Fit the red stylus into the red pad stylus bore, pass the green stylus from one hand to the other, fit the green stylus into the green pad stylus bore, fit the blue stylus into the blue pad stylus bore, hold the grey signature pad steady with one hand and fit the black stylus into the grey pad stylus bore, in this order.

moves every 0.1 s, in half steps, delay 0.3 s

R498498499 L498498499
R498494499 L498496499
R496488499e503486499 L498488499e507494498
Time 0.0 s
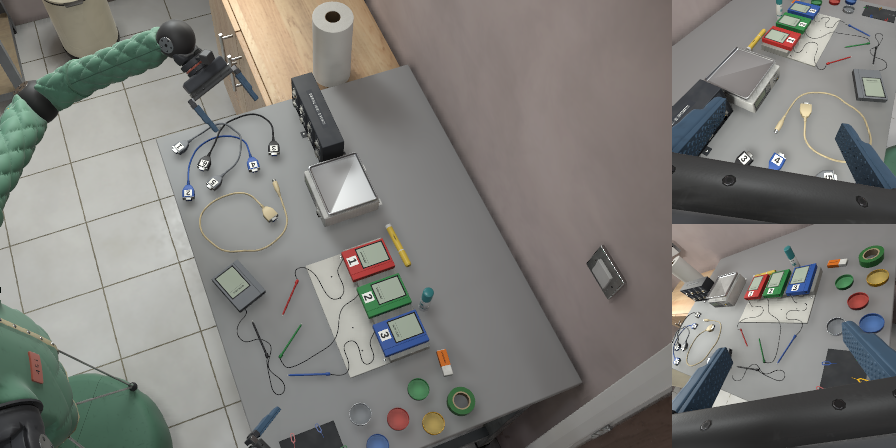C562 R492842319544547576572531438110e429908200 L448843501562555444426519436110e308881535

R496480501e503478499 L496480499e507484498
R496470501e502468501 L496470499e507476498
R498464499e503462499 L497464501e507470498
R498456499e505454498 L497456501e509464499
R498448499e508446496 L498450499e513462500
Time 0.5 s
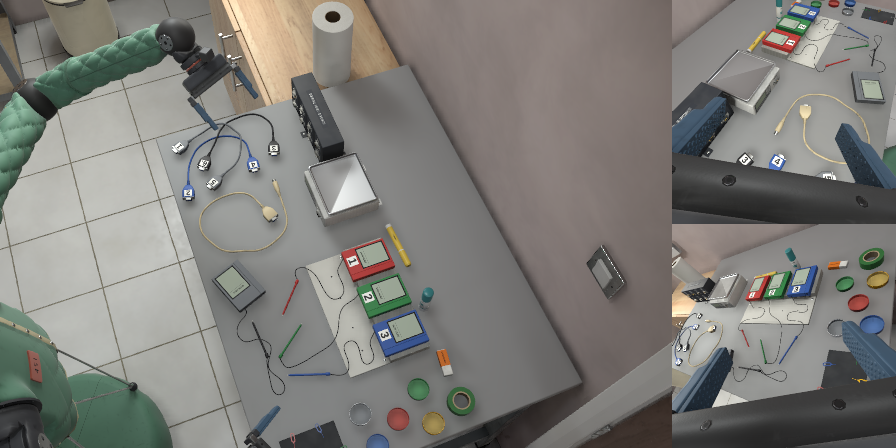C562 R492838319544547576572531439110e429904200 L448840501562555444426519436110e308878535

R498446499e508444496 L498446499e513458498
R496450499e505448498 L498450499e509458499
R496454499e503454499 L496454499e509462499
R496456501e503454499 L496456499e509464499
R497460501e502456501 L497458501e507464498
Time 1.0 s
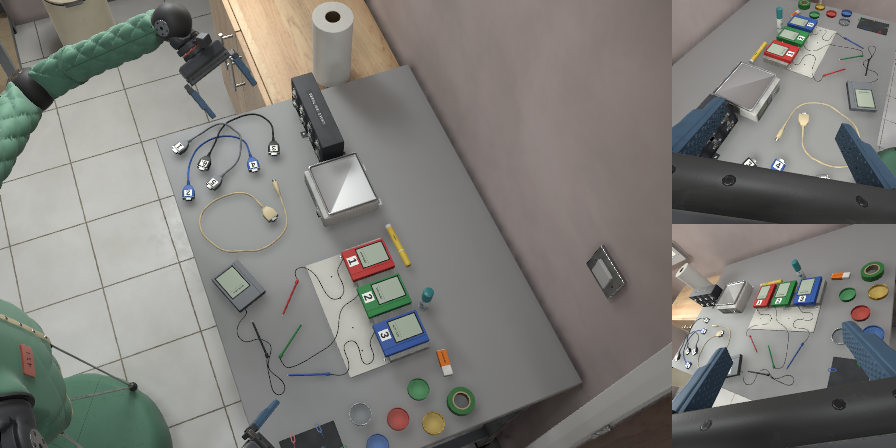C562 R492826319544547576572531438110e430892200 L448827501562555444426519436110e308866535

R498458499e502456501 L497458501e507462498
R498454499e503452499 L498454499e509460499
R496454499e503452499 L496456499e507460498
R496454499e503452499 L496454499e509460499
R496458499e503454499 L497458501e509462499
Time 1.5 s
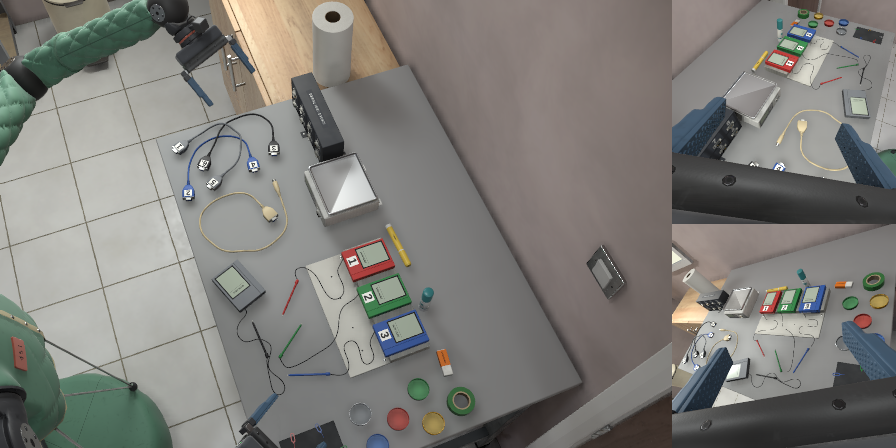C562 R492815319544547576572531439110e430881200 L448816501562555444426519436110e308855535

R497458501e503454499 L497458501e509464499
R497456501e504452499 L498456499e509462499
R498454499e504452499 L498454499e509460499
R496456499e503454499 L496456499e509464499
R496454499e504450499 L496454501e509462499
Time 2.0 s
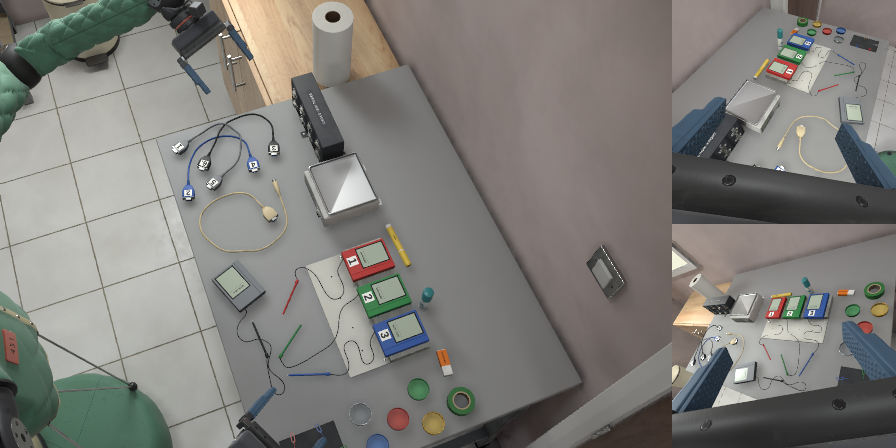C562 R492803319544547576572531439110e430869200 L448805501562555444426519436110e308843535

R496456499e503452499 L496456501e509462499
R498458499e503454499 L498458499e509464499
R497456501e504454499 L498458499e511464498
R496454501e504450499 L498454499e511462499
R496456499e503454499 L496458501e509462499
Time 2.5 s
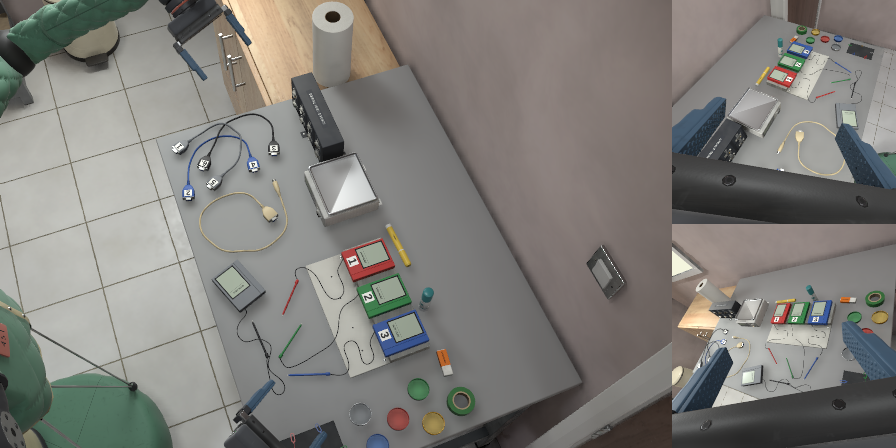C562 R492792319544547576572531439110e430858200 L448794501562555444426519436110e308832535

R496456499e503454499 L496456501e509462499
R496458499e503454499 L496458499e509462499
R498454499e505450498 L498454499e511462498
R498456499e504452499 L498456499e511462498
R496460501e500456500 L497460501e509464499
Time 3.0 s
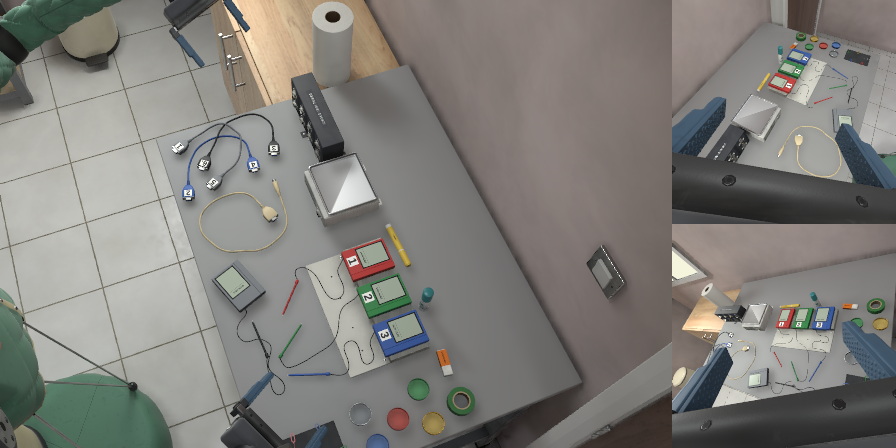C562 R492781319544547576572531439110e430848200 L448783501562555444426519436110e308821535

R496470501e496466501 L496470501e503468497
R496476499e498472499 L496476499e505476498
R496486499e503482499 L496488499
hold
hold
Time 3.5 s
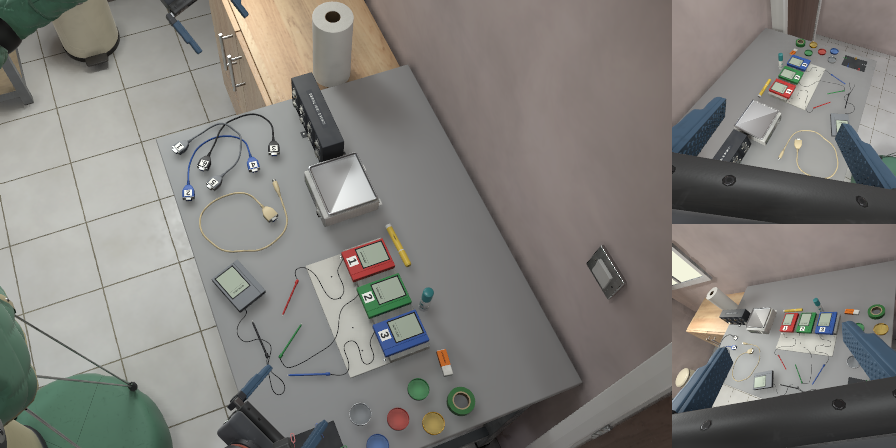C562 R492772319544547576572531439110e429839200 L448774501562555444426519436110e307811535

hold
hold
hold
L498498499
L504506495500502500500
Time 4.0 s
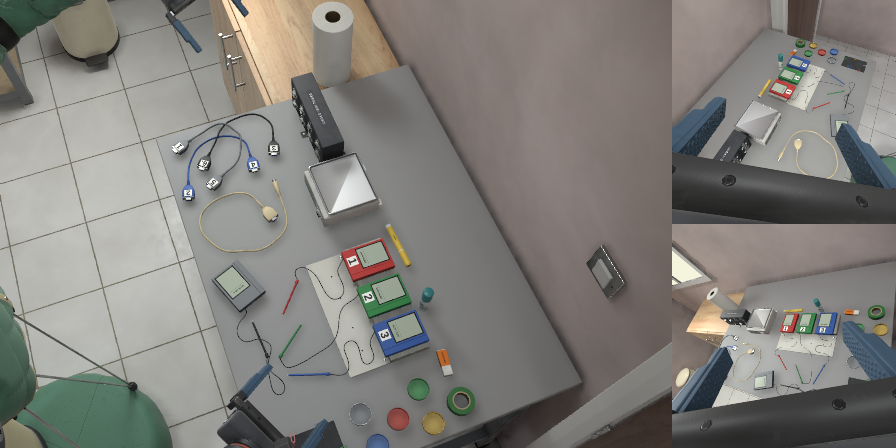C562 R492772319544547576572531439110e429838200 L448774501562555444426519436110e307811535

L515520486501504503500
L530538474503508503500e538512494
L542554464503512503500e549512492
L550570452504516506500e559516489
L558586435504518508500e571520484
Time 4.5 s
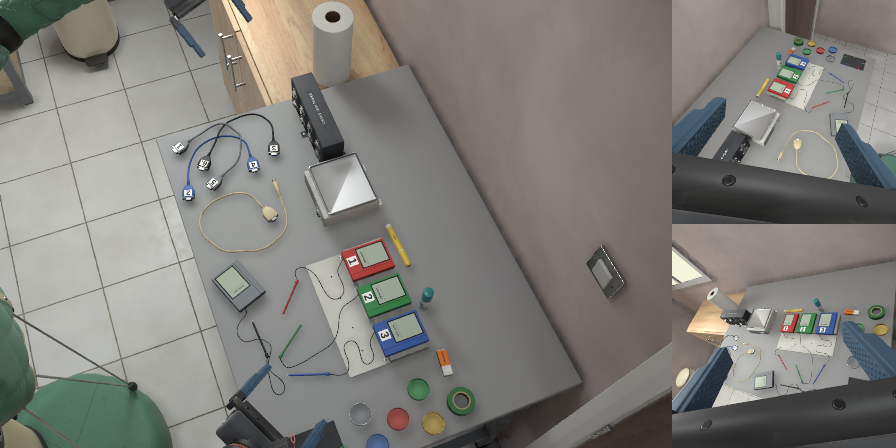C562 R492772319544547576572531438110e429838200 L452779498560556443423519438110e311813534

L563600422506522508500e579522481
L562610411508524507500e587522475
L562618401510526508500e593522471
L559626391511530510500e598520466
L550632384513532511500e602518461
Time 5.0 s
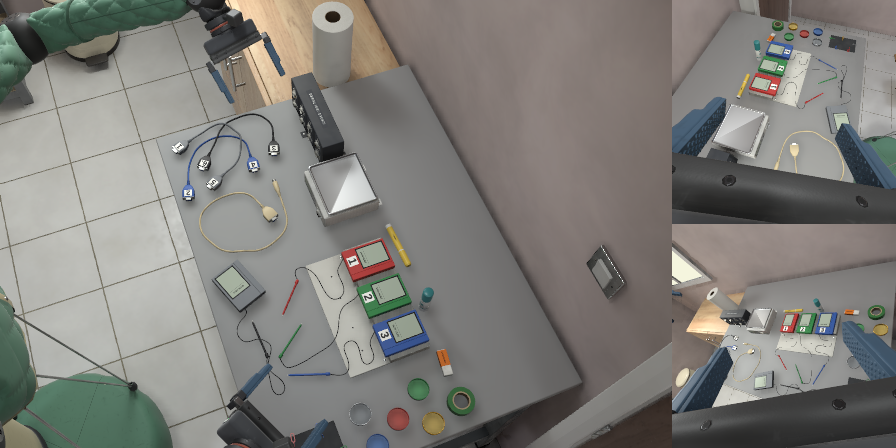C562 R492772319544547576572531438110e429838200 L470807477542564436411515457110e328817530

L542636377514534509500e602516457
L535634374514534507500e598512454
L524630381514534507500e595510450
L513626384516534508500e594508448
L502618395517532506500e588506448
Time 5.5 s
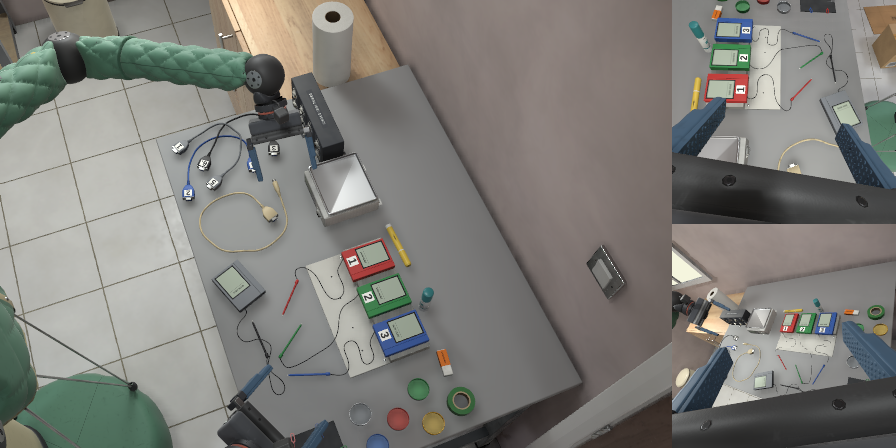C562 R492772318544547576572531438110e429838200 L482840449518573434402511485110e352822521

L496610406515532505500e581502450
L491598416513530505500e574502449
L489584433513526505500e565502453
L485572444512524502500e555504456
L487558457510520501500e547500463
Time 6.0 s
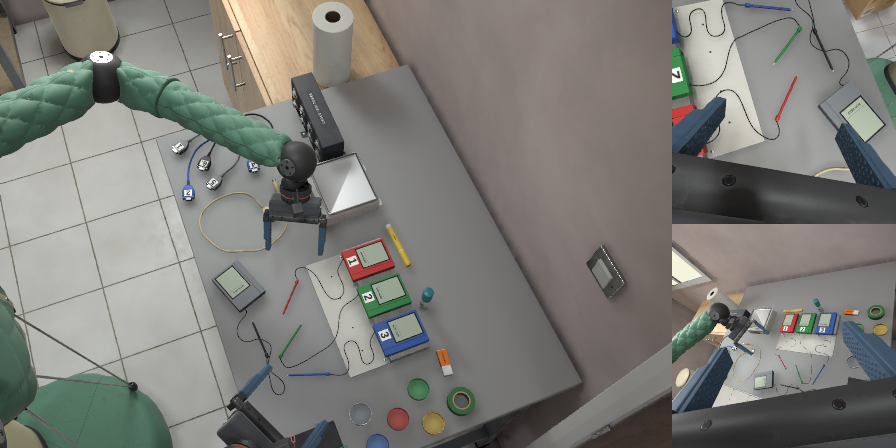C562 R492772318544547576572531438110e429838200 L484872420494582443401504516110e373822508

L488544466508516503500e541498468
L490528480506510502500e530500474
L493514489
hold
hold
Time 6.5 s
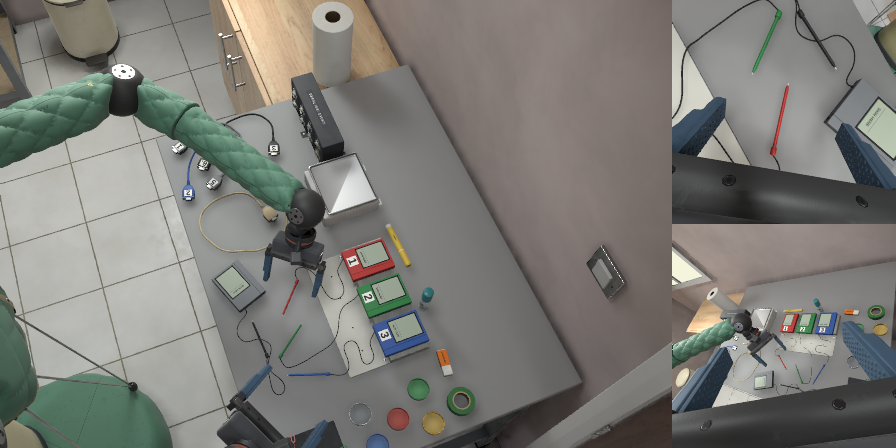C562 R492772318544547576572531438110e429838200 L481887409483586452406500533110e383822501

hold
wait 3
L496496501
L494494500
hold
hold
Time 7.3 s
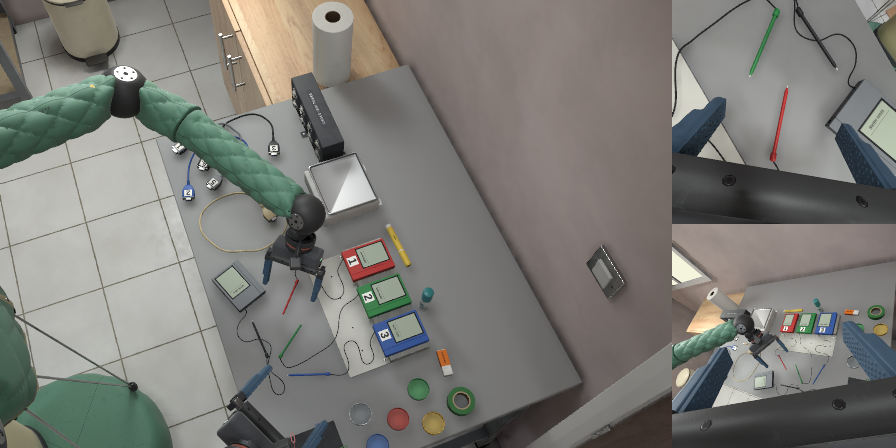C562 R492772318544547576572531439110e429838200 L481888409483586453406500533110e383822501

hold
L497498501500502500460
L497498501500502500460
L497496501500500500460
L497496501500500500460
L497496501501500498460
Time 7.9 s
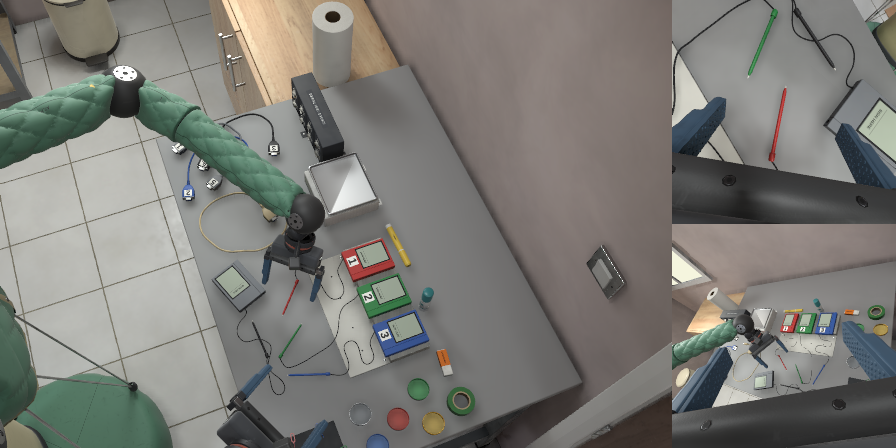C562 R492772318544547576572531439110e429838200 L481888409483586453406500534085e383822501

L496498501501500498468
hold
hold
hold
hold
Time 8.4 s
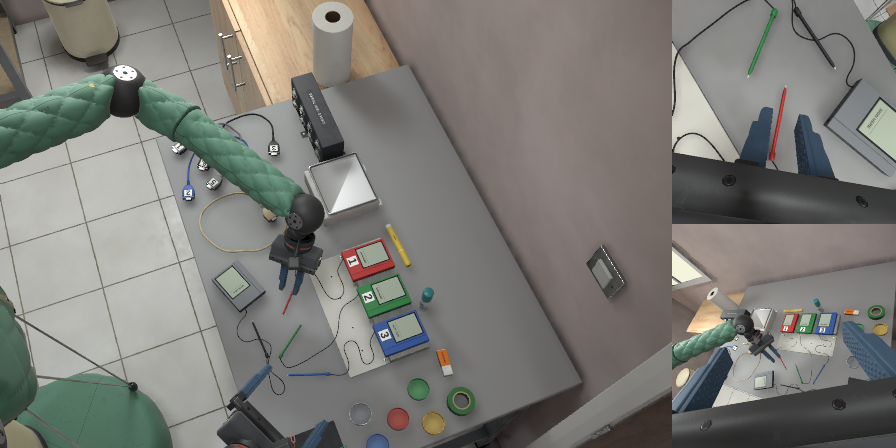C562 R492772318544547576572531439110e429838200 L481888409483587453406500534024e383822501

L498500499
L498506499
L496516499
L496528499
L496536499
L496538499
L496534499
L496528499e512512483
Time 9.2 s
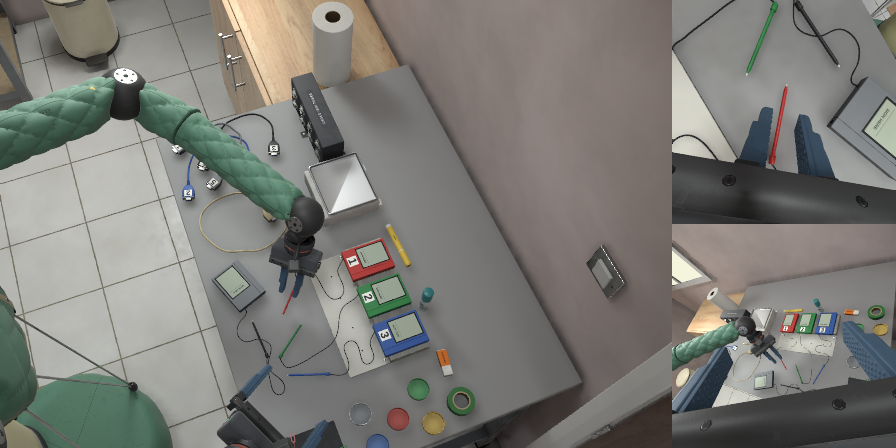C562 R492772318544547576572531439110e429838200 L481893409483587453406500534024e383825499

L498516499
L497506501
hold
L497500501
hold
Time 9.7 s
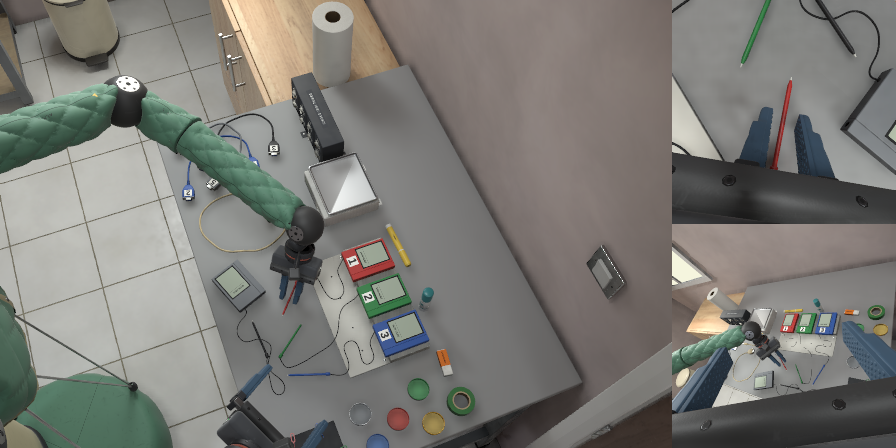C562 R492772318544547576572531439110e429838200 L481901408483587453406500534023e383828498

hold
L497500501500500500476
hold
hold
hold
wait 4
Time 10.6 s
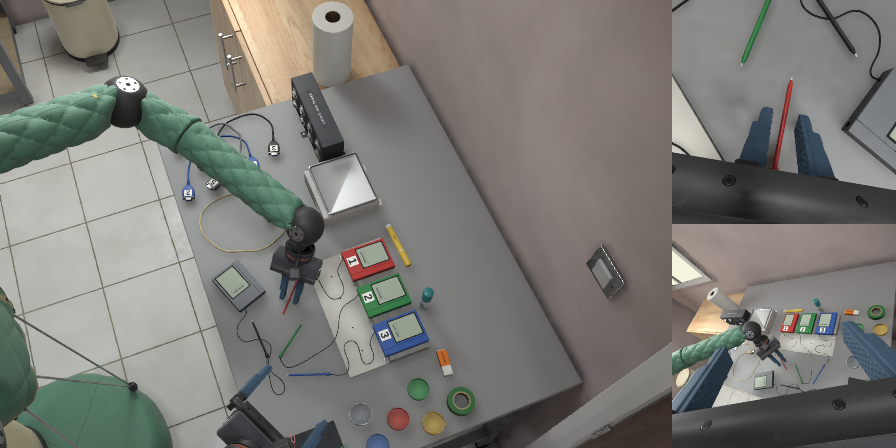C562 R492772318544547576572531439110e429838200 L481901408483587453406500534021e383828498

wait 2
L496492501
L496482501
L497468501501502498500
L500460500502506494500
R496496501 L500466500501516490500
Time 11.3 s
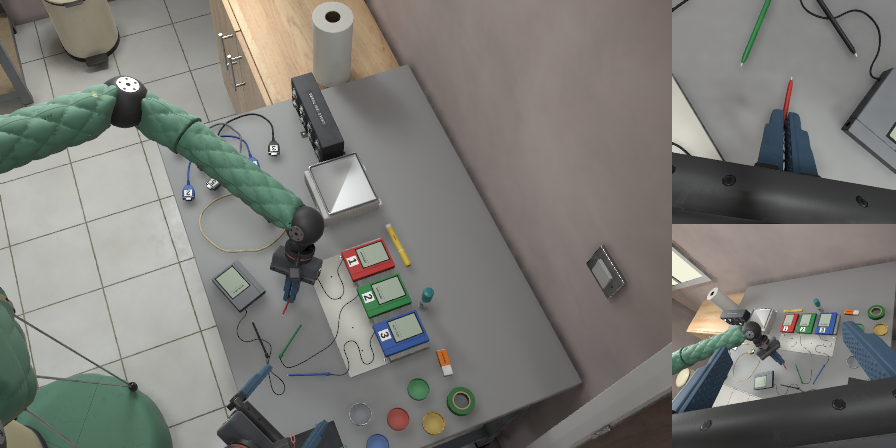C562 R492772318544547576572531439110e429838200 L480900408483587453406500534004e383827498

L501476503503524486500
L503486503504528482500
L506490502503532480500
L504492501502534482500
L503492503504532482500e518488489
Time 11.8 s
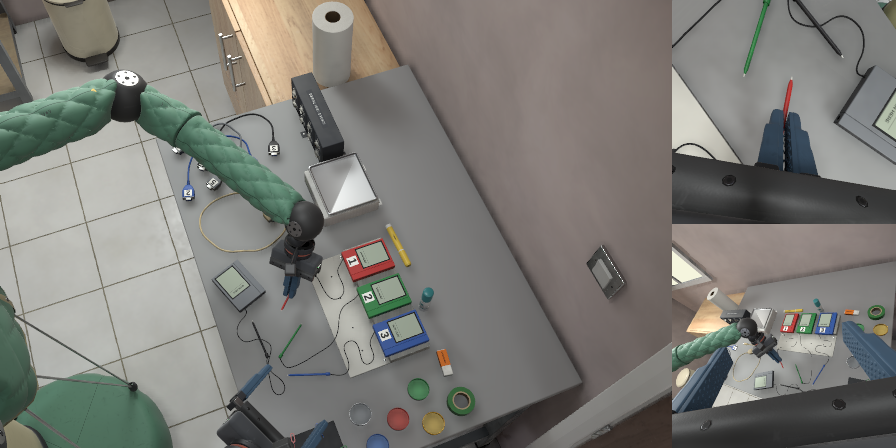C562 R492772318544547576572531439110e429838200 L482893409485589458413509549004e384823499

L503494503505532480500e518486491
L503494503504534482500
L503492503504534482500
L503492503506532483500
L503494503506532483500
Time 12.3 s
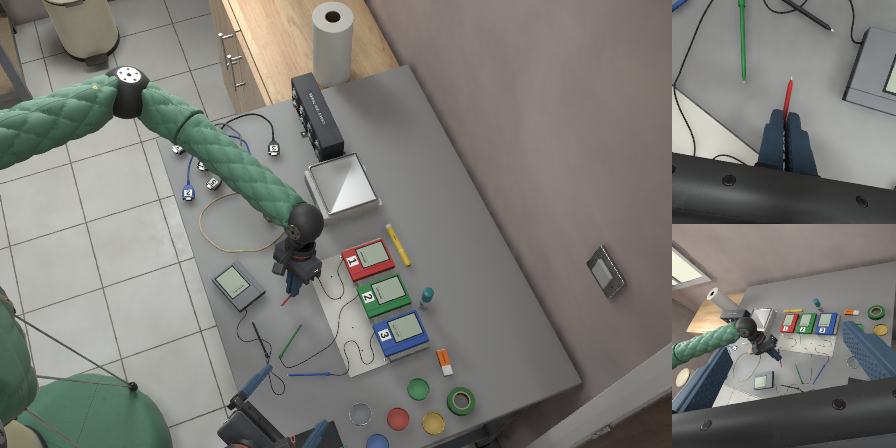C562 R492772318544547576572531439110e429838200 L483892409488593464432519571004e386820499

L504494501505534485500
L505494504505534485500
L505494504505534485500e516488491
L505494504505534485500
L504494501507534486500
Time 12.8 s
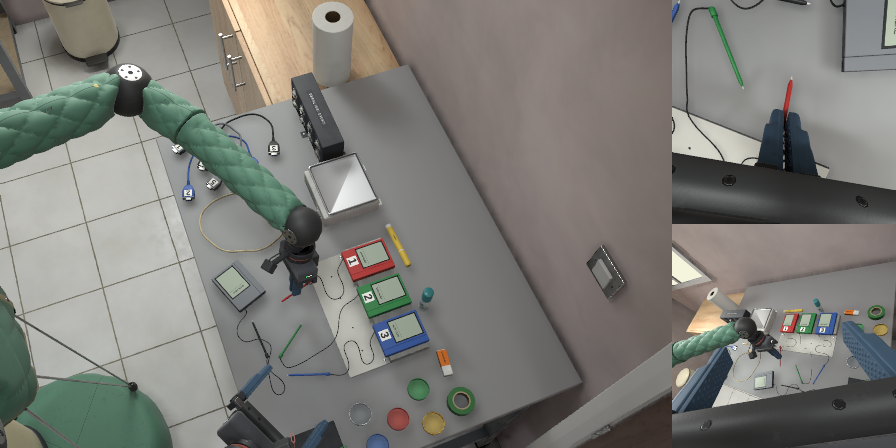C562 R492772318544547576572531439110e429838200 L485891409492596472461523589004e387818499

L502496501506534487500
L504494501506534487500
L505492504506534487500
L505494504507536486500
L503494503506536487500e516484491
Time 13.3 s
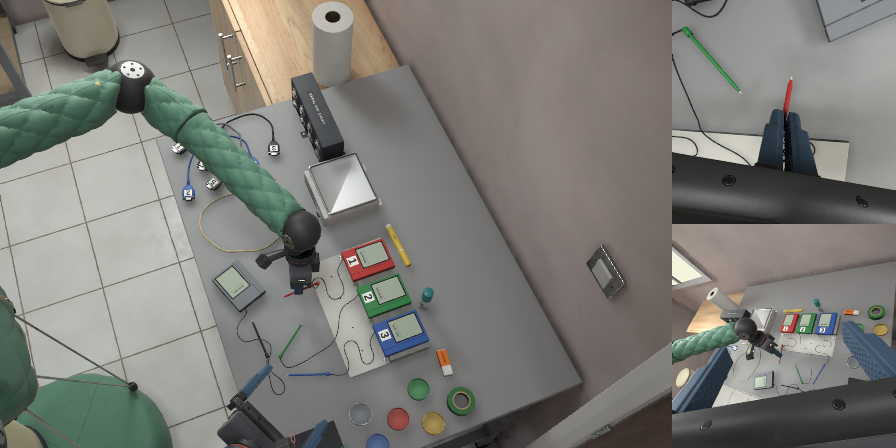C562 R492772318544547576572531439110e429838200 L487890410497598479495521598004e389814498

L504496501508534488500
L506494502508534488500
L504496501508536490500
L503494503508536490500
L503496503510536489500
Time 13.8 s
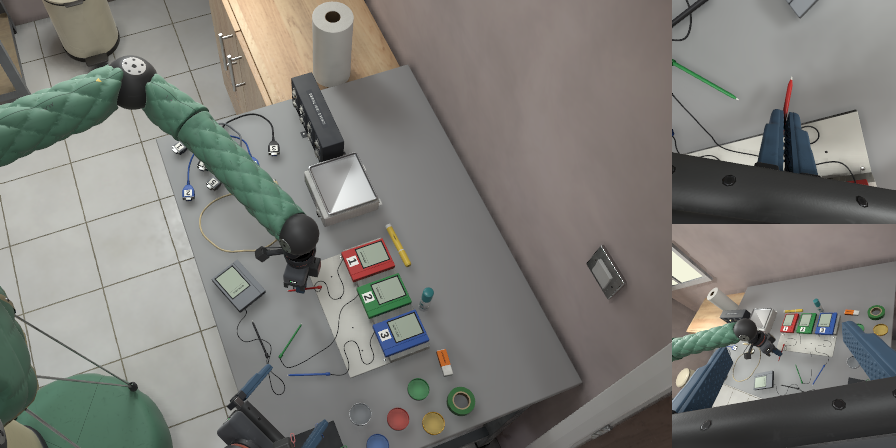C562 R492772318544547576572531439110e429838200 L489890411503599486532512594004e391810498

L505496504510534489500
L504494501510534491500
L503494503509534492500
L503496503509536492500e517484489
L506496502511536491500
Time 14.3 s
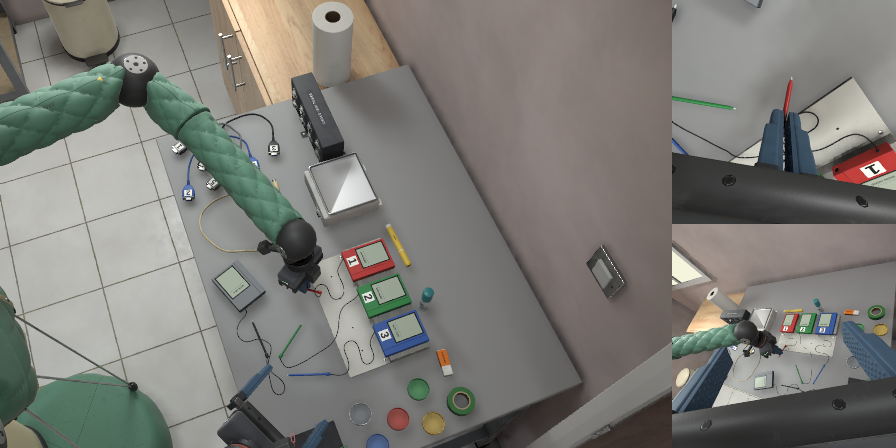C562 R492772318544547576572531439110e429838200 L491889411508599492559502581004e393807498

L506496502511536491500
L504496501511534493500
L503494503511534493500
L504496501511536491500
L504498501511536491500
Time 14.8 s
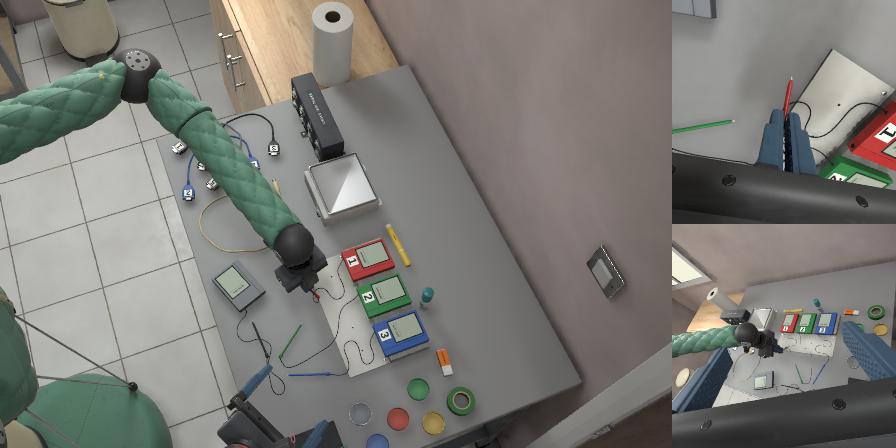C562 R492772318544547576572531439110e429838200 L492889412514599498582490556004e395802497

L504496501513534494500e515484488
L505496504513534494500
L506496502515536494500
L503498503514536496500
L503496503514534496500
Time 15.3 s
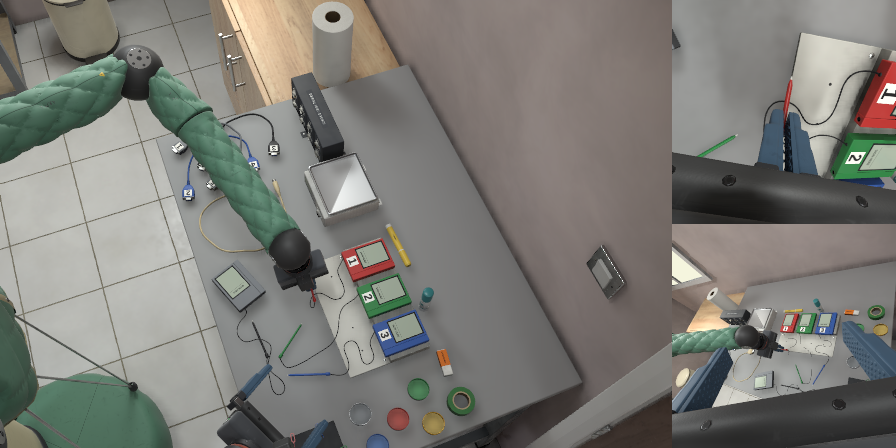C562 R492772318544547576572531439110e429838200 L494888412521598504595479522004e397798496

L505496504513534494500
L506496502515534494500e515484486
L504498501514534496500
L504496499516534497500
L504498501516534497500
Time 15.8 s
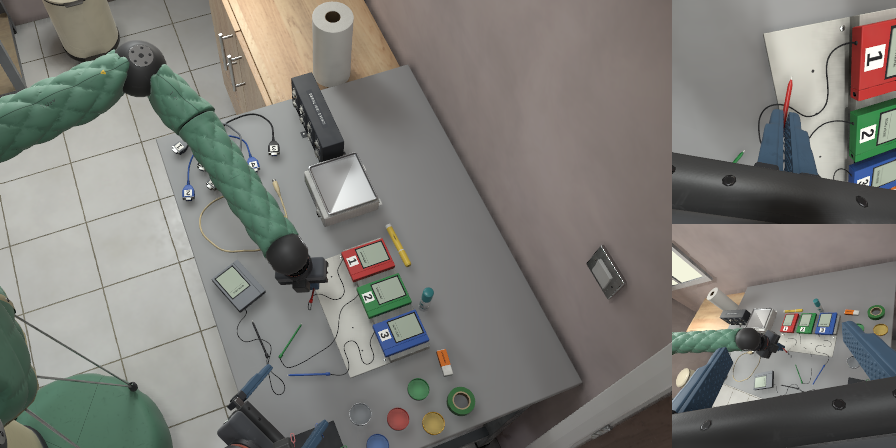C562 R492772319544547576572531439110e429838200 L496889413527596509596474487004e399793495

L504496501516534495500
L503498503516534495500
L504496501516534497500e516480484
L504498501516532497500
L504498501518532498500
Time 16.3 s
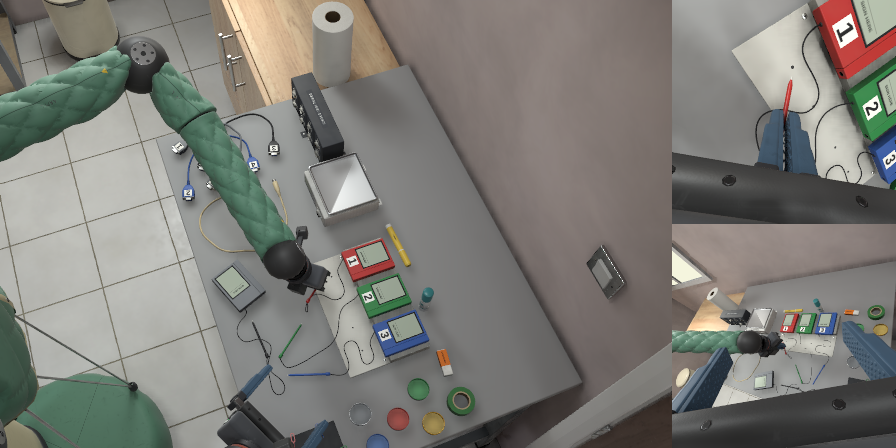C562 R492772318544547576572531439110e429838200 L498889413534593513585475453004e401788493

L506498502518534498500
L506498502518532498500
L503500503518532498500
L504498501520532498500
L504498501517530500500
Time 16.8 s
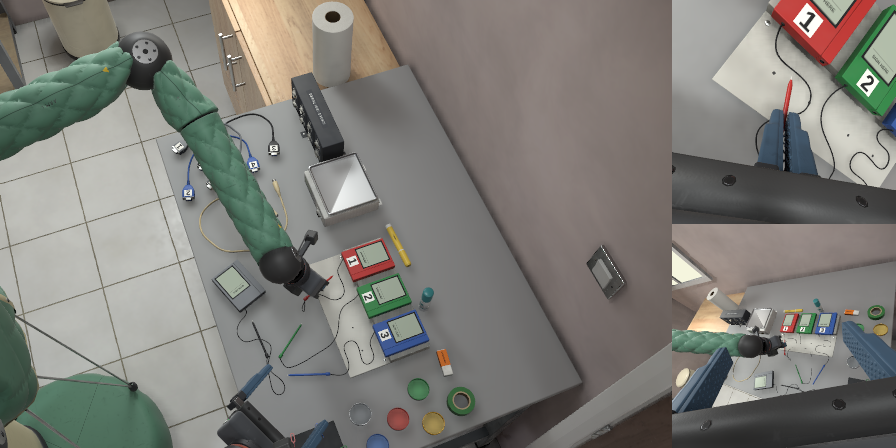C562 R492772318544547576572531439110e429837200 L500889413541590517566484426004e404782490

L500498500511518499500
hold
hold
hold
L502500501506512500500
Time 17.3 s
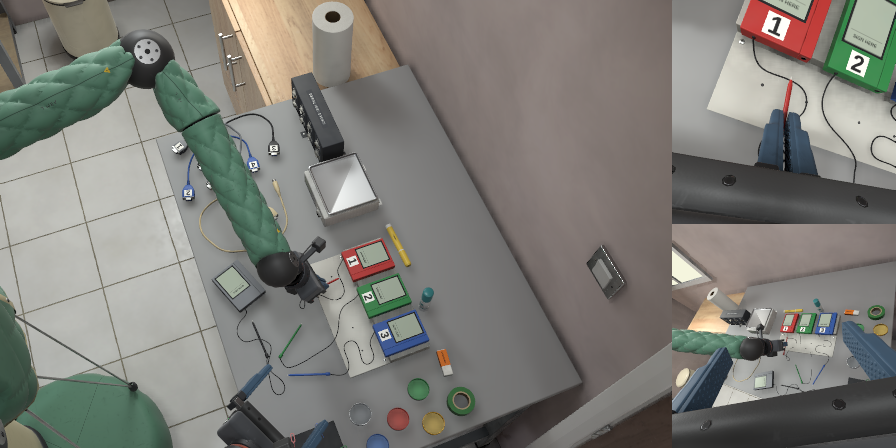C562 R492772318544547576572531439110e429837200 L501890413545587519549493413004e406779488

L506504502513522498500
L511510504513520498500e519500475
L513514506506512500500e515506480
L509512505502504501500
L504508506
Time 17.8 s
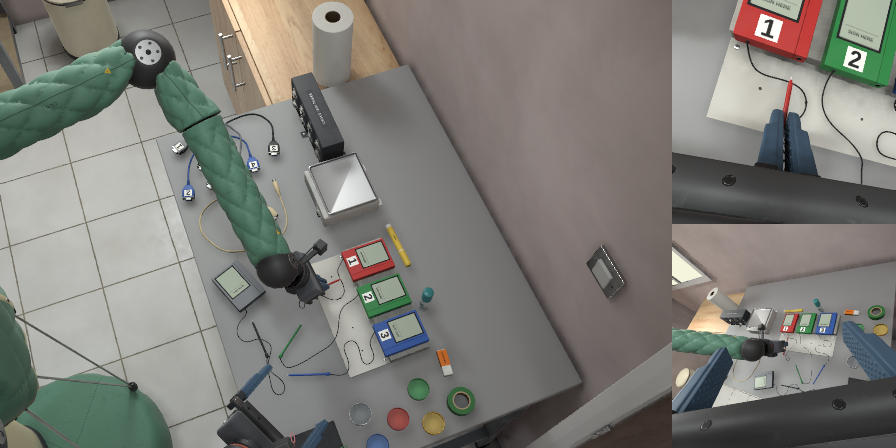C562 R492772318544547576572531439110e429838200 L503891414547586520539499408004e408777486

L501502503
hold
hold
L497496501
hold
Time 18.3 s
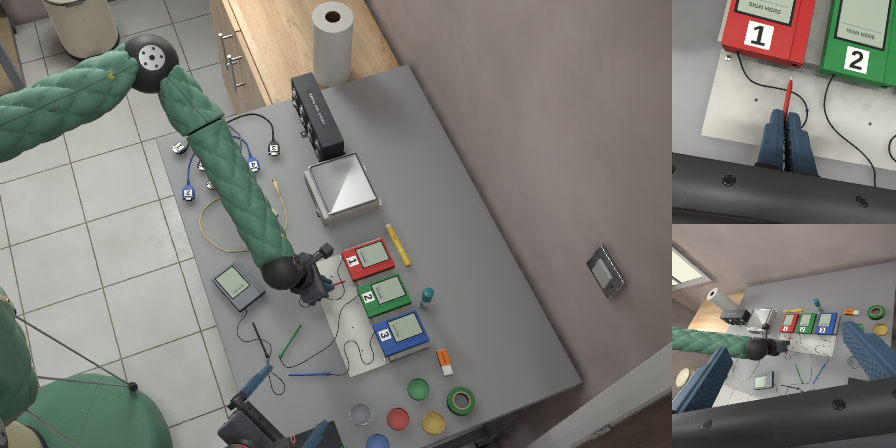C562 R492772319544547576572531439110e430837200 L505894415547586519538500407004e408778485

L499496502
L503496503501502498500
L507496504
L509498505
L511498506
L511496506
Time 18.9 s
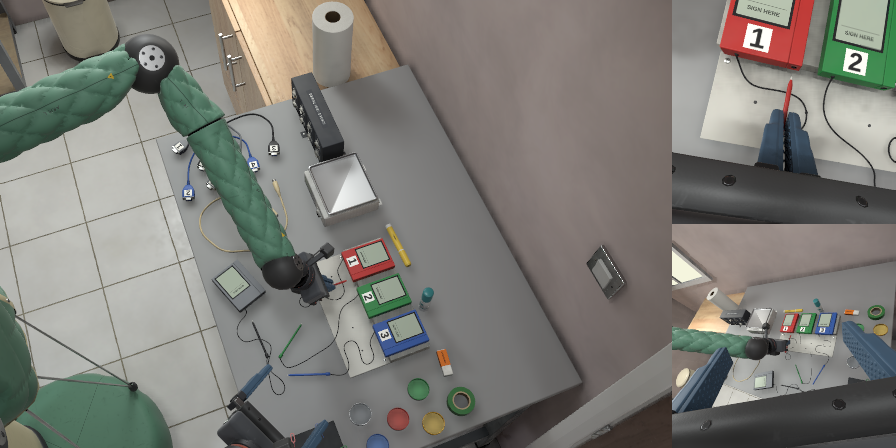C562 R492772318544547576572531439110e430837200 L507894415548586519537500407004e409778485

L514496507
L520496509
L524496510
L524496510
L518496508
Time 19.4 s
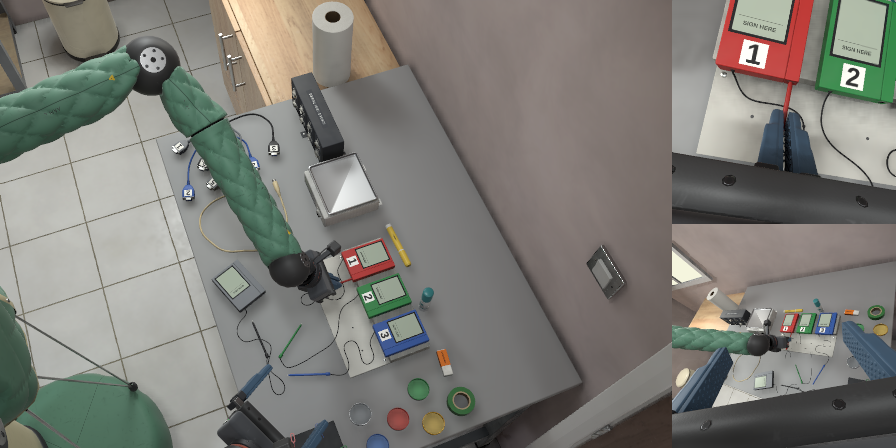C562 R492772318544547576572531439110e430837200 L511894417548586519537500407004e409779484

L511496506
L505496504
hold
hold
hold
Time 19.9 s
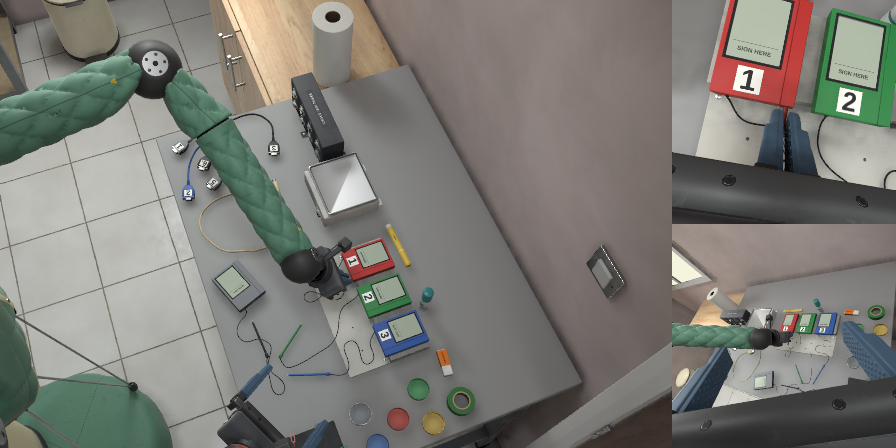C562 R492772318544547576572531439110e430837200 L516894419548586519537500407004e410780483

L496496501500500500514
hold
hold
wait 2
L498498499
L496498499
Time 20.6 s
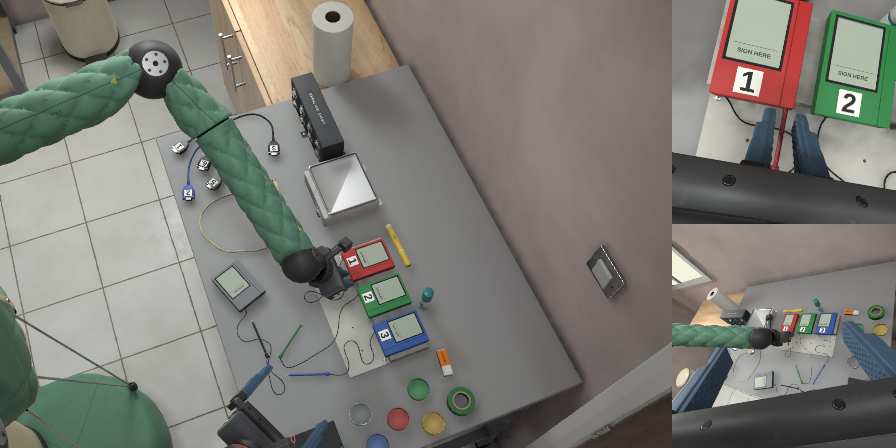C562 R492772318544547576572531439110e430837200 L516894419548586519537500407018e410780483

L491498497
L482498496
L474498491
L466500488e501504498
L462502487499500502500e501502498
L464502488e501504498
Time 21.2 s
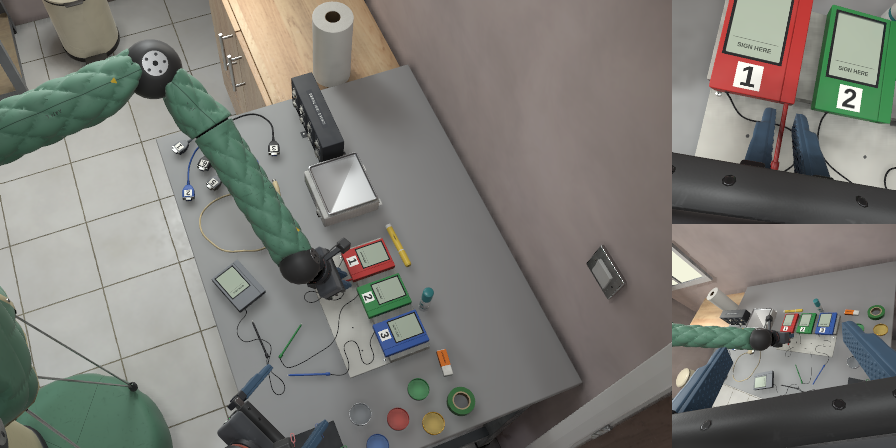C562 R492772318544547576572531439110e430837200 L513894418548586519537500407018e410780484

L464502488499498502500e501508498
L469500491
L479500495
L486500497
hold
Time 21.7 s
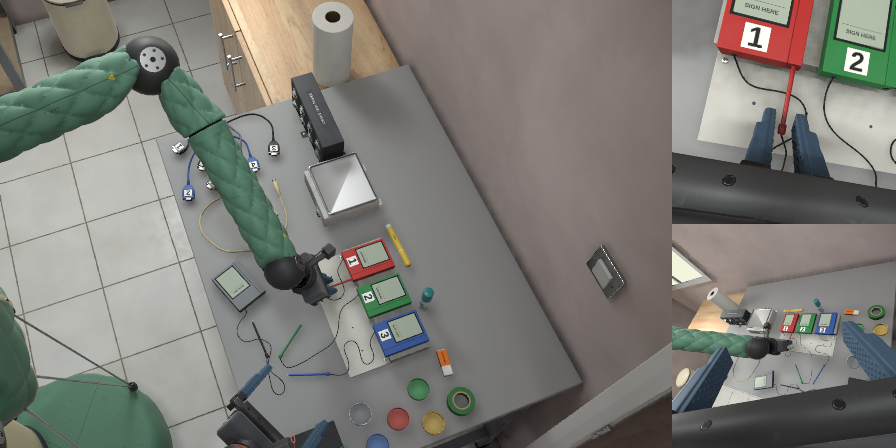C562 R492772318544547576572531439110e429837200 L504895414547586519537500407018e408779485

hold
hold
L498496499500500500482
hold
hold
hold
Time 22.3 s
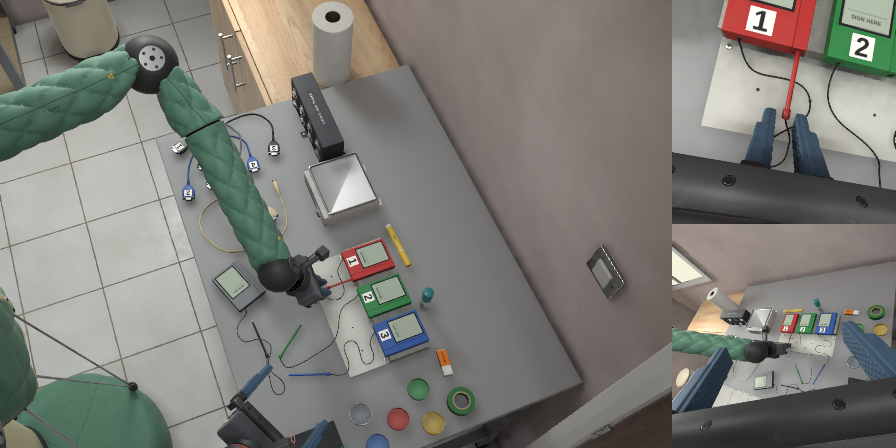C562 R492772318544547576572531439110e429837200 L503895414547586519537500407013e408779485

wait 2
L501498503
L509498505
L518498510
L527498514
L535498516498500499500
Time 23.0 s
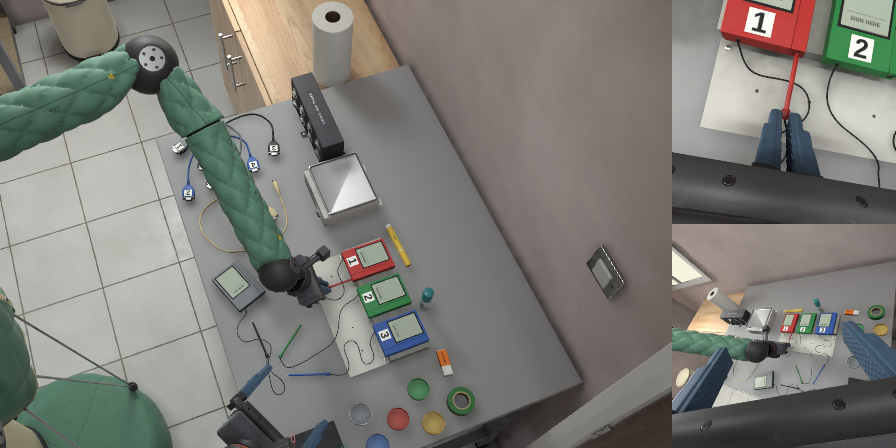C562 R492772318544547576572531439110e429837200 L504895414547586519538500407007e408779485

L538498517
L535498516
L531498515
L524498510
L518496508500500500500
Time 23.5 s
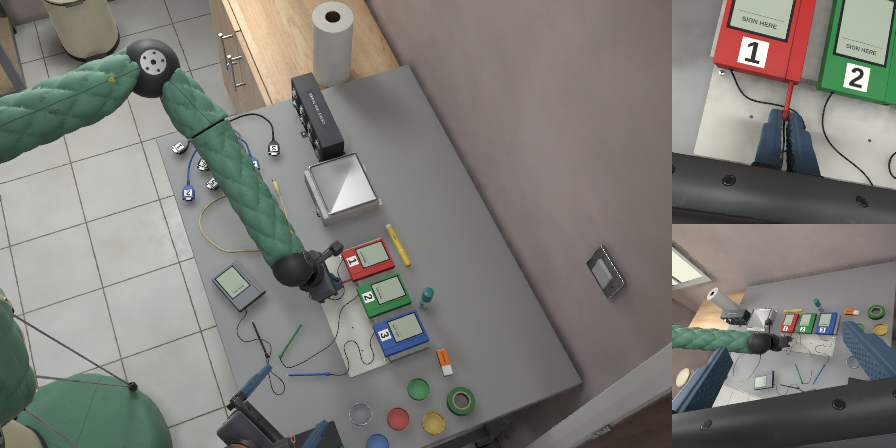C562 R492772318544547576572531439110e429837200 L512895417546587518537500407007e410780483

L513496506
L507496504
hold
L499496502
hold
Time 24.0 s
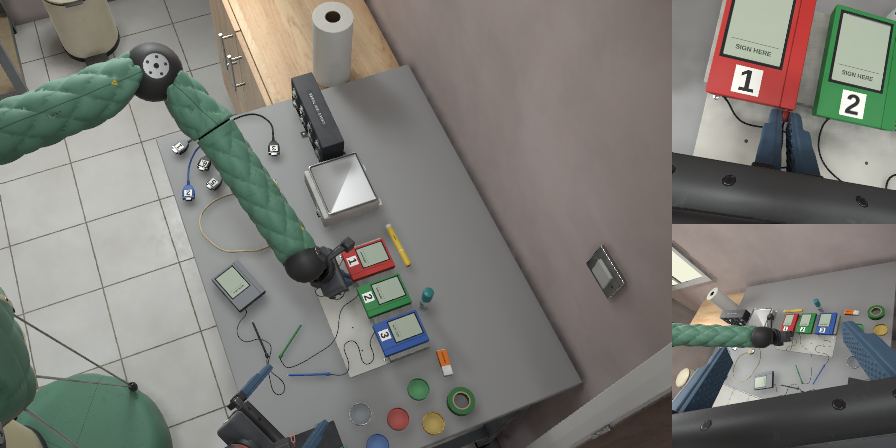C562 R492772318544547576572531439110e429837200 L516895419546587518538500407007e410781482

hold
L501496503
L505496504
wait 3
L501496503
L497496501
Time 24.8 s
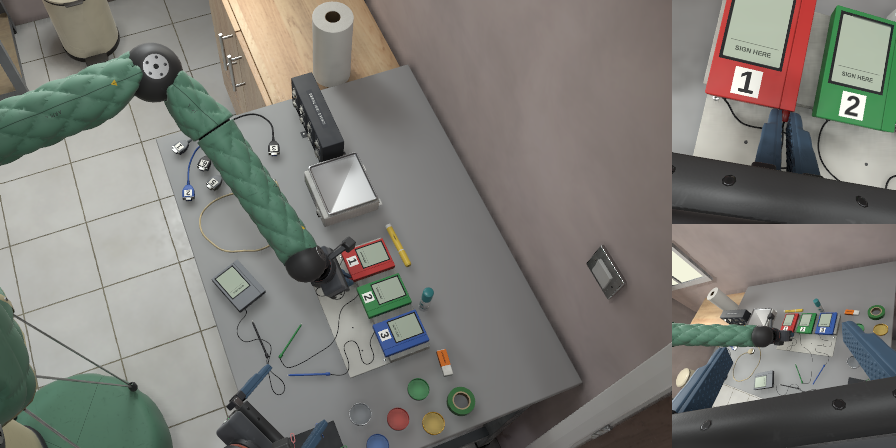C562 R492772318544547576572531439110e429837200 L516895419545587518538500407007e411781482

hold
hold
hold
R496496501500500500460 L496496499501500498521
R496496501500500500460
R496496501500500500460
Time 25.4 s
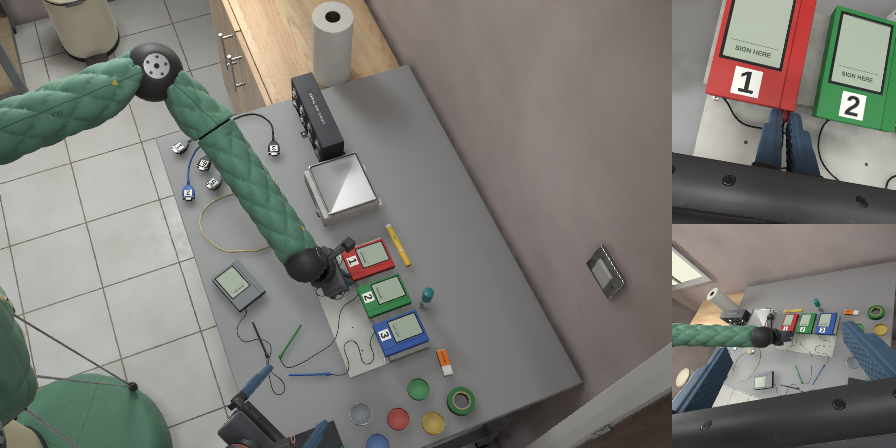C562 R492772318544547576572531439110e429837200 L516895419545587518538500407007e410781482

R496496501500500500460
R496496501500500500460 L497496501
R496496501501500498460
R496496501501500498461
hold
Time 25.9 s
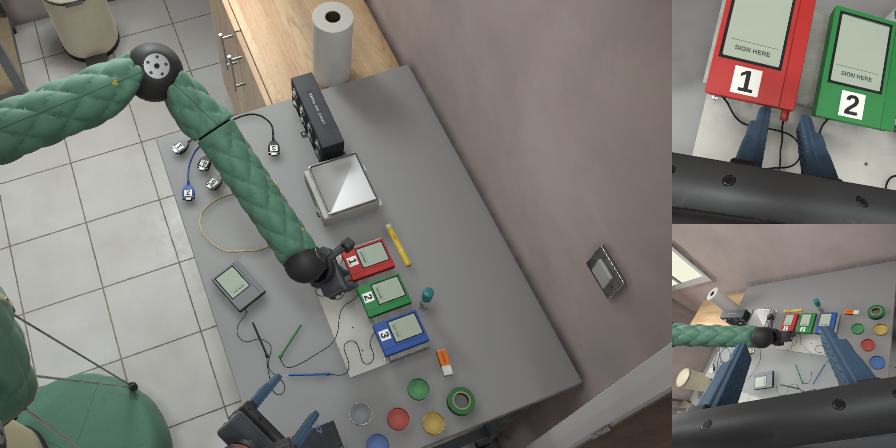C562 R492772318544547576572531439067e429837200 L516895419546587519538500407028e410781482

hold
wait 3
L496494501
L494486500
L490474499e504488495
L484462499e499480502
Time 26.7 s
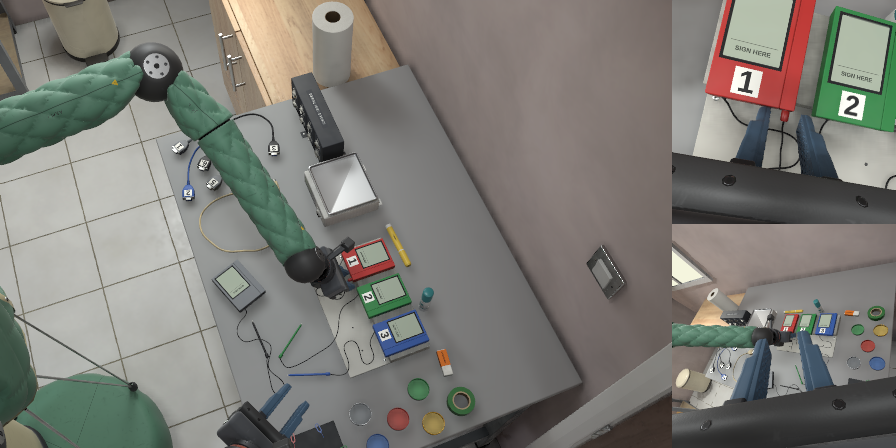C562 R492772318545547576573531439028e429838201 L516895419546587519538500407028e410781482

L472454507e492474512
L459452522
R495496502 L448450539
L436460552
L430458561
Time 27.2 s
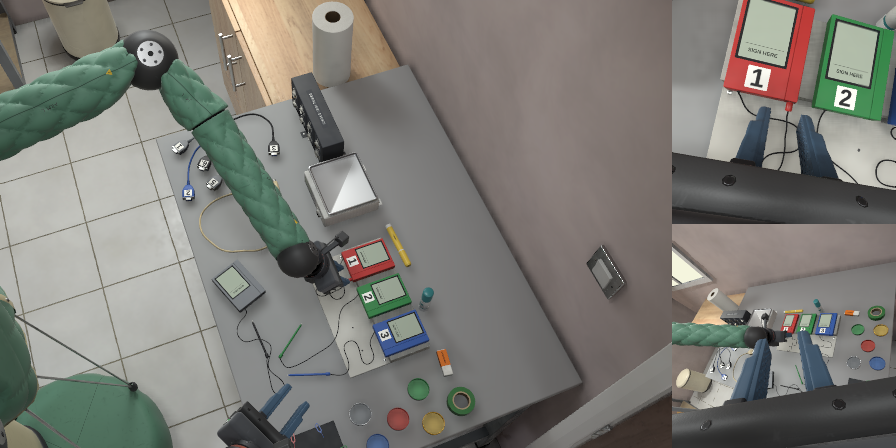C562 R492772318545547576573531439028e429838201 L509884422546587519538500407028e407772487

L430460561e448468552
L431458559e444464551
L429456560e441464549
L429458560
L430458561
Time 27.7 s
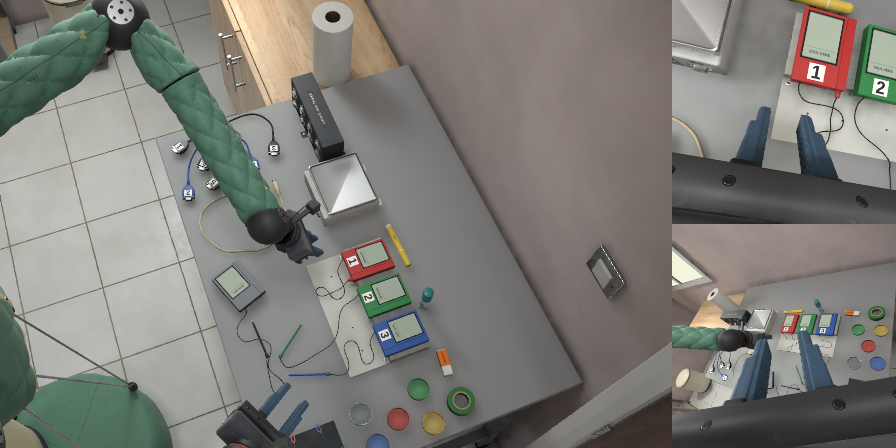C562 R492772319545547576573531439028e428838201 L491873437547587518538500407028e391762504

L430460561
R496496501 L436462558
L446470547
L464478532
L480488516
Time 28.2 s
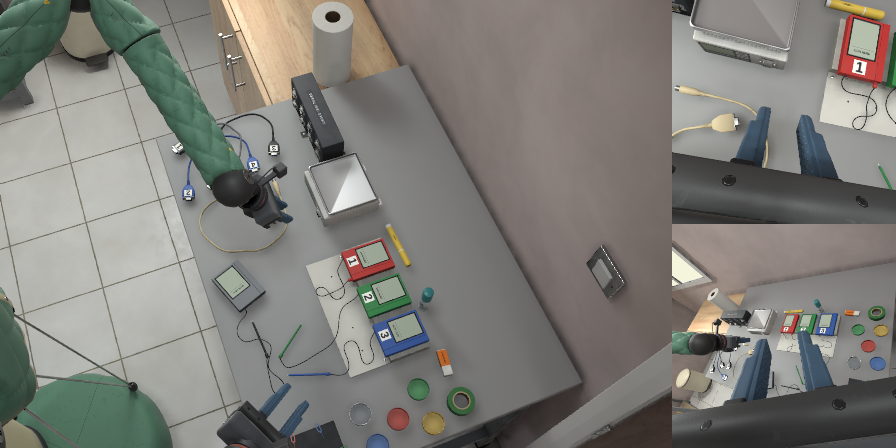C562 R492772319545547576573531439028e428838201 L474863453546587519538500407028e370754518

hold
hold
hold
hold
hold
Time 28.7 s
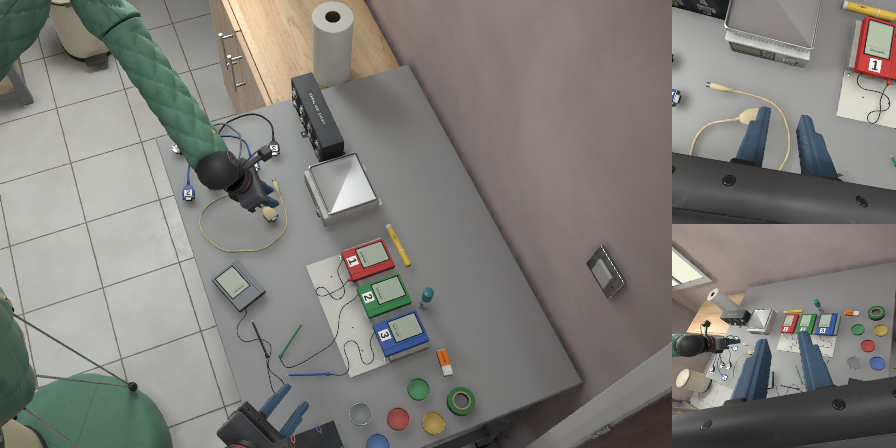C562 R492772318545547576572531439028e428839201 L471862456546587519538500407028e364752521

hold
R494494500
R491492501
hold
hold
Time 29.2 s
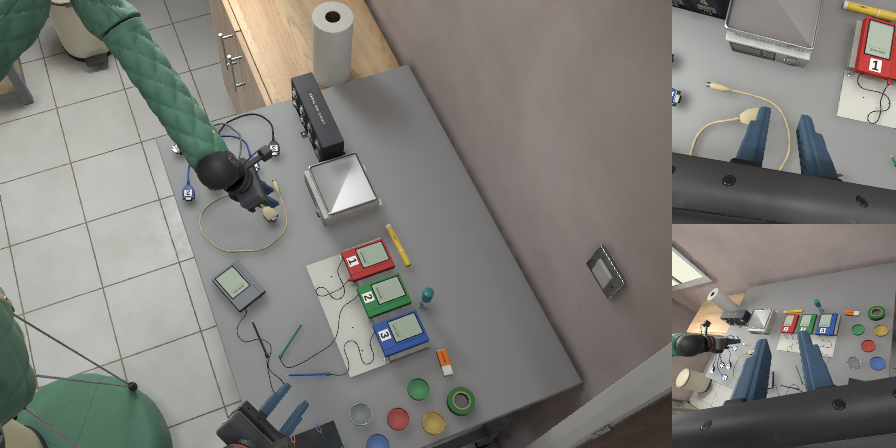C562 R492772318545547576573531439028e428838201 L471862456546587519538500407028e364752521

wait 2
R497498503498498499500
R500502506
R501508509496496499500e508500507
R502512511496492499500e511506512
R505516516494490498500e514506513
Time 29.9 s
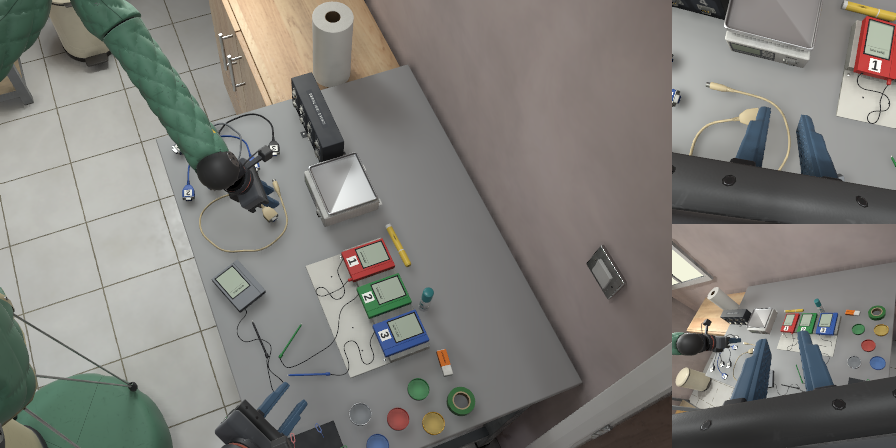C562 R492772319544547576573530439028e429837200 L471862456546587519538500407028e364752521

R505522521492488497500e516506514
R504524525493486496500e517504519
R505528527491484495500e518510521
R506530532491482495500e523510525
R506536538491478495500e524510527
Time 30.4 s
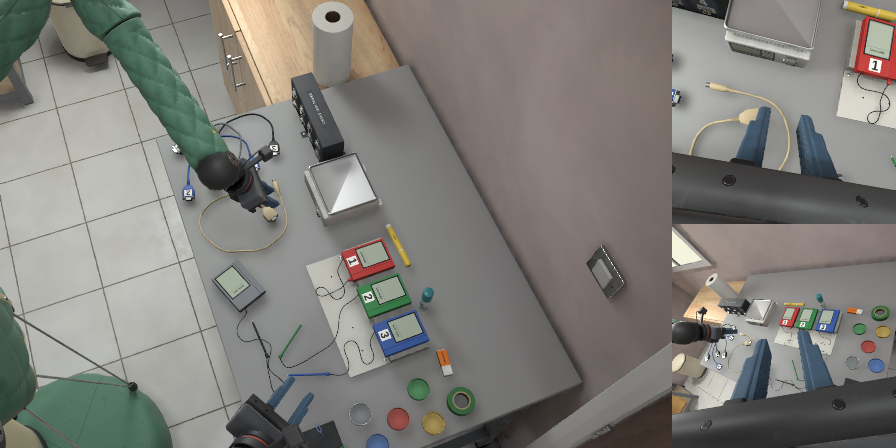C562 R494778324537551578579526445028e432840204 L471862456546587519538500407028e364752521

R508540545490476492500e527512533
R506544549488474492500e530512536
R503546554488470492500e533512539
R501548558489468490500e536514544
R497550563489466488500e535514546
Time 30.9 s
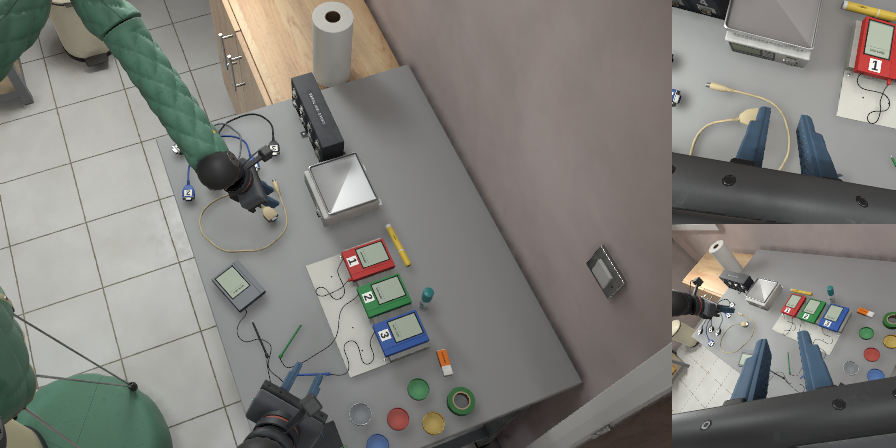C562 R497790336523557579592515463028e437843211 L471862456546587519538500407028e364752521

R494552568489464488500e538512549
R490556573489460488500
R489556575489458488500
R483558579490456486500e544506562
R478560581491452484500e544502562
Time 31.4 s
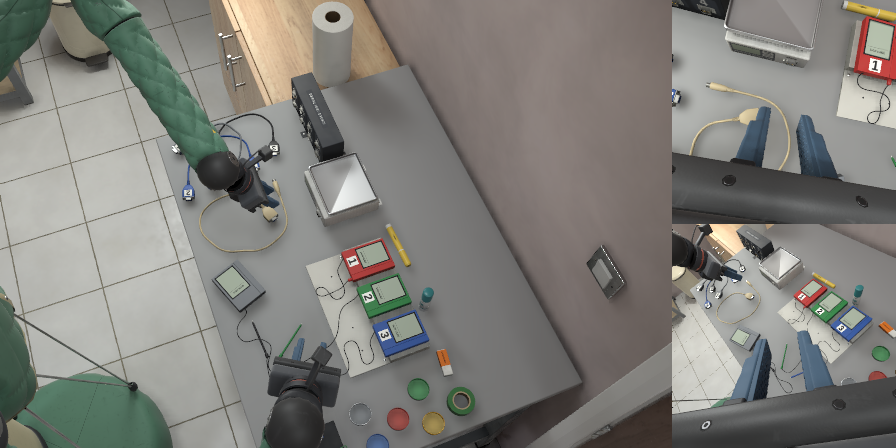C562 R497804352504563577600504491028e446846223 L471862456546587519538500407028e364752521

R475560580491450482500e546500564
R470560581493450483500e546498569
R466560579493450483500e544496568
R463560576493448483500e545492571
R462562574493446483500e547488573
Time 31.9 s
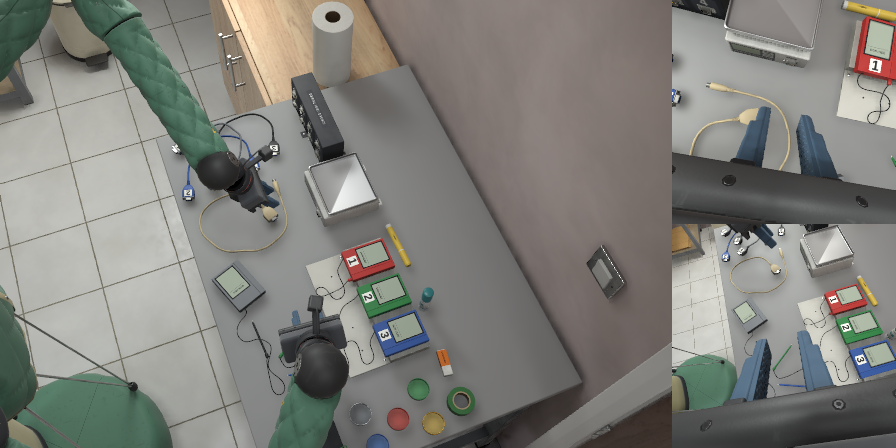C562 R492821374481571568593490536028e457846238 L471862456546587519538500407028e364752521

R458564572495442484500e546484575
R458562566494442485500e545478573
R458562560494444485500e544476574
R460562554496444486500e542474574
R461562546496442488500e540470573
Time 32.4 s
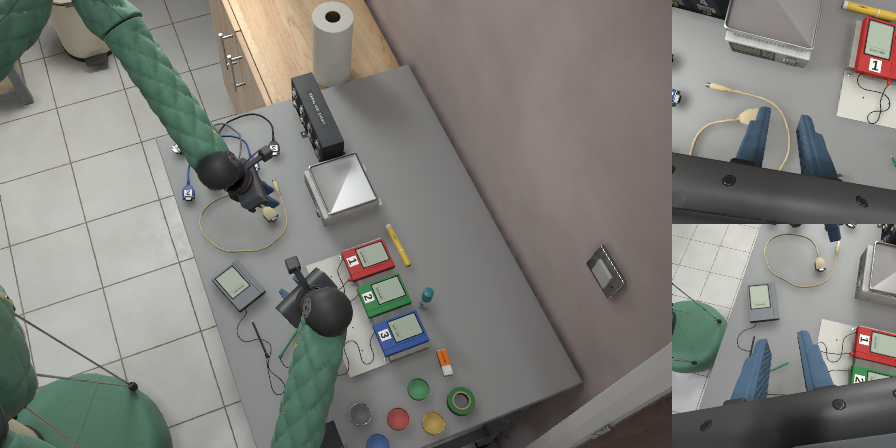C562 R481841395460579546556482581028e469842254 L471862456546587519538500407028e364752521

R464560536496444488500e537464570
R469560529495446490500e536462567
R473560523495446490500e533462569
R478558516494448492500e532460568
R485552507494450494500e529456563
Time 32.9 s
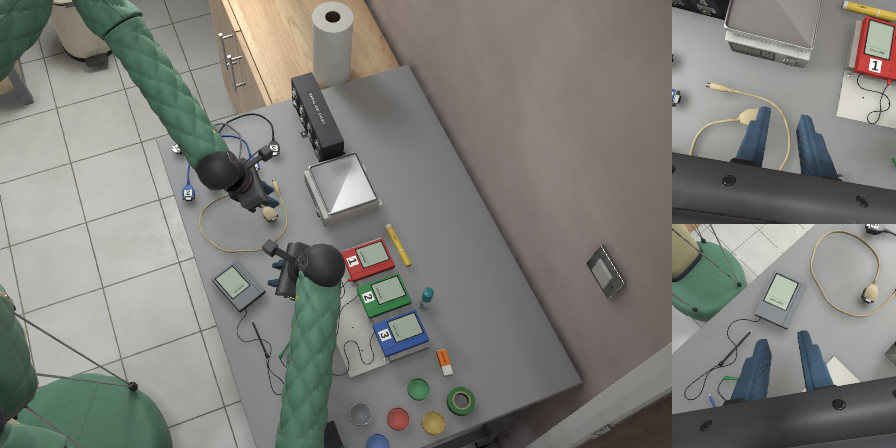C562 R473857405451585521511482598028e479832271 L471862456546587519538500407028e364752521

R491550501493452496500e527454562
R496546494492454497500e524456559
R502544488491456497500e522456558
R508538484492458497500e520456553
R513534481492460499500e517456550
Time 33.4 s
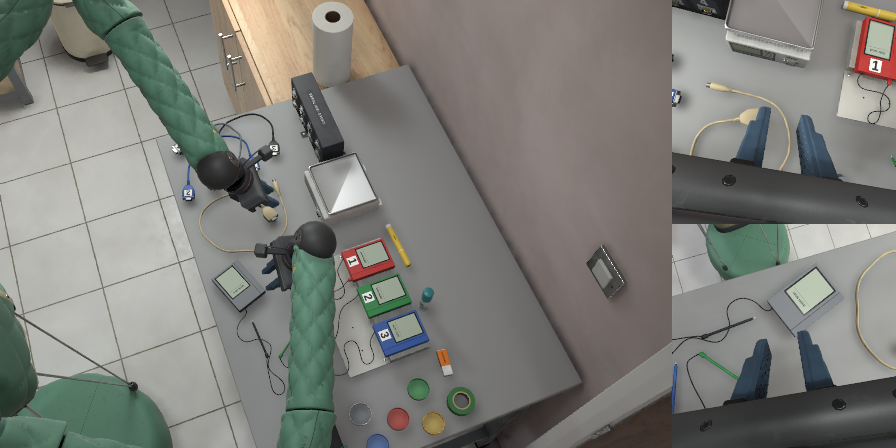C562 R470872407452587493464488592028e487820285 L471862456546587519538500407028e364752521

R516530478491464501500e515458549
R521526476489468501500e513456547
R524522472489470501500e510462544
R526516473491472501500e508466539
R526512473491476501500e507468536
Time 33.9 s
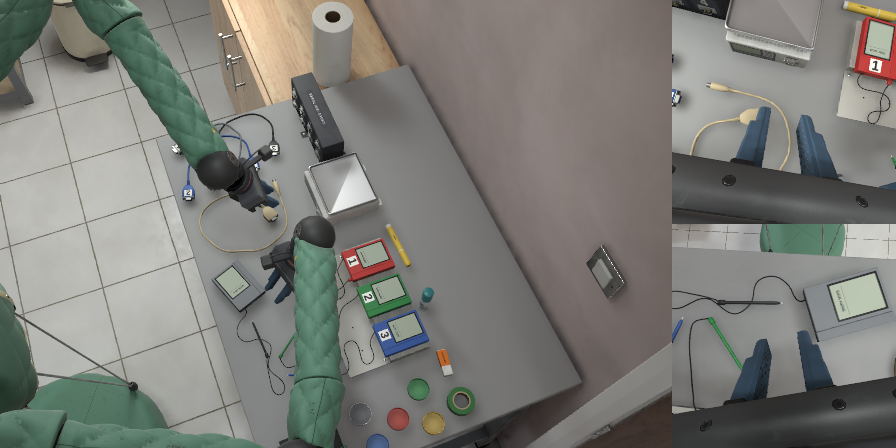C562 R474882402459586469434495575028e491807295 L471862456546587519538500407028e364752521

R526508473491478501500e505470534
R523506476493482502500e504474531
R522504478493484502500e503476533
R522502480493486502500e502480530
R519500481495488502500e501488528
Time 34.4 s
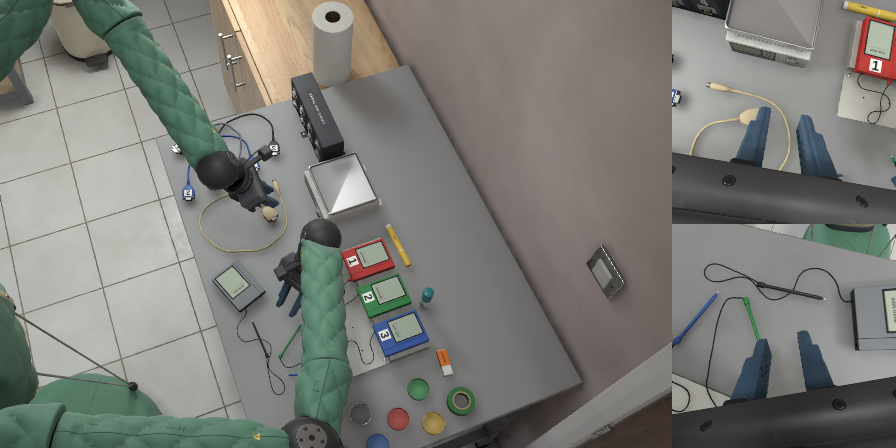C562 R482887394466582453418499558028e493797301 L471862456546587519538500407028e364752521

R516498484496490501500e500492523
R511498487496492501500e499496521
R505498491e499500521
R502498494500498500500
hold
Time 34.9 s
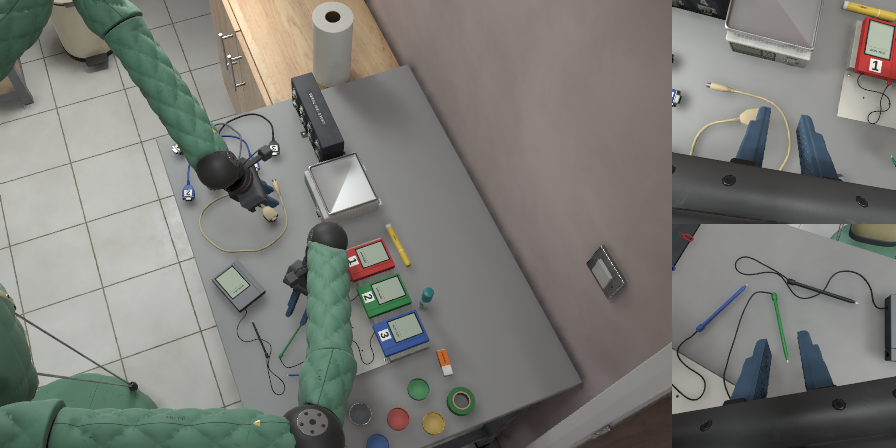C562 R486887391469579447413500550028e494791304 L470862456546587519538500407028e364752521

hold
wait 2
R500498500
R503498499
R501498498
hold
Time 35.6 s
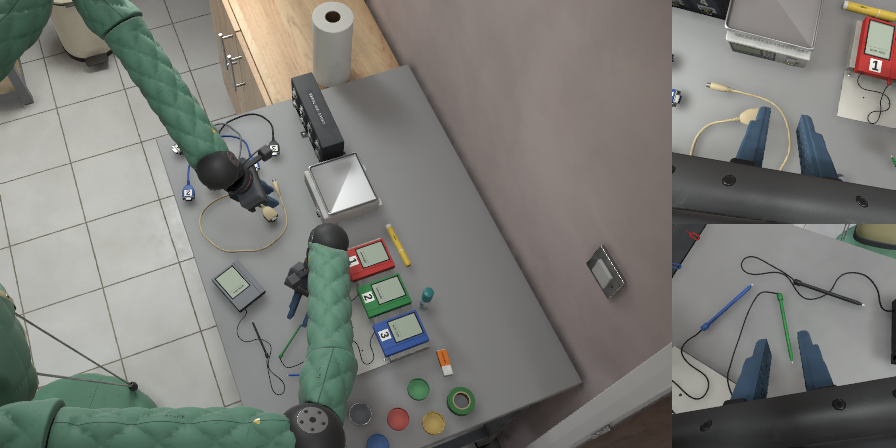C562 R487887390470579446413500549028e494791304 L471862456546587519538500407028e364752521

hold
R499504497500500500496
R497512497
R495524496
R495534496
R495540496
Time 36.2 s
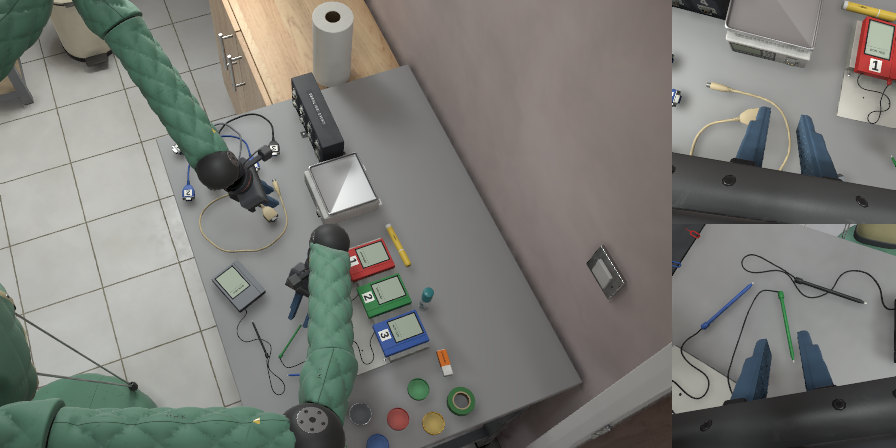C562 R487890390470579446413500549024e494792304 L470862456546587519538500407028e364752521

R495538496
R496530499
R496520499
R497512497
R499504497
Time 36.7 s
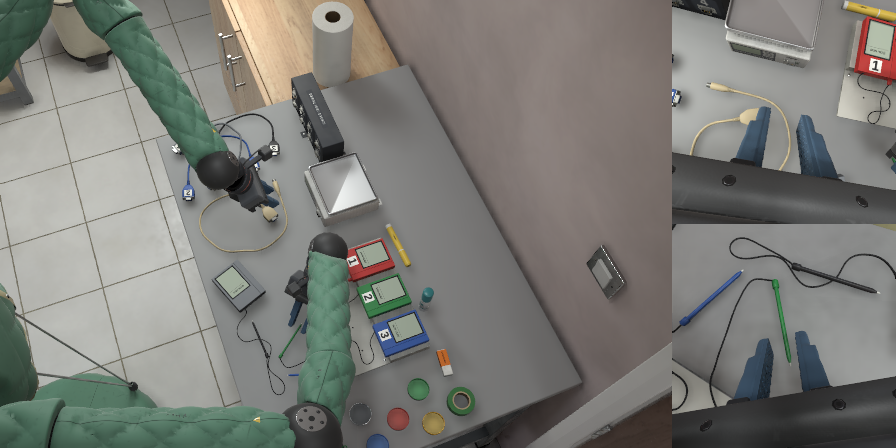C562 R486899389469579446413500549024e493797306 L471862456546587519538500407028e364752521

hold
hold
hold
R499500497500502500476
hold
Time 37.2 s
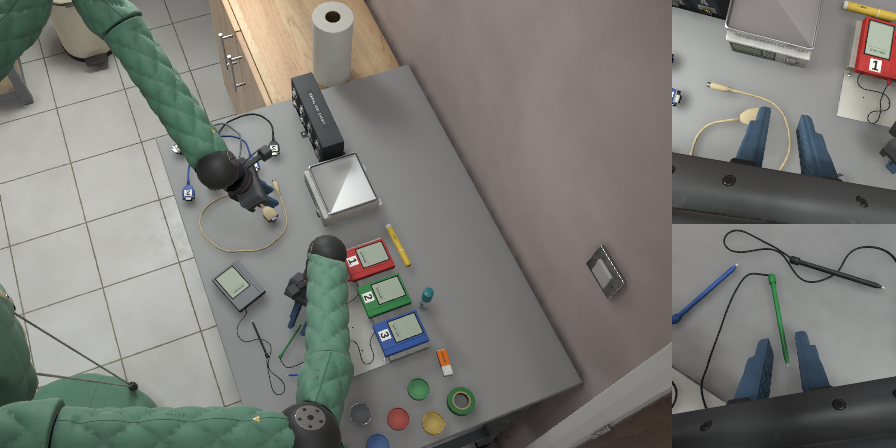C562 R486900389470579446413500549024e493798306 L470862456546587519538500407028e364752521

hold
hold
hold
hold
hold
hold
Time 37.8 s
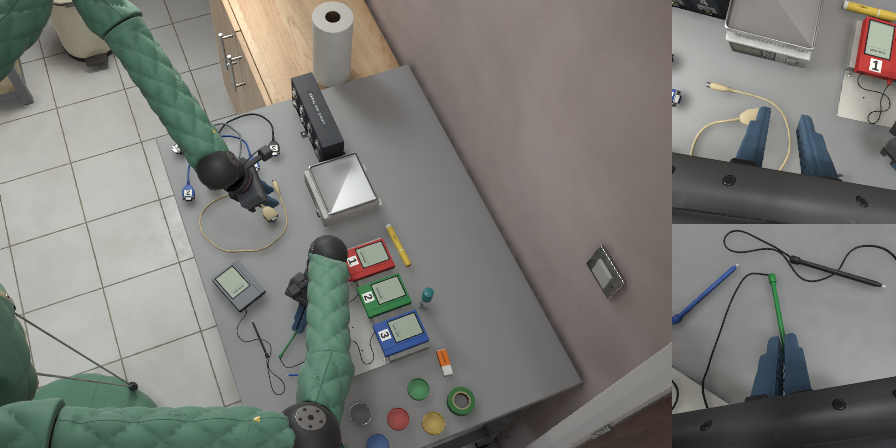C562 R486900389469579446413500550004e493798306 L471862456546587519538500407028e364752521

R498494499 L499498489501502498504
R498484499 L504500476499502496500
R501468498503502499500 L509502455499504491500
R503456497504504499500e504480495 L516506434499506489500e545526480
R508454496511510499500 L520508418498506487500e553532474
R514458496517516500500 L522508410495506484500e554542472
R518462496522522499500 L523508409494506481500
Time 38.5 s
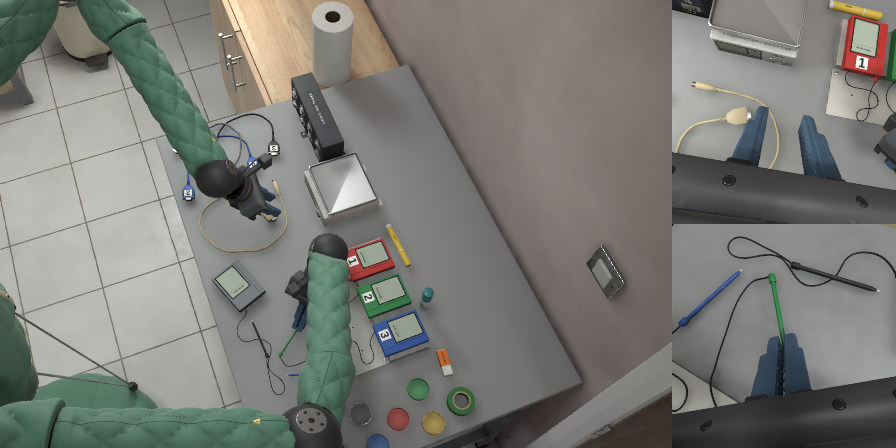C562 R487894389468580449414499552004e494795303 L474863445552584516534497406032e369755519

R520462496525524500500 L525508409494506481500
R520462496525524500500 L524506411492506480500
R522462497525524500500 L525508409490506480500
R522462499525526500500 L523508409488504479500
R522462499525526500500 L522506410486502478500
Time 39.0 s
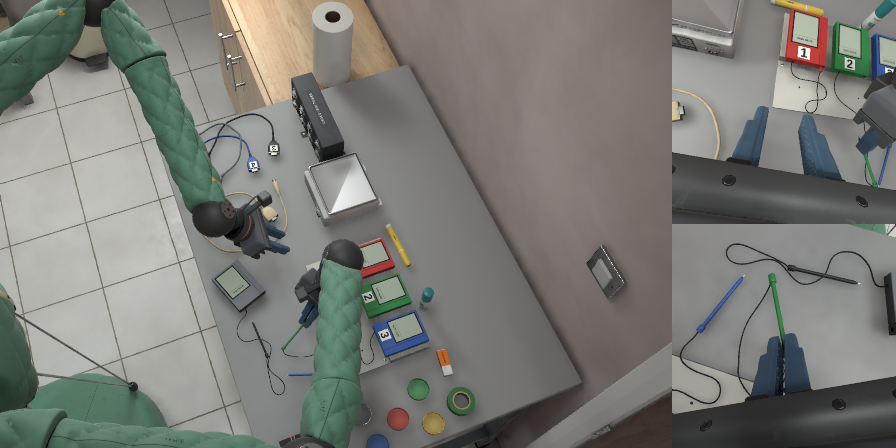C562 R492885388462588472425488565004e494791287 L480865424565576509529487405032e381766512

R522462499528524499500 L522506410486502478500
R523460500528524499500 L522506410484502478500e536576462
R522462499523524500500 L521506421486500480500
R521464501522522499500 L518504428485500482500
R515474501517516500500 L511502449489500488500
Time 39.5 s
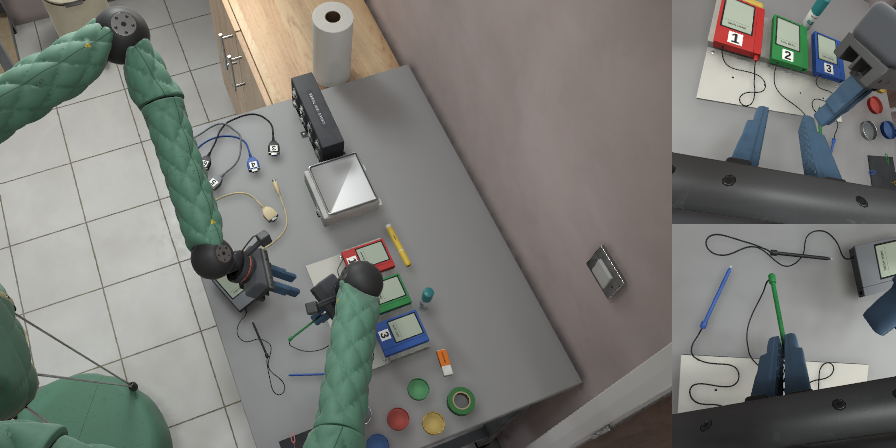C562 R500875388459591506443469576004e491790268 L488868397579561498522469407032e391785503

R508482503511510499500 L504500470492500491500
R499490502 L499498489
R497494503502502501500 L499498497
hold
R498498499
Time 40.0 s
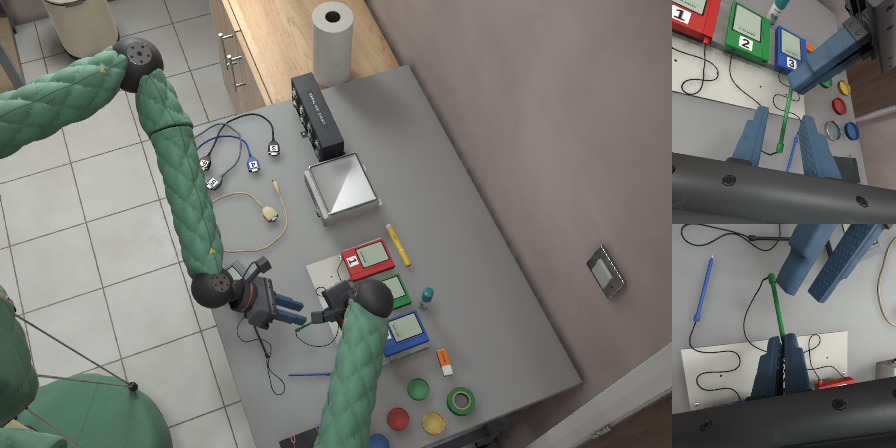C562 R503870388461590520451461578004e488790259 L490869387584554495520461410032e395796498

L496496499
hold
hold
L502500501500500500492
L508504501
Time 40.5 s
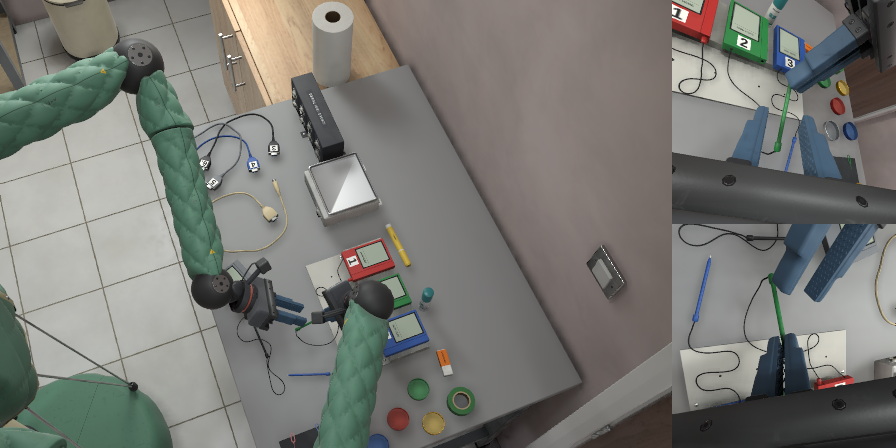C562 R503870388460589520452461578004e488791259 L491869386584554495519461410032e396796498

L518508498
L522512497
L522512497
L520512498
L513506500
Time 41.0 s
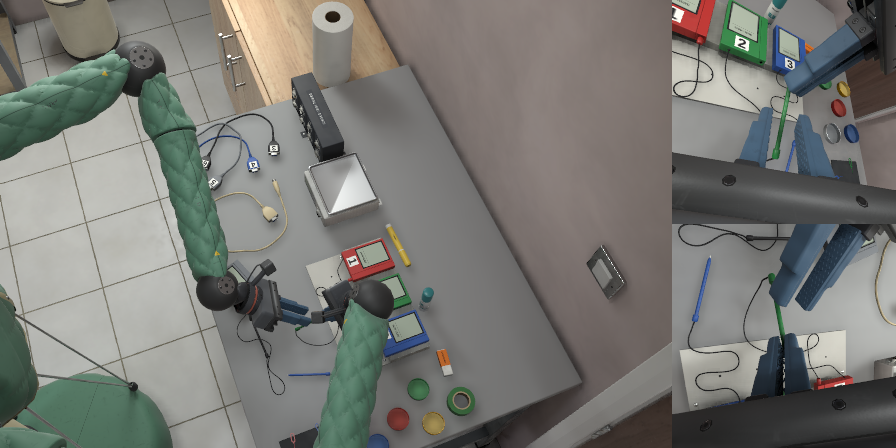C562 R503870388460589520451461578004e488791259 L494871386584554495519461410024e397797496

L506502500
hold
hold
hold
L497498501501500498476
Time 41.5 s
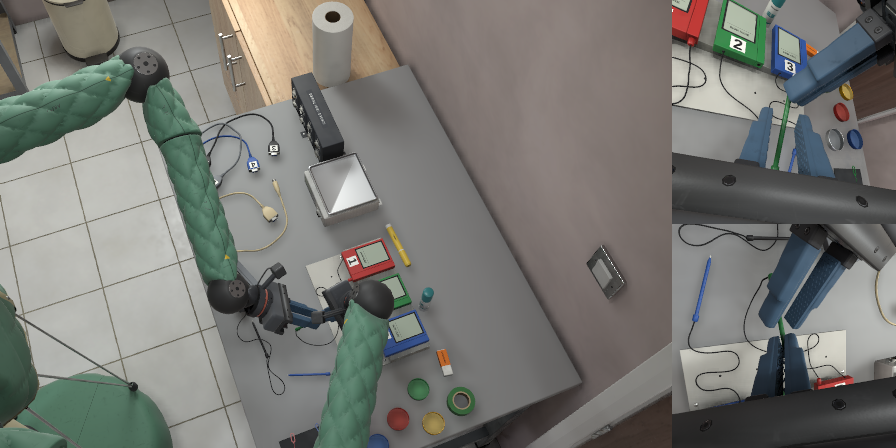C562 R503870388460589520451461578004e488791259 L498873386584554495519461410024e398799494

hold
hold
hold
hold
hold
hold
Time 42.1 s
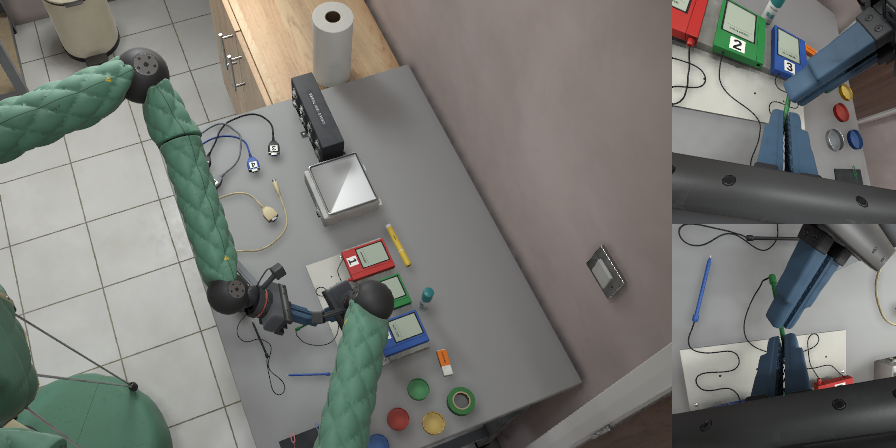C562 R503870388460589520451461578004e488791259 L498874386584554495519461410004e398799494

hold
R498496499500500500524
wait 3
R497492501
R501484498e504494512
R508470494
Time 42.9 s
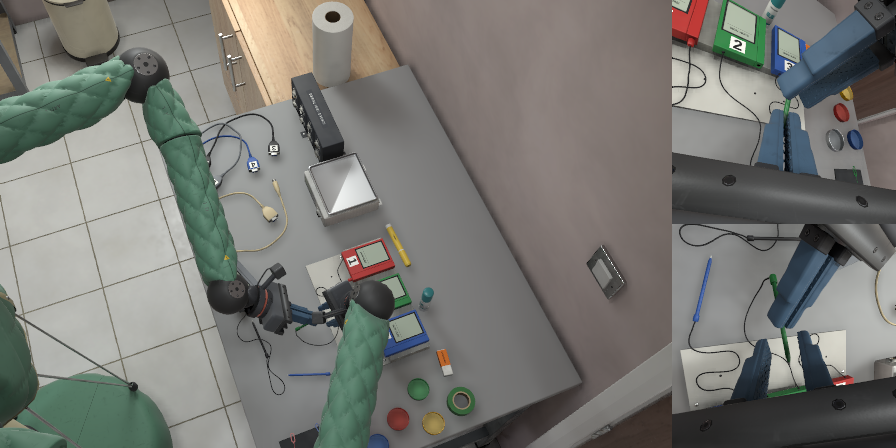C562 R503870388460589520452461578028e488791259 L498874386584554495519461410004e398799494

R516454491
R517448487
R513454486
R507468486
R501480485
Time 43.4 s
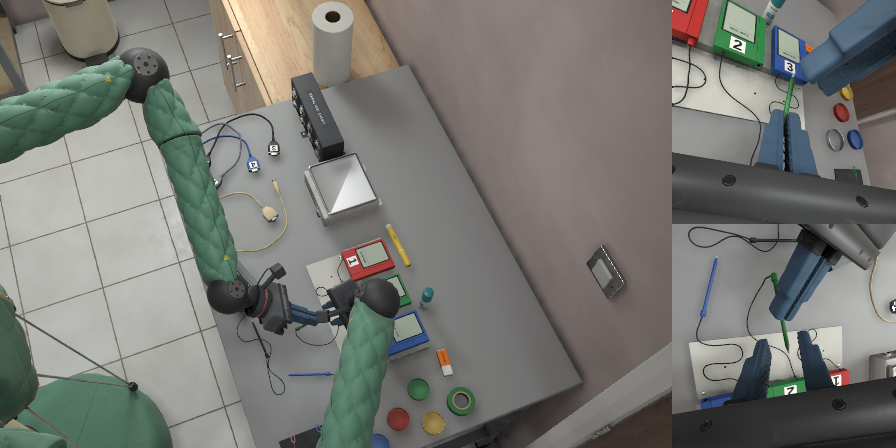C562 R507861385460589520452461578028e488786257 L498874386584554495519461410004e398799494

R499486485498498499500 L500500500499500502500
R497488484 L504504501502498507500
R497488484 L509514505508498513500
R496488482499500502500 L518526508511496523500
R497482472 L523532508514494528500e549456451
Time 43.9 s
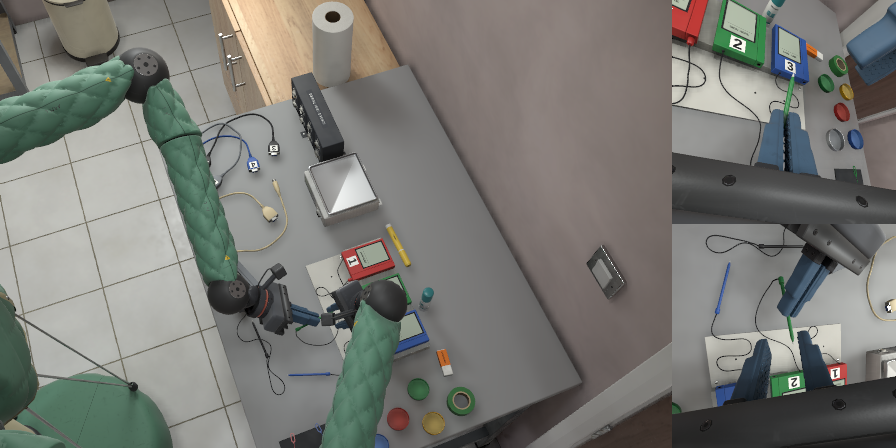C562 R508857381460590519451461578028e487785253 L499875386582557496521463410004e399799493

R497472454 L526532509515494531500e551458444
R496462433 L524534510516494533500
R495454416e475482443 L524534510516494533500
R495450410e471478437 L524532510515496531500
R495448410 L523532512515496531500
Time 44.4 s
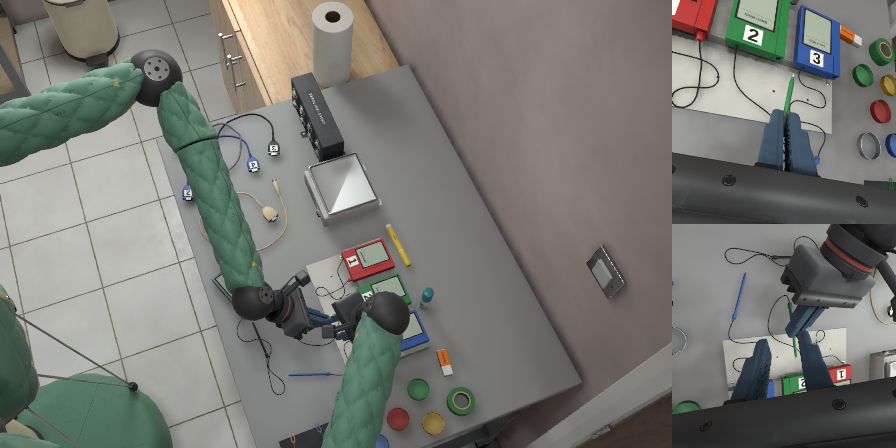C562 R508850368459589519451461578028e483782243 L507885388564576508533483407004e410788482

R495460428 L521528512511496523500e532502445
R499468449 L520524509508498513500
R496484473 L512522508504498506500
L508516509
L505502504
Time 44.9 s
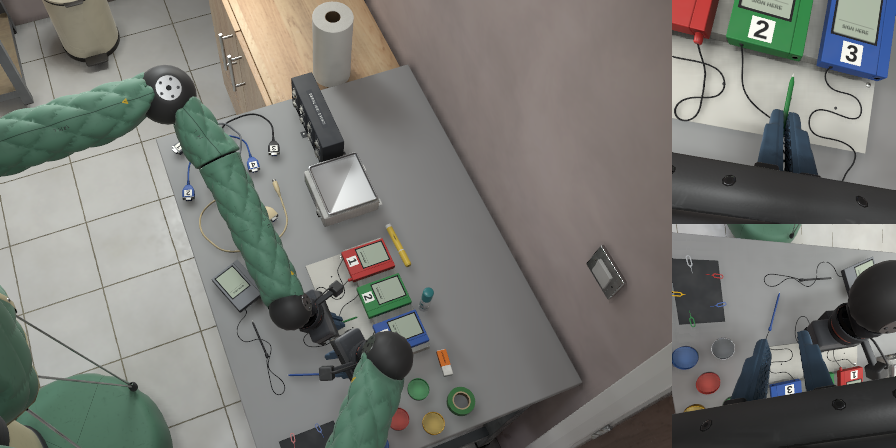C562 R508841350460589520451461578028e474776226 L513892391547586518537499407004e418785470

hold
hold
R496496499
hold
R497496501 L497498501
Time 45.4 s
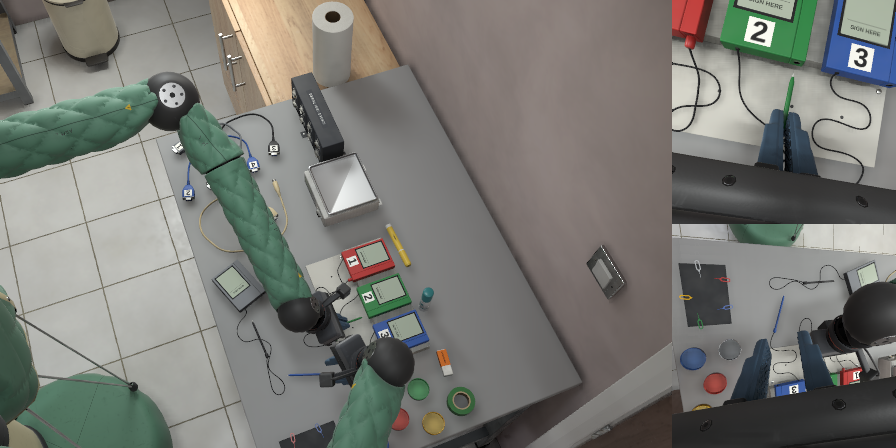C562 R507840348459589519451461578028e473776225 L514895391546586519538500407004e419787468

hold
R496496505
L497498501
hold
hold
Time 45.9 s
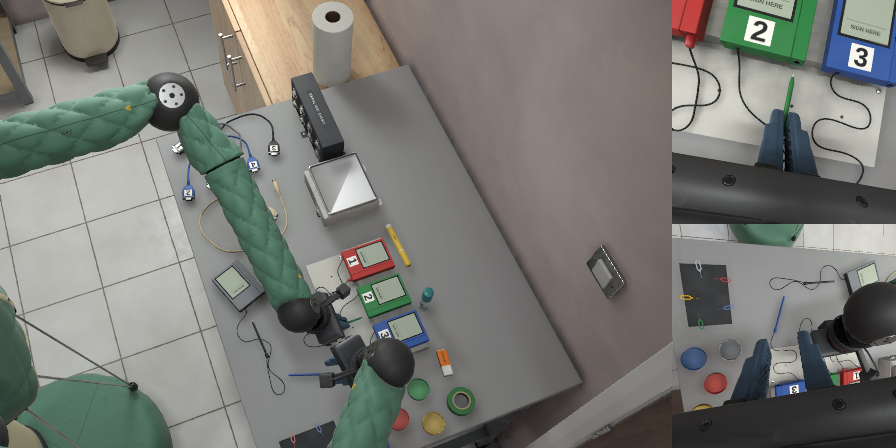C562 R507840349459589519451461578028e473776225 L514895392547586519538500407004e418787468

R497496501
hold
L499496502
L501496503
L506496502
L509496503
L511496504
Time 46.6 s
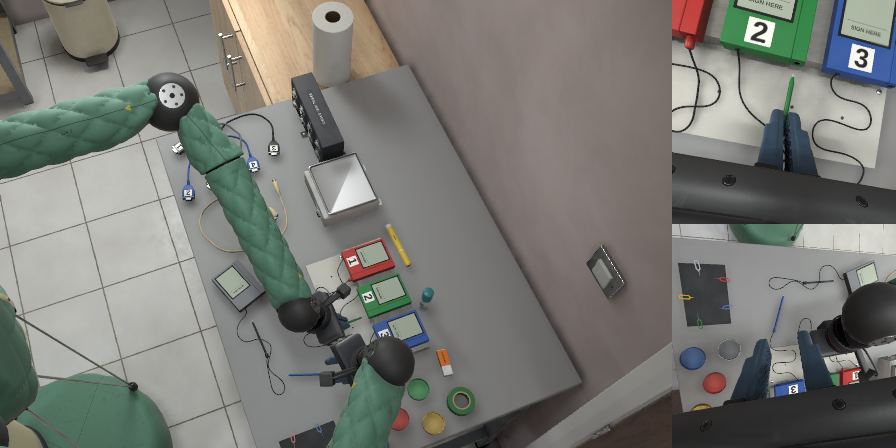C562 R507840349459589519451461578028e473776225 L515895392547586519538500407004e419787468

L511496506
L514496509
L519496511
L524496510
L524496510
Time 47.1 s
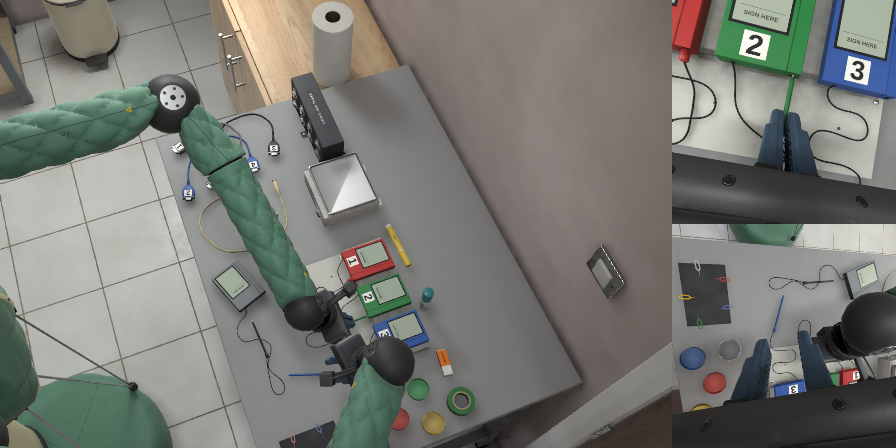C562 R507840349459589519451461578028e473776225 L519895393546586519538500408004e419787467

L518496508498502499500
L510496508
L503496503
hold
hold
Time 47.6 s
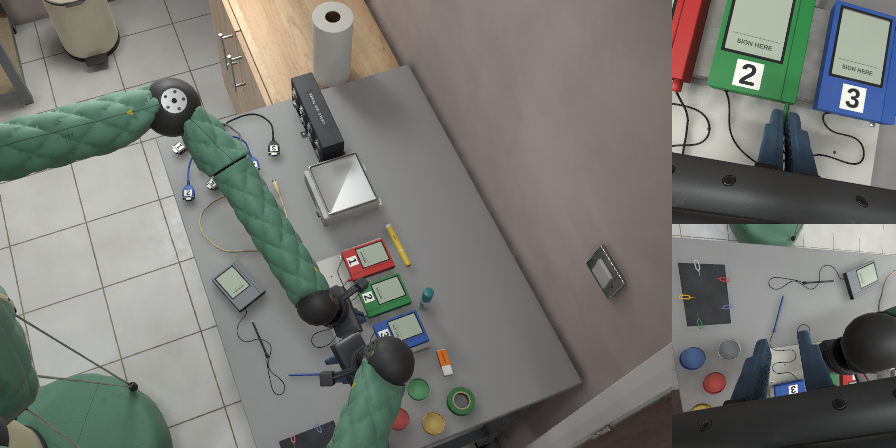C562 R507840349459589519451461578028e473776225 L525895396547587518537499407004e419788466

L497496501501500498514
hold
hold
hold
hold
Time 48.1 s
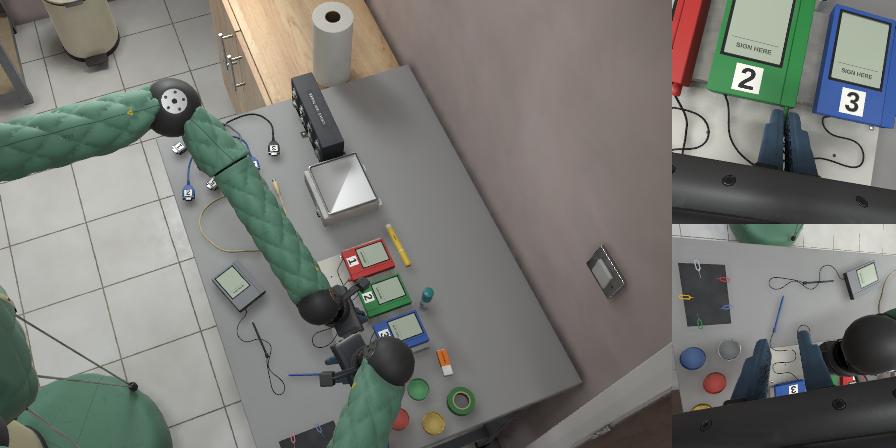C562 R507840349459589519451461578028e473776225 L525895396547586519537500407014e420788466

hold
L496496501
L492496499
L487498495
L477498492
L470496490499500502500e502504494
L464496488e502502494
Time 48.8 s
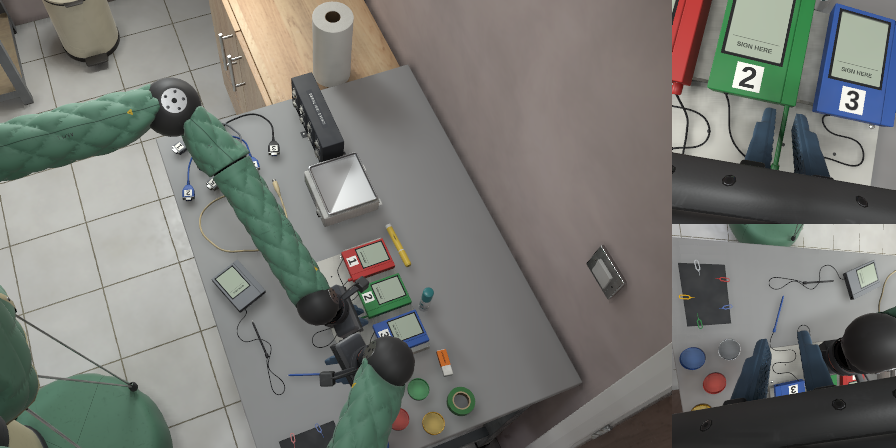C562 R507840349459589519451461578028e473776225 L524895395547586519537500407018e419788466

Re507508511 L463498485
L464500488
L468498489
L474496491
L483498494
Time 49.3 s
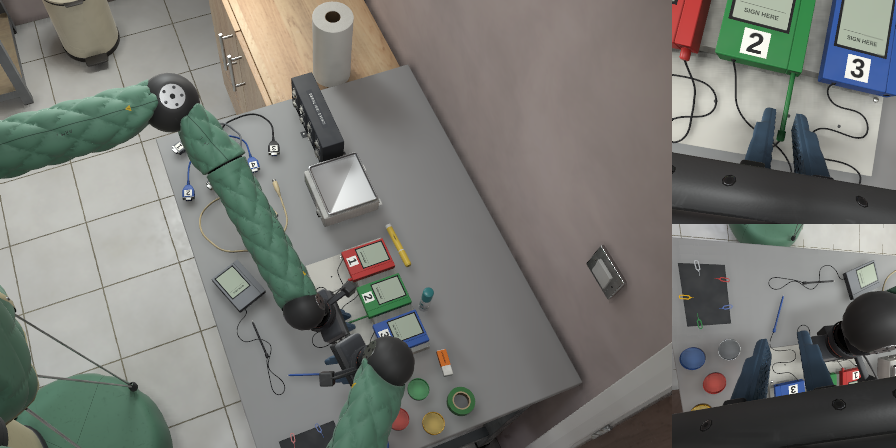C562 R507840349459589519451461578028e473777225 L515895392547587518537500407018e418787468

L491498497
hold
hold
hold
hold
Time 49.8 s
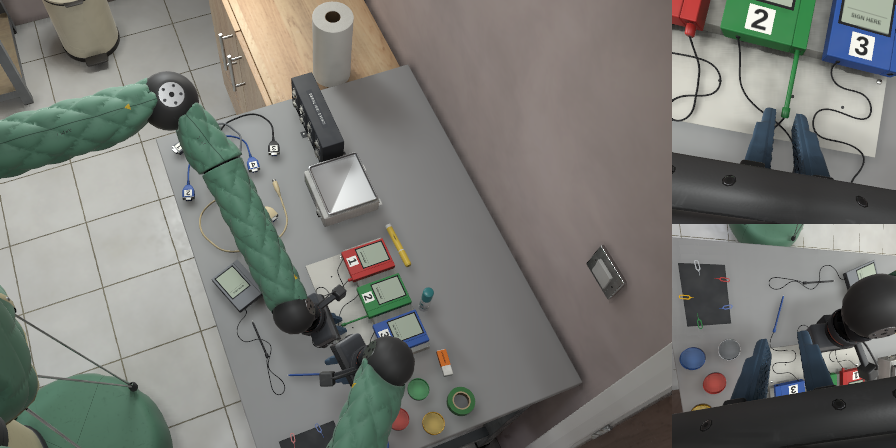C562 R507840349459589519451461578028e473777225 L512895390546587518537500407018e418787469

L496494501
hold
hold
hold
L499498502
L499500502
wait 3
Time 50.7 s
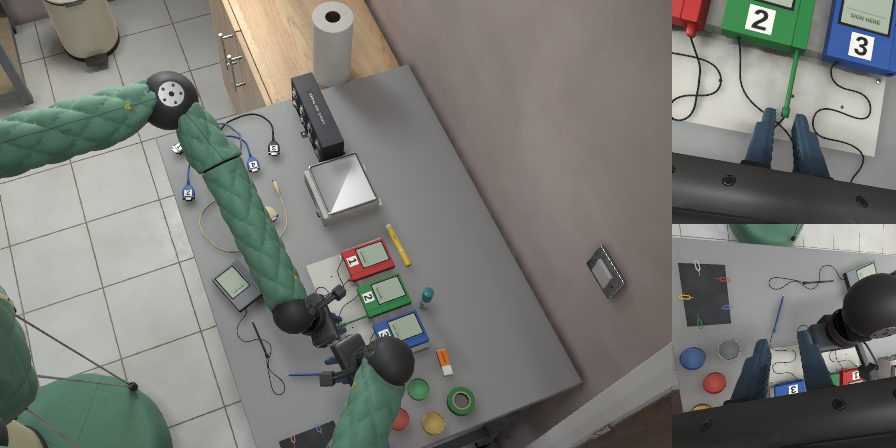C562 R507840349459589519451461578028e473777225 L512895390546587518537500407018e418787469

L497496501500500500482
hold
hold
hold
hold
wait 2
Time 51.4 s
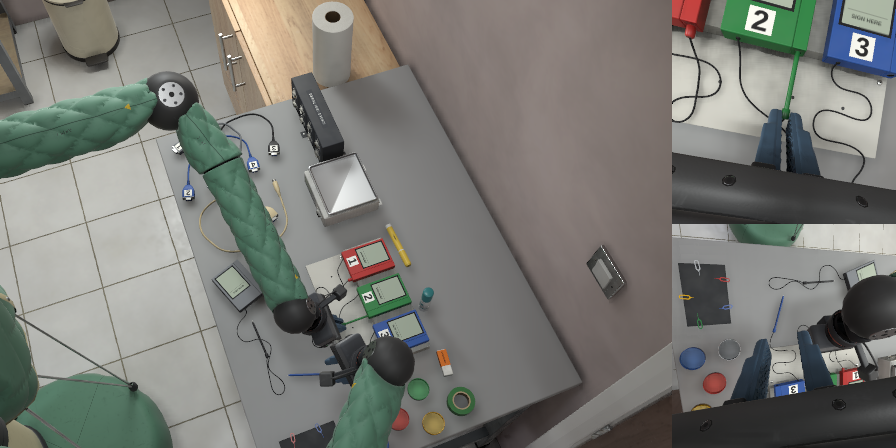C562 R507840349459589519451461578028e473777225 L512895390546587518537500407007e418787469

hold
L501496503
L509498505
L518498508
L527498514
L535500516
L537498517
L535498516
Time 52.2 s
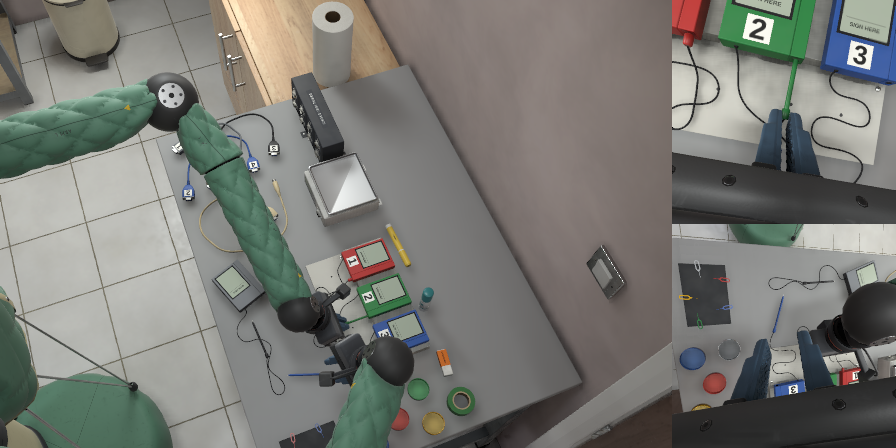C562 R507840349459589519451461578028e473777225 L516895392546587518537500407007e418788468

L529498514e513510475
L523498512
L518496508
L513496506
L507496504
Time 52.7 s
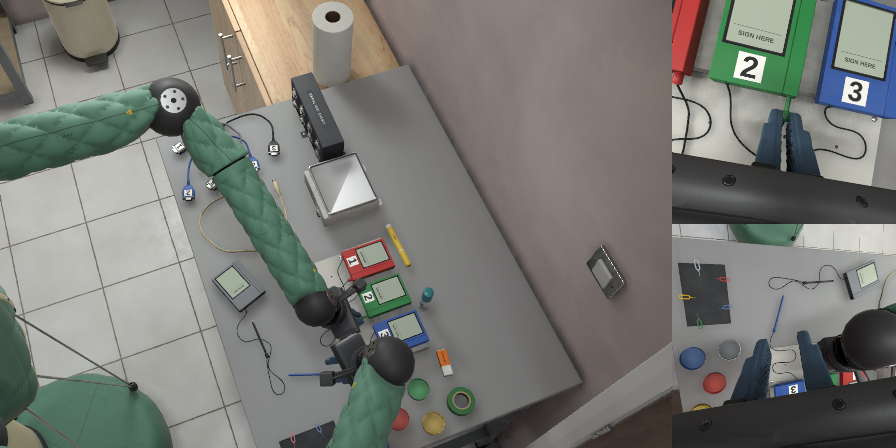C562 R508840349459589519451461578028e473777225 L524896395546587518537500407007e420788466

L503496503
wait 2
L497496501
hold
L496496501
hold
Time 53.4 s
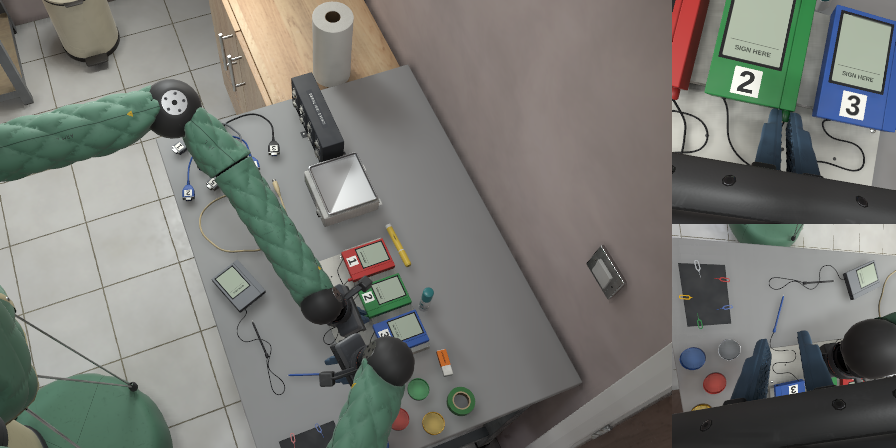C562 R508840349459589519451461578028e473777225 L526896396546587518537500407007e420788465

hold
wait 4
R495502502498502499500 L496496501500500500521
R492510506496504501500
R489524509493506502500
R485538512489510502500 L496494501
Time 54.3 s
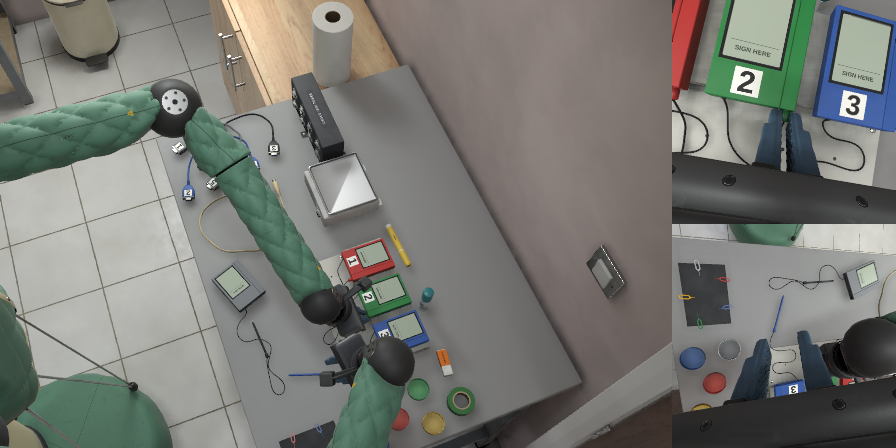C562 R507840349459589519451461578028e473777225 L526896396546587518537500407007e420788466

R481550517485514506500 L494490500
R479556518484516505500 L494482500
R479562518482518504500 L489468501
R479560518482518504500e524520546 L486456504
R476562519481518506500e525516549 L486448523
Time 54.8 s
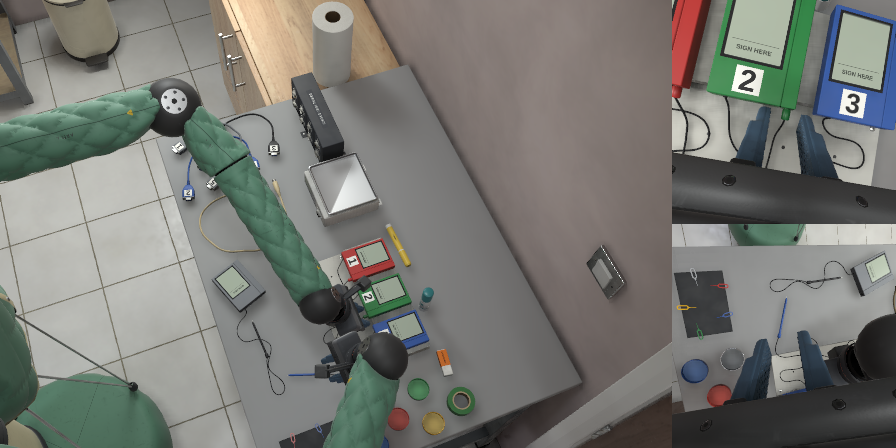C562 R504850352458590514460468586028e477780231 L525894396546587518537500407028e420787466

R476560519482518504500 L491446545
R476562519482518504500 L497450571
R478560520482518504500 L501450583
R478560520484516505500 L502454587e476480538
R479560518484516505500 L503454590e474478538
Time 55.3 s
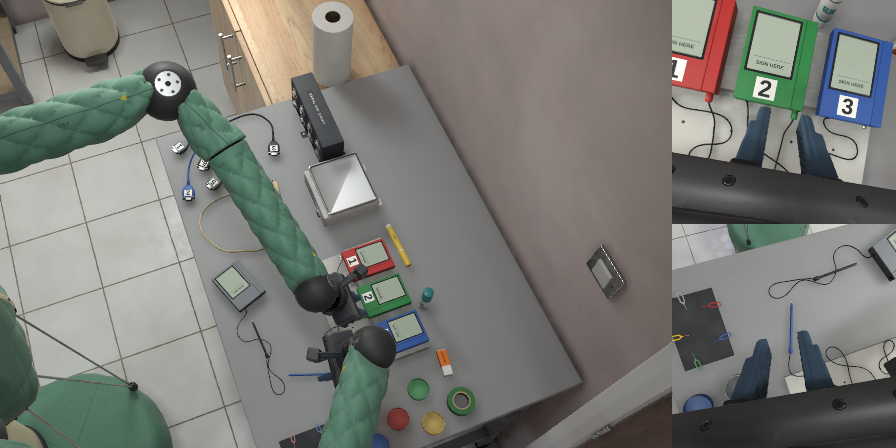C562 R499870357455589505478484596028e481785240 L523882405546587518537500407028e415778475

R480554516484516505500 L502454585e476480534
R483542513486514504500 L500458578
R487528508491508501500 L498468556
R492516504496504501500 L498478535
R495504502 L497488514
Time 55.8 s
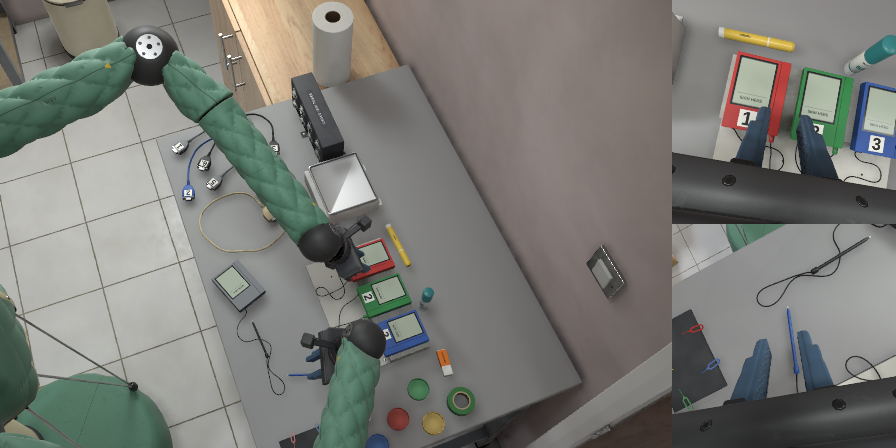C562 R494885362451587498493498600028e485790250 L525871427546587518537500407028e406770488

R497498501500502500500
hold
L497498501
hold
hold
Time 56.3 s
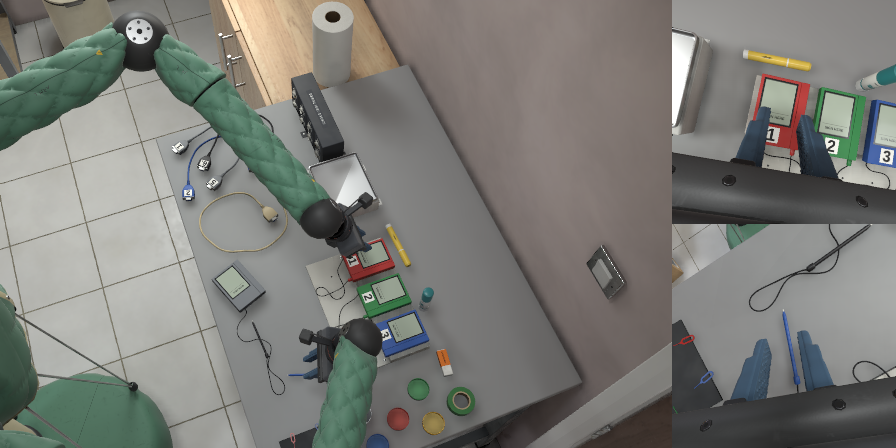C562 R493888362450587498496500600028e485791251 L525868432546587518537500407028e404769490

hold
R496498499
L498498499
hold
hold
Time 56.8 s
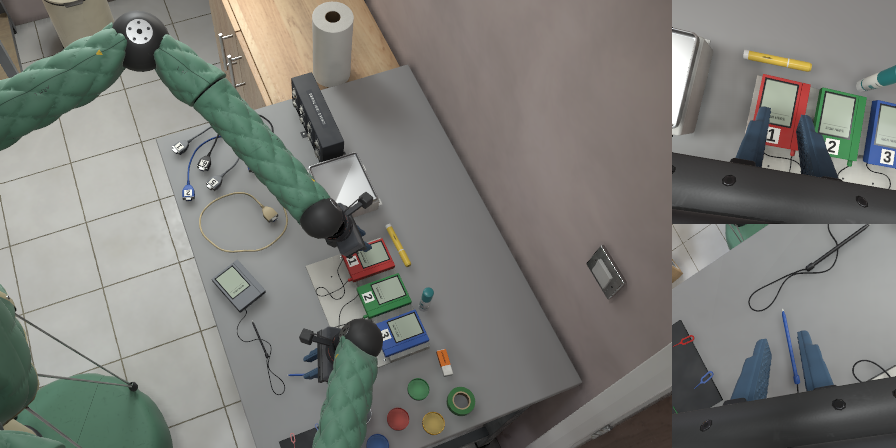C562 R493888362450587498496500600028e485791251 L525868432546587518537500407028e404769490

R497496501
R497500501500500500496
R497504501
R496516501
R493530502
R493538502
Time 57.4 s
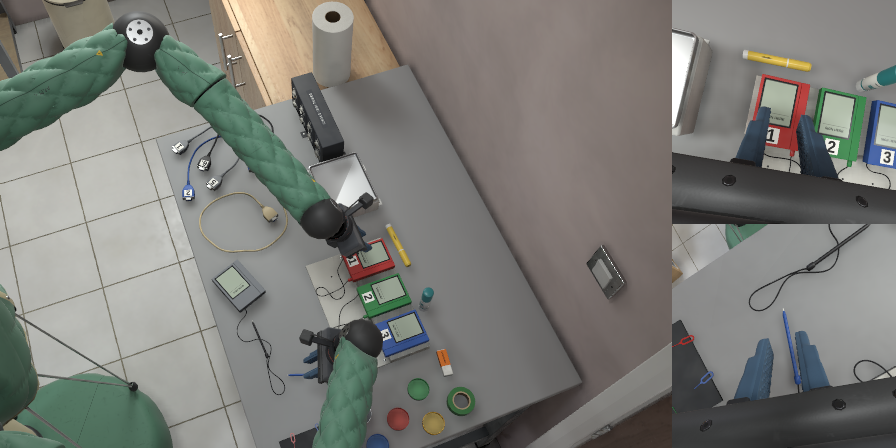C562 R493889362450587498496500600024e485792251 L525868432546587518537500407028e404769490

R493538502
R495532502
R496526501
R496516501
R496506501
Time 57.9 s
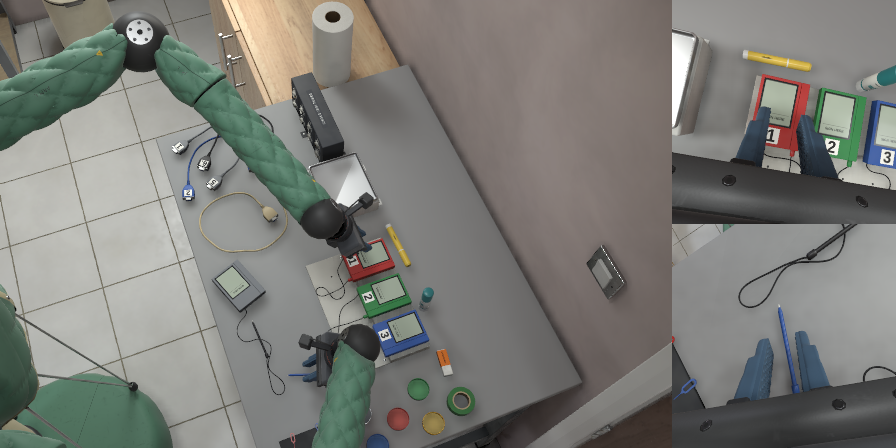C562 R493898363450586498496500600024e486797254 L525868432546587518537500407028e404769490

R497502501
hold
hold
hold
R497498501500500500476
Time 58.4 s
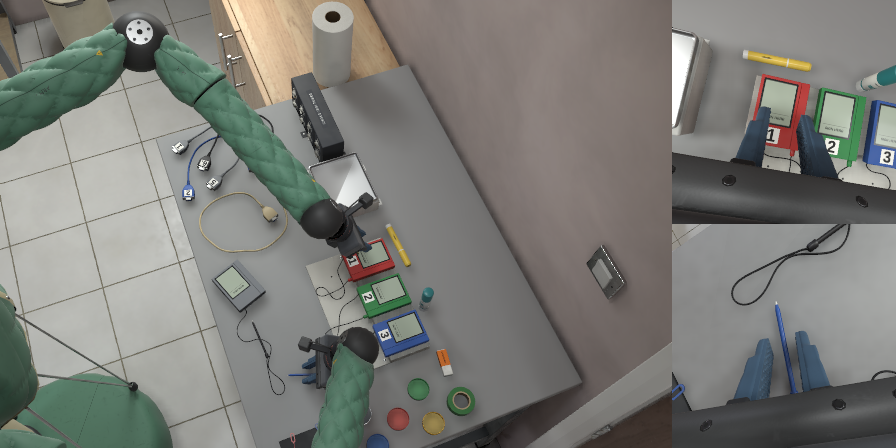C562 R492901363450587498496500600024e486798254 L525868432546587518537500407028e404769490

hold
hold
hold
hold
hold
hold
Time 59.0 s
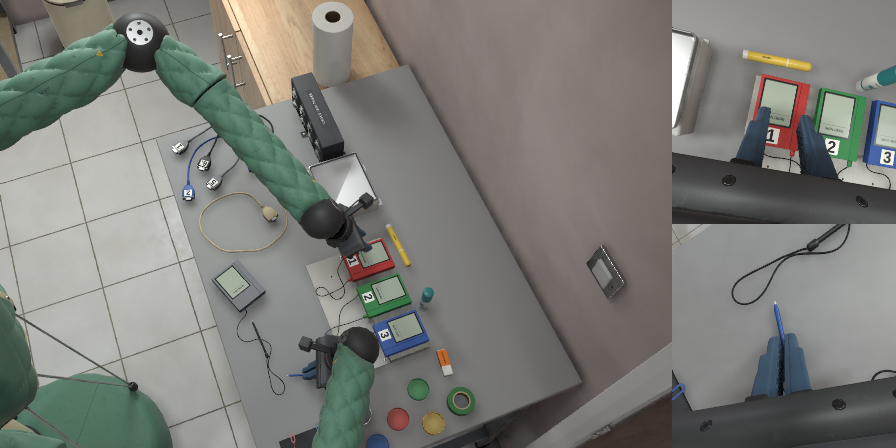C562 R492901363450586498496500600004e486798254 L525868432546587518537500407028e404769490

hold
R498490499
R498482499
R497468501498502499500
R497462503498508499500
R502468505500518500500
R505480504502526501500
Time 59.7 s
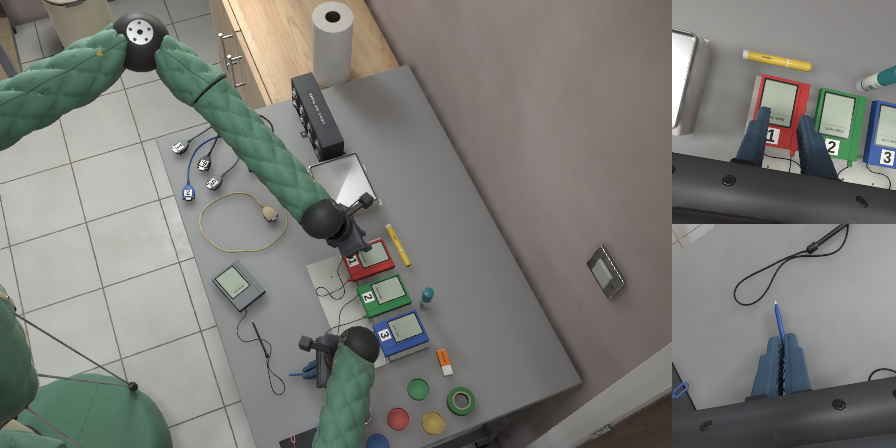C562 R492898363450587498496500600004e485797253 L525868432546587518537500407028e404769490

R507488504500532500500
R509494505500536500500
R508496507500538500500
R508496507500538500500
R508494507501536498500
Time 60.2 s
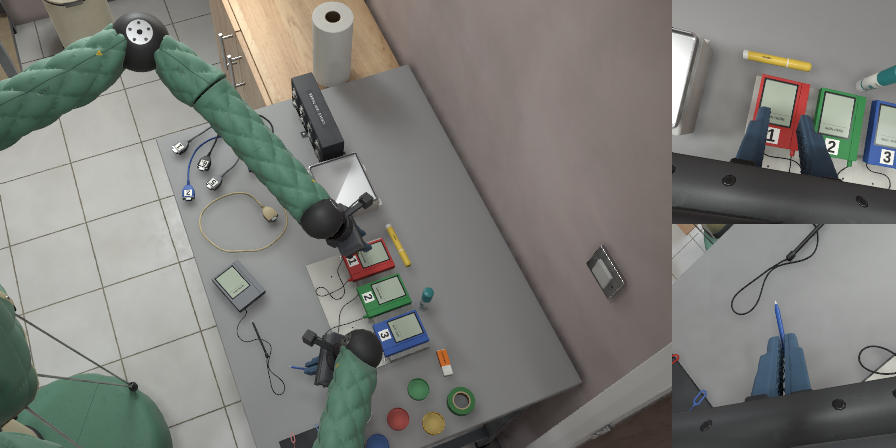C562 R495893364451586512524500597004e483796248 L525868432546587518537500407028e404769490

R511494506503536499500
R511494506502538501500
R508496507500538500500
R509496505500538500500
R511496506500536500500e499496491
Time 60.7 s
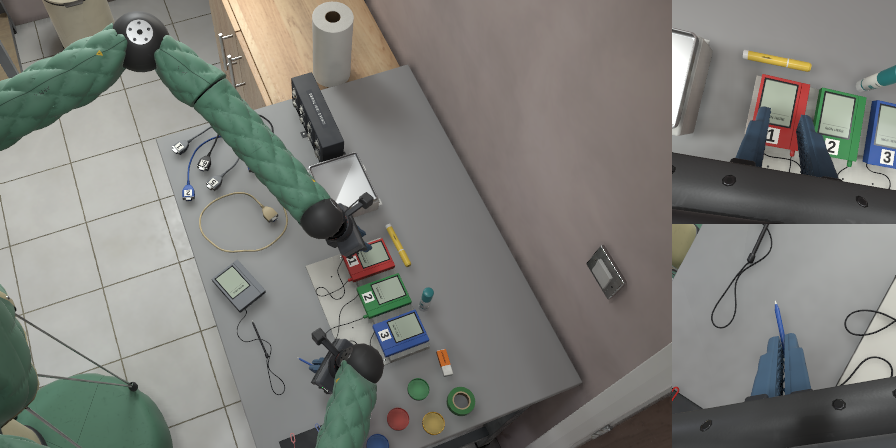C562 R498893366458586528556500583004e480796241 L525868432546587518537500407028e404769490

R511496506501536498500
R511494506501536498500
R511492504500538500500
R511496504500538500500
R511496504500536500500
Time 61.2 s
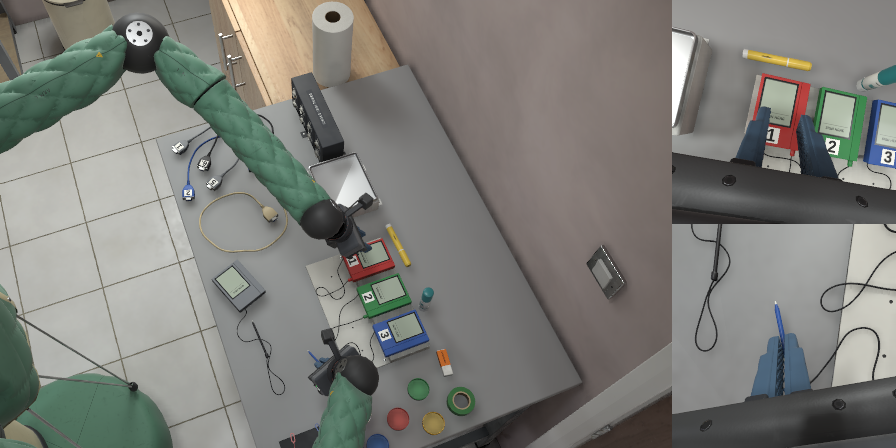C562 R502892367471586541581500559004e478794235 L525868432546587518537500407028e404770491

R511496504500536500500
R513494505501538498500
R511494504501538498500
R509494503500538500500e504492506
R512496502500536500500
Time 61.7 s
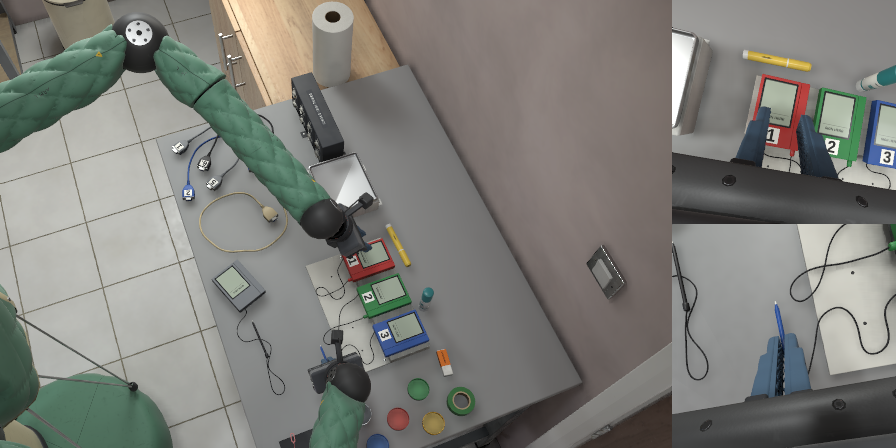C562 R505892368485586548595500531004e476793231 L525868432546587518537500407028e404770491

R514494503501536498500
R512496502501536498500
R512494502500538500500
R512494502500538500500
R510496501500538500500
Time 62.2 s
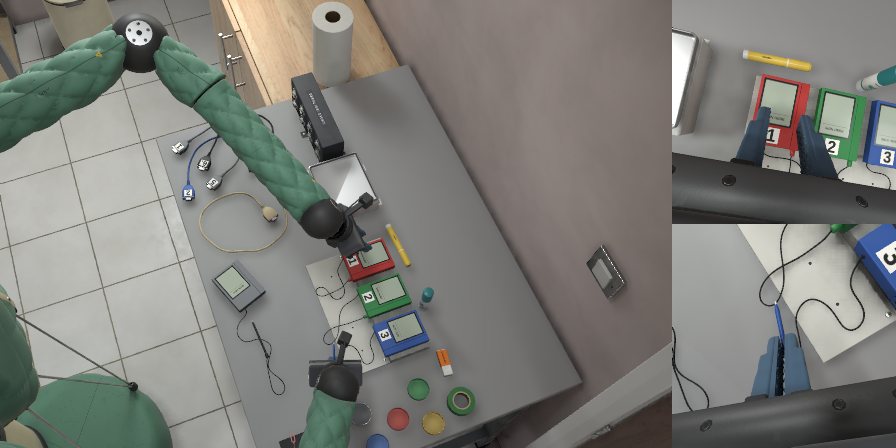C562 R510891369504586551600499494004e475791230 L525868432546587518537500407028e404770491

R511496499500538500500
R513496500500538500500
R513494500501538498500e509510518
R510496501501538498500e510512520
R511494499500538500500
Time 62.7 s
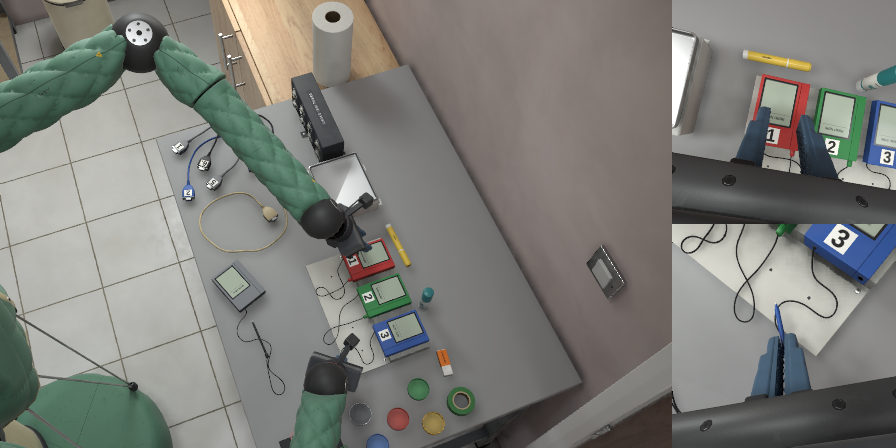C562 R513891369519586547593500463004e475793229 L525868432546587518537500407028e404770491

R511496499500538500500
R511494499500536500500
R509496499498538499500
R509496499498536499500
R509496499501536498500
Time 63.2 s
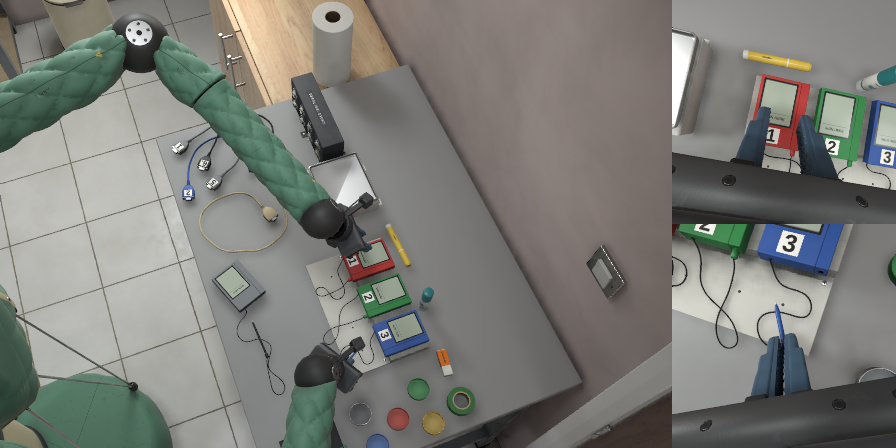C562 R517891368534586538574500433004e476797231 L525868432546587518537500407028e404770491

R511494498501536498500e513514530
R511496498500536500500
R511500499500530500500
R512508502498522499500
R513512505498512499500
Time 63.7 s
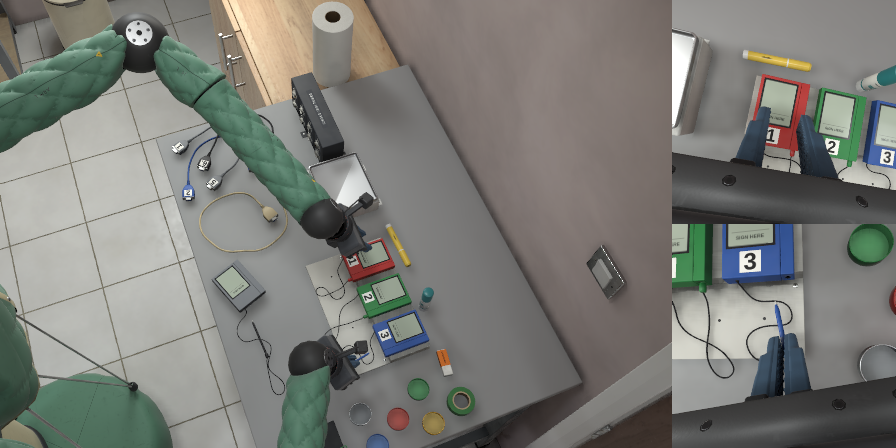C562 R521890368545586525548500412004e477800236 L525868432546587518537500407028e404769490

R511510506
R505506504
R501500503
hold
hold
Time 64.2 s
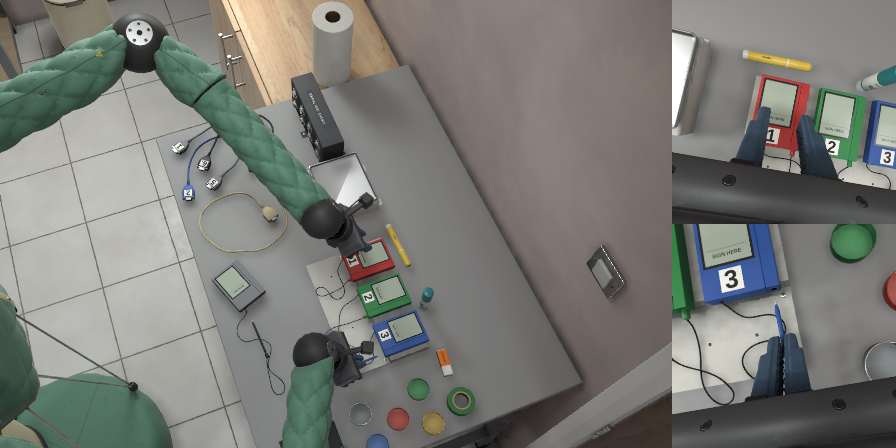C562 R524894369547586519538500408004e479803240 L525868432546587518537500407028e404769490

R500498500500502500500
R502498501
R505498504503502499500
R509498505
R511498506501502498500
R513496506
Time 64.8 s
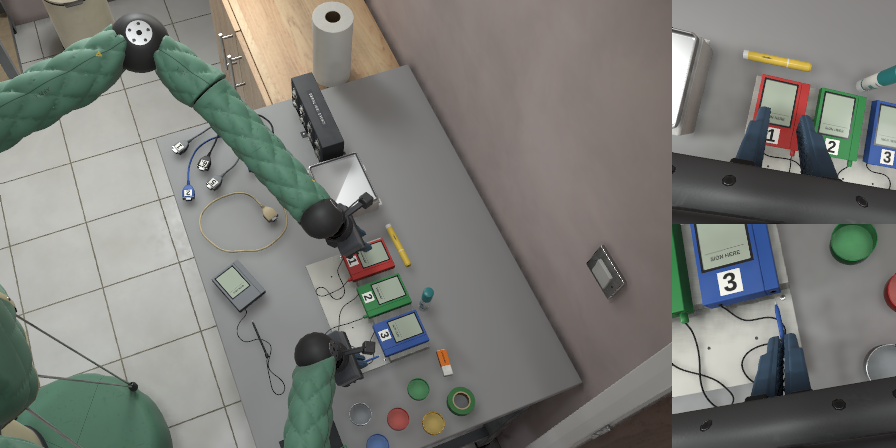C562 R525894369548586519537500407004e479804241 L525868432546587518537500407028e404769490

R514496509
R518496510e512498525
R522498510
R524496510
R518496508
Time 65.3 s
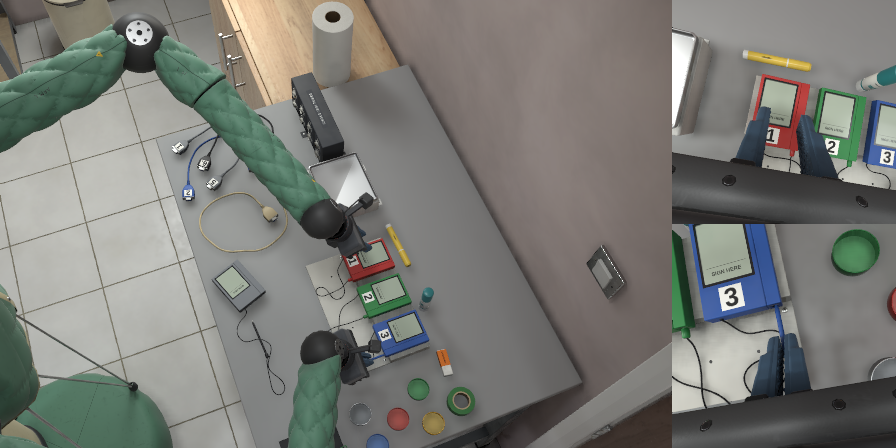C562 R529894371548585519536500407004e480804243 L525868432546587518537500407028e404769490

R513496506
hold
R500496500
hold
hold
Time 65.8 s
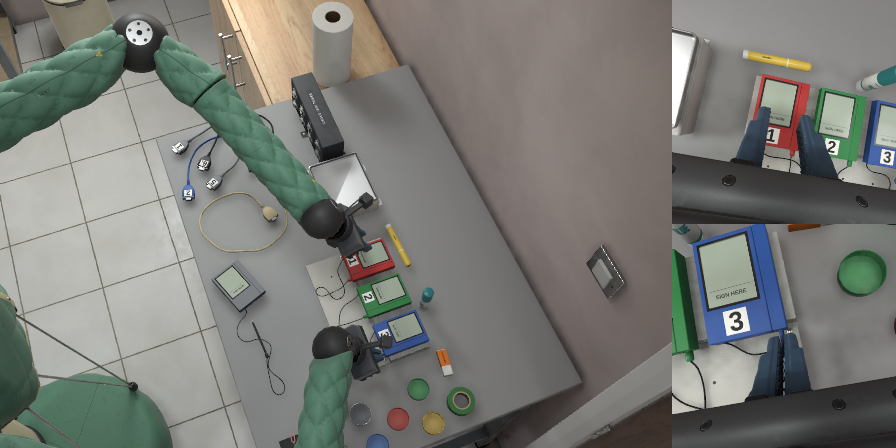C562 R534894373548585519536500407004e481803245 L525868432546587518537500407028e404769490

R498496499500500500514
hold
hold
hold
hold
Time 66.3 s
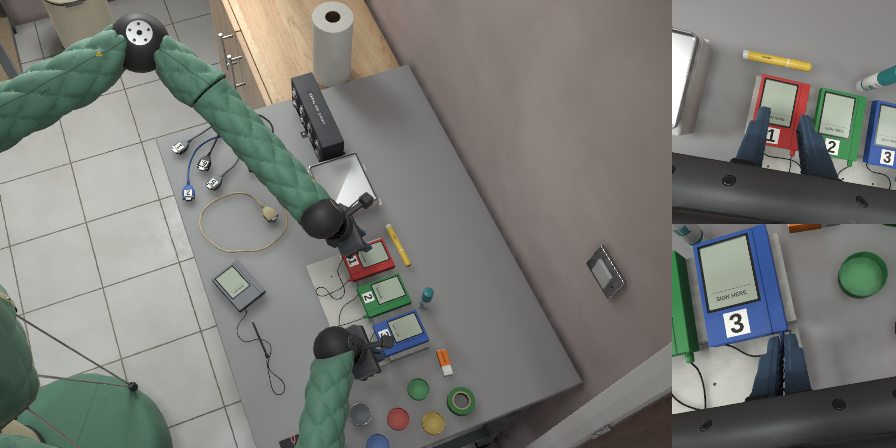C562 R535894372548585520537501407018e481803245 L525868432546587518537500407028e404769490

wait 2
R492496499
R486498497
R477498492
R468498489
R462500487499500502500
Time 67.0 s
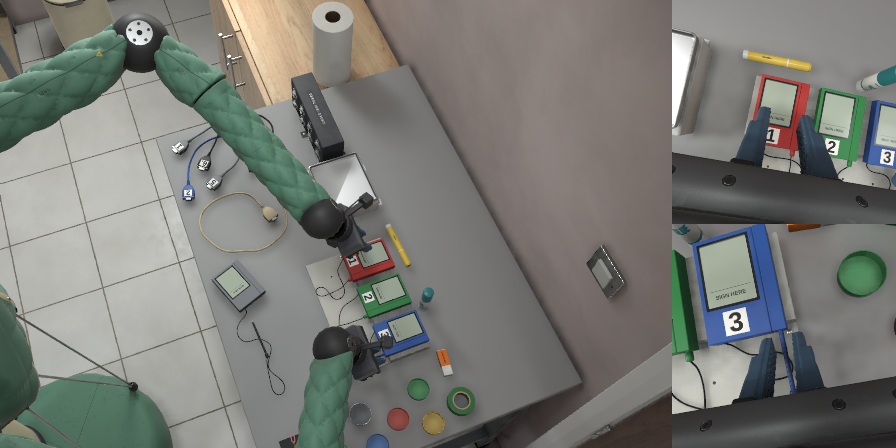C562 R533894372548585519537501407018e481803245 L525868432546587518537500407028e404769491

R462502487
R462500487e499500497
R464500488497498501500
R474500491
R483500494499500502500
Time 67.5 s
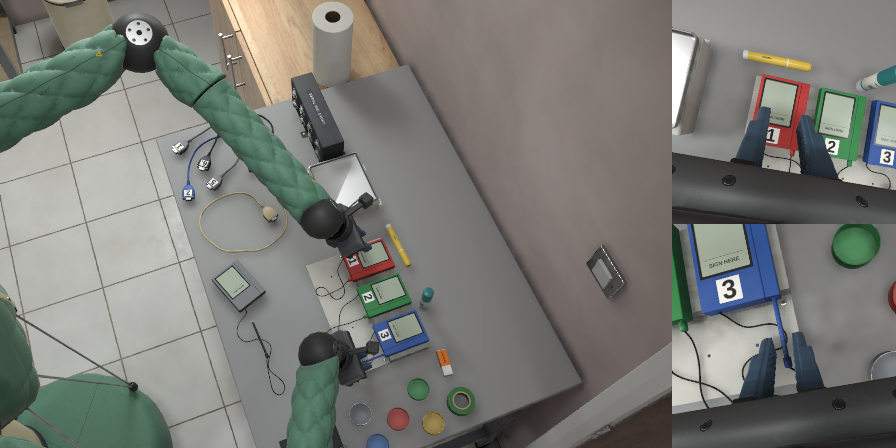C562 R524895368547586519537501407018e479804241 L525868432546587518537500407028e404769491

hold
hold
hold
R496498501500500500482
hold
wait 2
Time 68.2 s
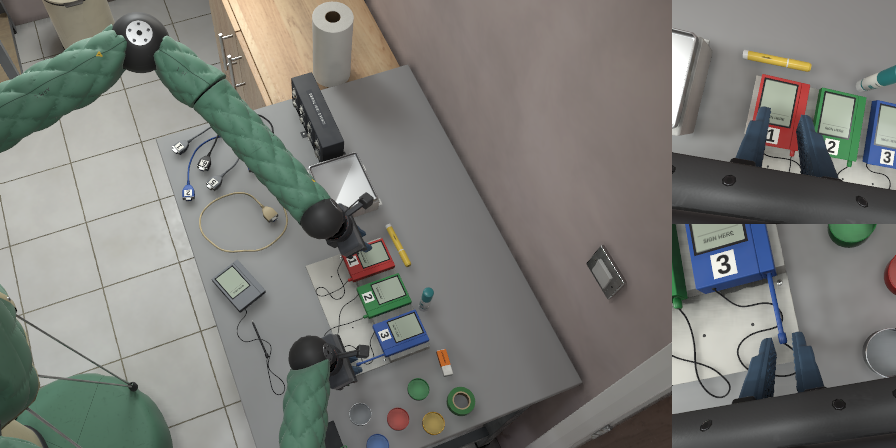C562 R521895367546587519537501407018e478803239 L525868432546587518537500407028e404770490

R498496499
hold
hold
R497496501
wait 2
R501496503
R505496504
R513496506
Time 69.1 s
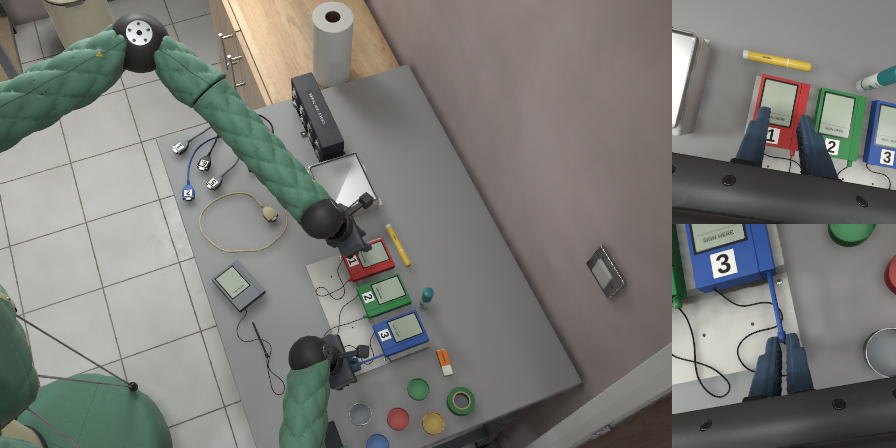C562 R521895367546587519537501407007e478803239 L525868432546587518537500407028e404770490

R522498510
R528496512
R529496514
R533498516499500497500
R531496515
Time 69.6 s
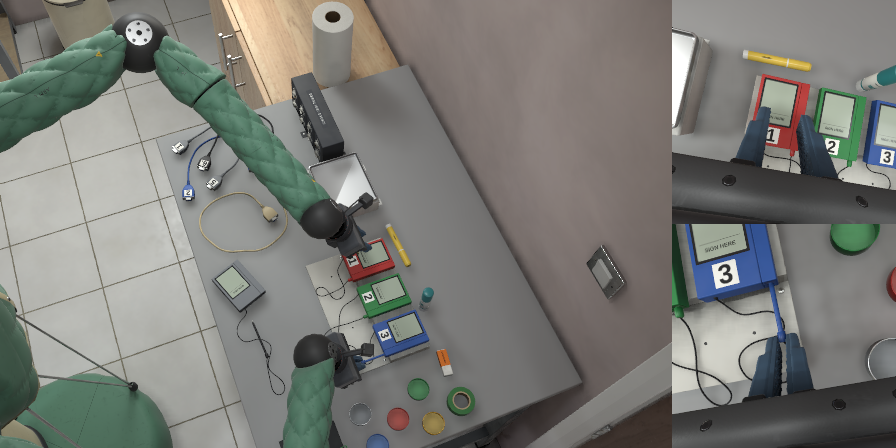C562 R525895369546587519537501407007e479804241 L525868432546587518537500407028e404770490

R526496511e512500527
R522496510
R518496508
R514496507
R509496505
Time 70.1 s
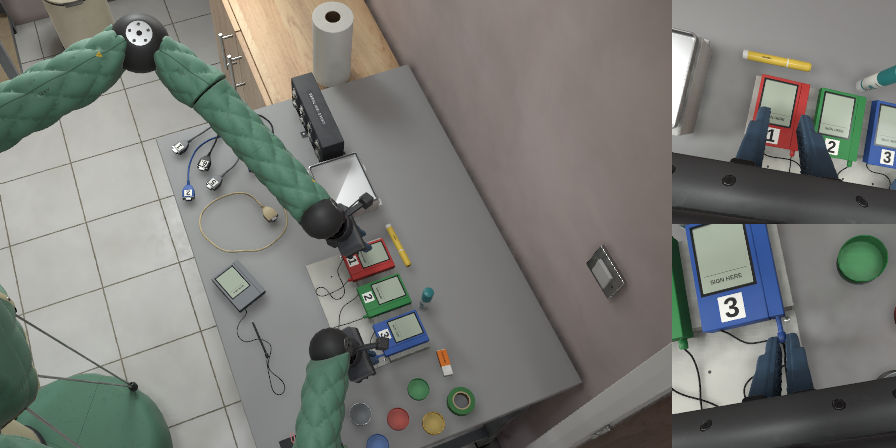C562 R533895372546587519537500407007e481803246 L525868432546587518537500407028e404769490

R505496504
hold
hold
hold
R500496500
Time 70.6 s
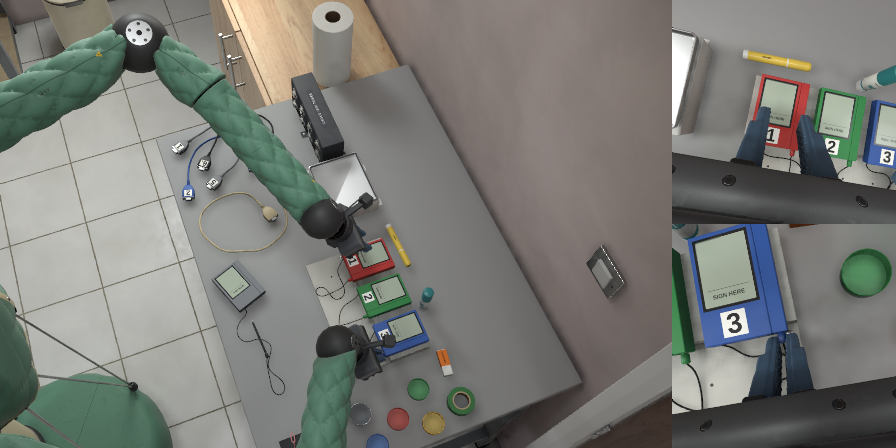C562 R535895373546587518537500407007e482804247 L525868432546587518537500407028e404769490

R496496499
hold
hold
R496496501500500500500
hold
L496498499500500500490
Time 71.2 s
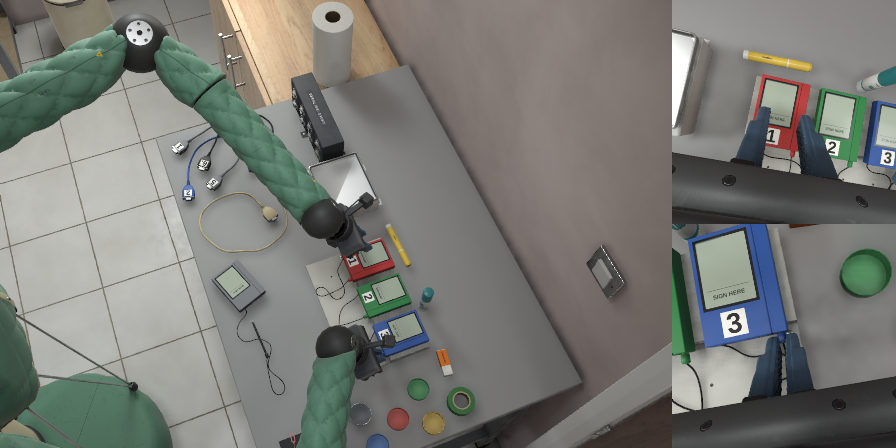C562 R535895373546587519537500407007e482804246 L525868432546587518537500407028e404769490

L491504495
L485512488
L474528476
L466542465
L459550458
R496496499 L460552457
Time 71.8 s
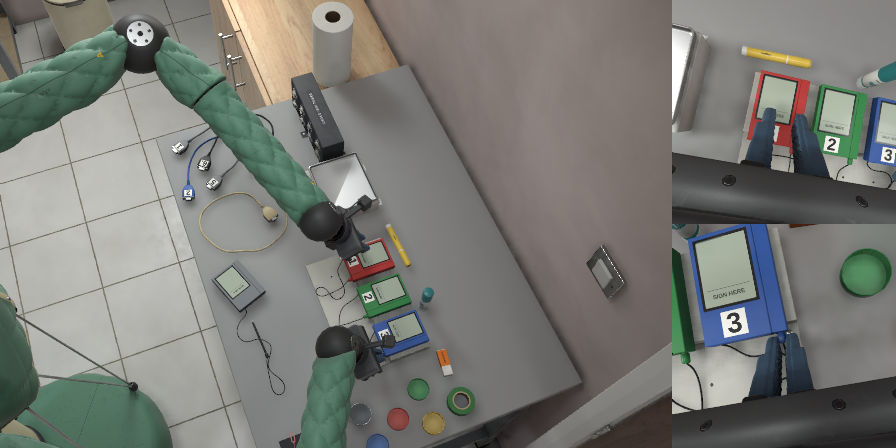C562 R535895373546587519537500407007e482804246 L523870430546587518537500407018e404771490

L463556460
L471554467e520540473
L488548481e521538471
R497496501 L499542496
L504534501
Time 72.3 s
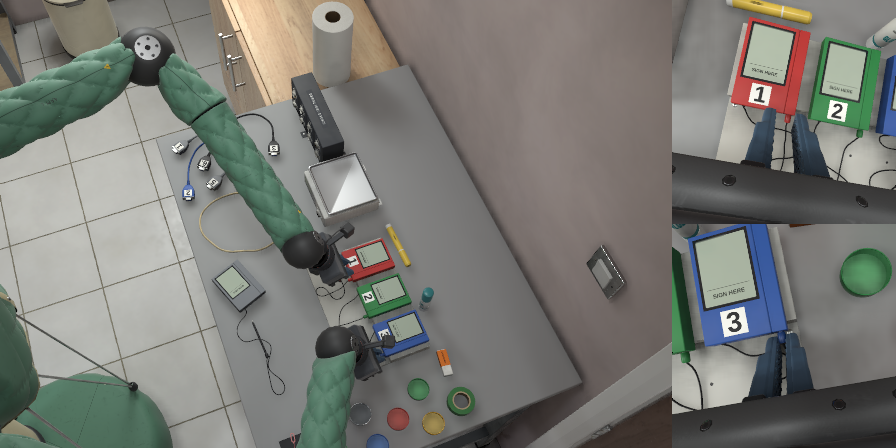C562 R535895373546587519538500407007e481803246 L514885419546587518537500407018e407780487

L507524504
L507512504
L503504503
hold
hold
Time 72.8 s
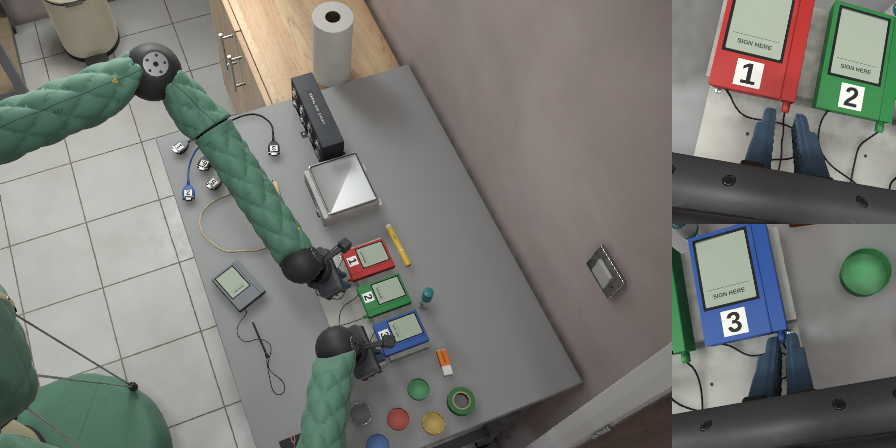C562 R534895373546587519537500407007e482803246 L515896418546587518537500407018e408786484

hold
L497496501501500498482
hold
R498496499
hold
hold
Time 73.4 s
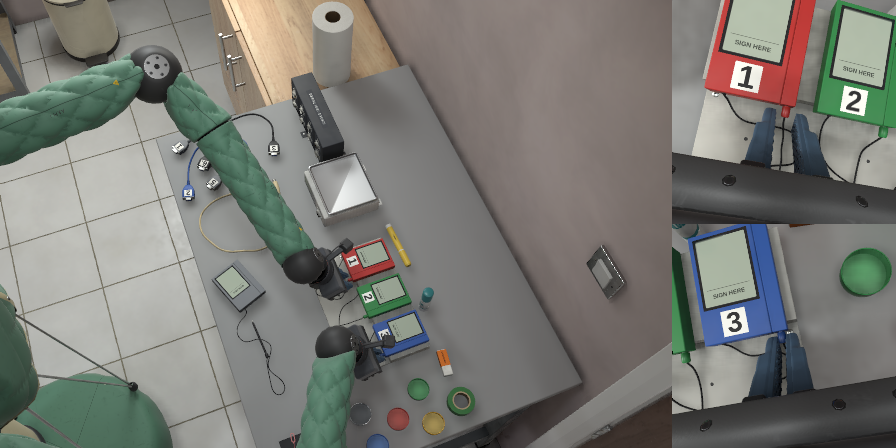C562 R534895373546587519537500407007e482803247 L515896419547587519537500407015e408786484

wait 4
L501498503
L503498503
L503496503
hold
R497496501
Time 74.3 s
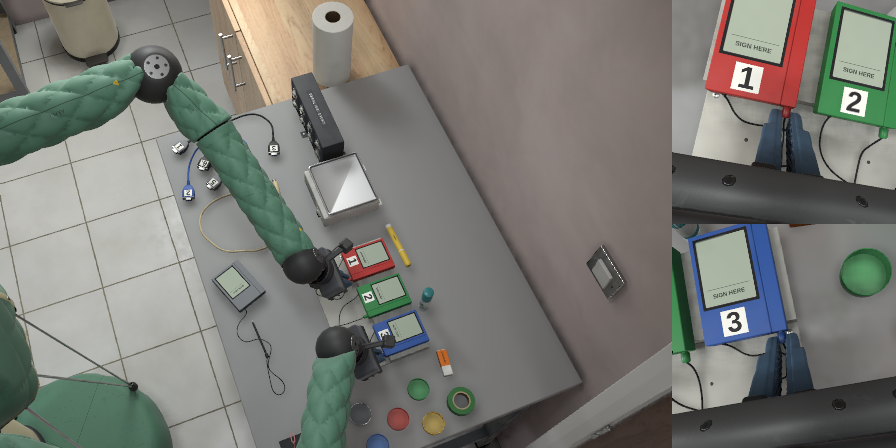C562 R535895373546587519538500407007e482803246 L516896419546587519537500407007e409786484

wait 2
L499496502
L496496499
hold
L496496499500500500500
hold
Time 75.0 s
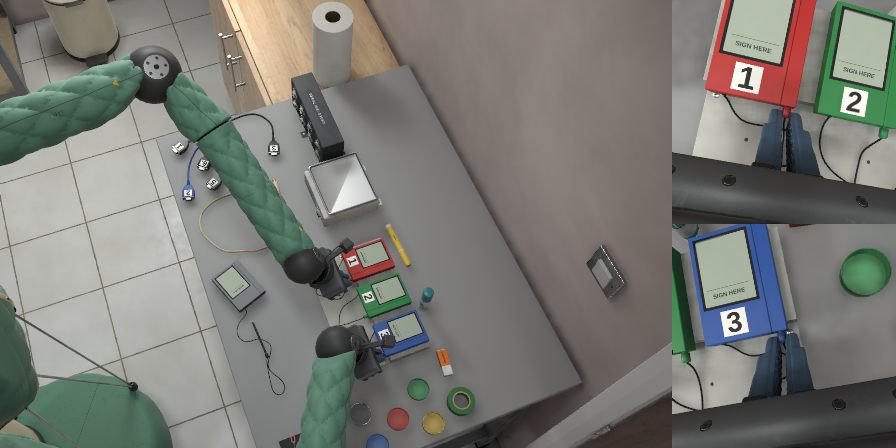C562 R535895373546587519537500407007e482803247 L516896419546587519538500407007e409786484

hold
R494496498 L496498499500500500511
R492496497
R489496496
R485496495 L496496501
R481496493 L494490500
R481496493 L492484499
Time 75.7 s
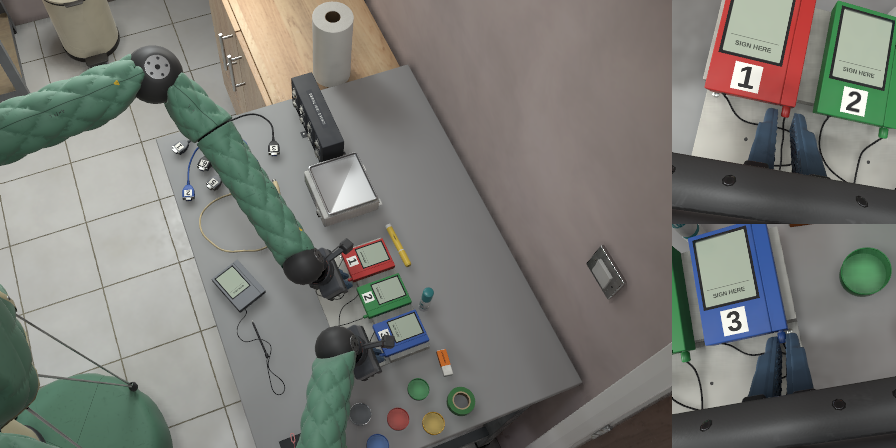C562 R534895372546587519538500407007e481803246 L515896418546587519538500407018e409786484

R485496495 L486478497
R489496496 L482474496
L485476495
L489484496
L492492497
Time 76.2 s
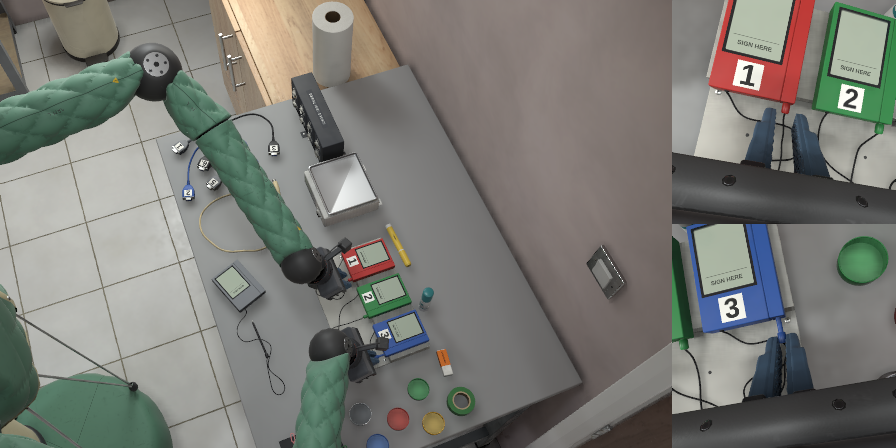C562 R531895371546587519538500407007e480804244 L514893418546587519538500407018e408783486

hold
hold
R496496499500500500511
hold
R496496501
hold
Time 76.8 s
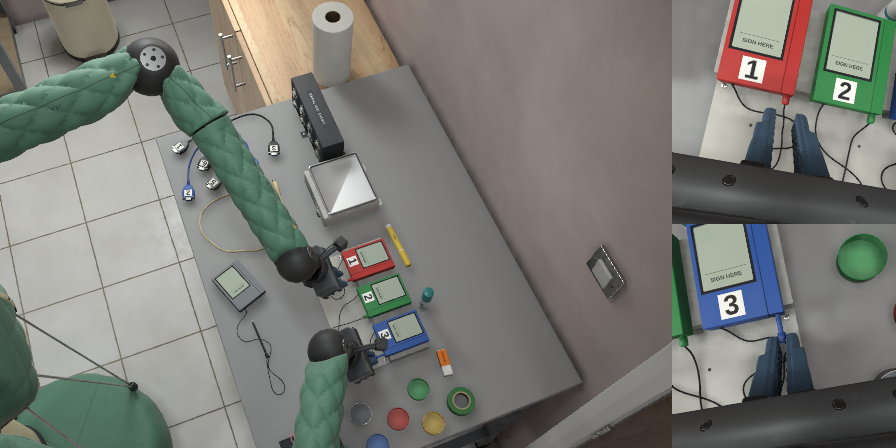C562 R531895371546587519538500407015e480804244 L512890417546587519538500407018e407782486

hold
hold
R496494501
R492488497
R491480489 L498496493
R491472476 L503496484
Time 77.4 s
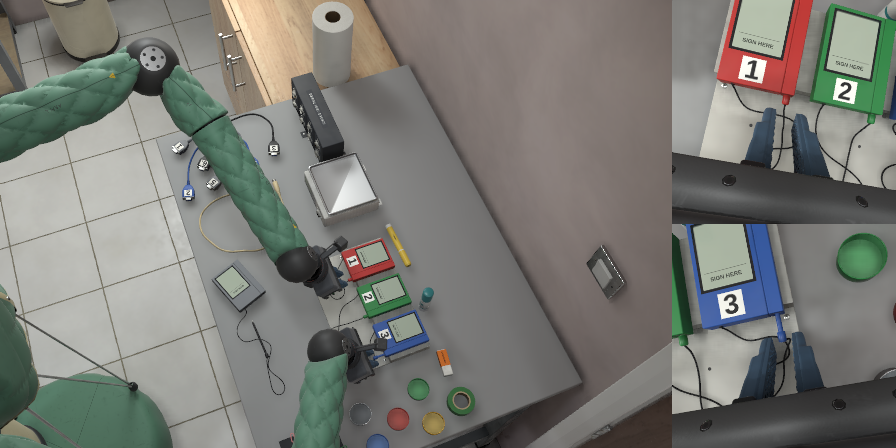C562 R530895371546587519538500407018e480804244 L512890417546587519538500407018e407782486

R498468457 L510496465
R507470437e483478456 L519496445
R518474424e479474450 L523498432e543518437
R520476422e476478452 L528498425
R518480436 L529500434
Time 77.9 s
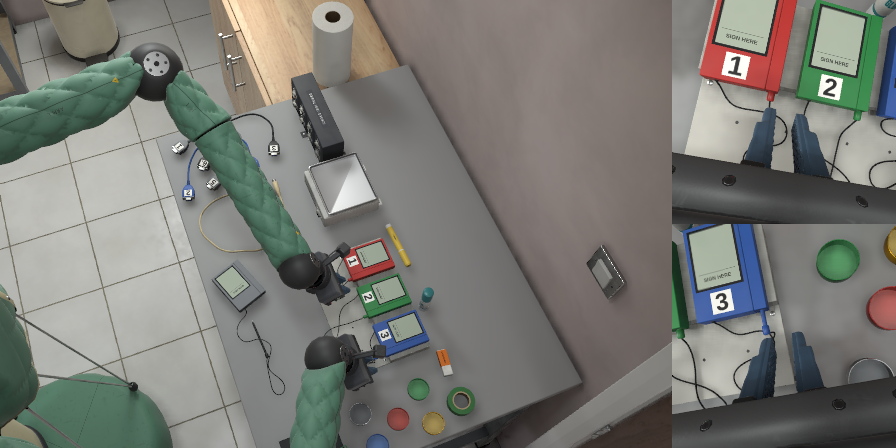C562 R530889362546587519538500407018e477799235 L515890410546587519538500407018e411784481

R512486458 L525512452
R505490479 L524518474499500497500
L518518496
L512514502
L505506504
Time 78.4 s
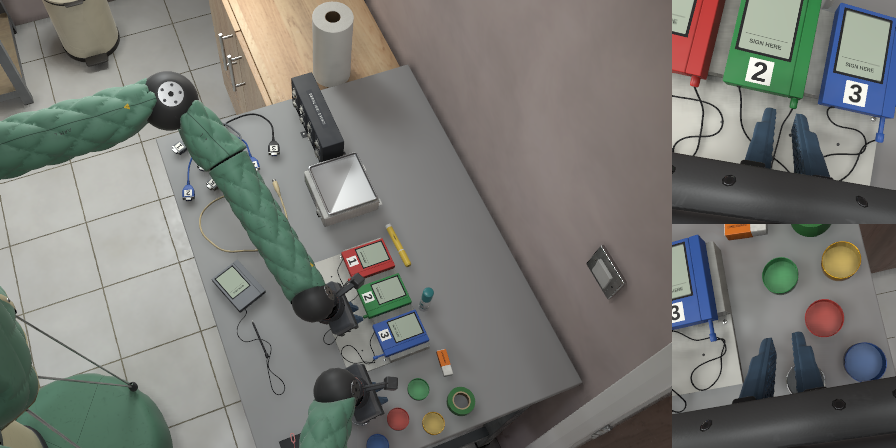C562 R535885347546587519538500407018e471795224 L523894395546587519538500407018e419788468

L499500502
R496496499 L497498501
hold
hold
L497496501
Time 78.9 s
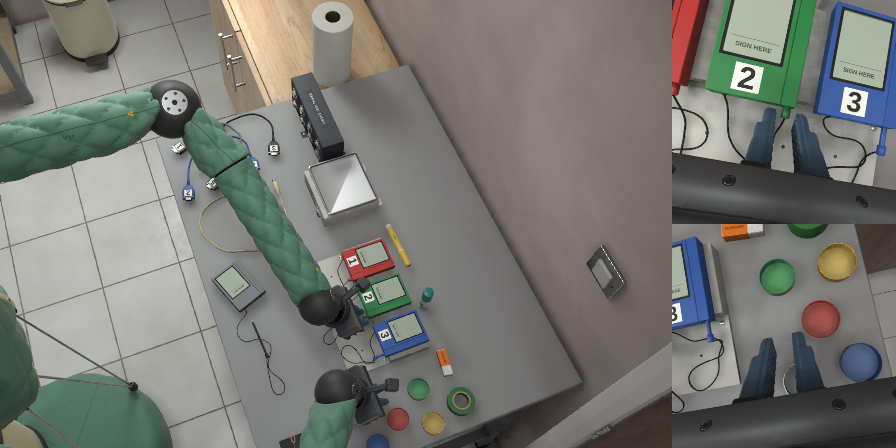C562 R535885347546587519538500407018e471795223 L525896395547587519538500407018e419790466

hold
L497496501
R497498501
L497496501
R497496501
L497496501
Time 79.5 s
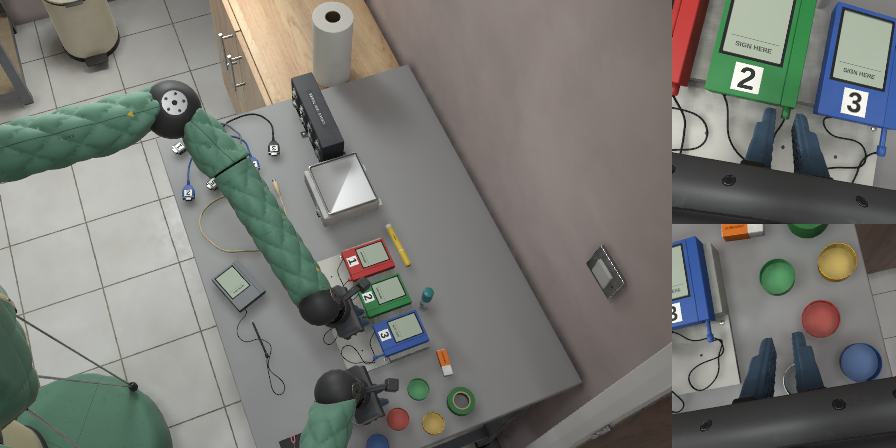C562 R535885347546587519538500407018e471795224 L525896396547587519538500407018e419790466

hold
L497496501500500500482
hold
hold
hold
hold
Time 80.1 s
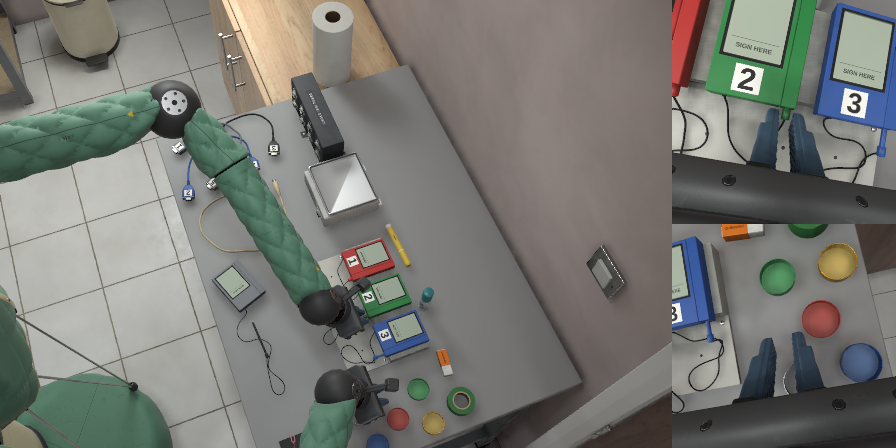C562 R535885347546587519538500407018e471795224 L525896396546587519538500407007e419790466

hold
hold
L499496502
L501496503
L503496503
L503496503
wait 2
L499496502
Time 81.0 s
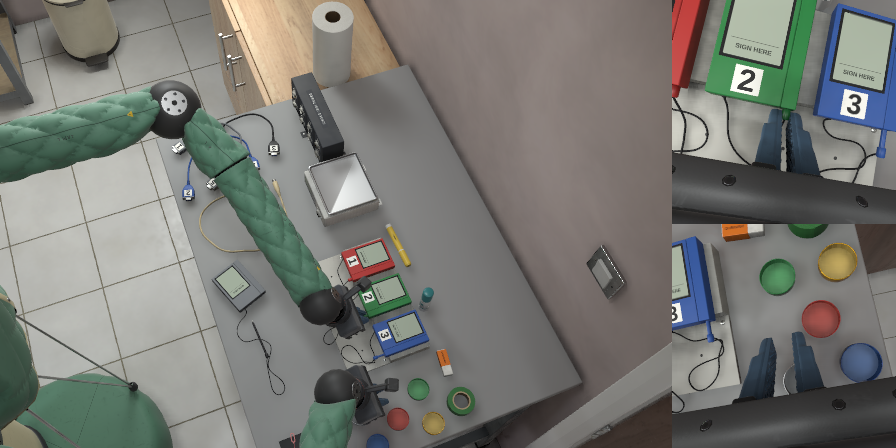C562 R535885347546587519538500407018e471795224 L525896396546587519538500407007e419790466

L497496501
L496496501
hold
hold
hold
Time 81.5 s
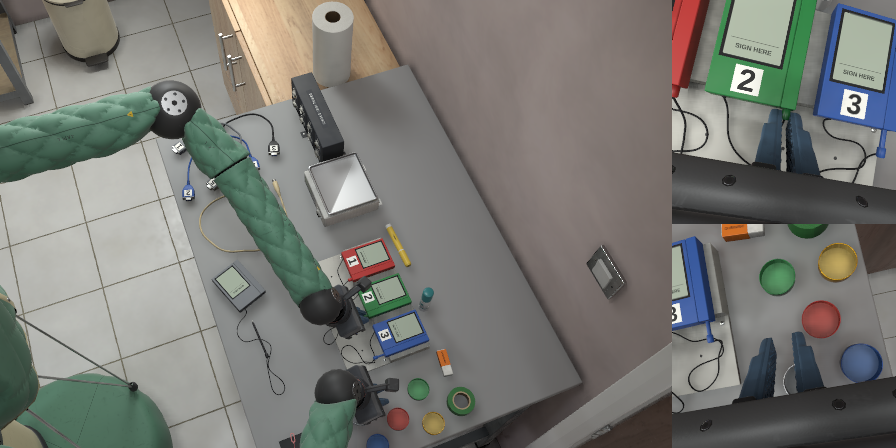C562 R535885347546587519538500407018e471795224 L525896396546587519538500407007e419790466

hold
hold
L494496500
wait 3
L492496499
L489496496
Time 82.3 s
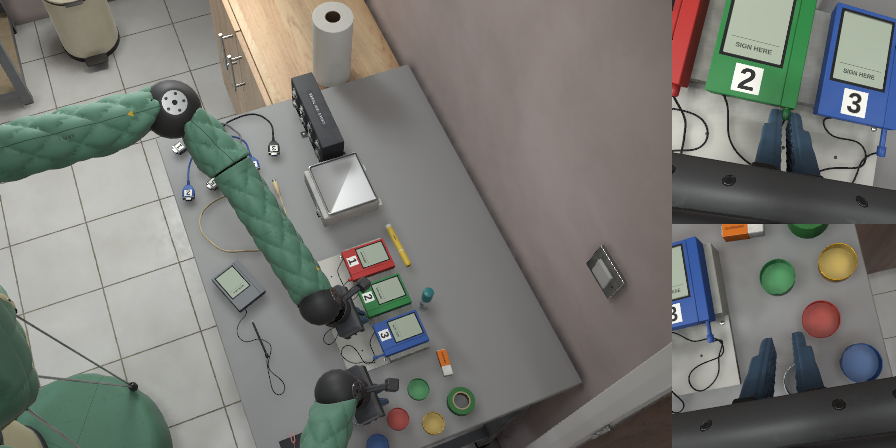C562 R535885347546587519538500407018e471795224 L525896396546587519538500407007e419790466

L481496493
L475496492
L477496492
R496496501 L483496494
L489496496
hold
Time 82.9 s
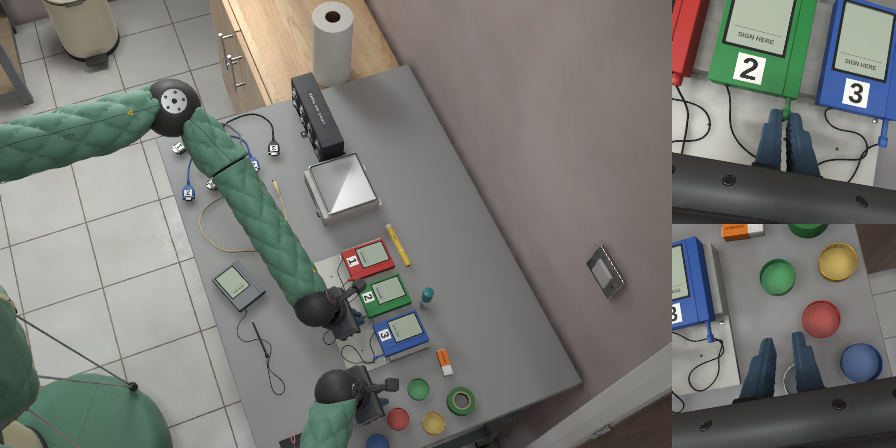C562 R535885347546587519538500407018e471795224 L522896394547586519538500407007e419790467

hold
L496496501
hold
L501496503
L505496504
R497496501 L513496506
L518496510
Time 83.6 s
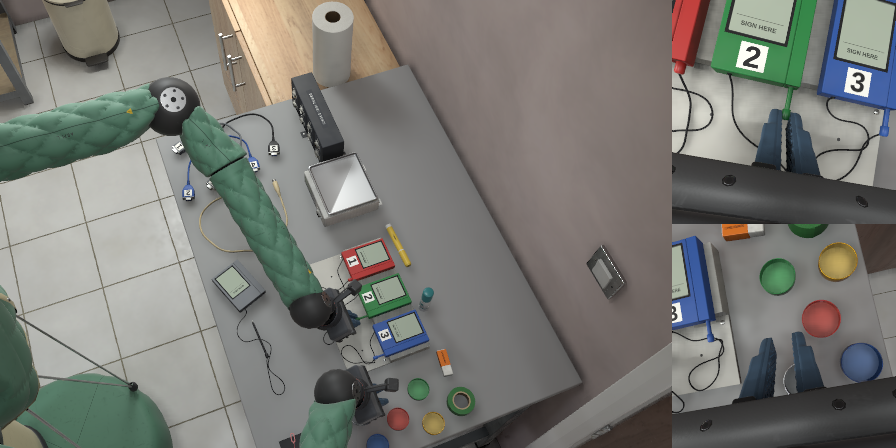C562 R535885347546587519538500407018e471795224 L521896394546587519538500407007e419790468

L519496511e512508477
L518496510
L513496506
L507496504
hold
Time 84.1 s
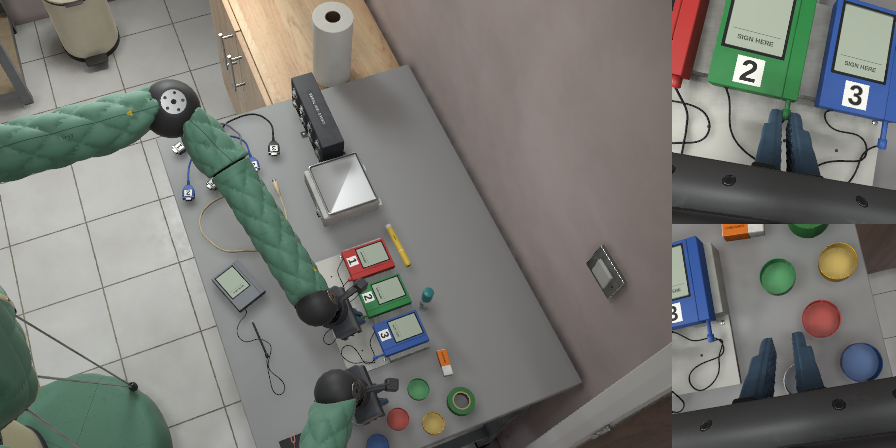C562 R535885347546587519538500407018e471795224 L525896395546587519538500407007e420789466

hold
hold
L499496502
L496496501
hold
hold
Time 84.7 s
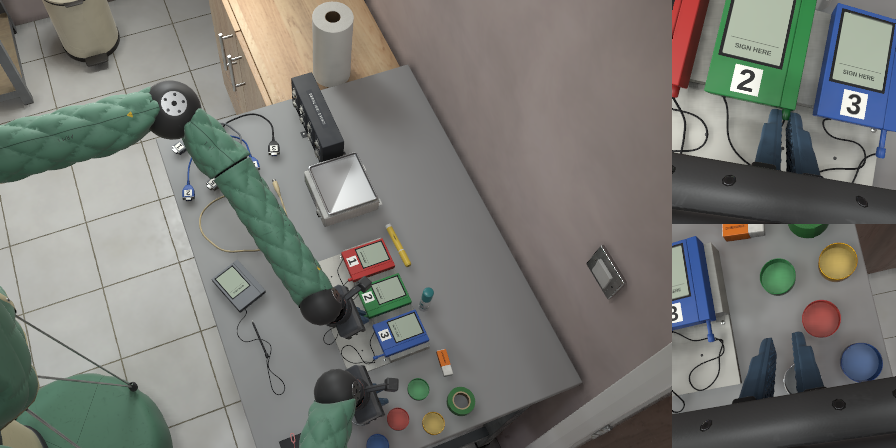C562 R535885347546587519538500407018e471795224 L525896396546587519538500407007e420790466

hold
L496496501500500500521
hold
hold
hold
hold
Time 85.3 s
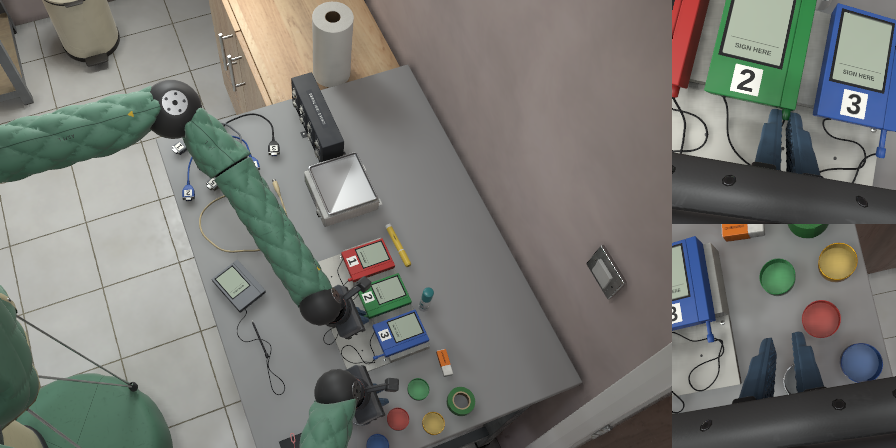C562 R535885347546587519538500407018e471795224 L525896396546587519538500407007e420790466

hold
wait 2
L496492501
L494486500
L487476500
L479466499498498499500
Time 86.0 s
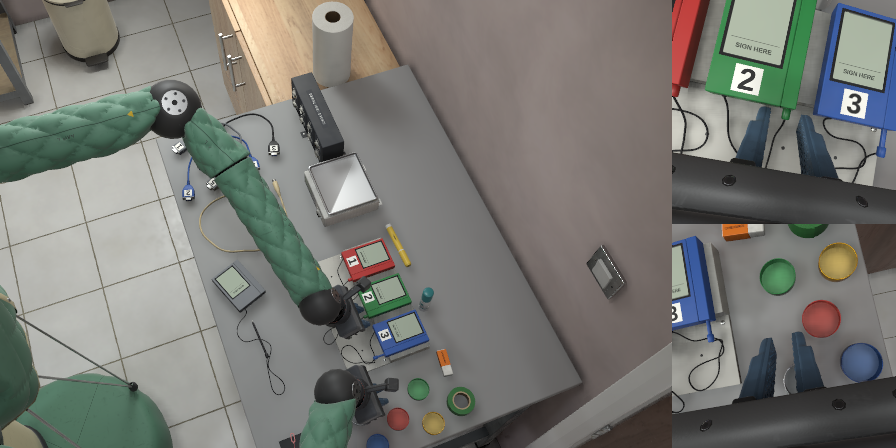C562 R535885347546587519538500407018e471795224 L525896396546587519538500407028e420789466

L471462505496492501500
L463466517490486503500
R496498507 L453472532486480504500
R492500516 L446476541482476504500
R487504531 L443480544482472504500e465506552
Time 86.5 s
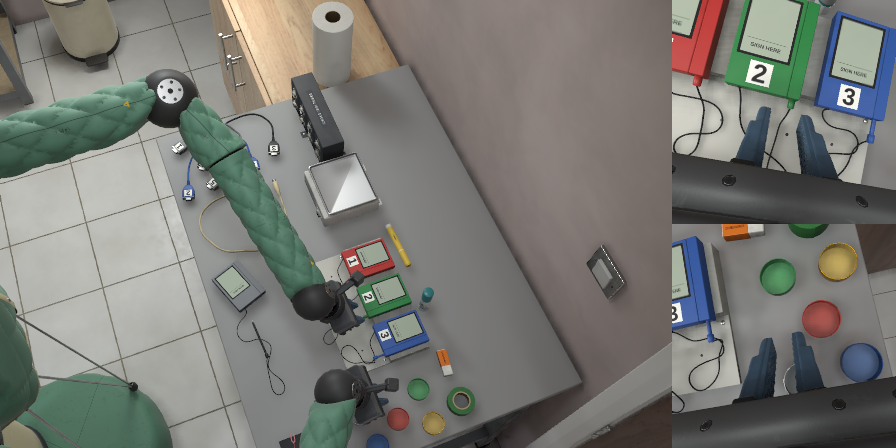C562 R535885347546587519538500407018e471795224 L519888397545588518543497410028e417785472

R481508549 L443482544482472504500e467508546
R478512564 L445480542482474504500e462508550
R475516574 L443482544482474504500e460514550
R477518568 L443482542482472504500e458512549
R485520556 L448482539482474504500
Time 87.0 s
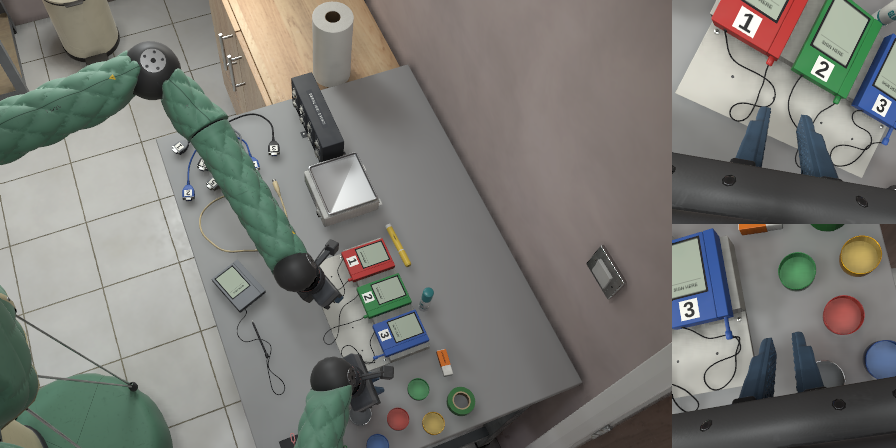C562 R531888360546587519538500407018e475798231 L504883409537592512565484426028e405784489

R496522537e520518551 L457484532486480504500
R504522520 L469490521490486503500
R506514508 L482492509495492502500
R503510503
hold
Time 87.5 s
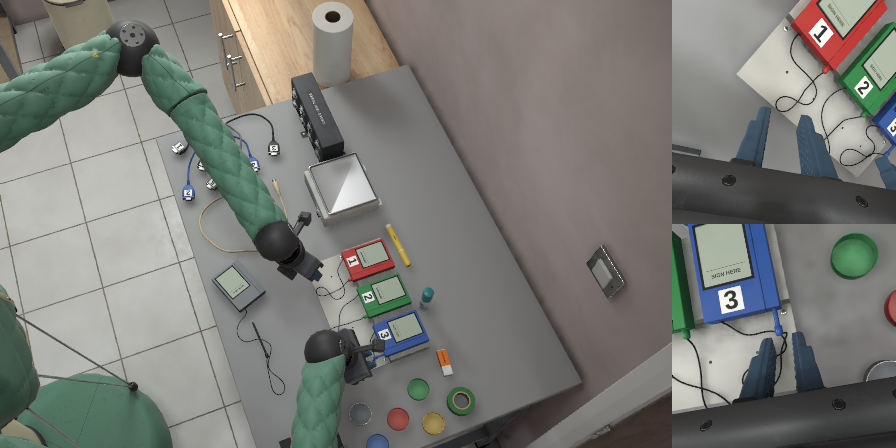C562 R530895371546587519538500407018e480803243 L493879418533594507579477443028e394785501

L497498501
hold
R497496501
hold
hold
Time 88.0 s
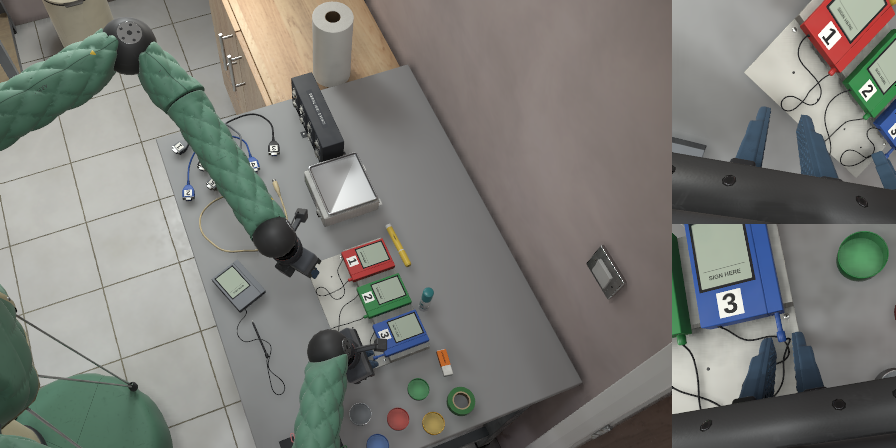C562 R530896371546587519538500407018e481804244 L493879418532595507579477443028e393785502

hold
R497498497 L500498500
hold
R496496499 L498498499
hold
hold
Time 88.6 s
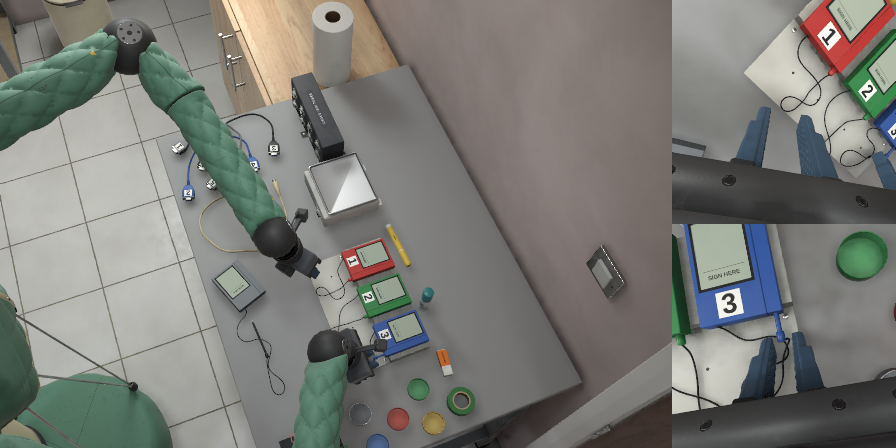C562 R530896371546587519538500407018e480804244 L493879418532595507579477443028e394785502

R499496504
R499498504
hold
hold
hold
hold
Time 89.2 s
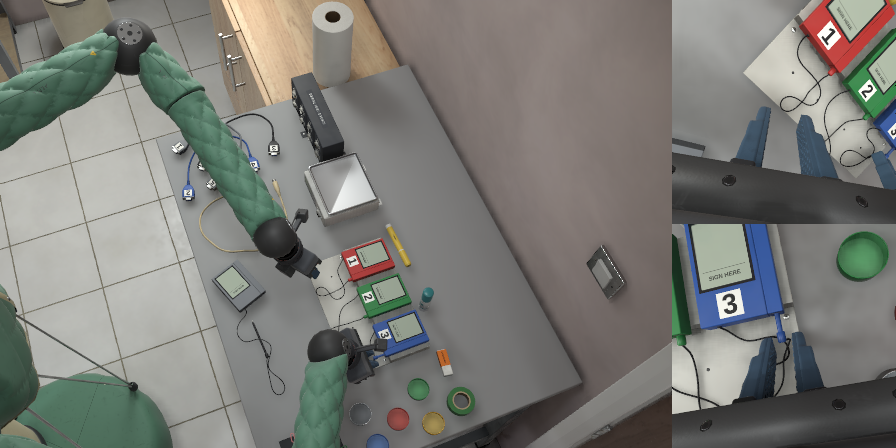C562 R531896371546587519538500407018e481804244 L493880418532595507579477443028e394785502

R497496501
R497496503
hold
hold
hold
R497496501500500500482
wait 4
R496496501
hold
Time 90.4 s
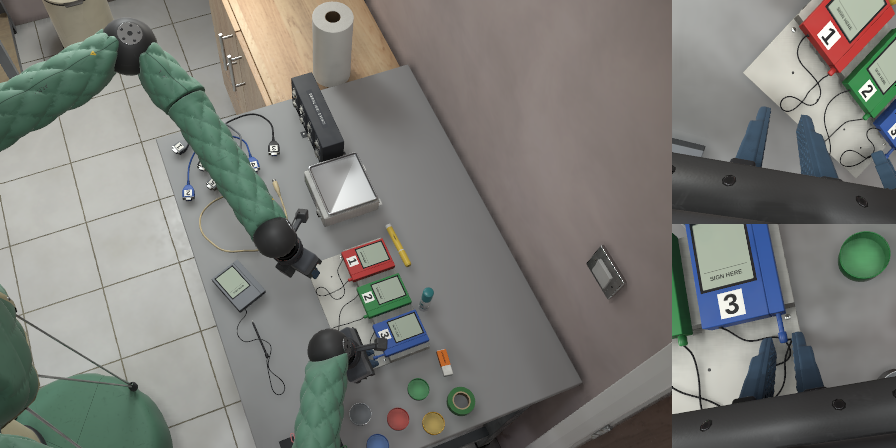C562 R531896371546587519538500407016e481804244 L493880418532595507579477443028e394785502

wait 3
R499496502
R503496503
R511496506
R516496508
R518496508
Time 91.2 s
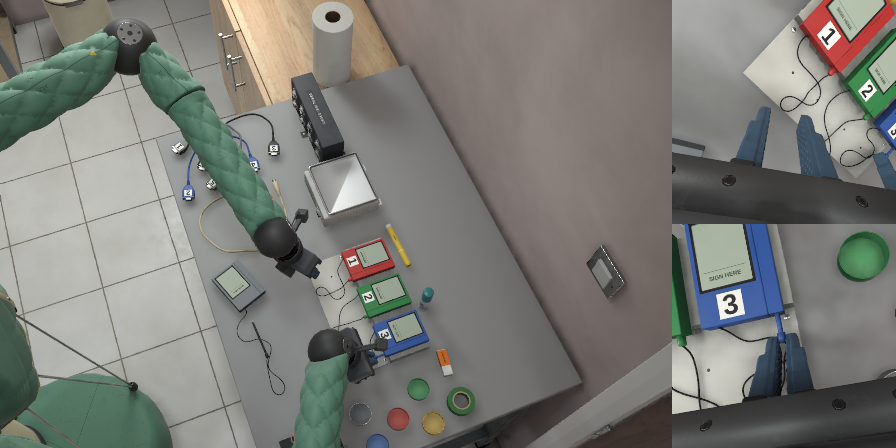C562 R531896371546587519538500407007e481804245 L493879418532594507579477443028e394785502

R516496508
R511496506
R505496504
hold
hold
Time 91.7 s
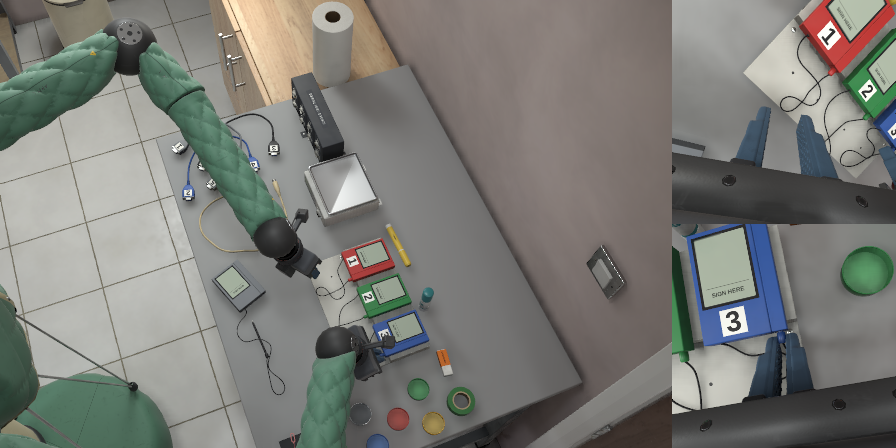C562 R535896373546587519538500407007e482804247 L493880418532595507579477443028e394785501

hold
R500496500
R496496499
hold
hold
R496496501
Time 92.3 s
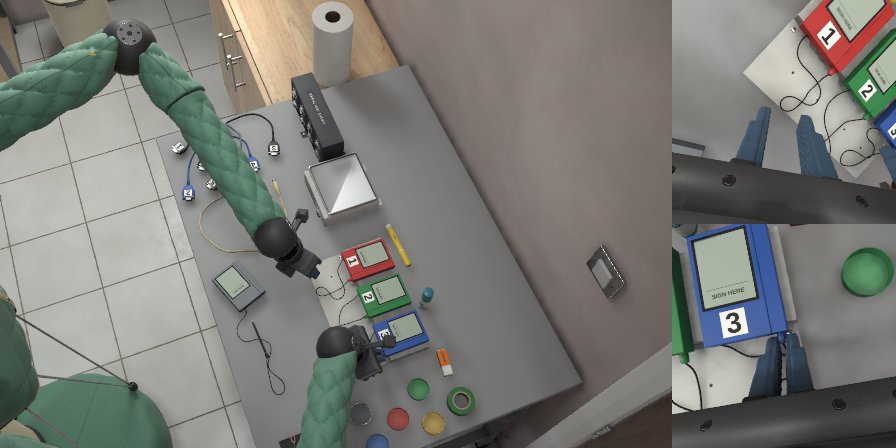C562 R535896373546587519538500407007e482804246 L493880418532595507579477443028e394785501

L496496501
R496496501498502499521 L496496501500500500540
L494498500498498499540
R496496501500500500500 L491498501496496499540
L485498501492492499540
R498494499 L479498499489488501540
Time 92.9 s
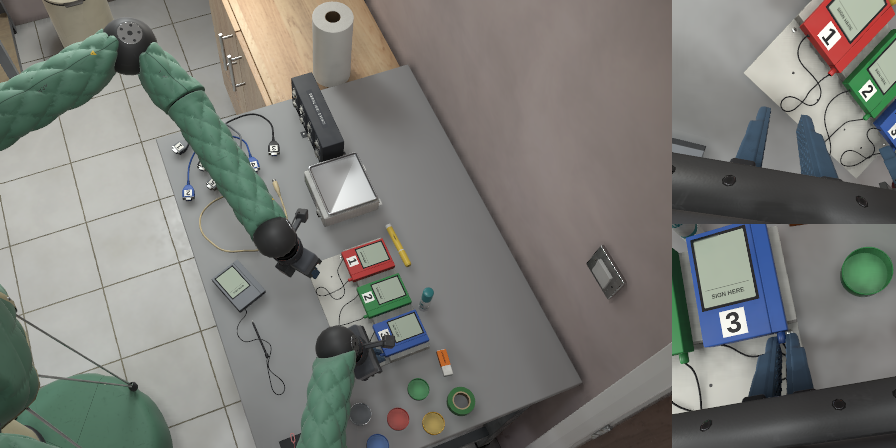C562 R535896373546587518537499407010e482804247 L493880418532595506579477443040e393785502

R496488499 L473500499487484502530
R492480499 L470500500485480501500
R485466499500498500500e504486501 L468500500483478500500
R480458497500496500500e503484499 L468500500483480500500
R471464498497488501500e501484496 L468500500483480500500
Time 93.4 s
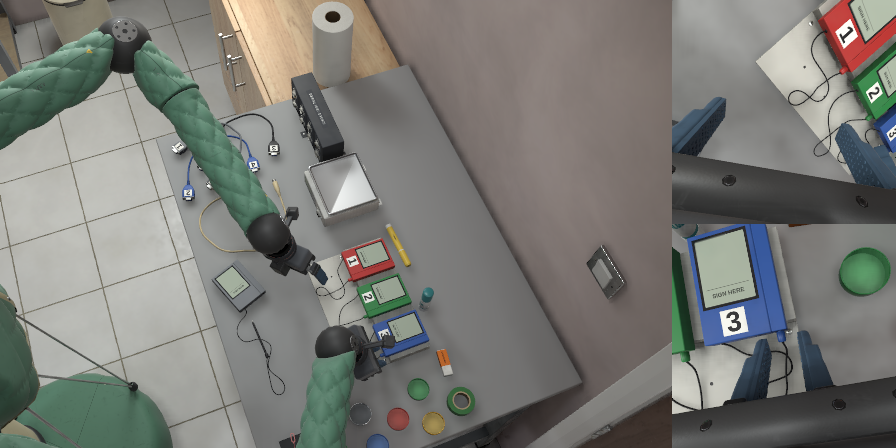C562 R534893372546587519537500407028e481804246 L487880418531595500587472459110e388789506

R463476504497478503500 L470500500482480502500
R459486509496470505500 L470502500482480502500
R456498510496466507500 L470502500484480503500
R454500512496464507500 L468500500484478503500
R454498512496464505500 L468500500484478503500
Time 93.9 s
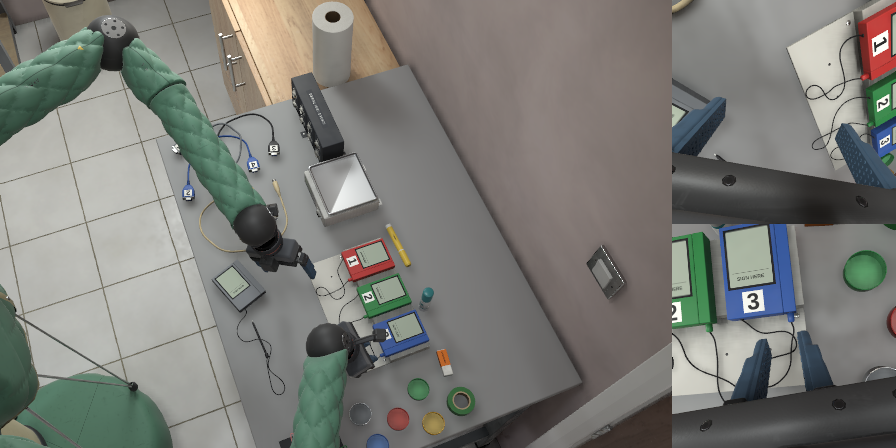C562 R526887373541588523551499414028e481799242 L480881417530595491592468478110e380795512

R452496511496466505500e506490508 L468500500484480503500
R451496513496464505500 L468500500484480503500
R449498512498464506500 L468502502484478503500e475520512
R450500510499464504500 L468500500484480503500
R450498510499464504500 L470498500484480503500
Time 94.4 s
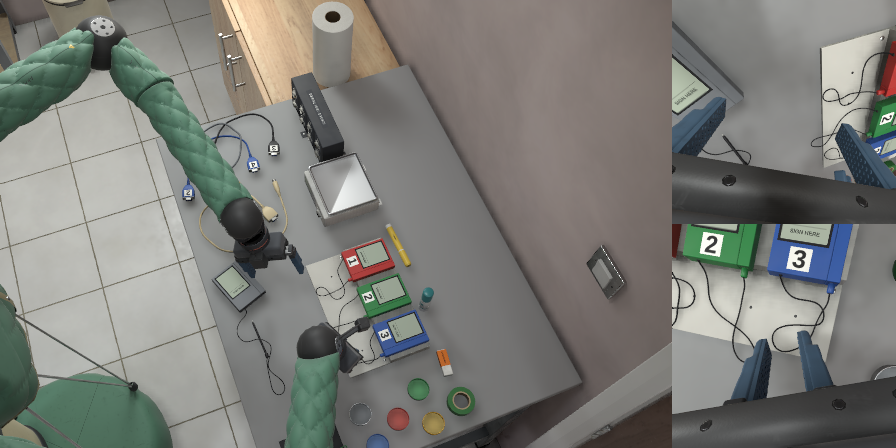C562 R513887376526591532579499438028e480796240 L472882417530594483595470504110e371801516

R449498512499464504500 L468500500484478503500
R447498513501464503500e507496515 L470500500485478506500
R445498513501462503500 L468500502485478506500
R447496512501464503500 L468500500484480503500
R445496513503464503500 L468500500484480503500
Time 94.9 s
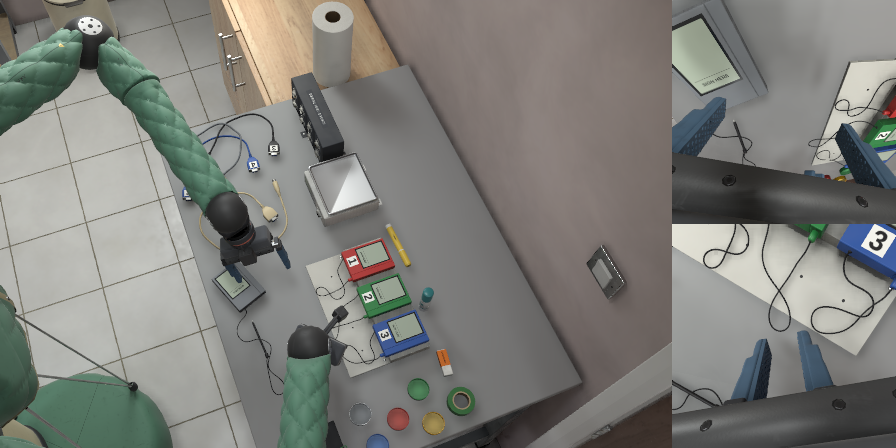C562 R500888379512592538595502468028e480794240 L464882417531592476593476527110e363805521

R443496512504464501500 L468500500485480506500
R443498512504464501500 L470500500485480506500
R440498513504464501500 L470500500485478506500
R439498513506464502500e508504520 L468500500485478506500
R434498513506464500500e509502518 L468500502485478506500
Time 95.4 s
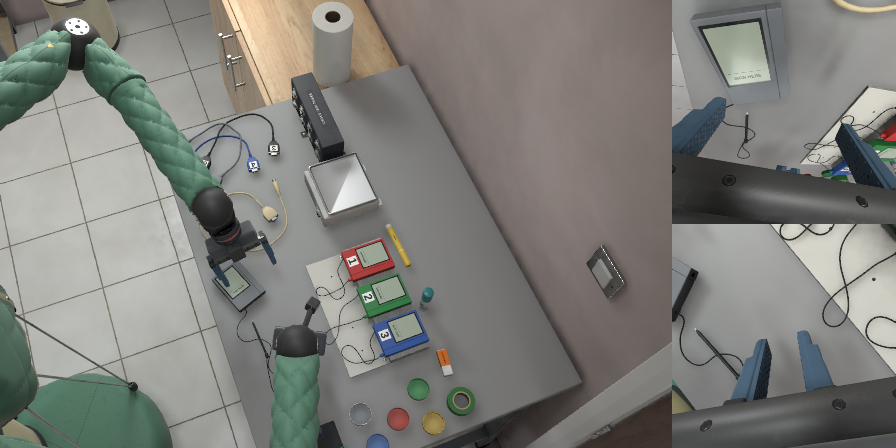C562 R487888382498591542600503498028e481794241 L457883417532590470587484546110e353811524

R436496514507466498500e508506520 L470500502485480506500
R436496514509466499500e507510522 L472500501487482506500
R439496513509468499500 L477500500490486505500
R454498510507478498500 L481500500492490504500
R468498506504486499500 L487498500495494502500
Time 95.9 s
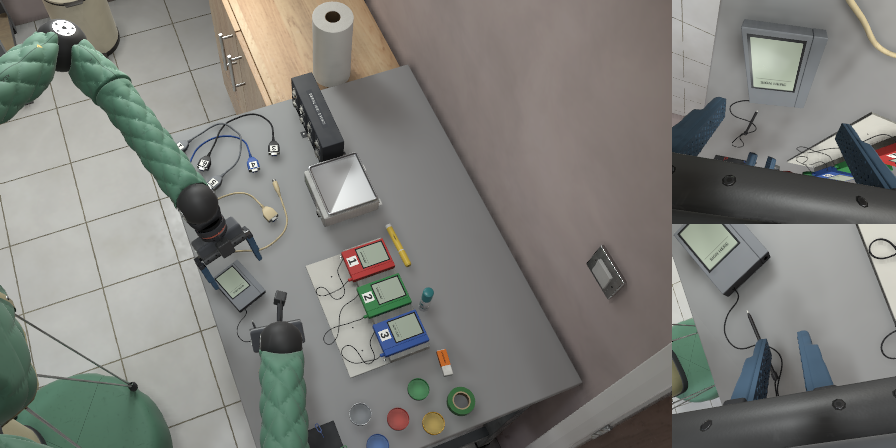C562 R469888386483588545594501533028e482795243 L449883418534587465576497565110e344815526

R482498502
hold
hold
hold
hold
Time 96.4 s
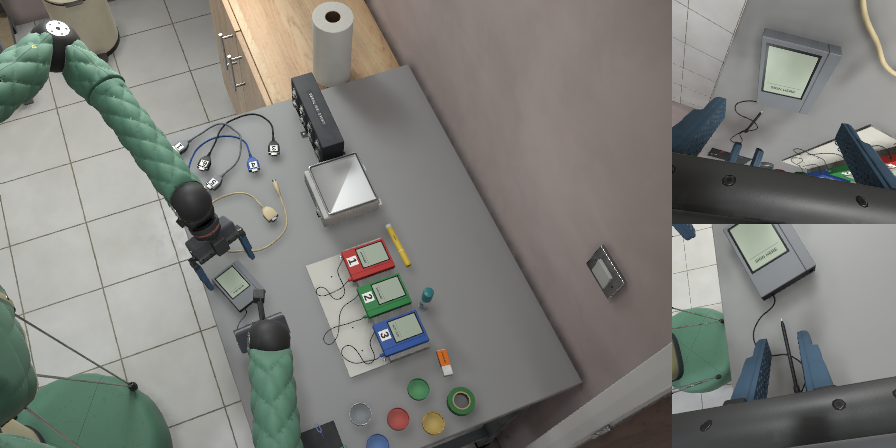C562 R463888387479587545591500542028e482796244 L447884418533587463574500567110e341816527

R496504501500500500496
R496512501
R496524501500498500500
R496534501
R496538501
R496538501e505518521
R496530501500498500500
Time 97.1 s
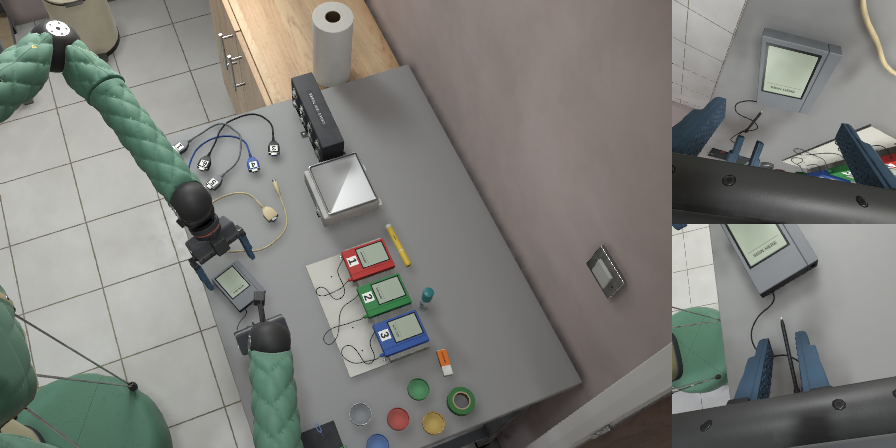C562 R463893387478587545591500543024e482799245 L447883418533587463574500567110e341816527

R495518502
R497510501
R498504499
hold
hold
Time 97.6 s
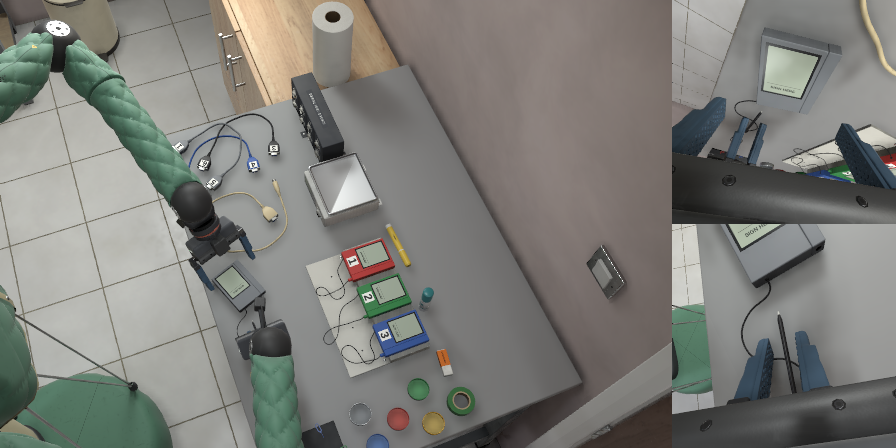C562 R463901387478586545590500543024e482802247 L447883418533587463574500567110e341816527

R497500501501500498476
hold
hold
hold
R497500501
hold
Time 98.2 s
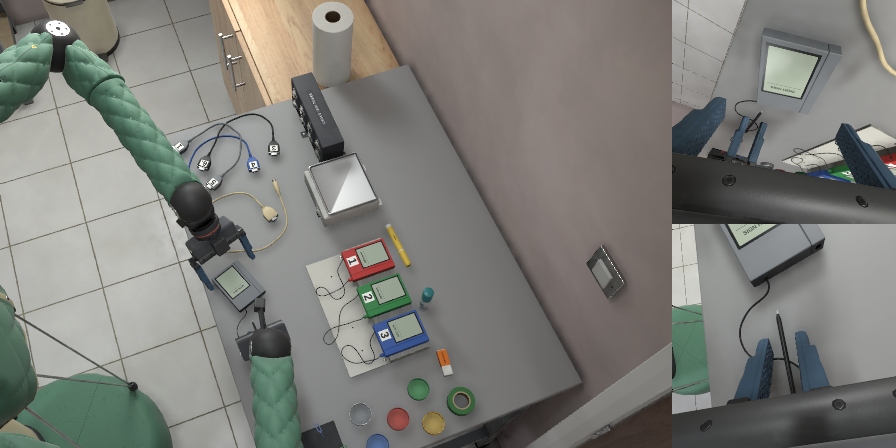C562 R463901387478586545590500544005e482802247 L447883417534587463574500567110e341816527

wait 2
R497492501 L499500497
R497482501 L501502496e512500496
R502470505498498499500 L504504493e515502494
R506464513498494499500 L510506491501498498500e518506491
R518472527500484500500 L513512486
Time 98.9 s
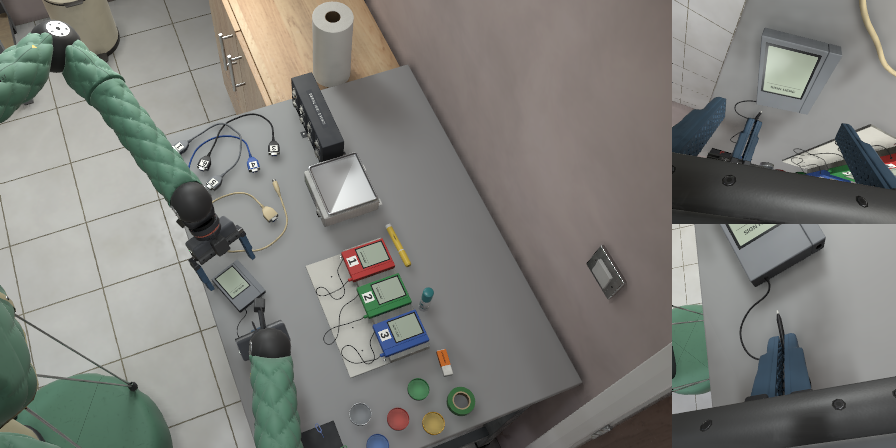C562 R463899387479586545590500543004e482801247 L448884417533587463574500567110e342816526

R532486541500474500500 L514514484
R540498550498470499500 L513512486
R539504552498470499500 L512510489
R529504539500478500500 L506506494
R517502523501486498500 L500502494
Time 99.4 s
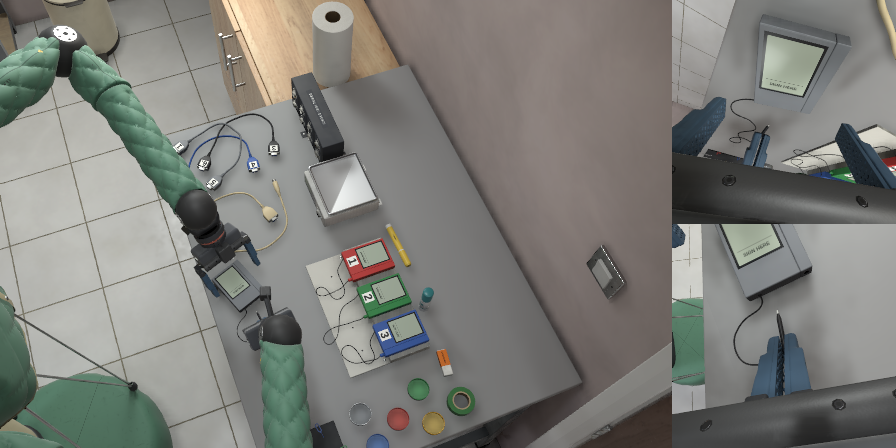C562 R470895395471587540581500558004e486799256 L452887414534587464573500568110e347819524

R506498508501492498500 L498498495
R499496502
hold
hold
hold
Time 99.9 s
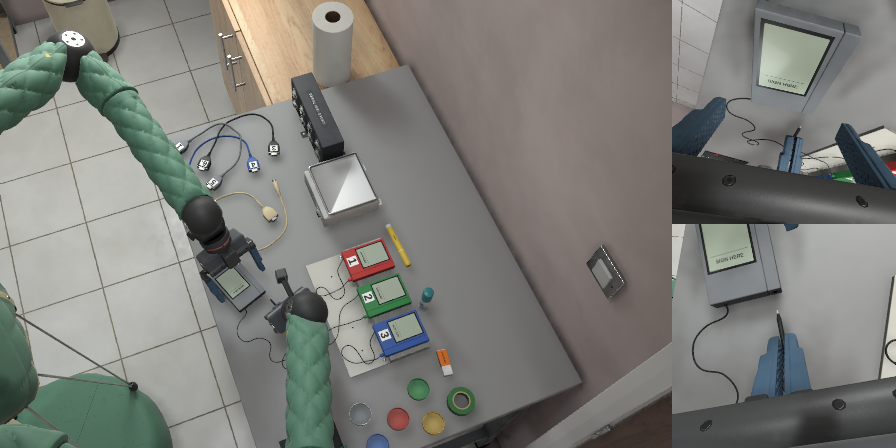C562 R475896401467587536573500568004e488801263 L453889412534587464573499568110e349820523

R497498501
R497498501 L497498501
R498500499
hold
hold
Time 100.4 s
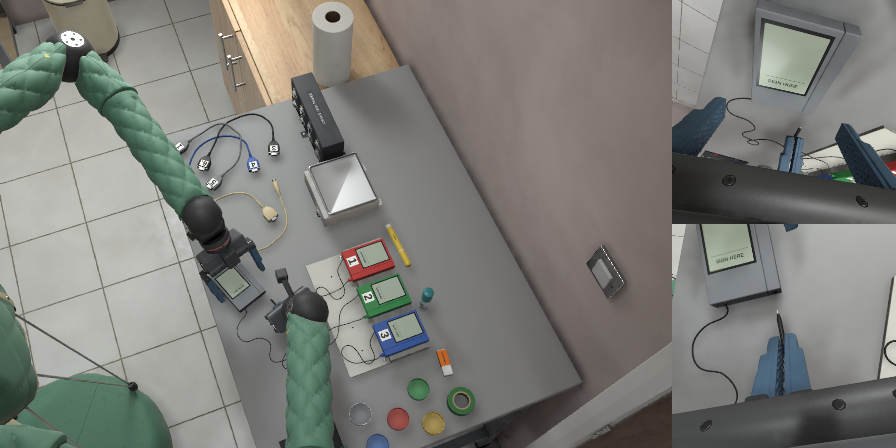C562 R475896401467587536573500568004e488801264 L453889412534587464573499568110e349820523

hold
R497498501 L498506499
R495500502 L501514498498500499500
R492504506e505502521 L501528496
R491508508e505506523 L502536494
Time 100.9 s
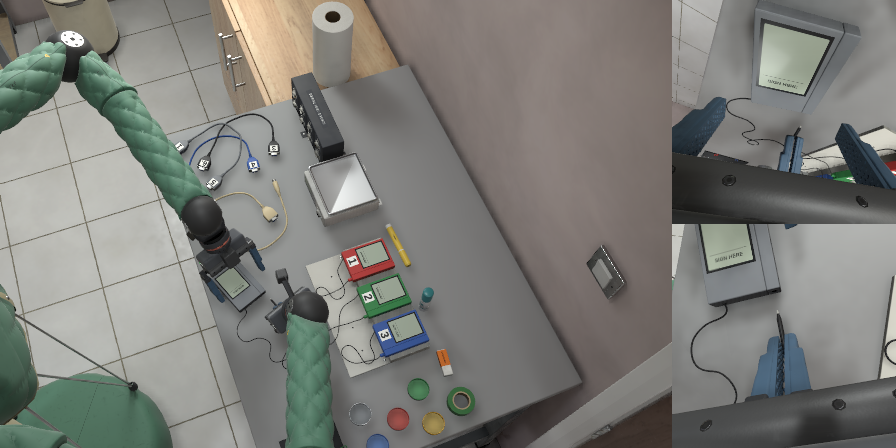C562 R475897401467587536573500568004e488801264 L453890412534587463573500568110e349820523

R491508508498500499500 L499538496
R492506506 L501532498
R492504504 L499520497500500500500
R492502504 L499508497
L498504499
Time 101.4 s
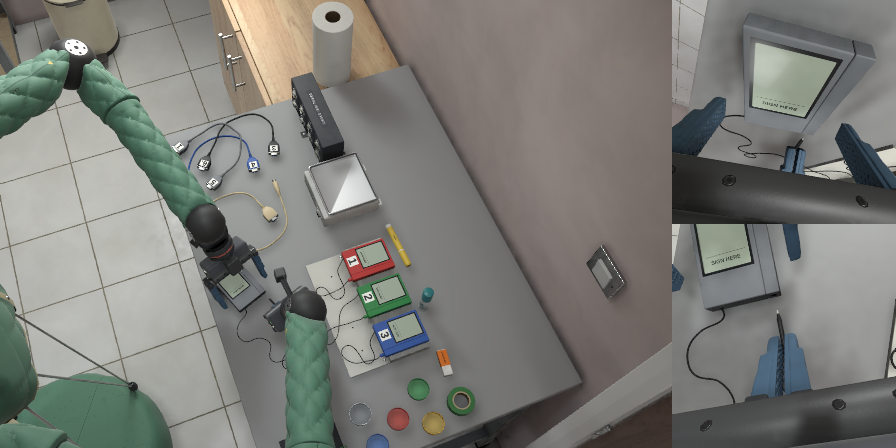C562 R474899403467587536573500568004e489802266 L454899411534586463573500568110e349826520

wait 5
R498496499
hold
hold
hold
L496496501500500500460
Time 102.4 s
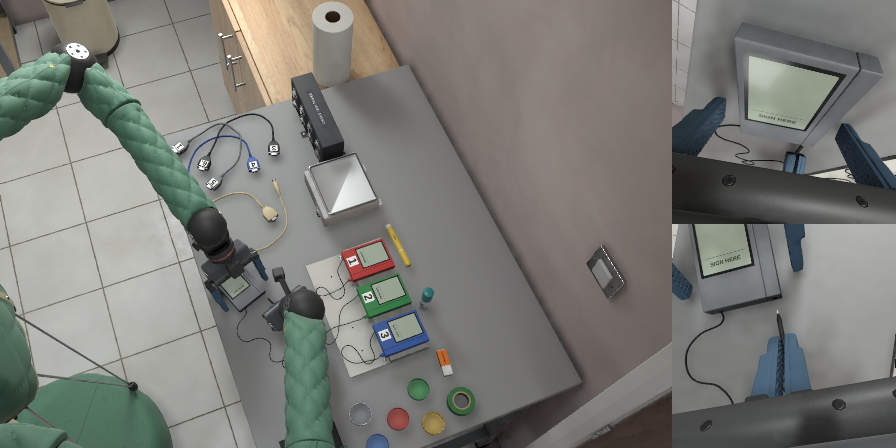C562 R473899403467587536573500568004e489802267 L454900411534586463573500568110e349826520

L496496501500500500460
L498498499500500500460
L498498499500500500460
L498498499500500500490
L498498499500500500490
L498498499500500500490
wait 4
R496498501
R492498504
R491498508
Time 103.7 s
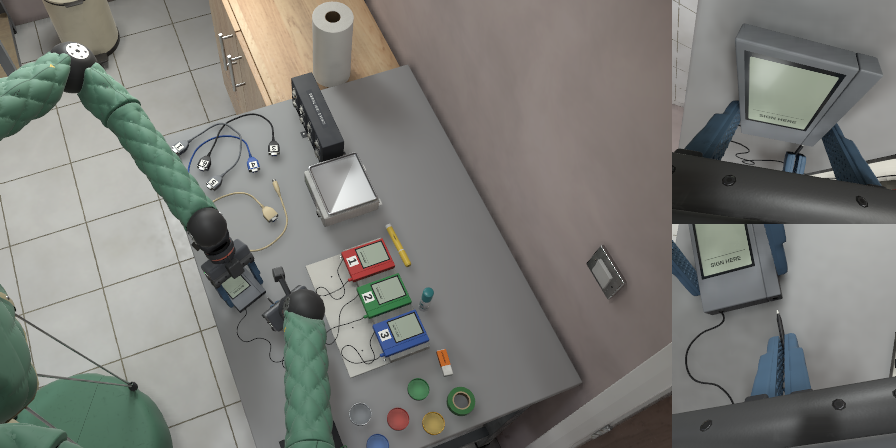C562 R473899403467587536573500568004e489802267 L454900411534586463573500568080e349826520

R488498511502500501500
R487498513
R485498514
R482496515
R481498517
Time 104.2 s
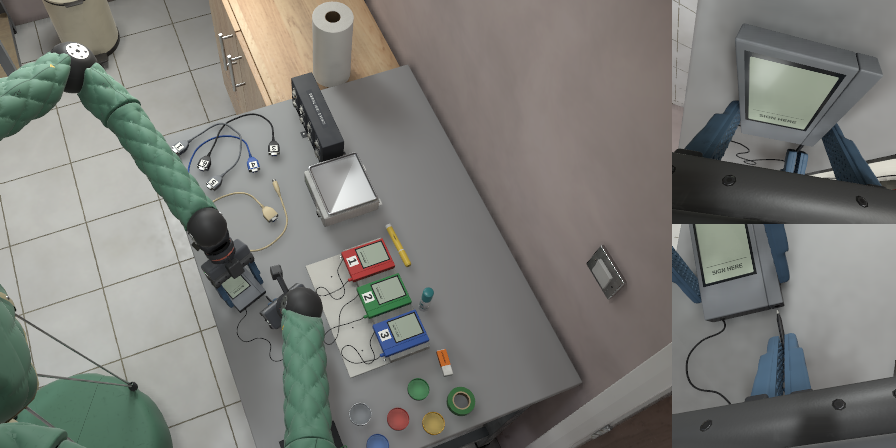C562 R471900405466587536573500568004e489803268 L454900411534586463573500568080e349826520

R484498516
R488498511
R492496506
hold
hold
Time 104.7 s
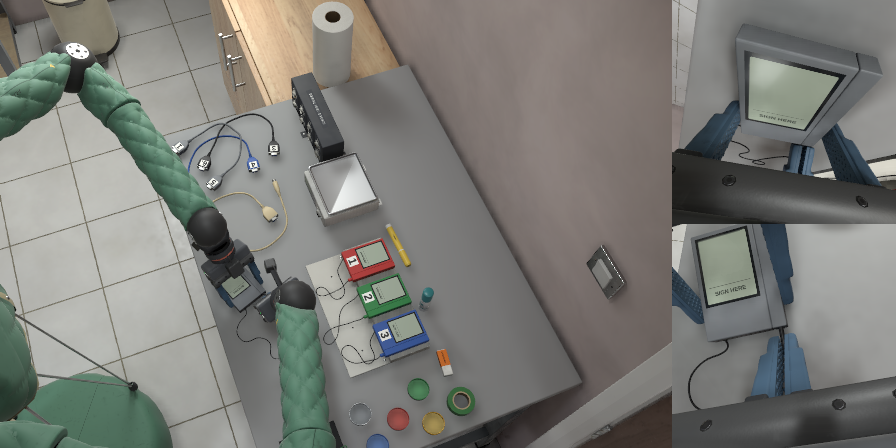C562 R467900409466587536573500568004e490804272 L454900411534586463573500568080e349826520

hold
R498498499500500500520
hold
hold
hold
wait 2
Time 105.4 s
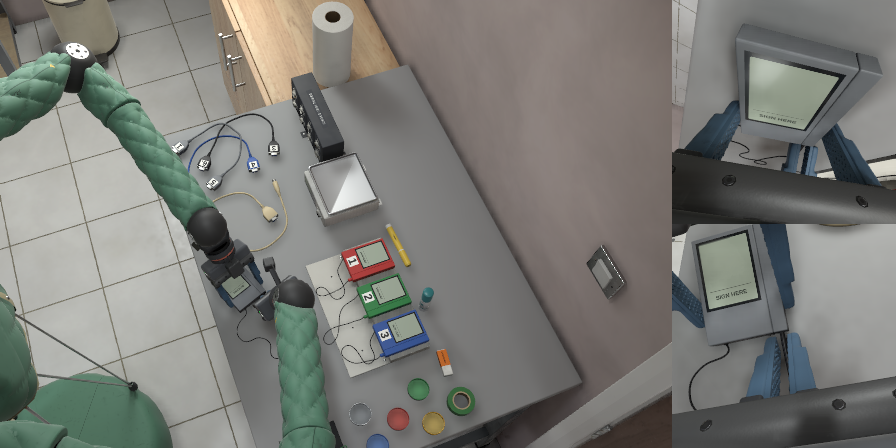C562 R467900410466587536573500568024e490804272 L454900411534586463573500568080e349826520

hold
hold
R499496497
R502496494498500499500
R508498490497500497500
R514500484497500497500
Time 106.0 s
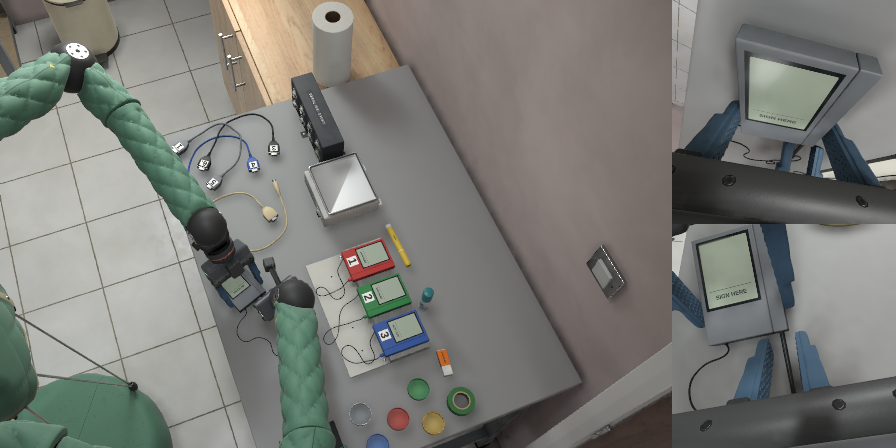C562 R467900409466587536573500568024e490804272 L454900411534586463573500568080e349826520

R519500477497500497500
R522498474497500497500e500494494
R522498474495500496500e501490496
R522498474496500494500
R522500474496500494500
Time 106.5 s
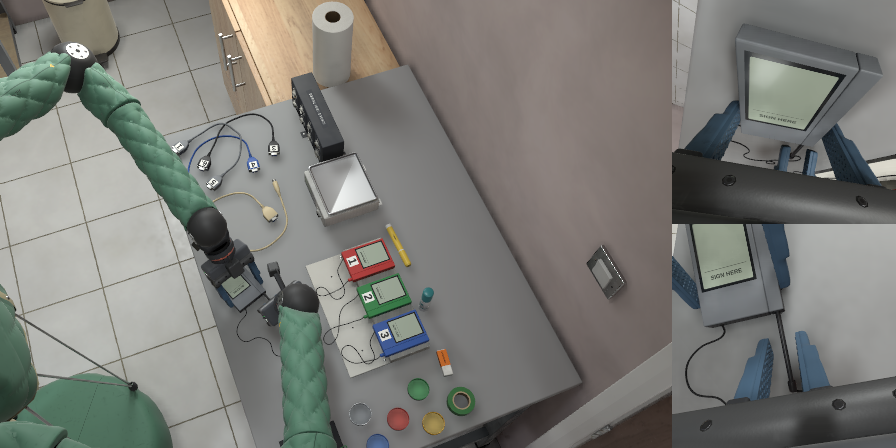C562 R473900404469589534573500568024e489802269 L454900411534586463573500568080e349826520

R519500475495500496500
R515500480
R511498487497500497500
R504498493
hold
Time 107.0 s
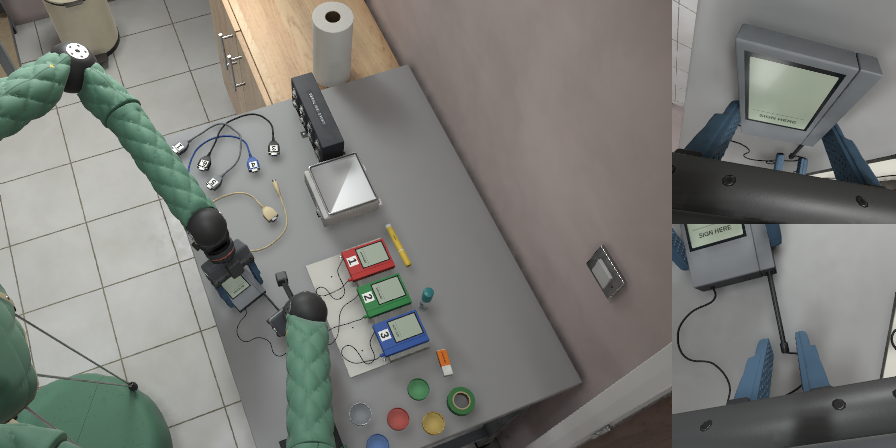C562 R478901397472591531573500568024e489800265 L454900411534586463573500568080e349826520

hold
hold
R498498499495500496500
R498500499490500492500
R497498501492500493500
hold
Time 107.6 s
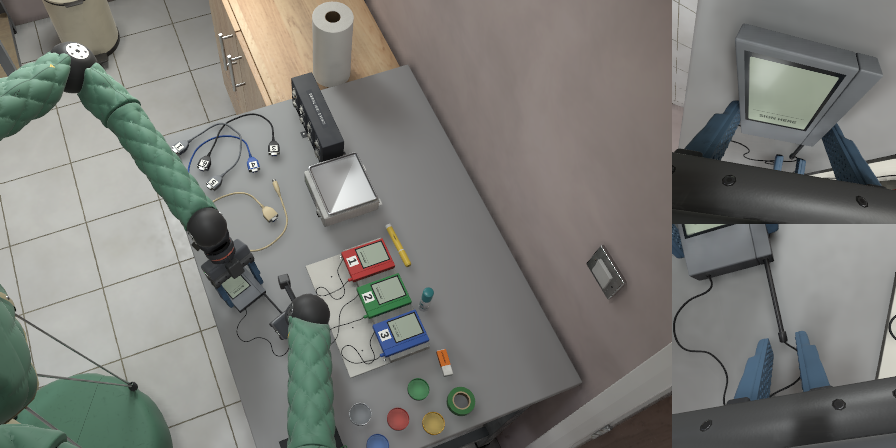C562 R479901397473592530573500568024e489799265 L454900411534586463573500568080e349826520

hold
hold
hold
R495498502500500500490
hold
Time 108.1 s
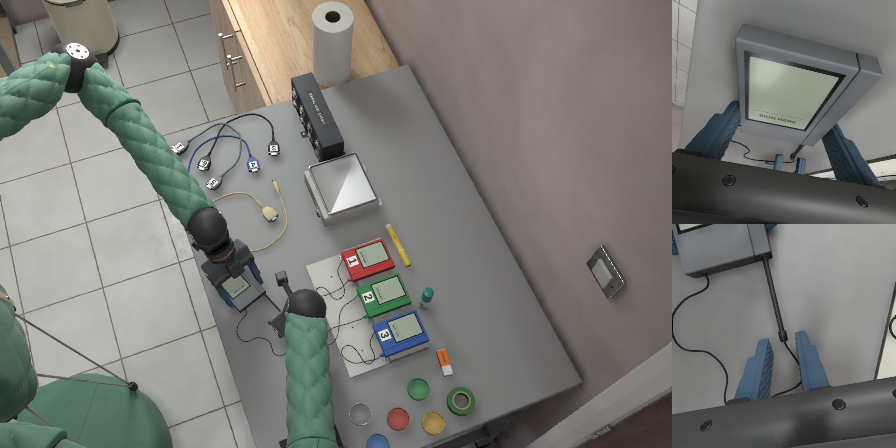C562 R479901397476594525573500568024e490798267 L454900411534586463573500568080e349826520

hold
hold
hold
hold
hold
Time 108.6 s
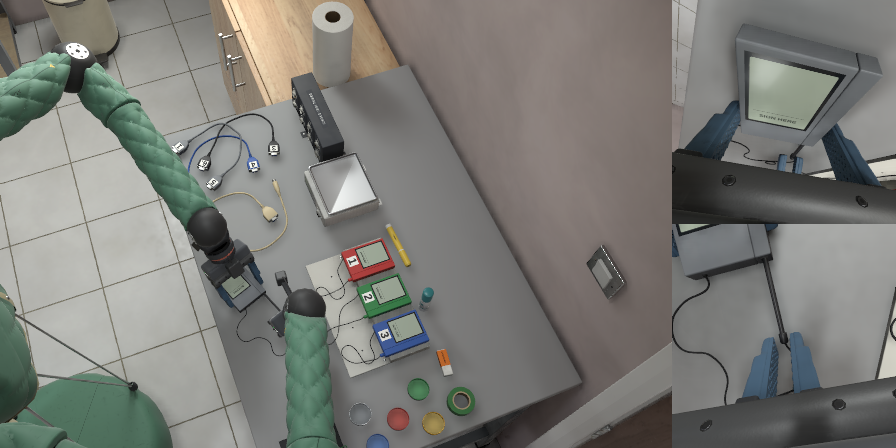C562 R479901397476594525573500568014e490798267 L454900411534586463573500568080e349826520

R497496501500500500486
hold
hold
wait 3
R496496501499500497500
R494496504
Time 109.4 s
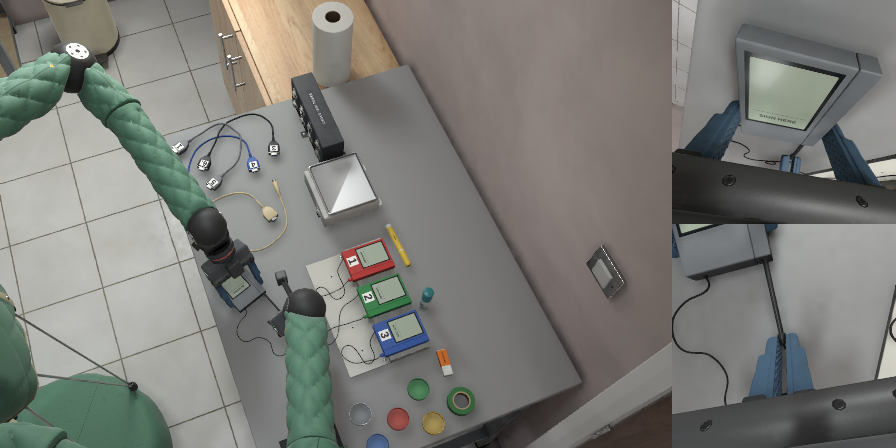C562 R479901397476594525573501568007e490798268 L454900411534586463573500568080e349826520

R490496509497500497500
R487494513497500497500
R478494520
R474496525498500499500e508502539
R474498527
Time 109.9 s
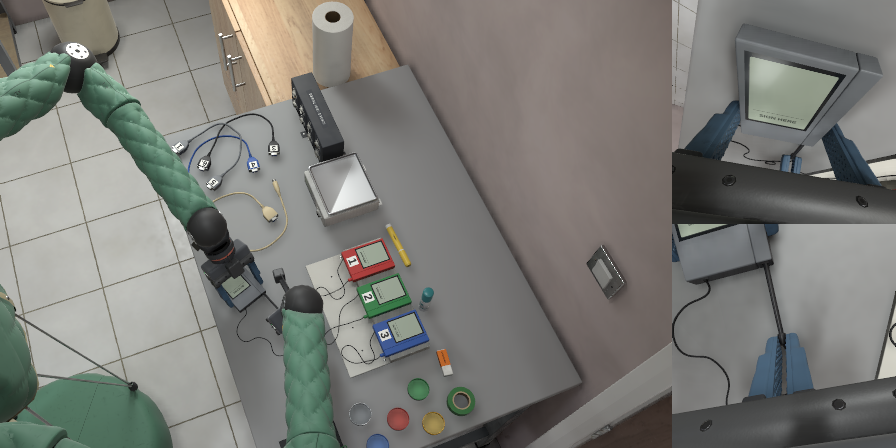C562 R477900399478595524573500568007e490797270 L454900411534586463573500568080e349826520

R471496530
R471496528
R472496526
R476496521
R479496518
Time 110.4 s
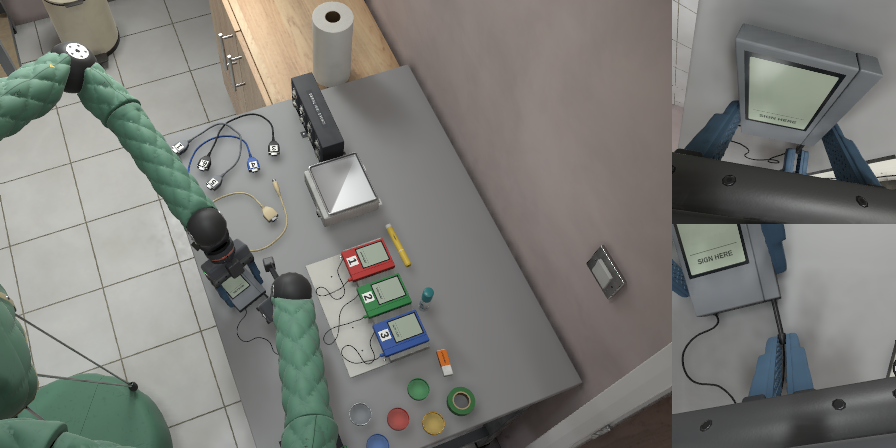C562 R471900406478595523573501568007e492797277 L454900411534586463573500568080e349826520

R482496515
R485496514
R488496511
R491496508
hold
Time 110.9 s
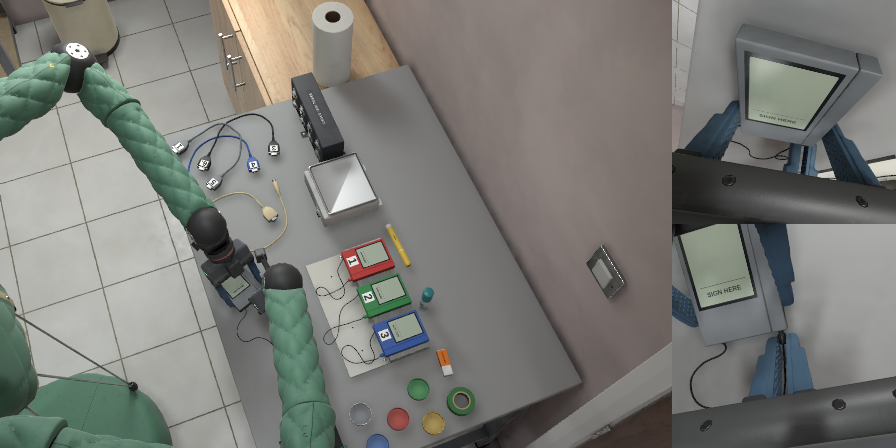C562 R467900410478595522573501568007e492798282 L454900412534586463573500568080e349826520

L499498496
hold
hold
R496496499
R500496494
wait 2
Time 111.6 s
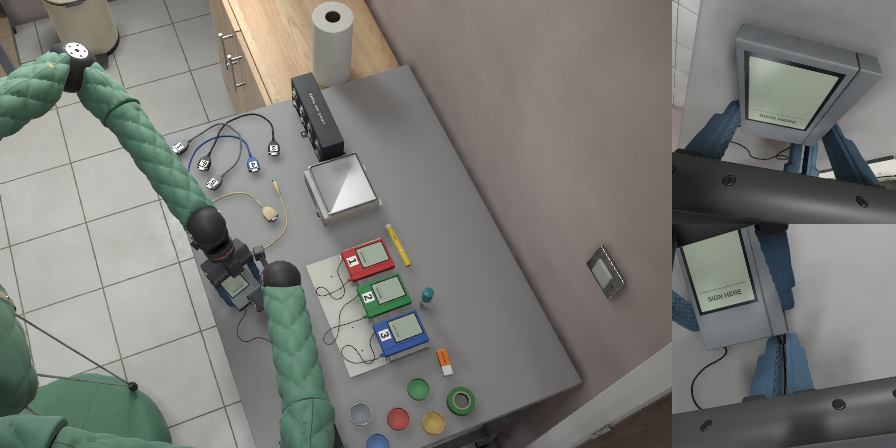C562 R467900410478595522573501568007e492798282 L454900412534586463573500568080e349826520

hold
R498498499500500500521 L498498499500500500530
hold
hold
hold
hold
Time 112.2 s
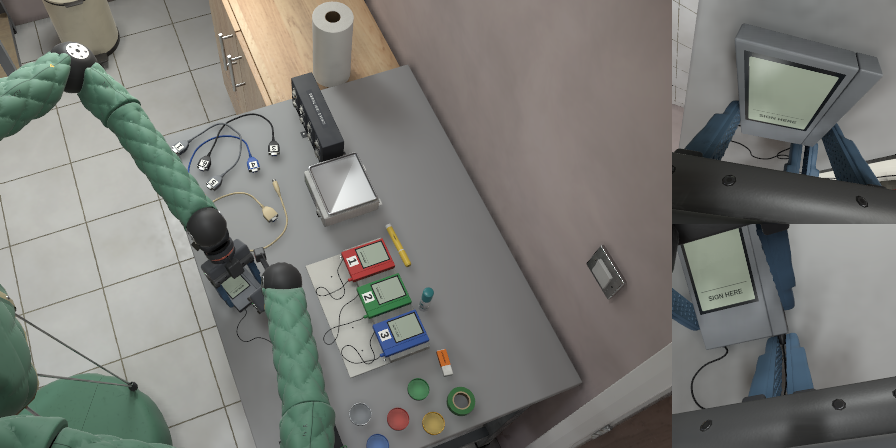C562 R467900410478595523573501568007e492799281 L454900411534586463573500568080e349826520

R498496499
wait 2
R499494497 L498494499
R501488496 L498488499
R504478495e502488505 L498478499
R505466491 L496464499
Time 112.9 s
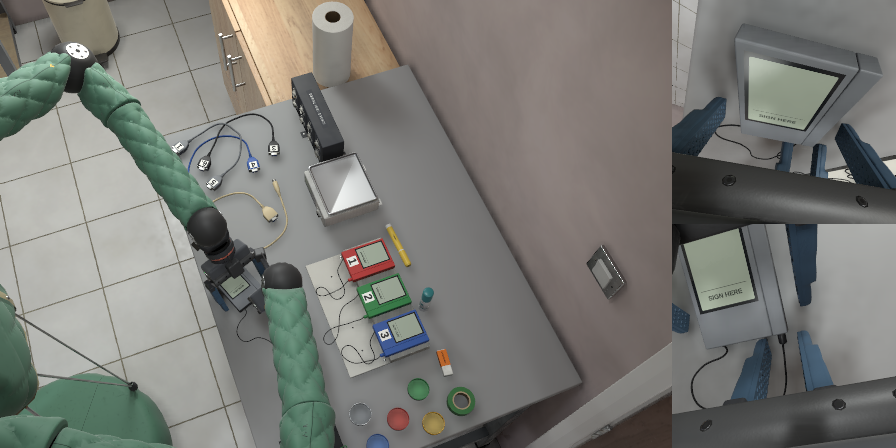C562 R467900410478595523573501568028e492798281 L454900411534586463573500568110e349826520

R510454489 L491454501e506474508
R517448489 L484446505
R525444488 L474442508
R532440486 L464440511
R534438486 L460442512
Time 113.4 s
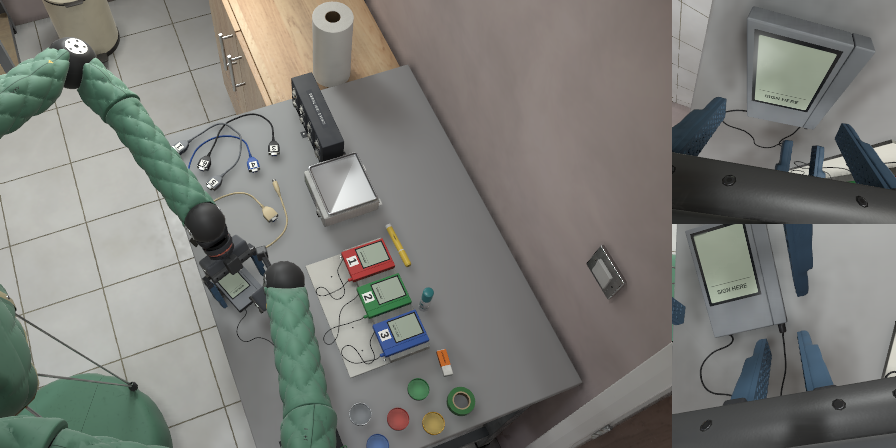C562 R470891408478595523573500568028e493793277 L453891412534586463573500568110e348821522

R536440487 L462444512
R529452489 L469452510
R520466492 L477466507
R510480497e502494507 L487482502
R503492499e502498511
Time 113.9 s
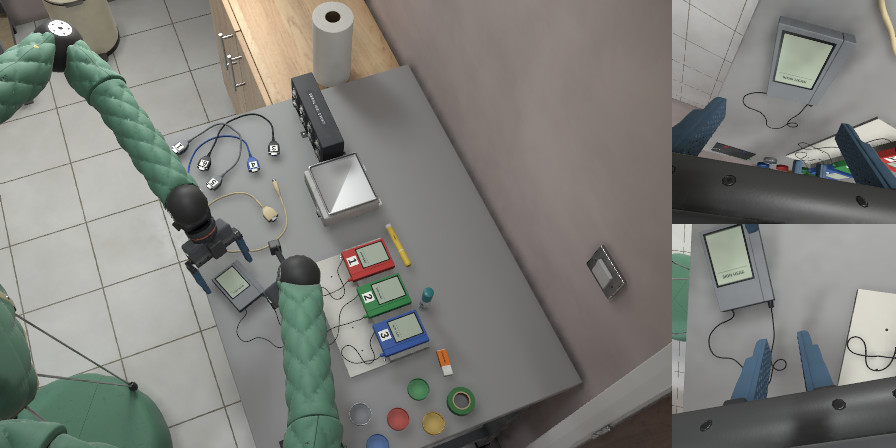C562 R479876404478595523573500568028e492786270 L444876415534586463573500568110e341814528

R500496500e502502511 L497496501
Re502504511
hold
hold
hold
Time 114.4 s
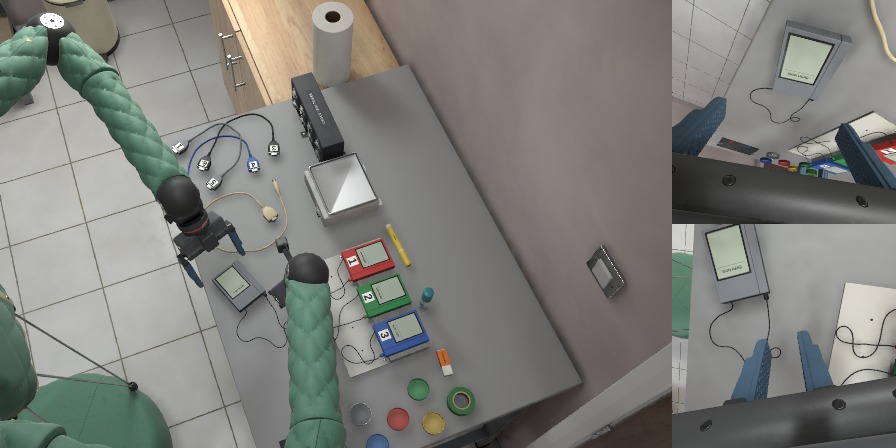C562 R481874404478595523573501568028e492784270 L443874416534586463573500568110e339813529

hold
L497498497
hold
hold
hold
hold
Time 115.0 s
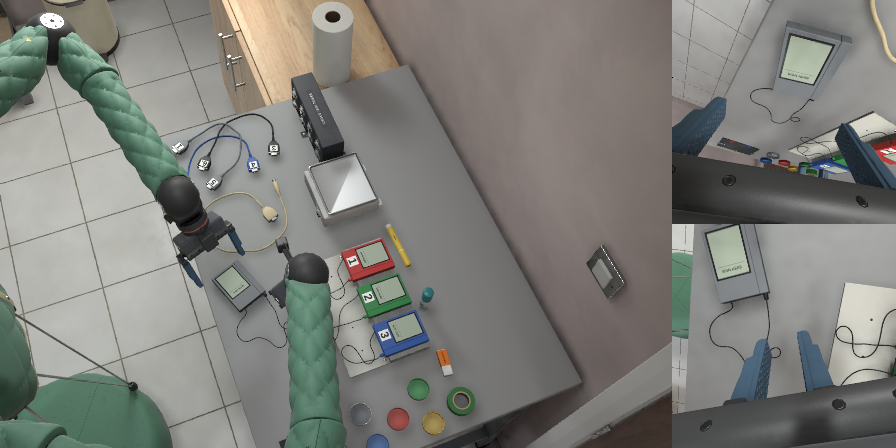C562 R481874404478595523573501568028e492784270 L442874415534586463573500568110e340813528

hold
hold
hold
hold
hold
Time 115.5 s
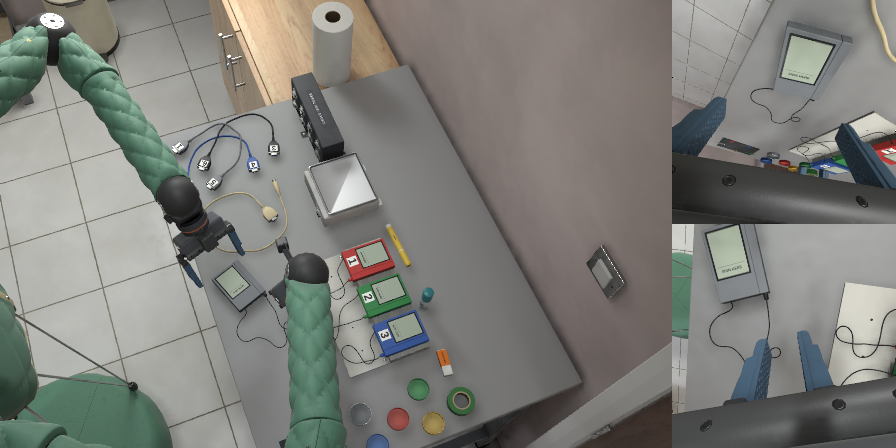C562 R481874404478595523573501568028e492784270 L442874415534586463573500568110e340813528

hold
hold
hold
hold
hold
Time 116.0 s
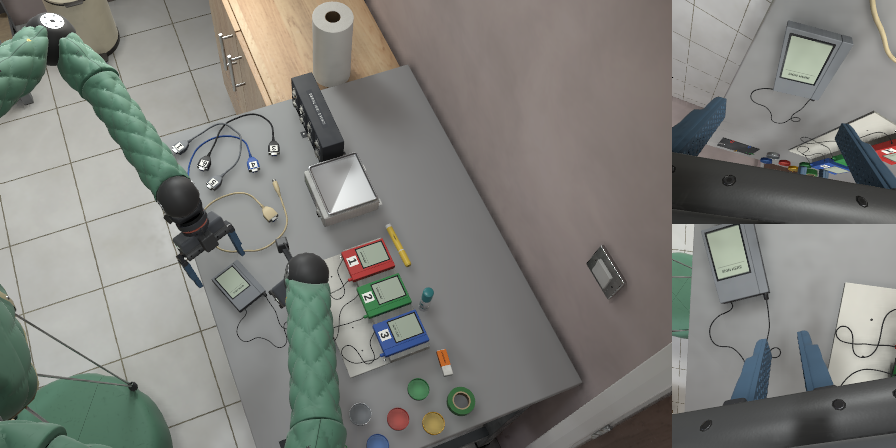C562 R481874404478595523573501568028e492784270 L442874415534586463573500568110e340813528

done
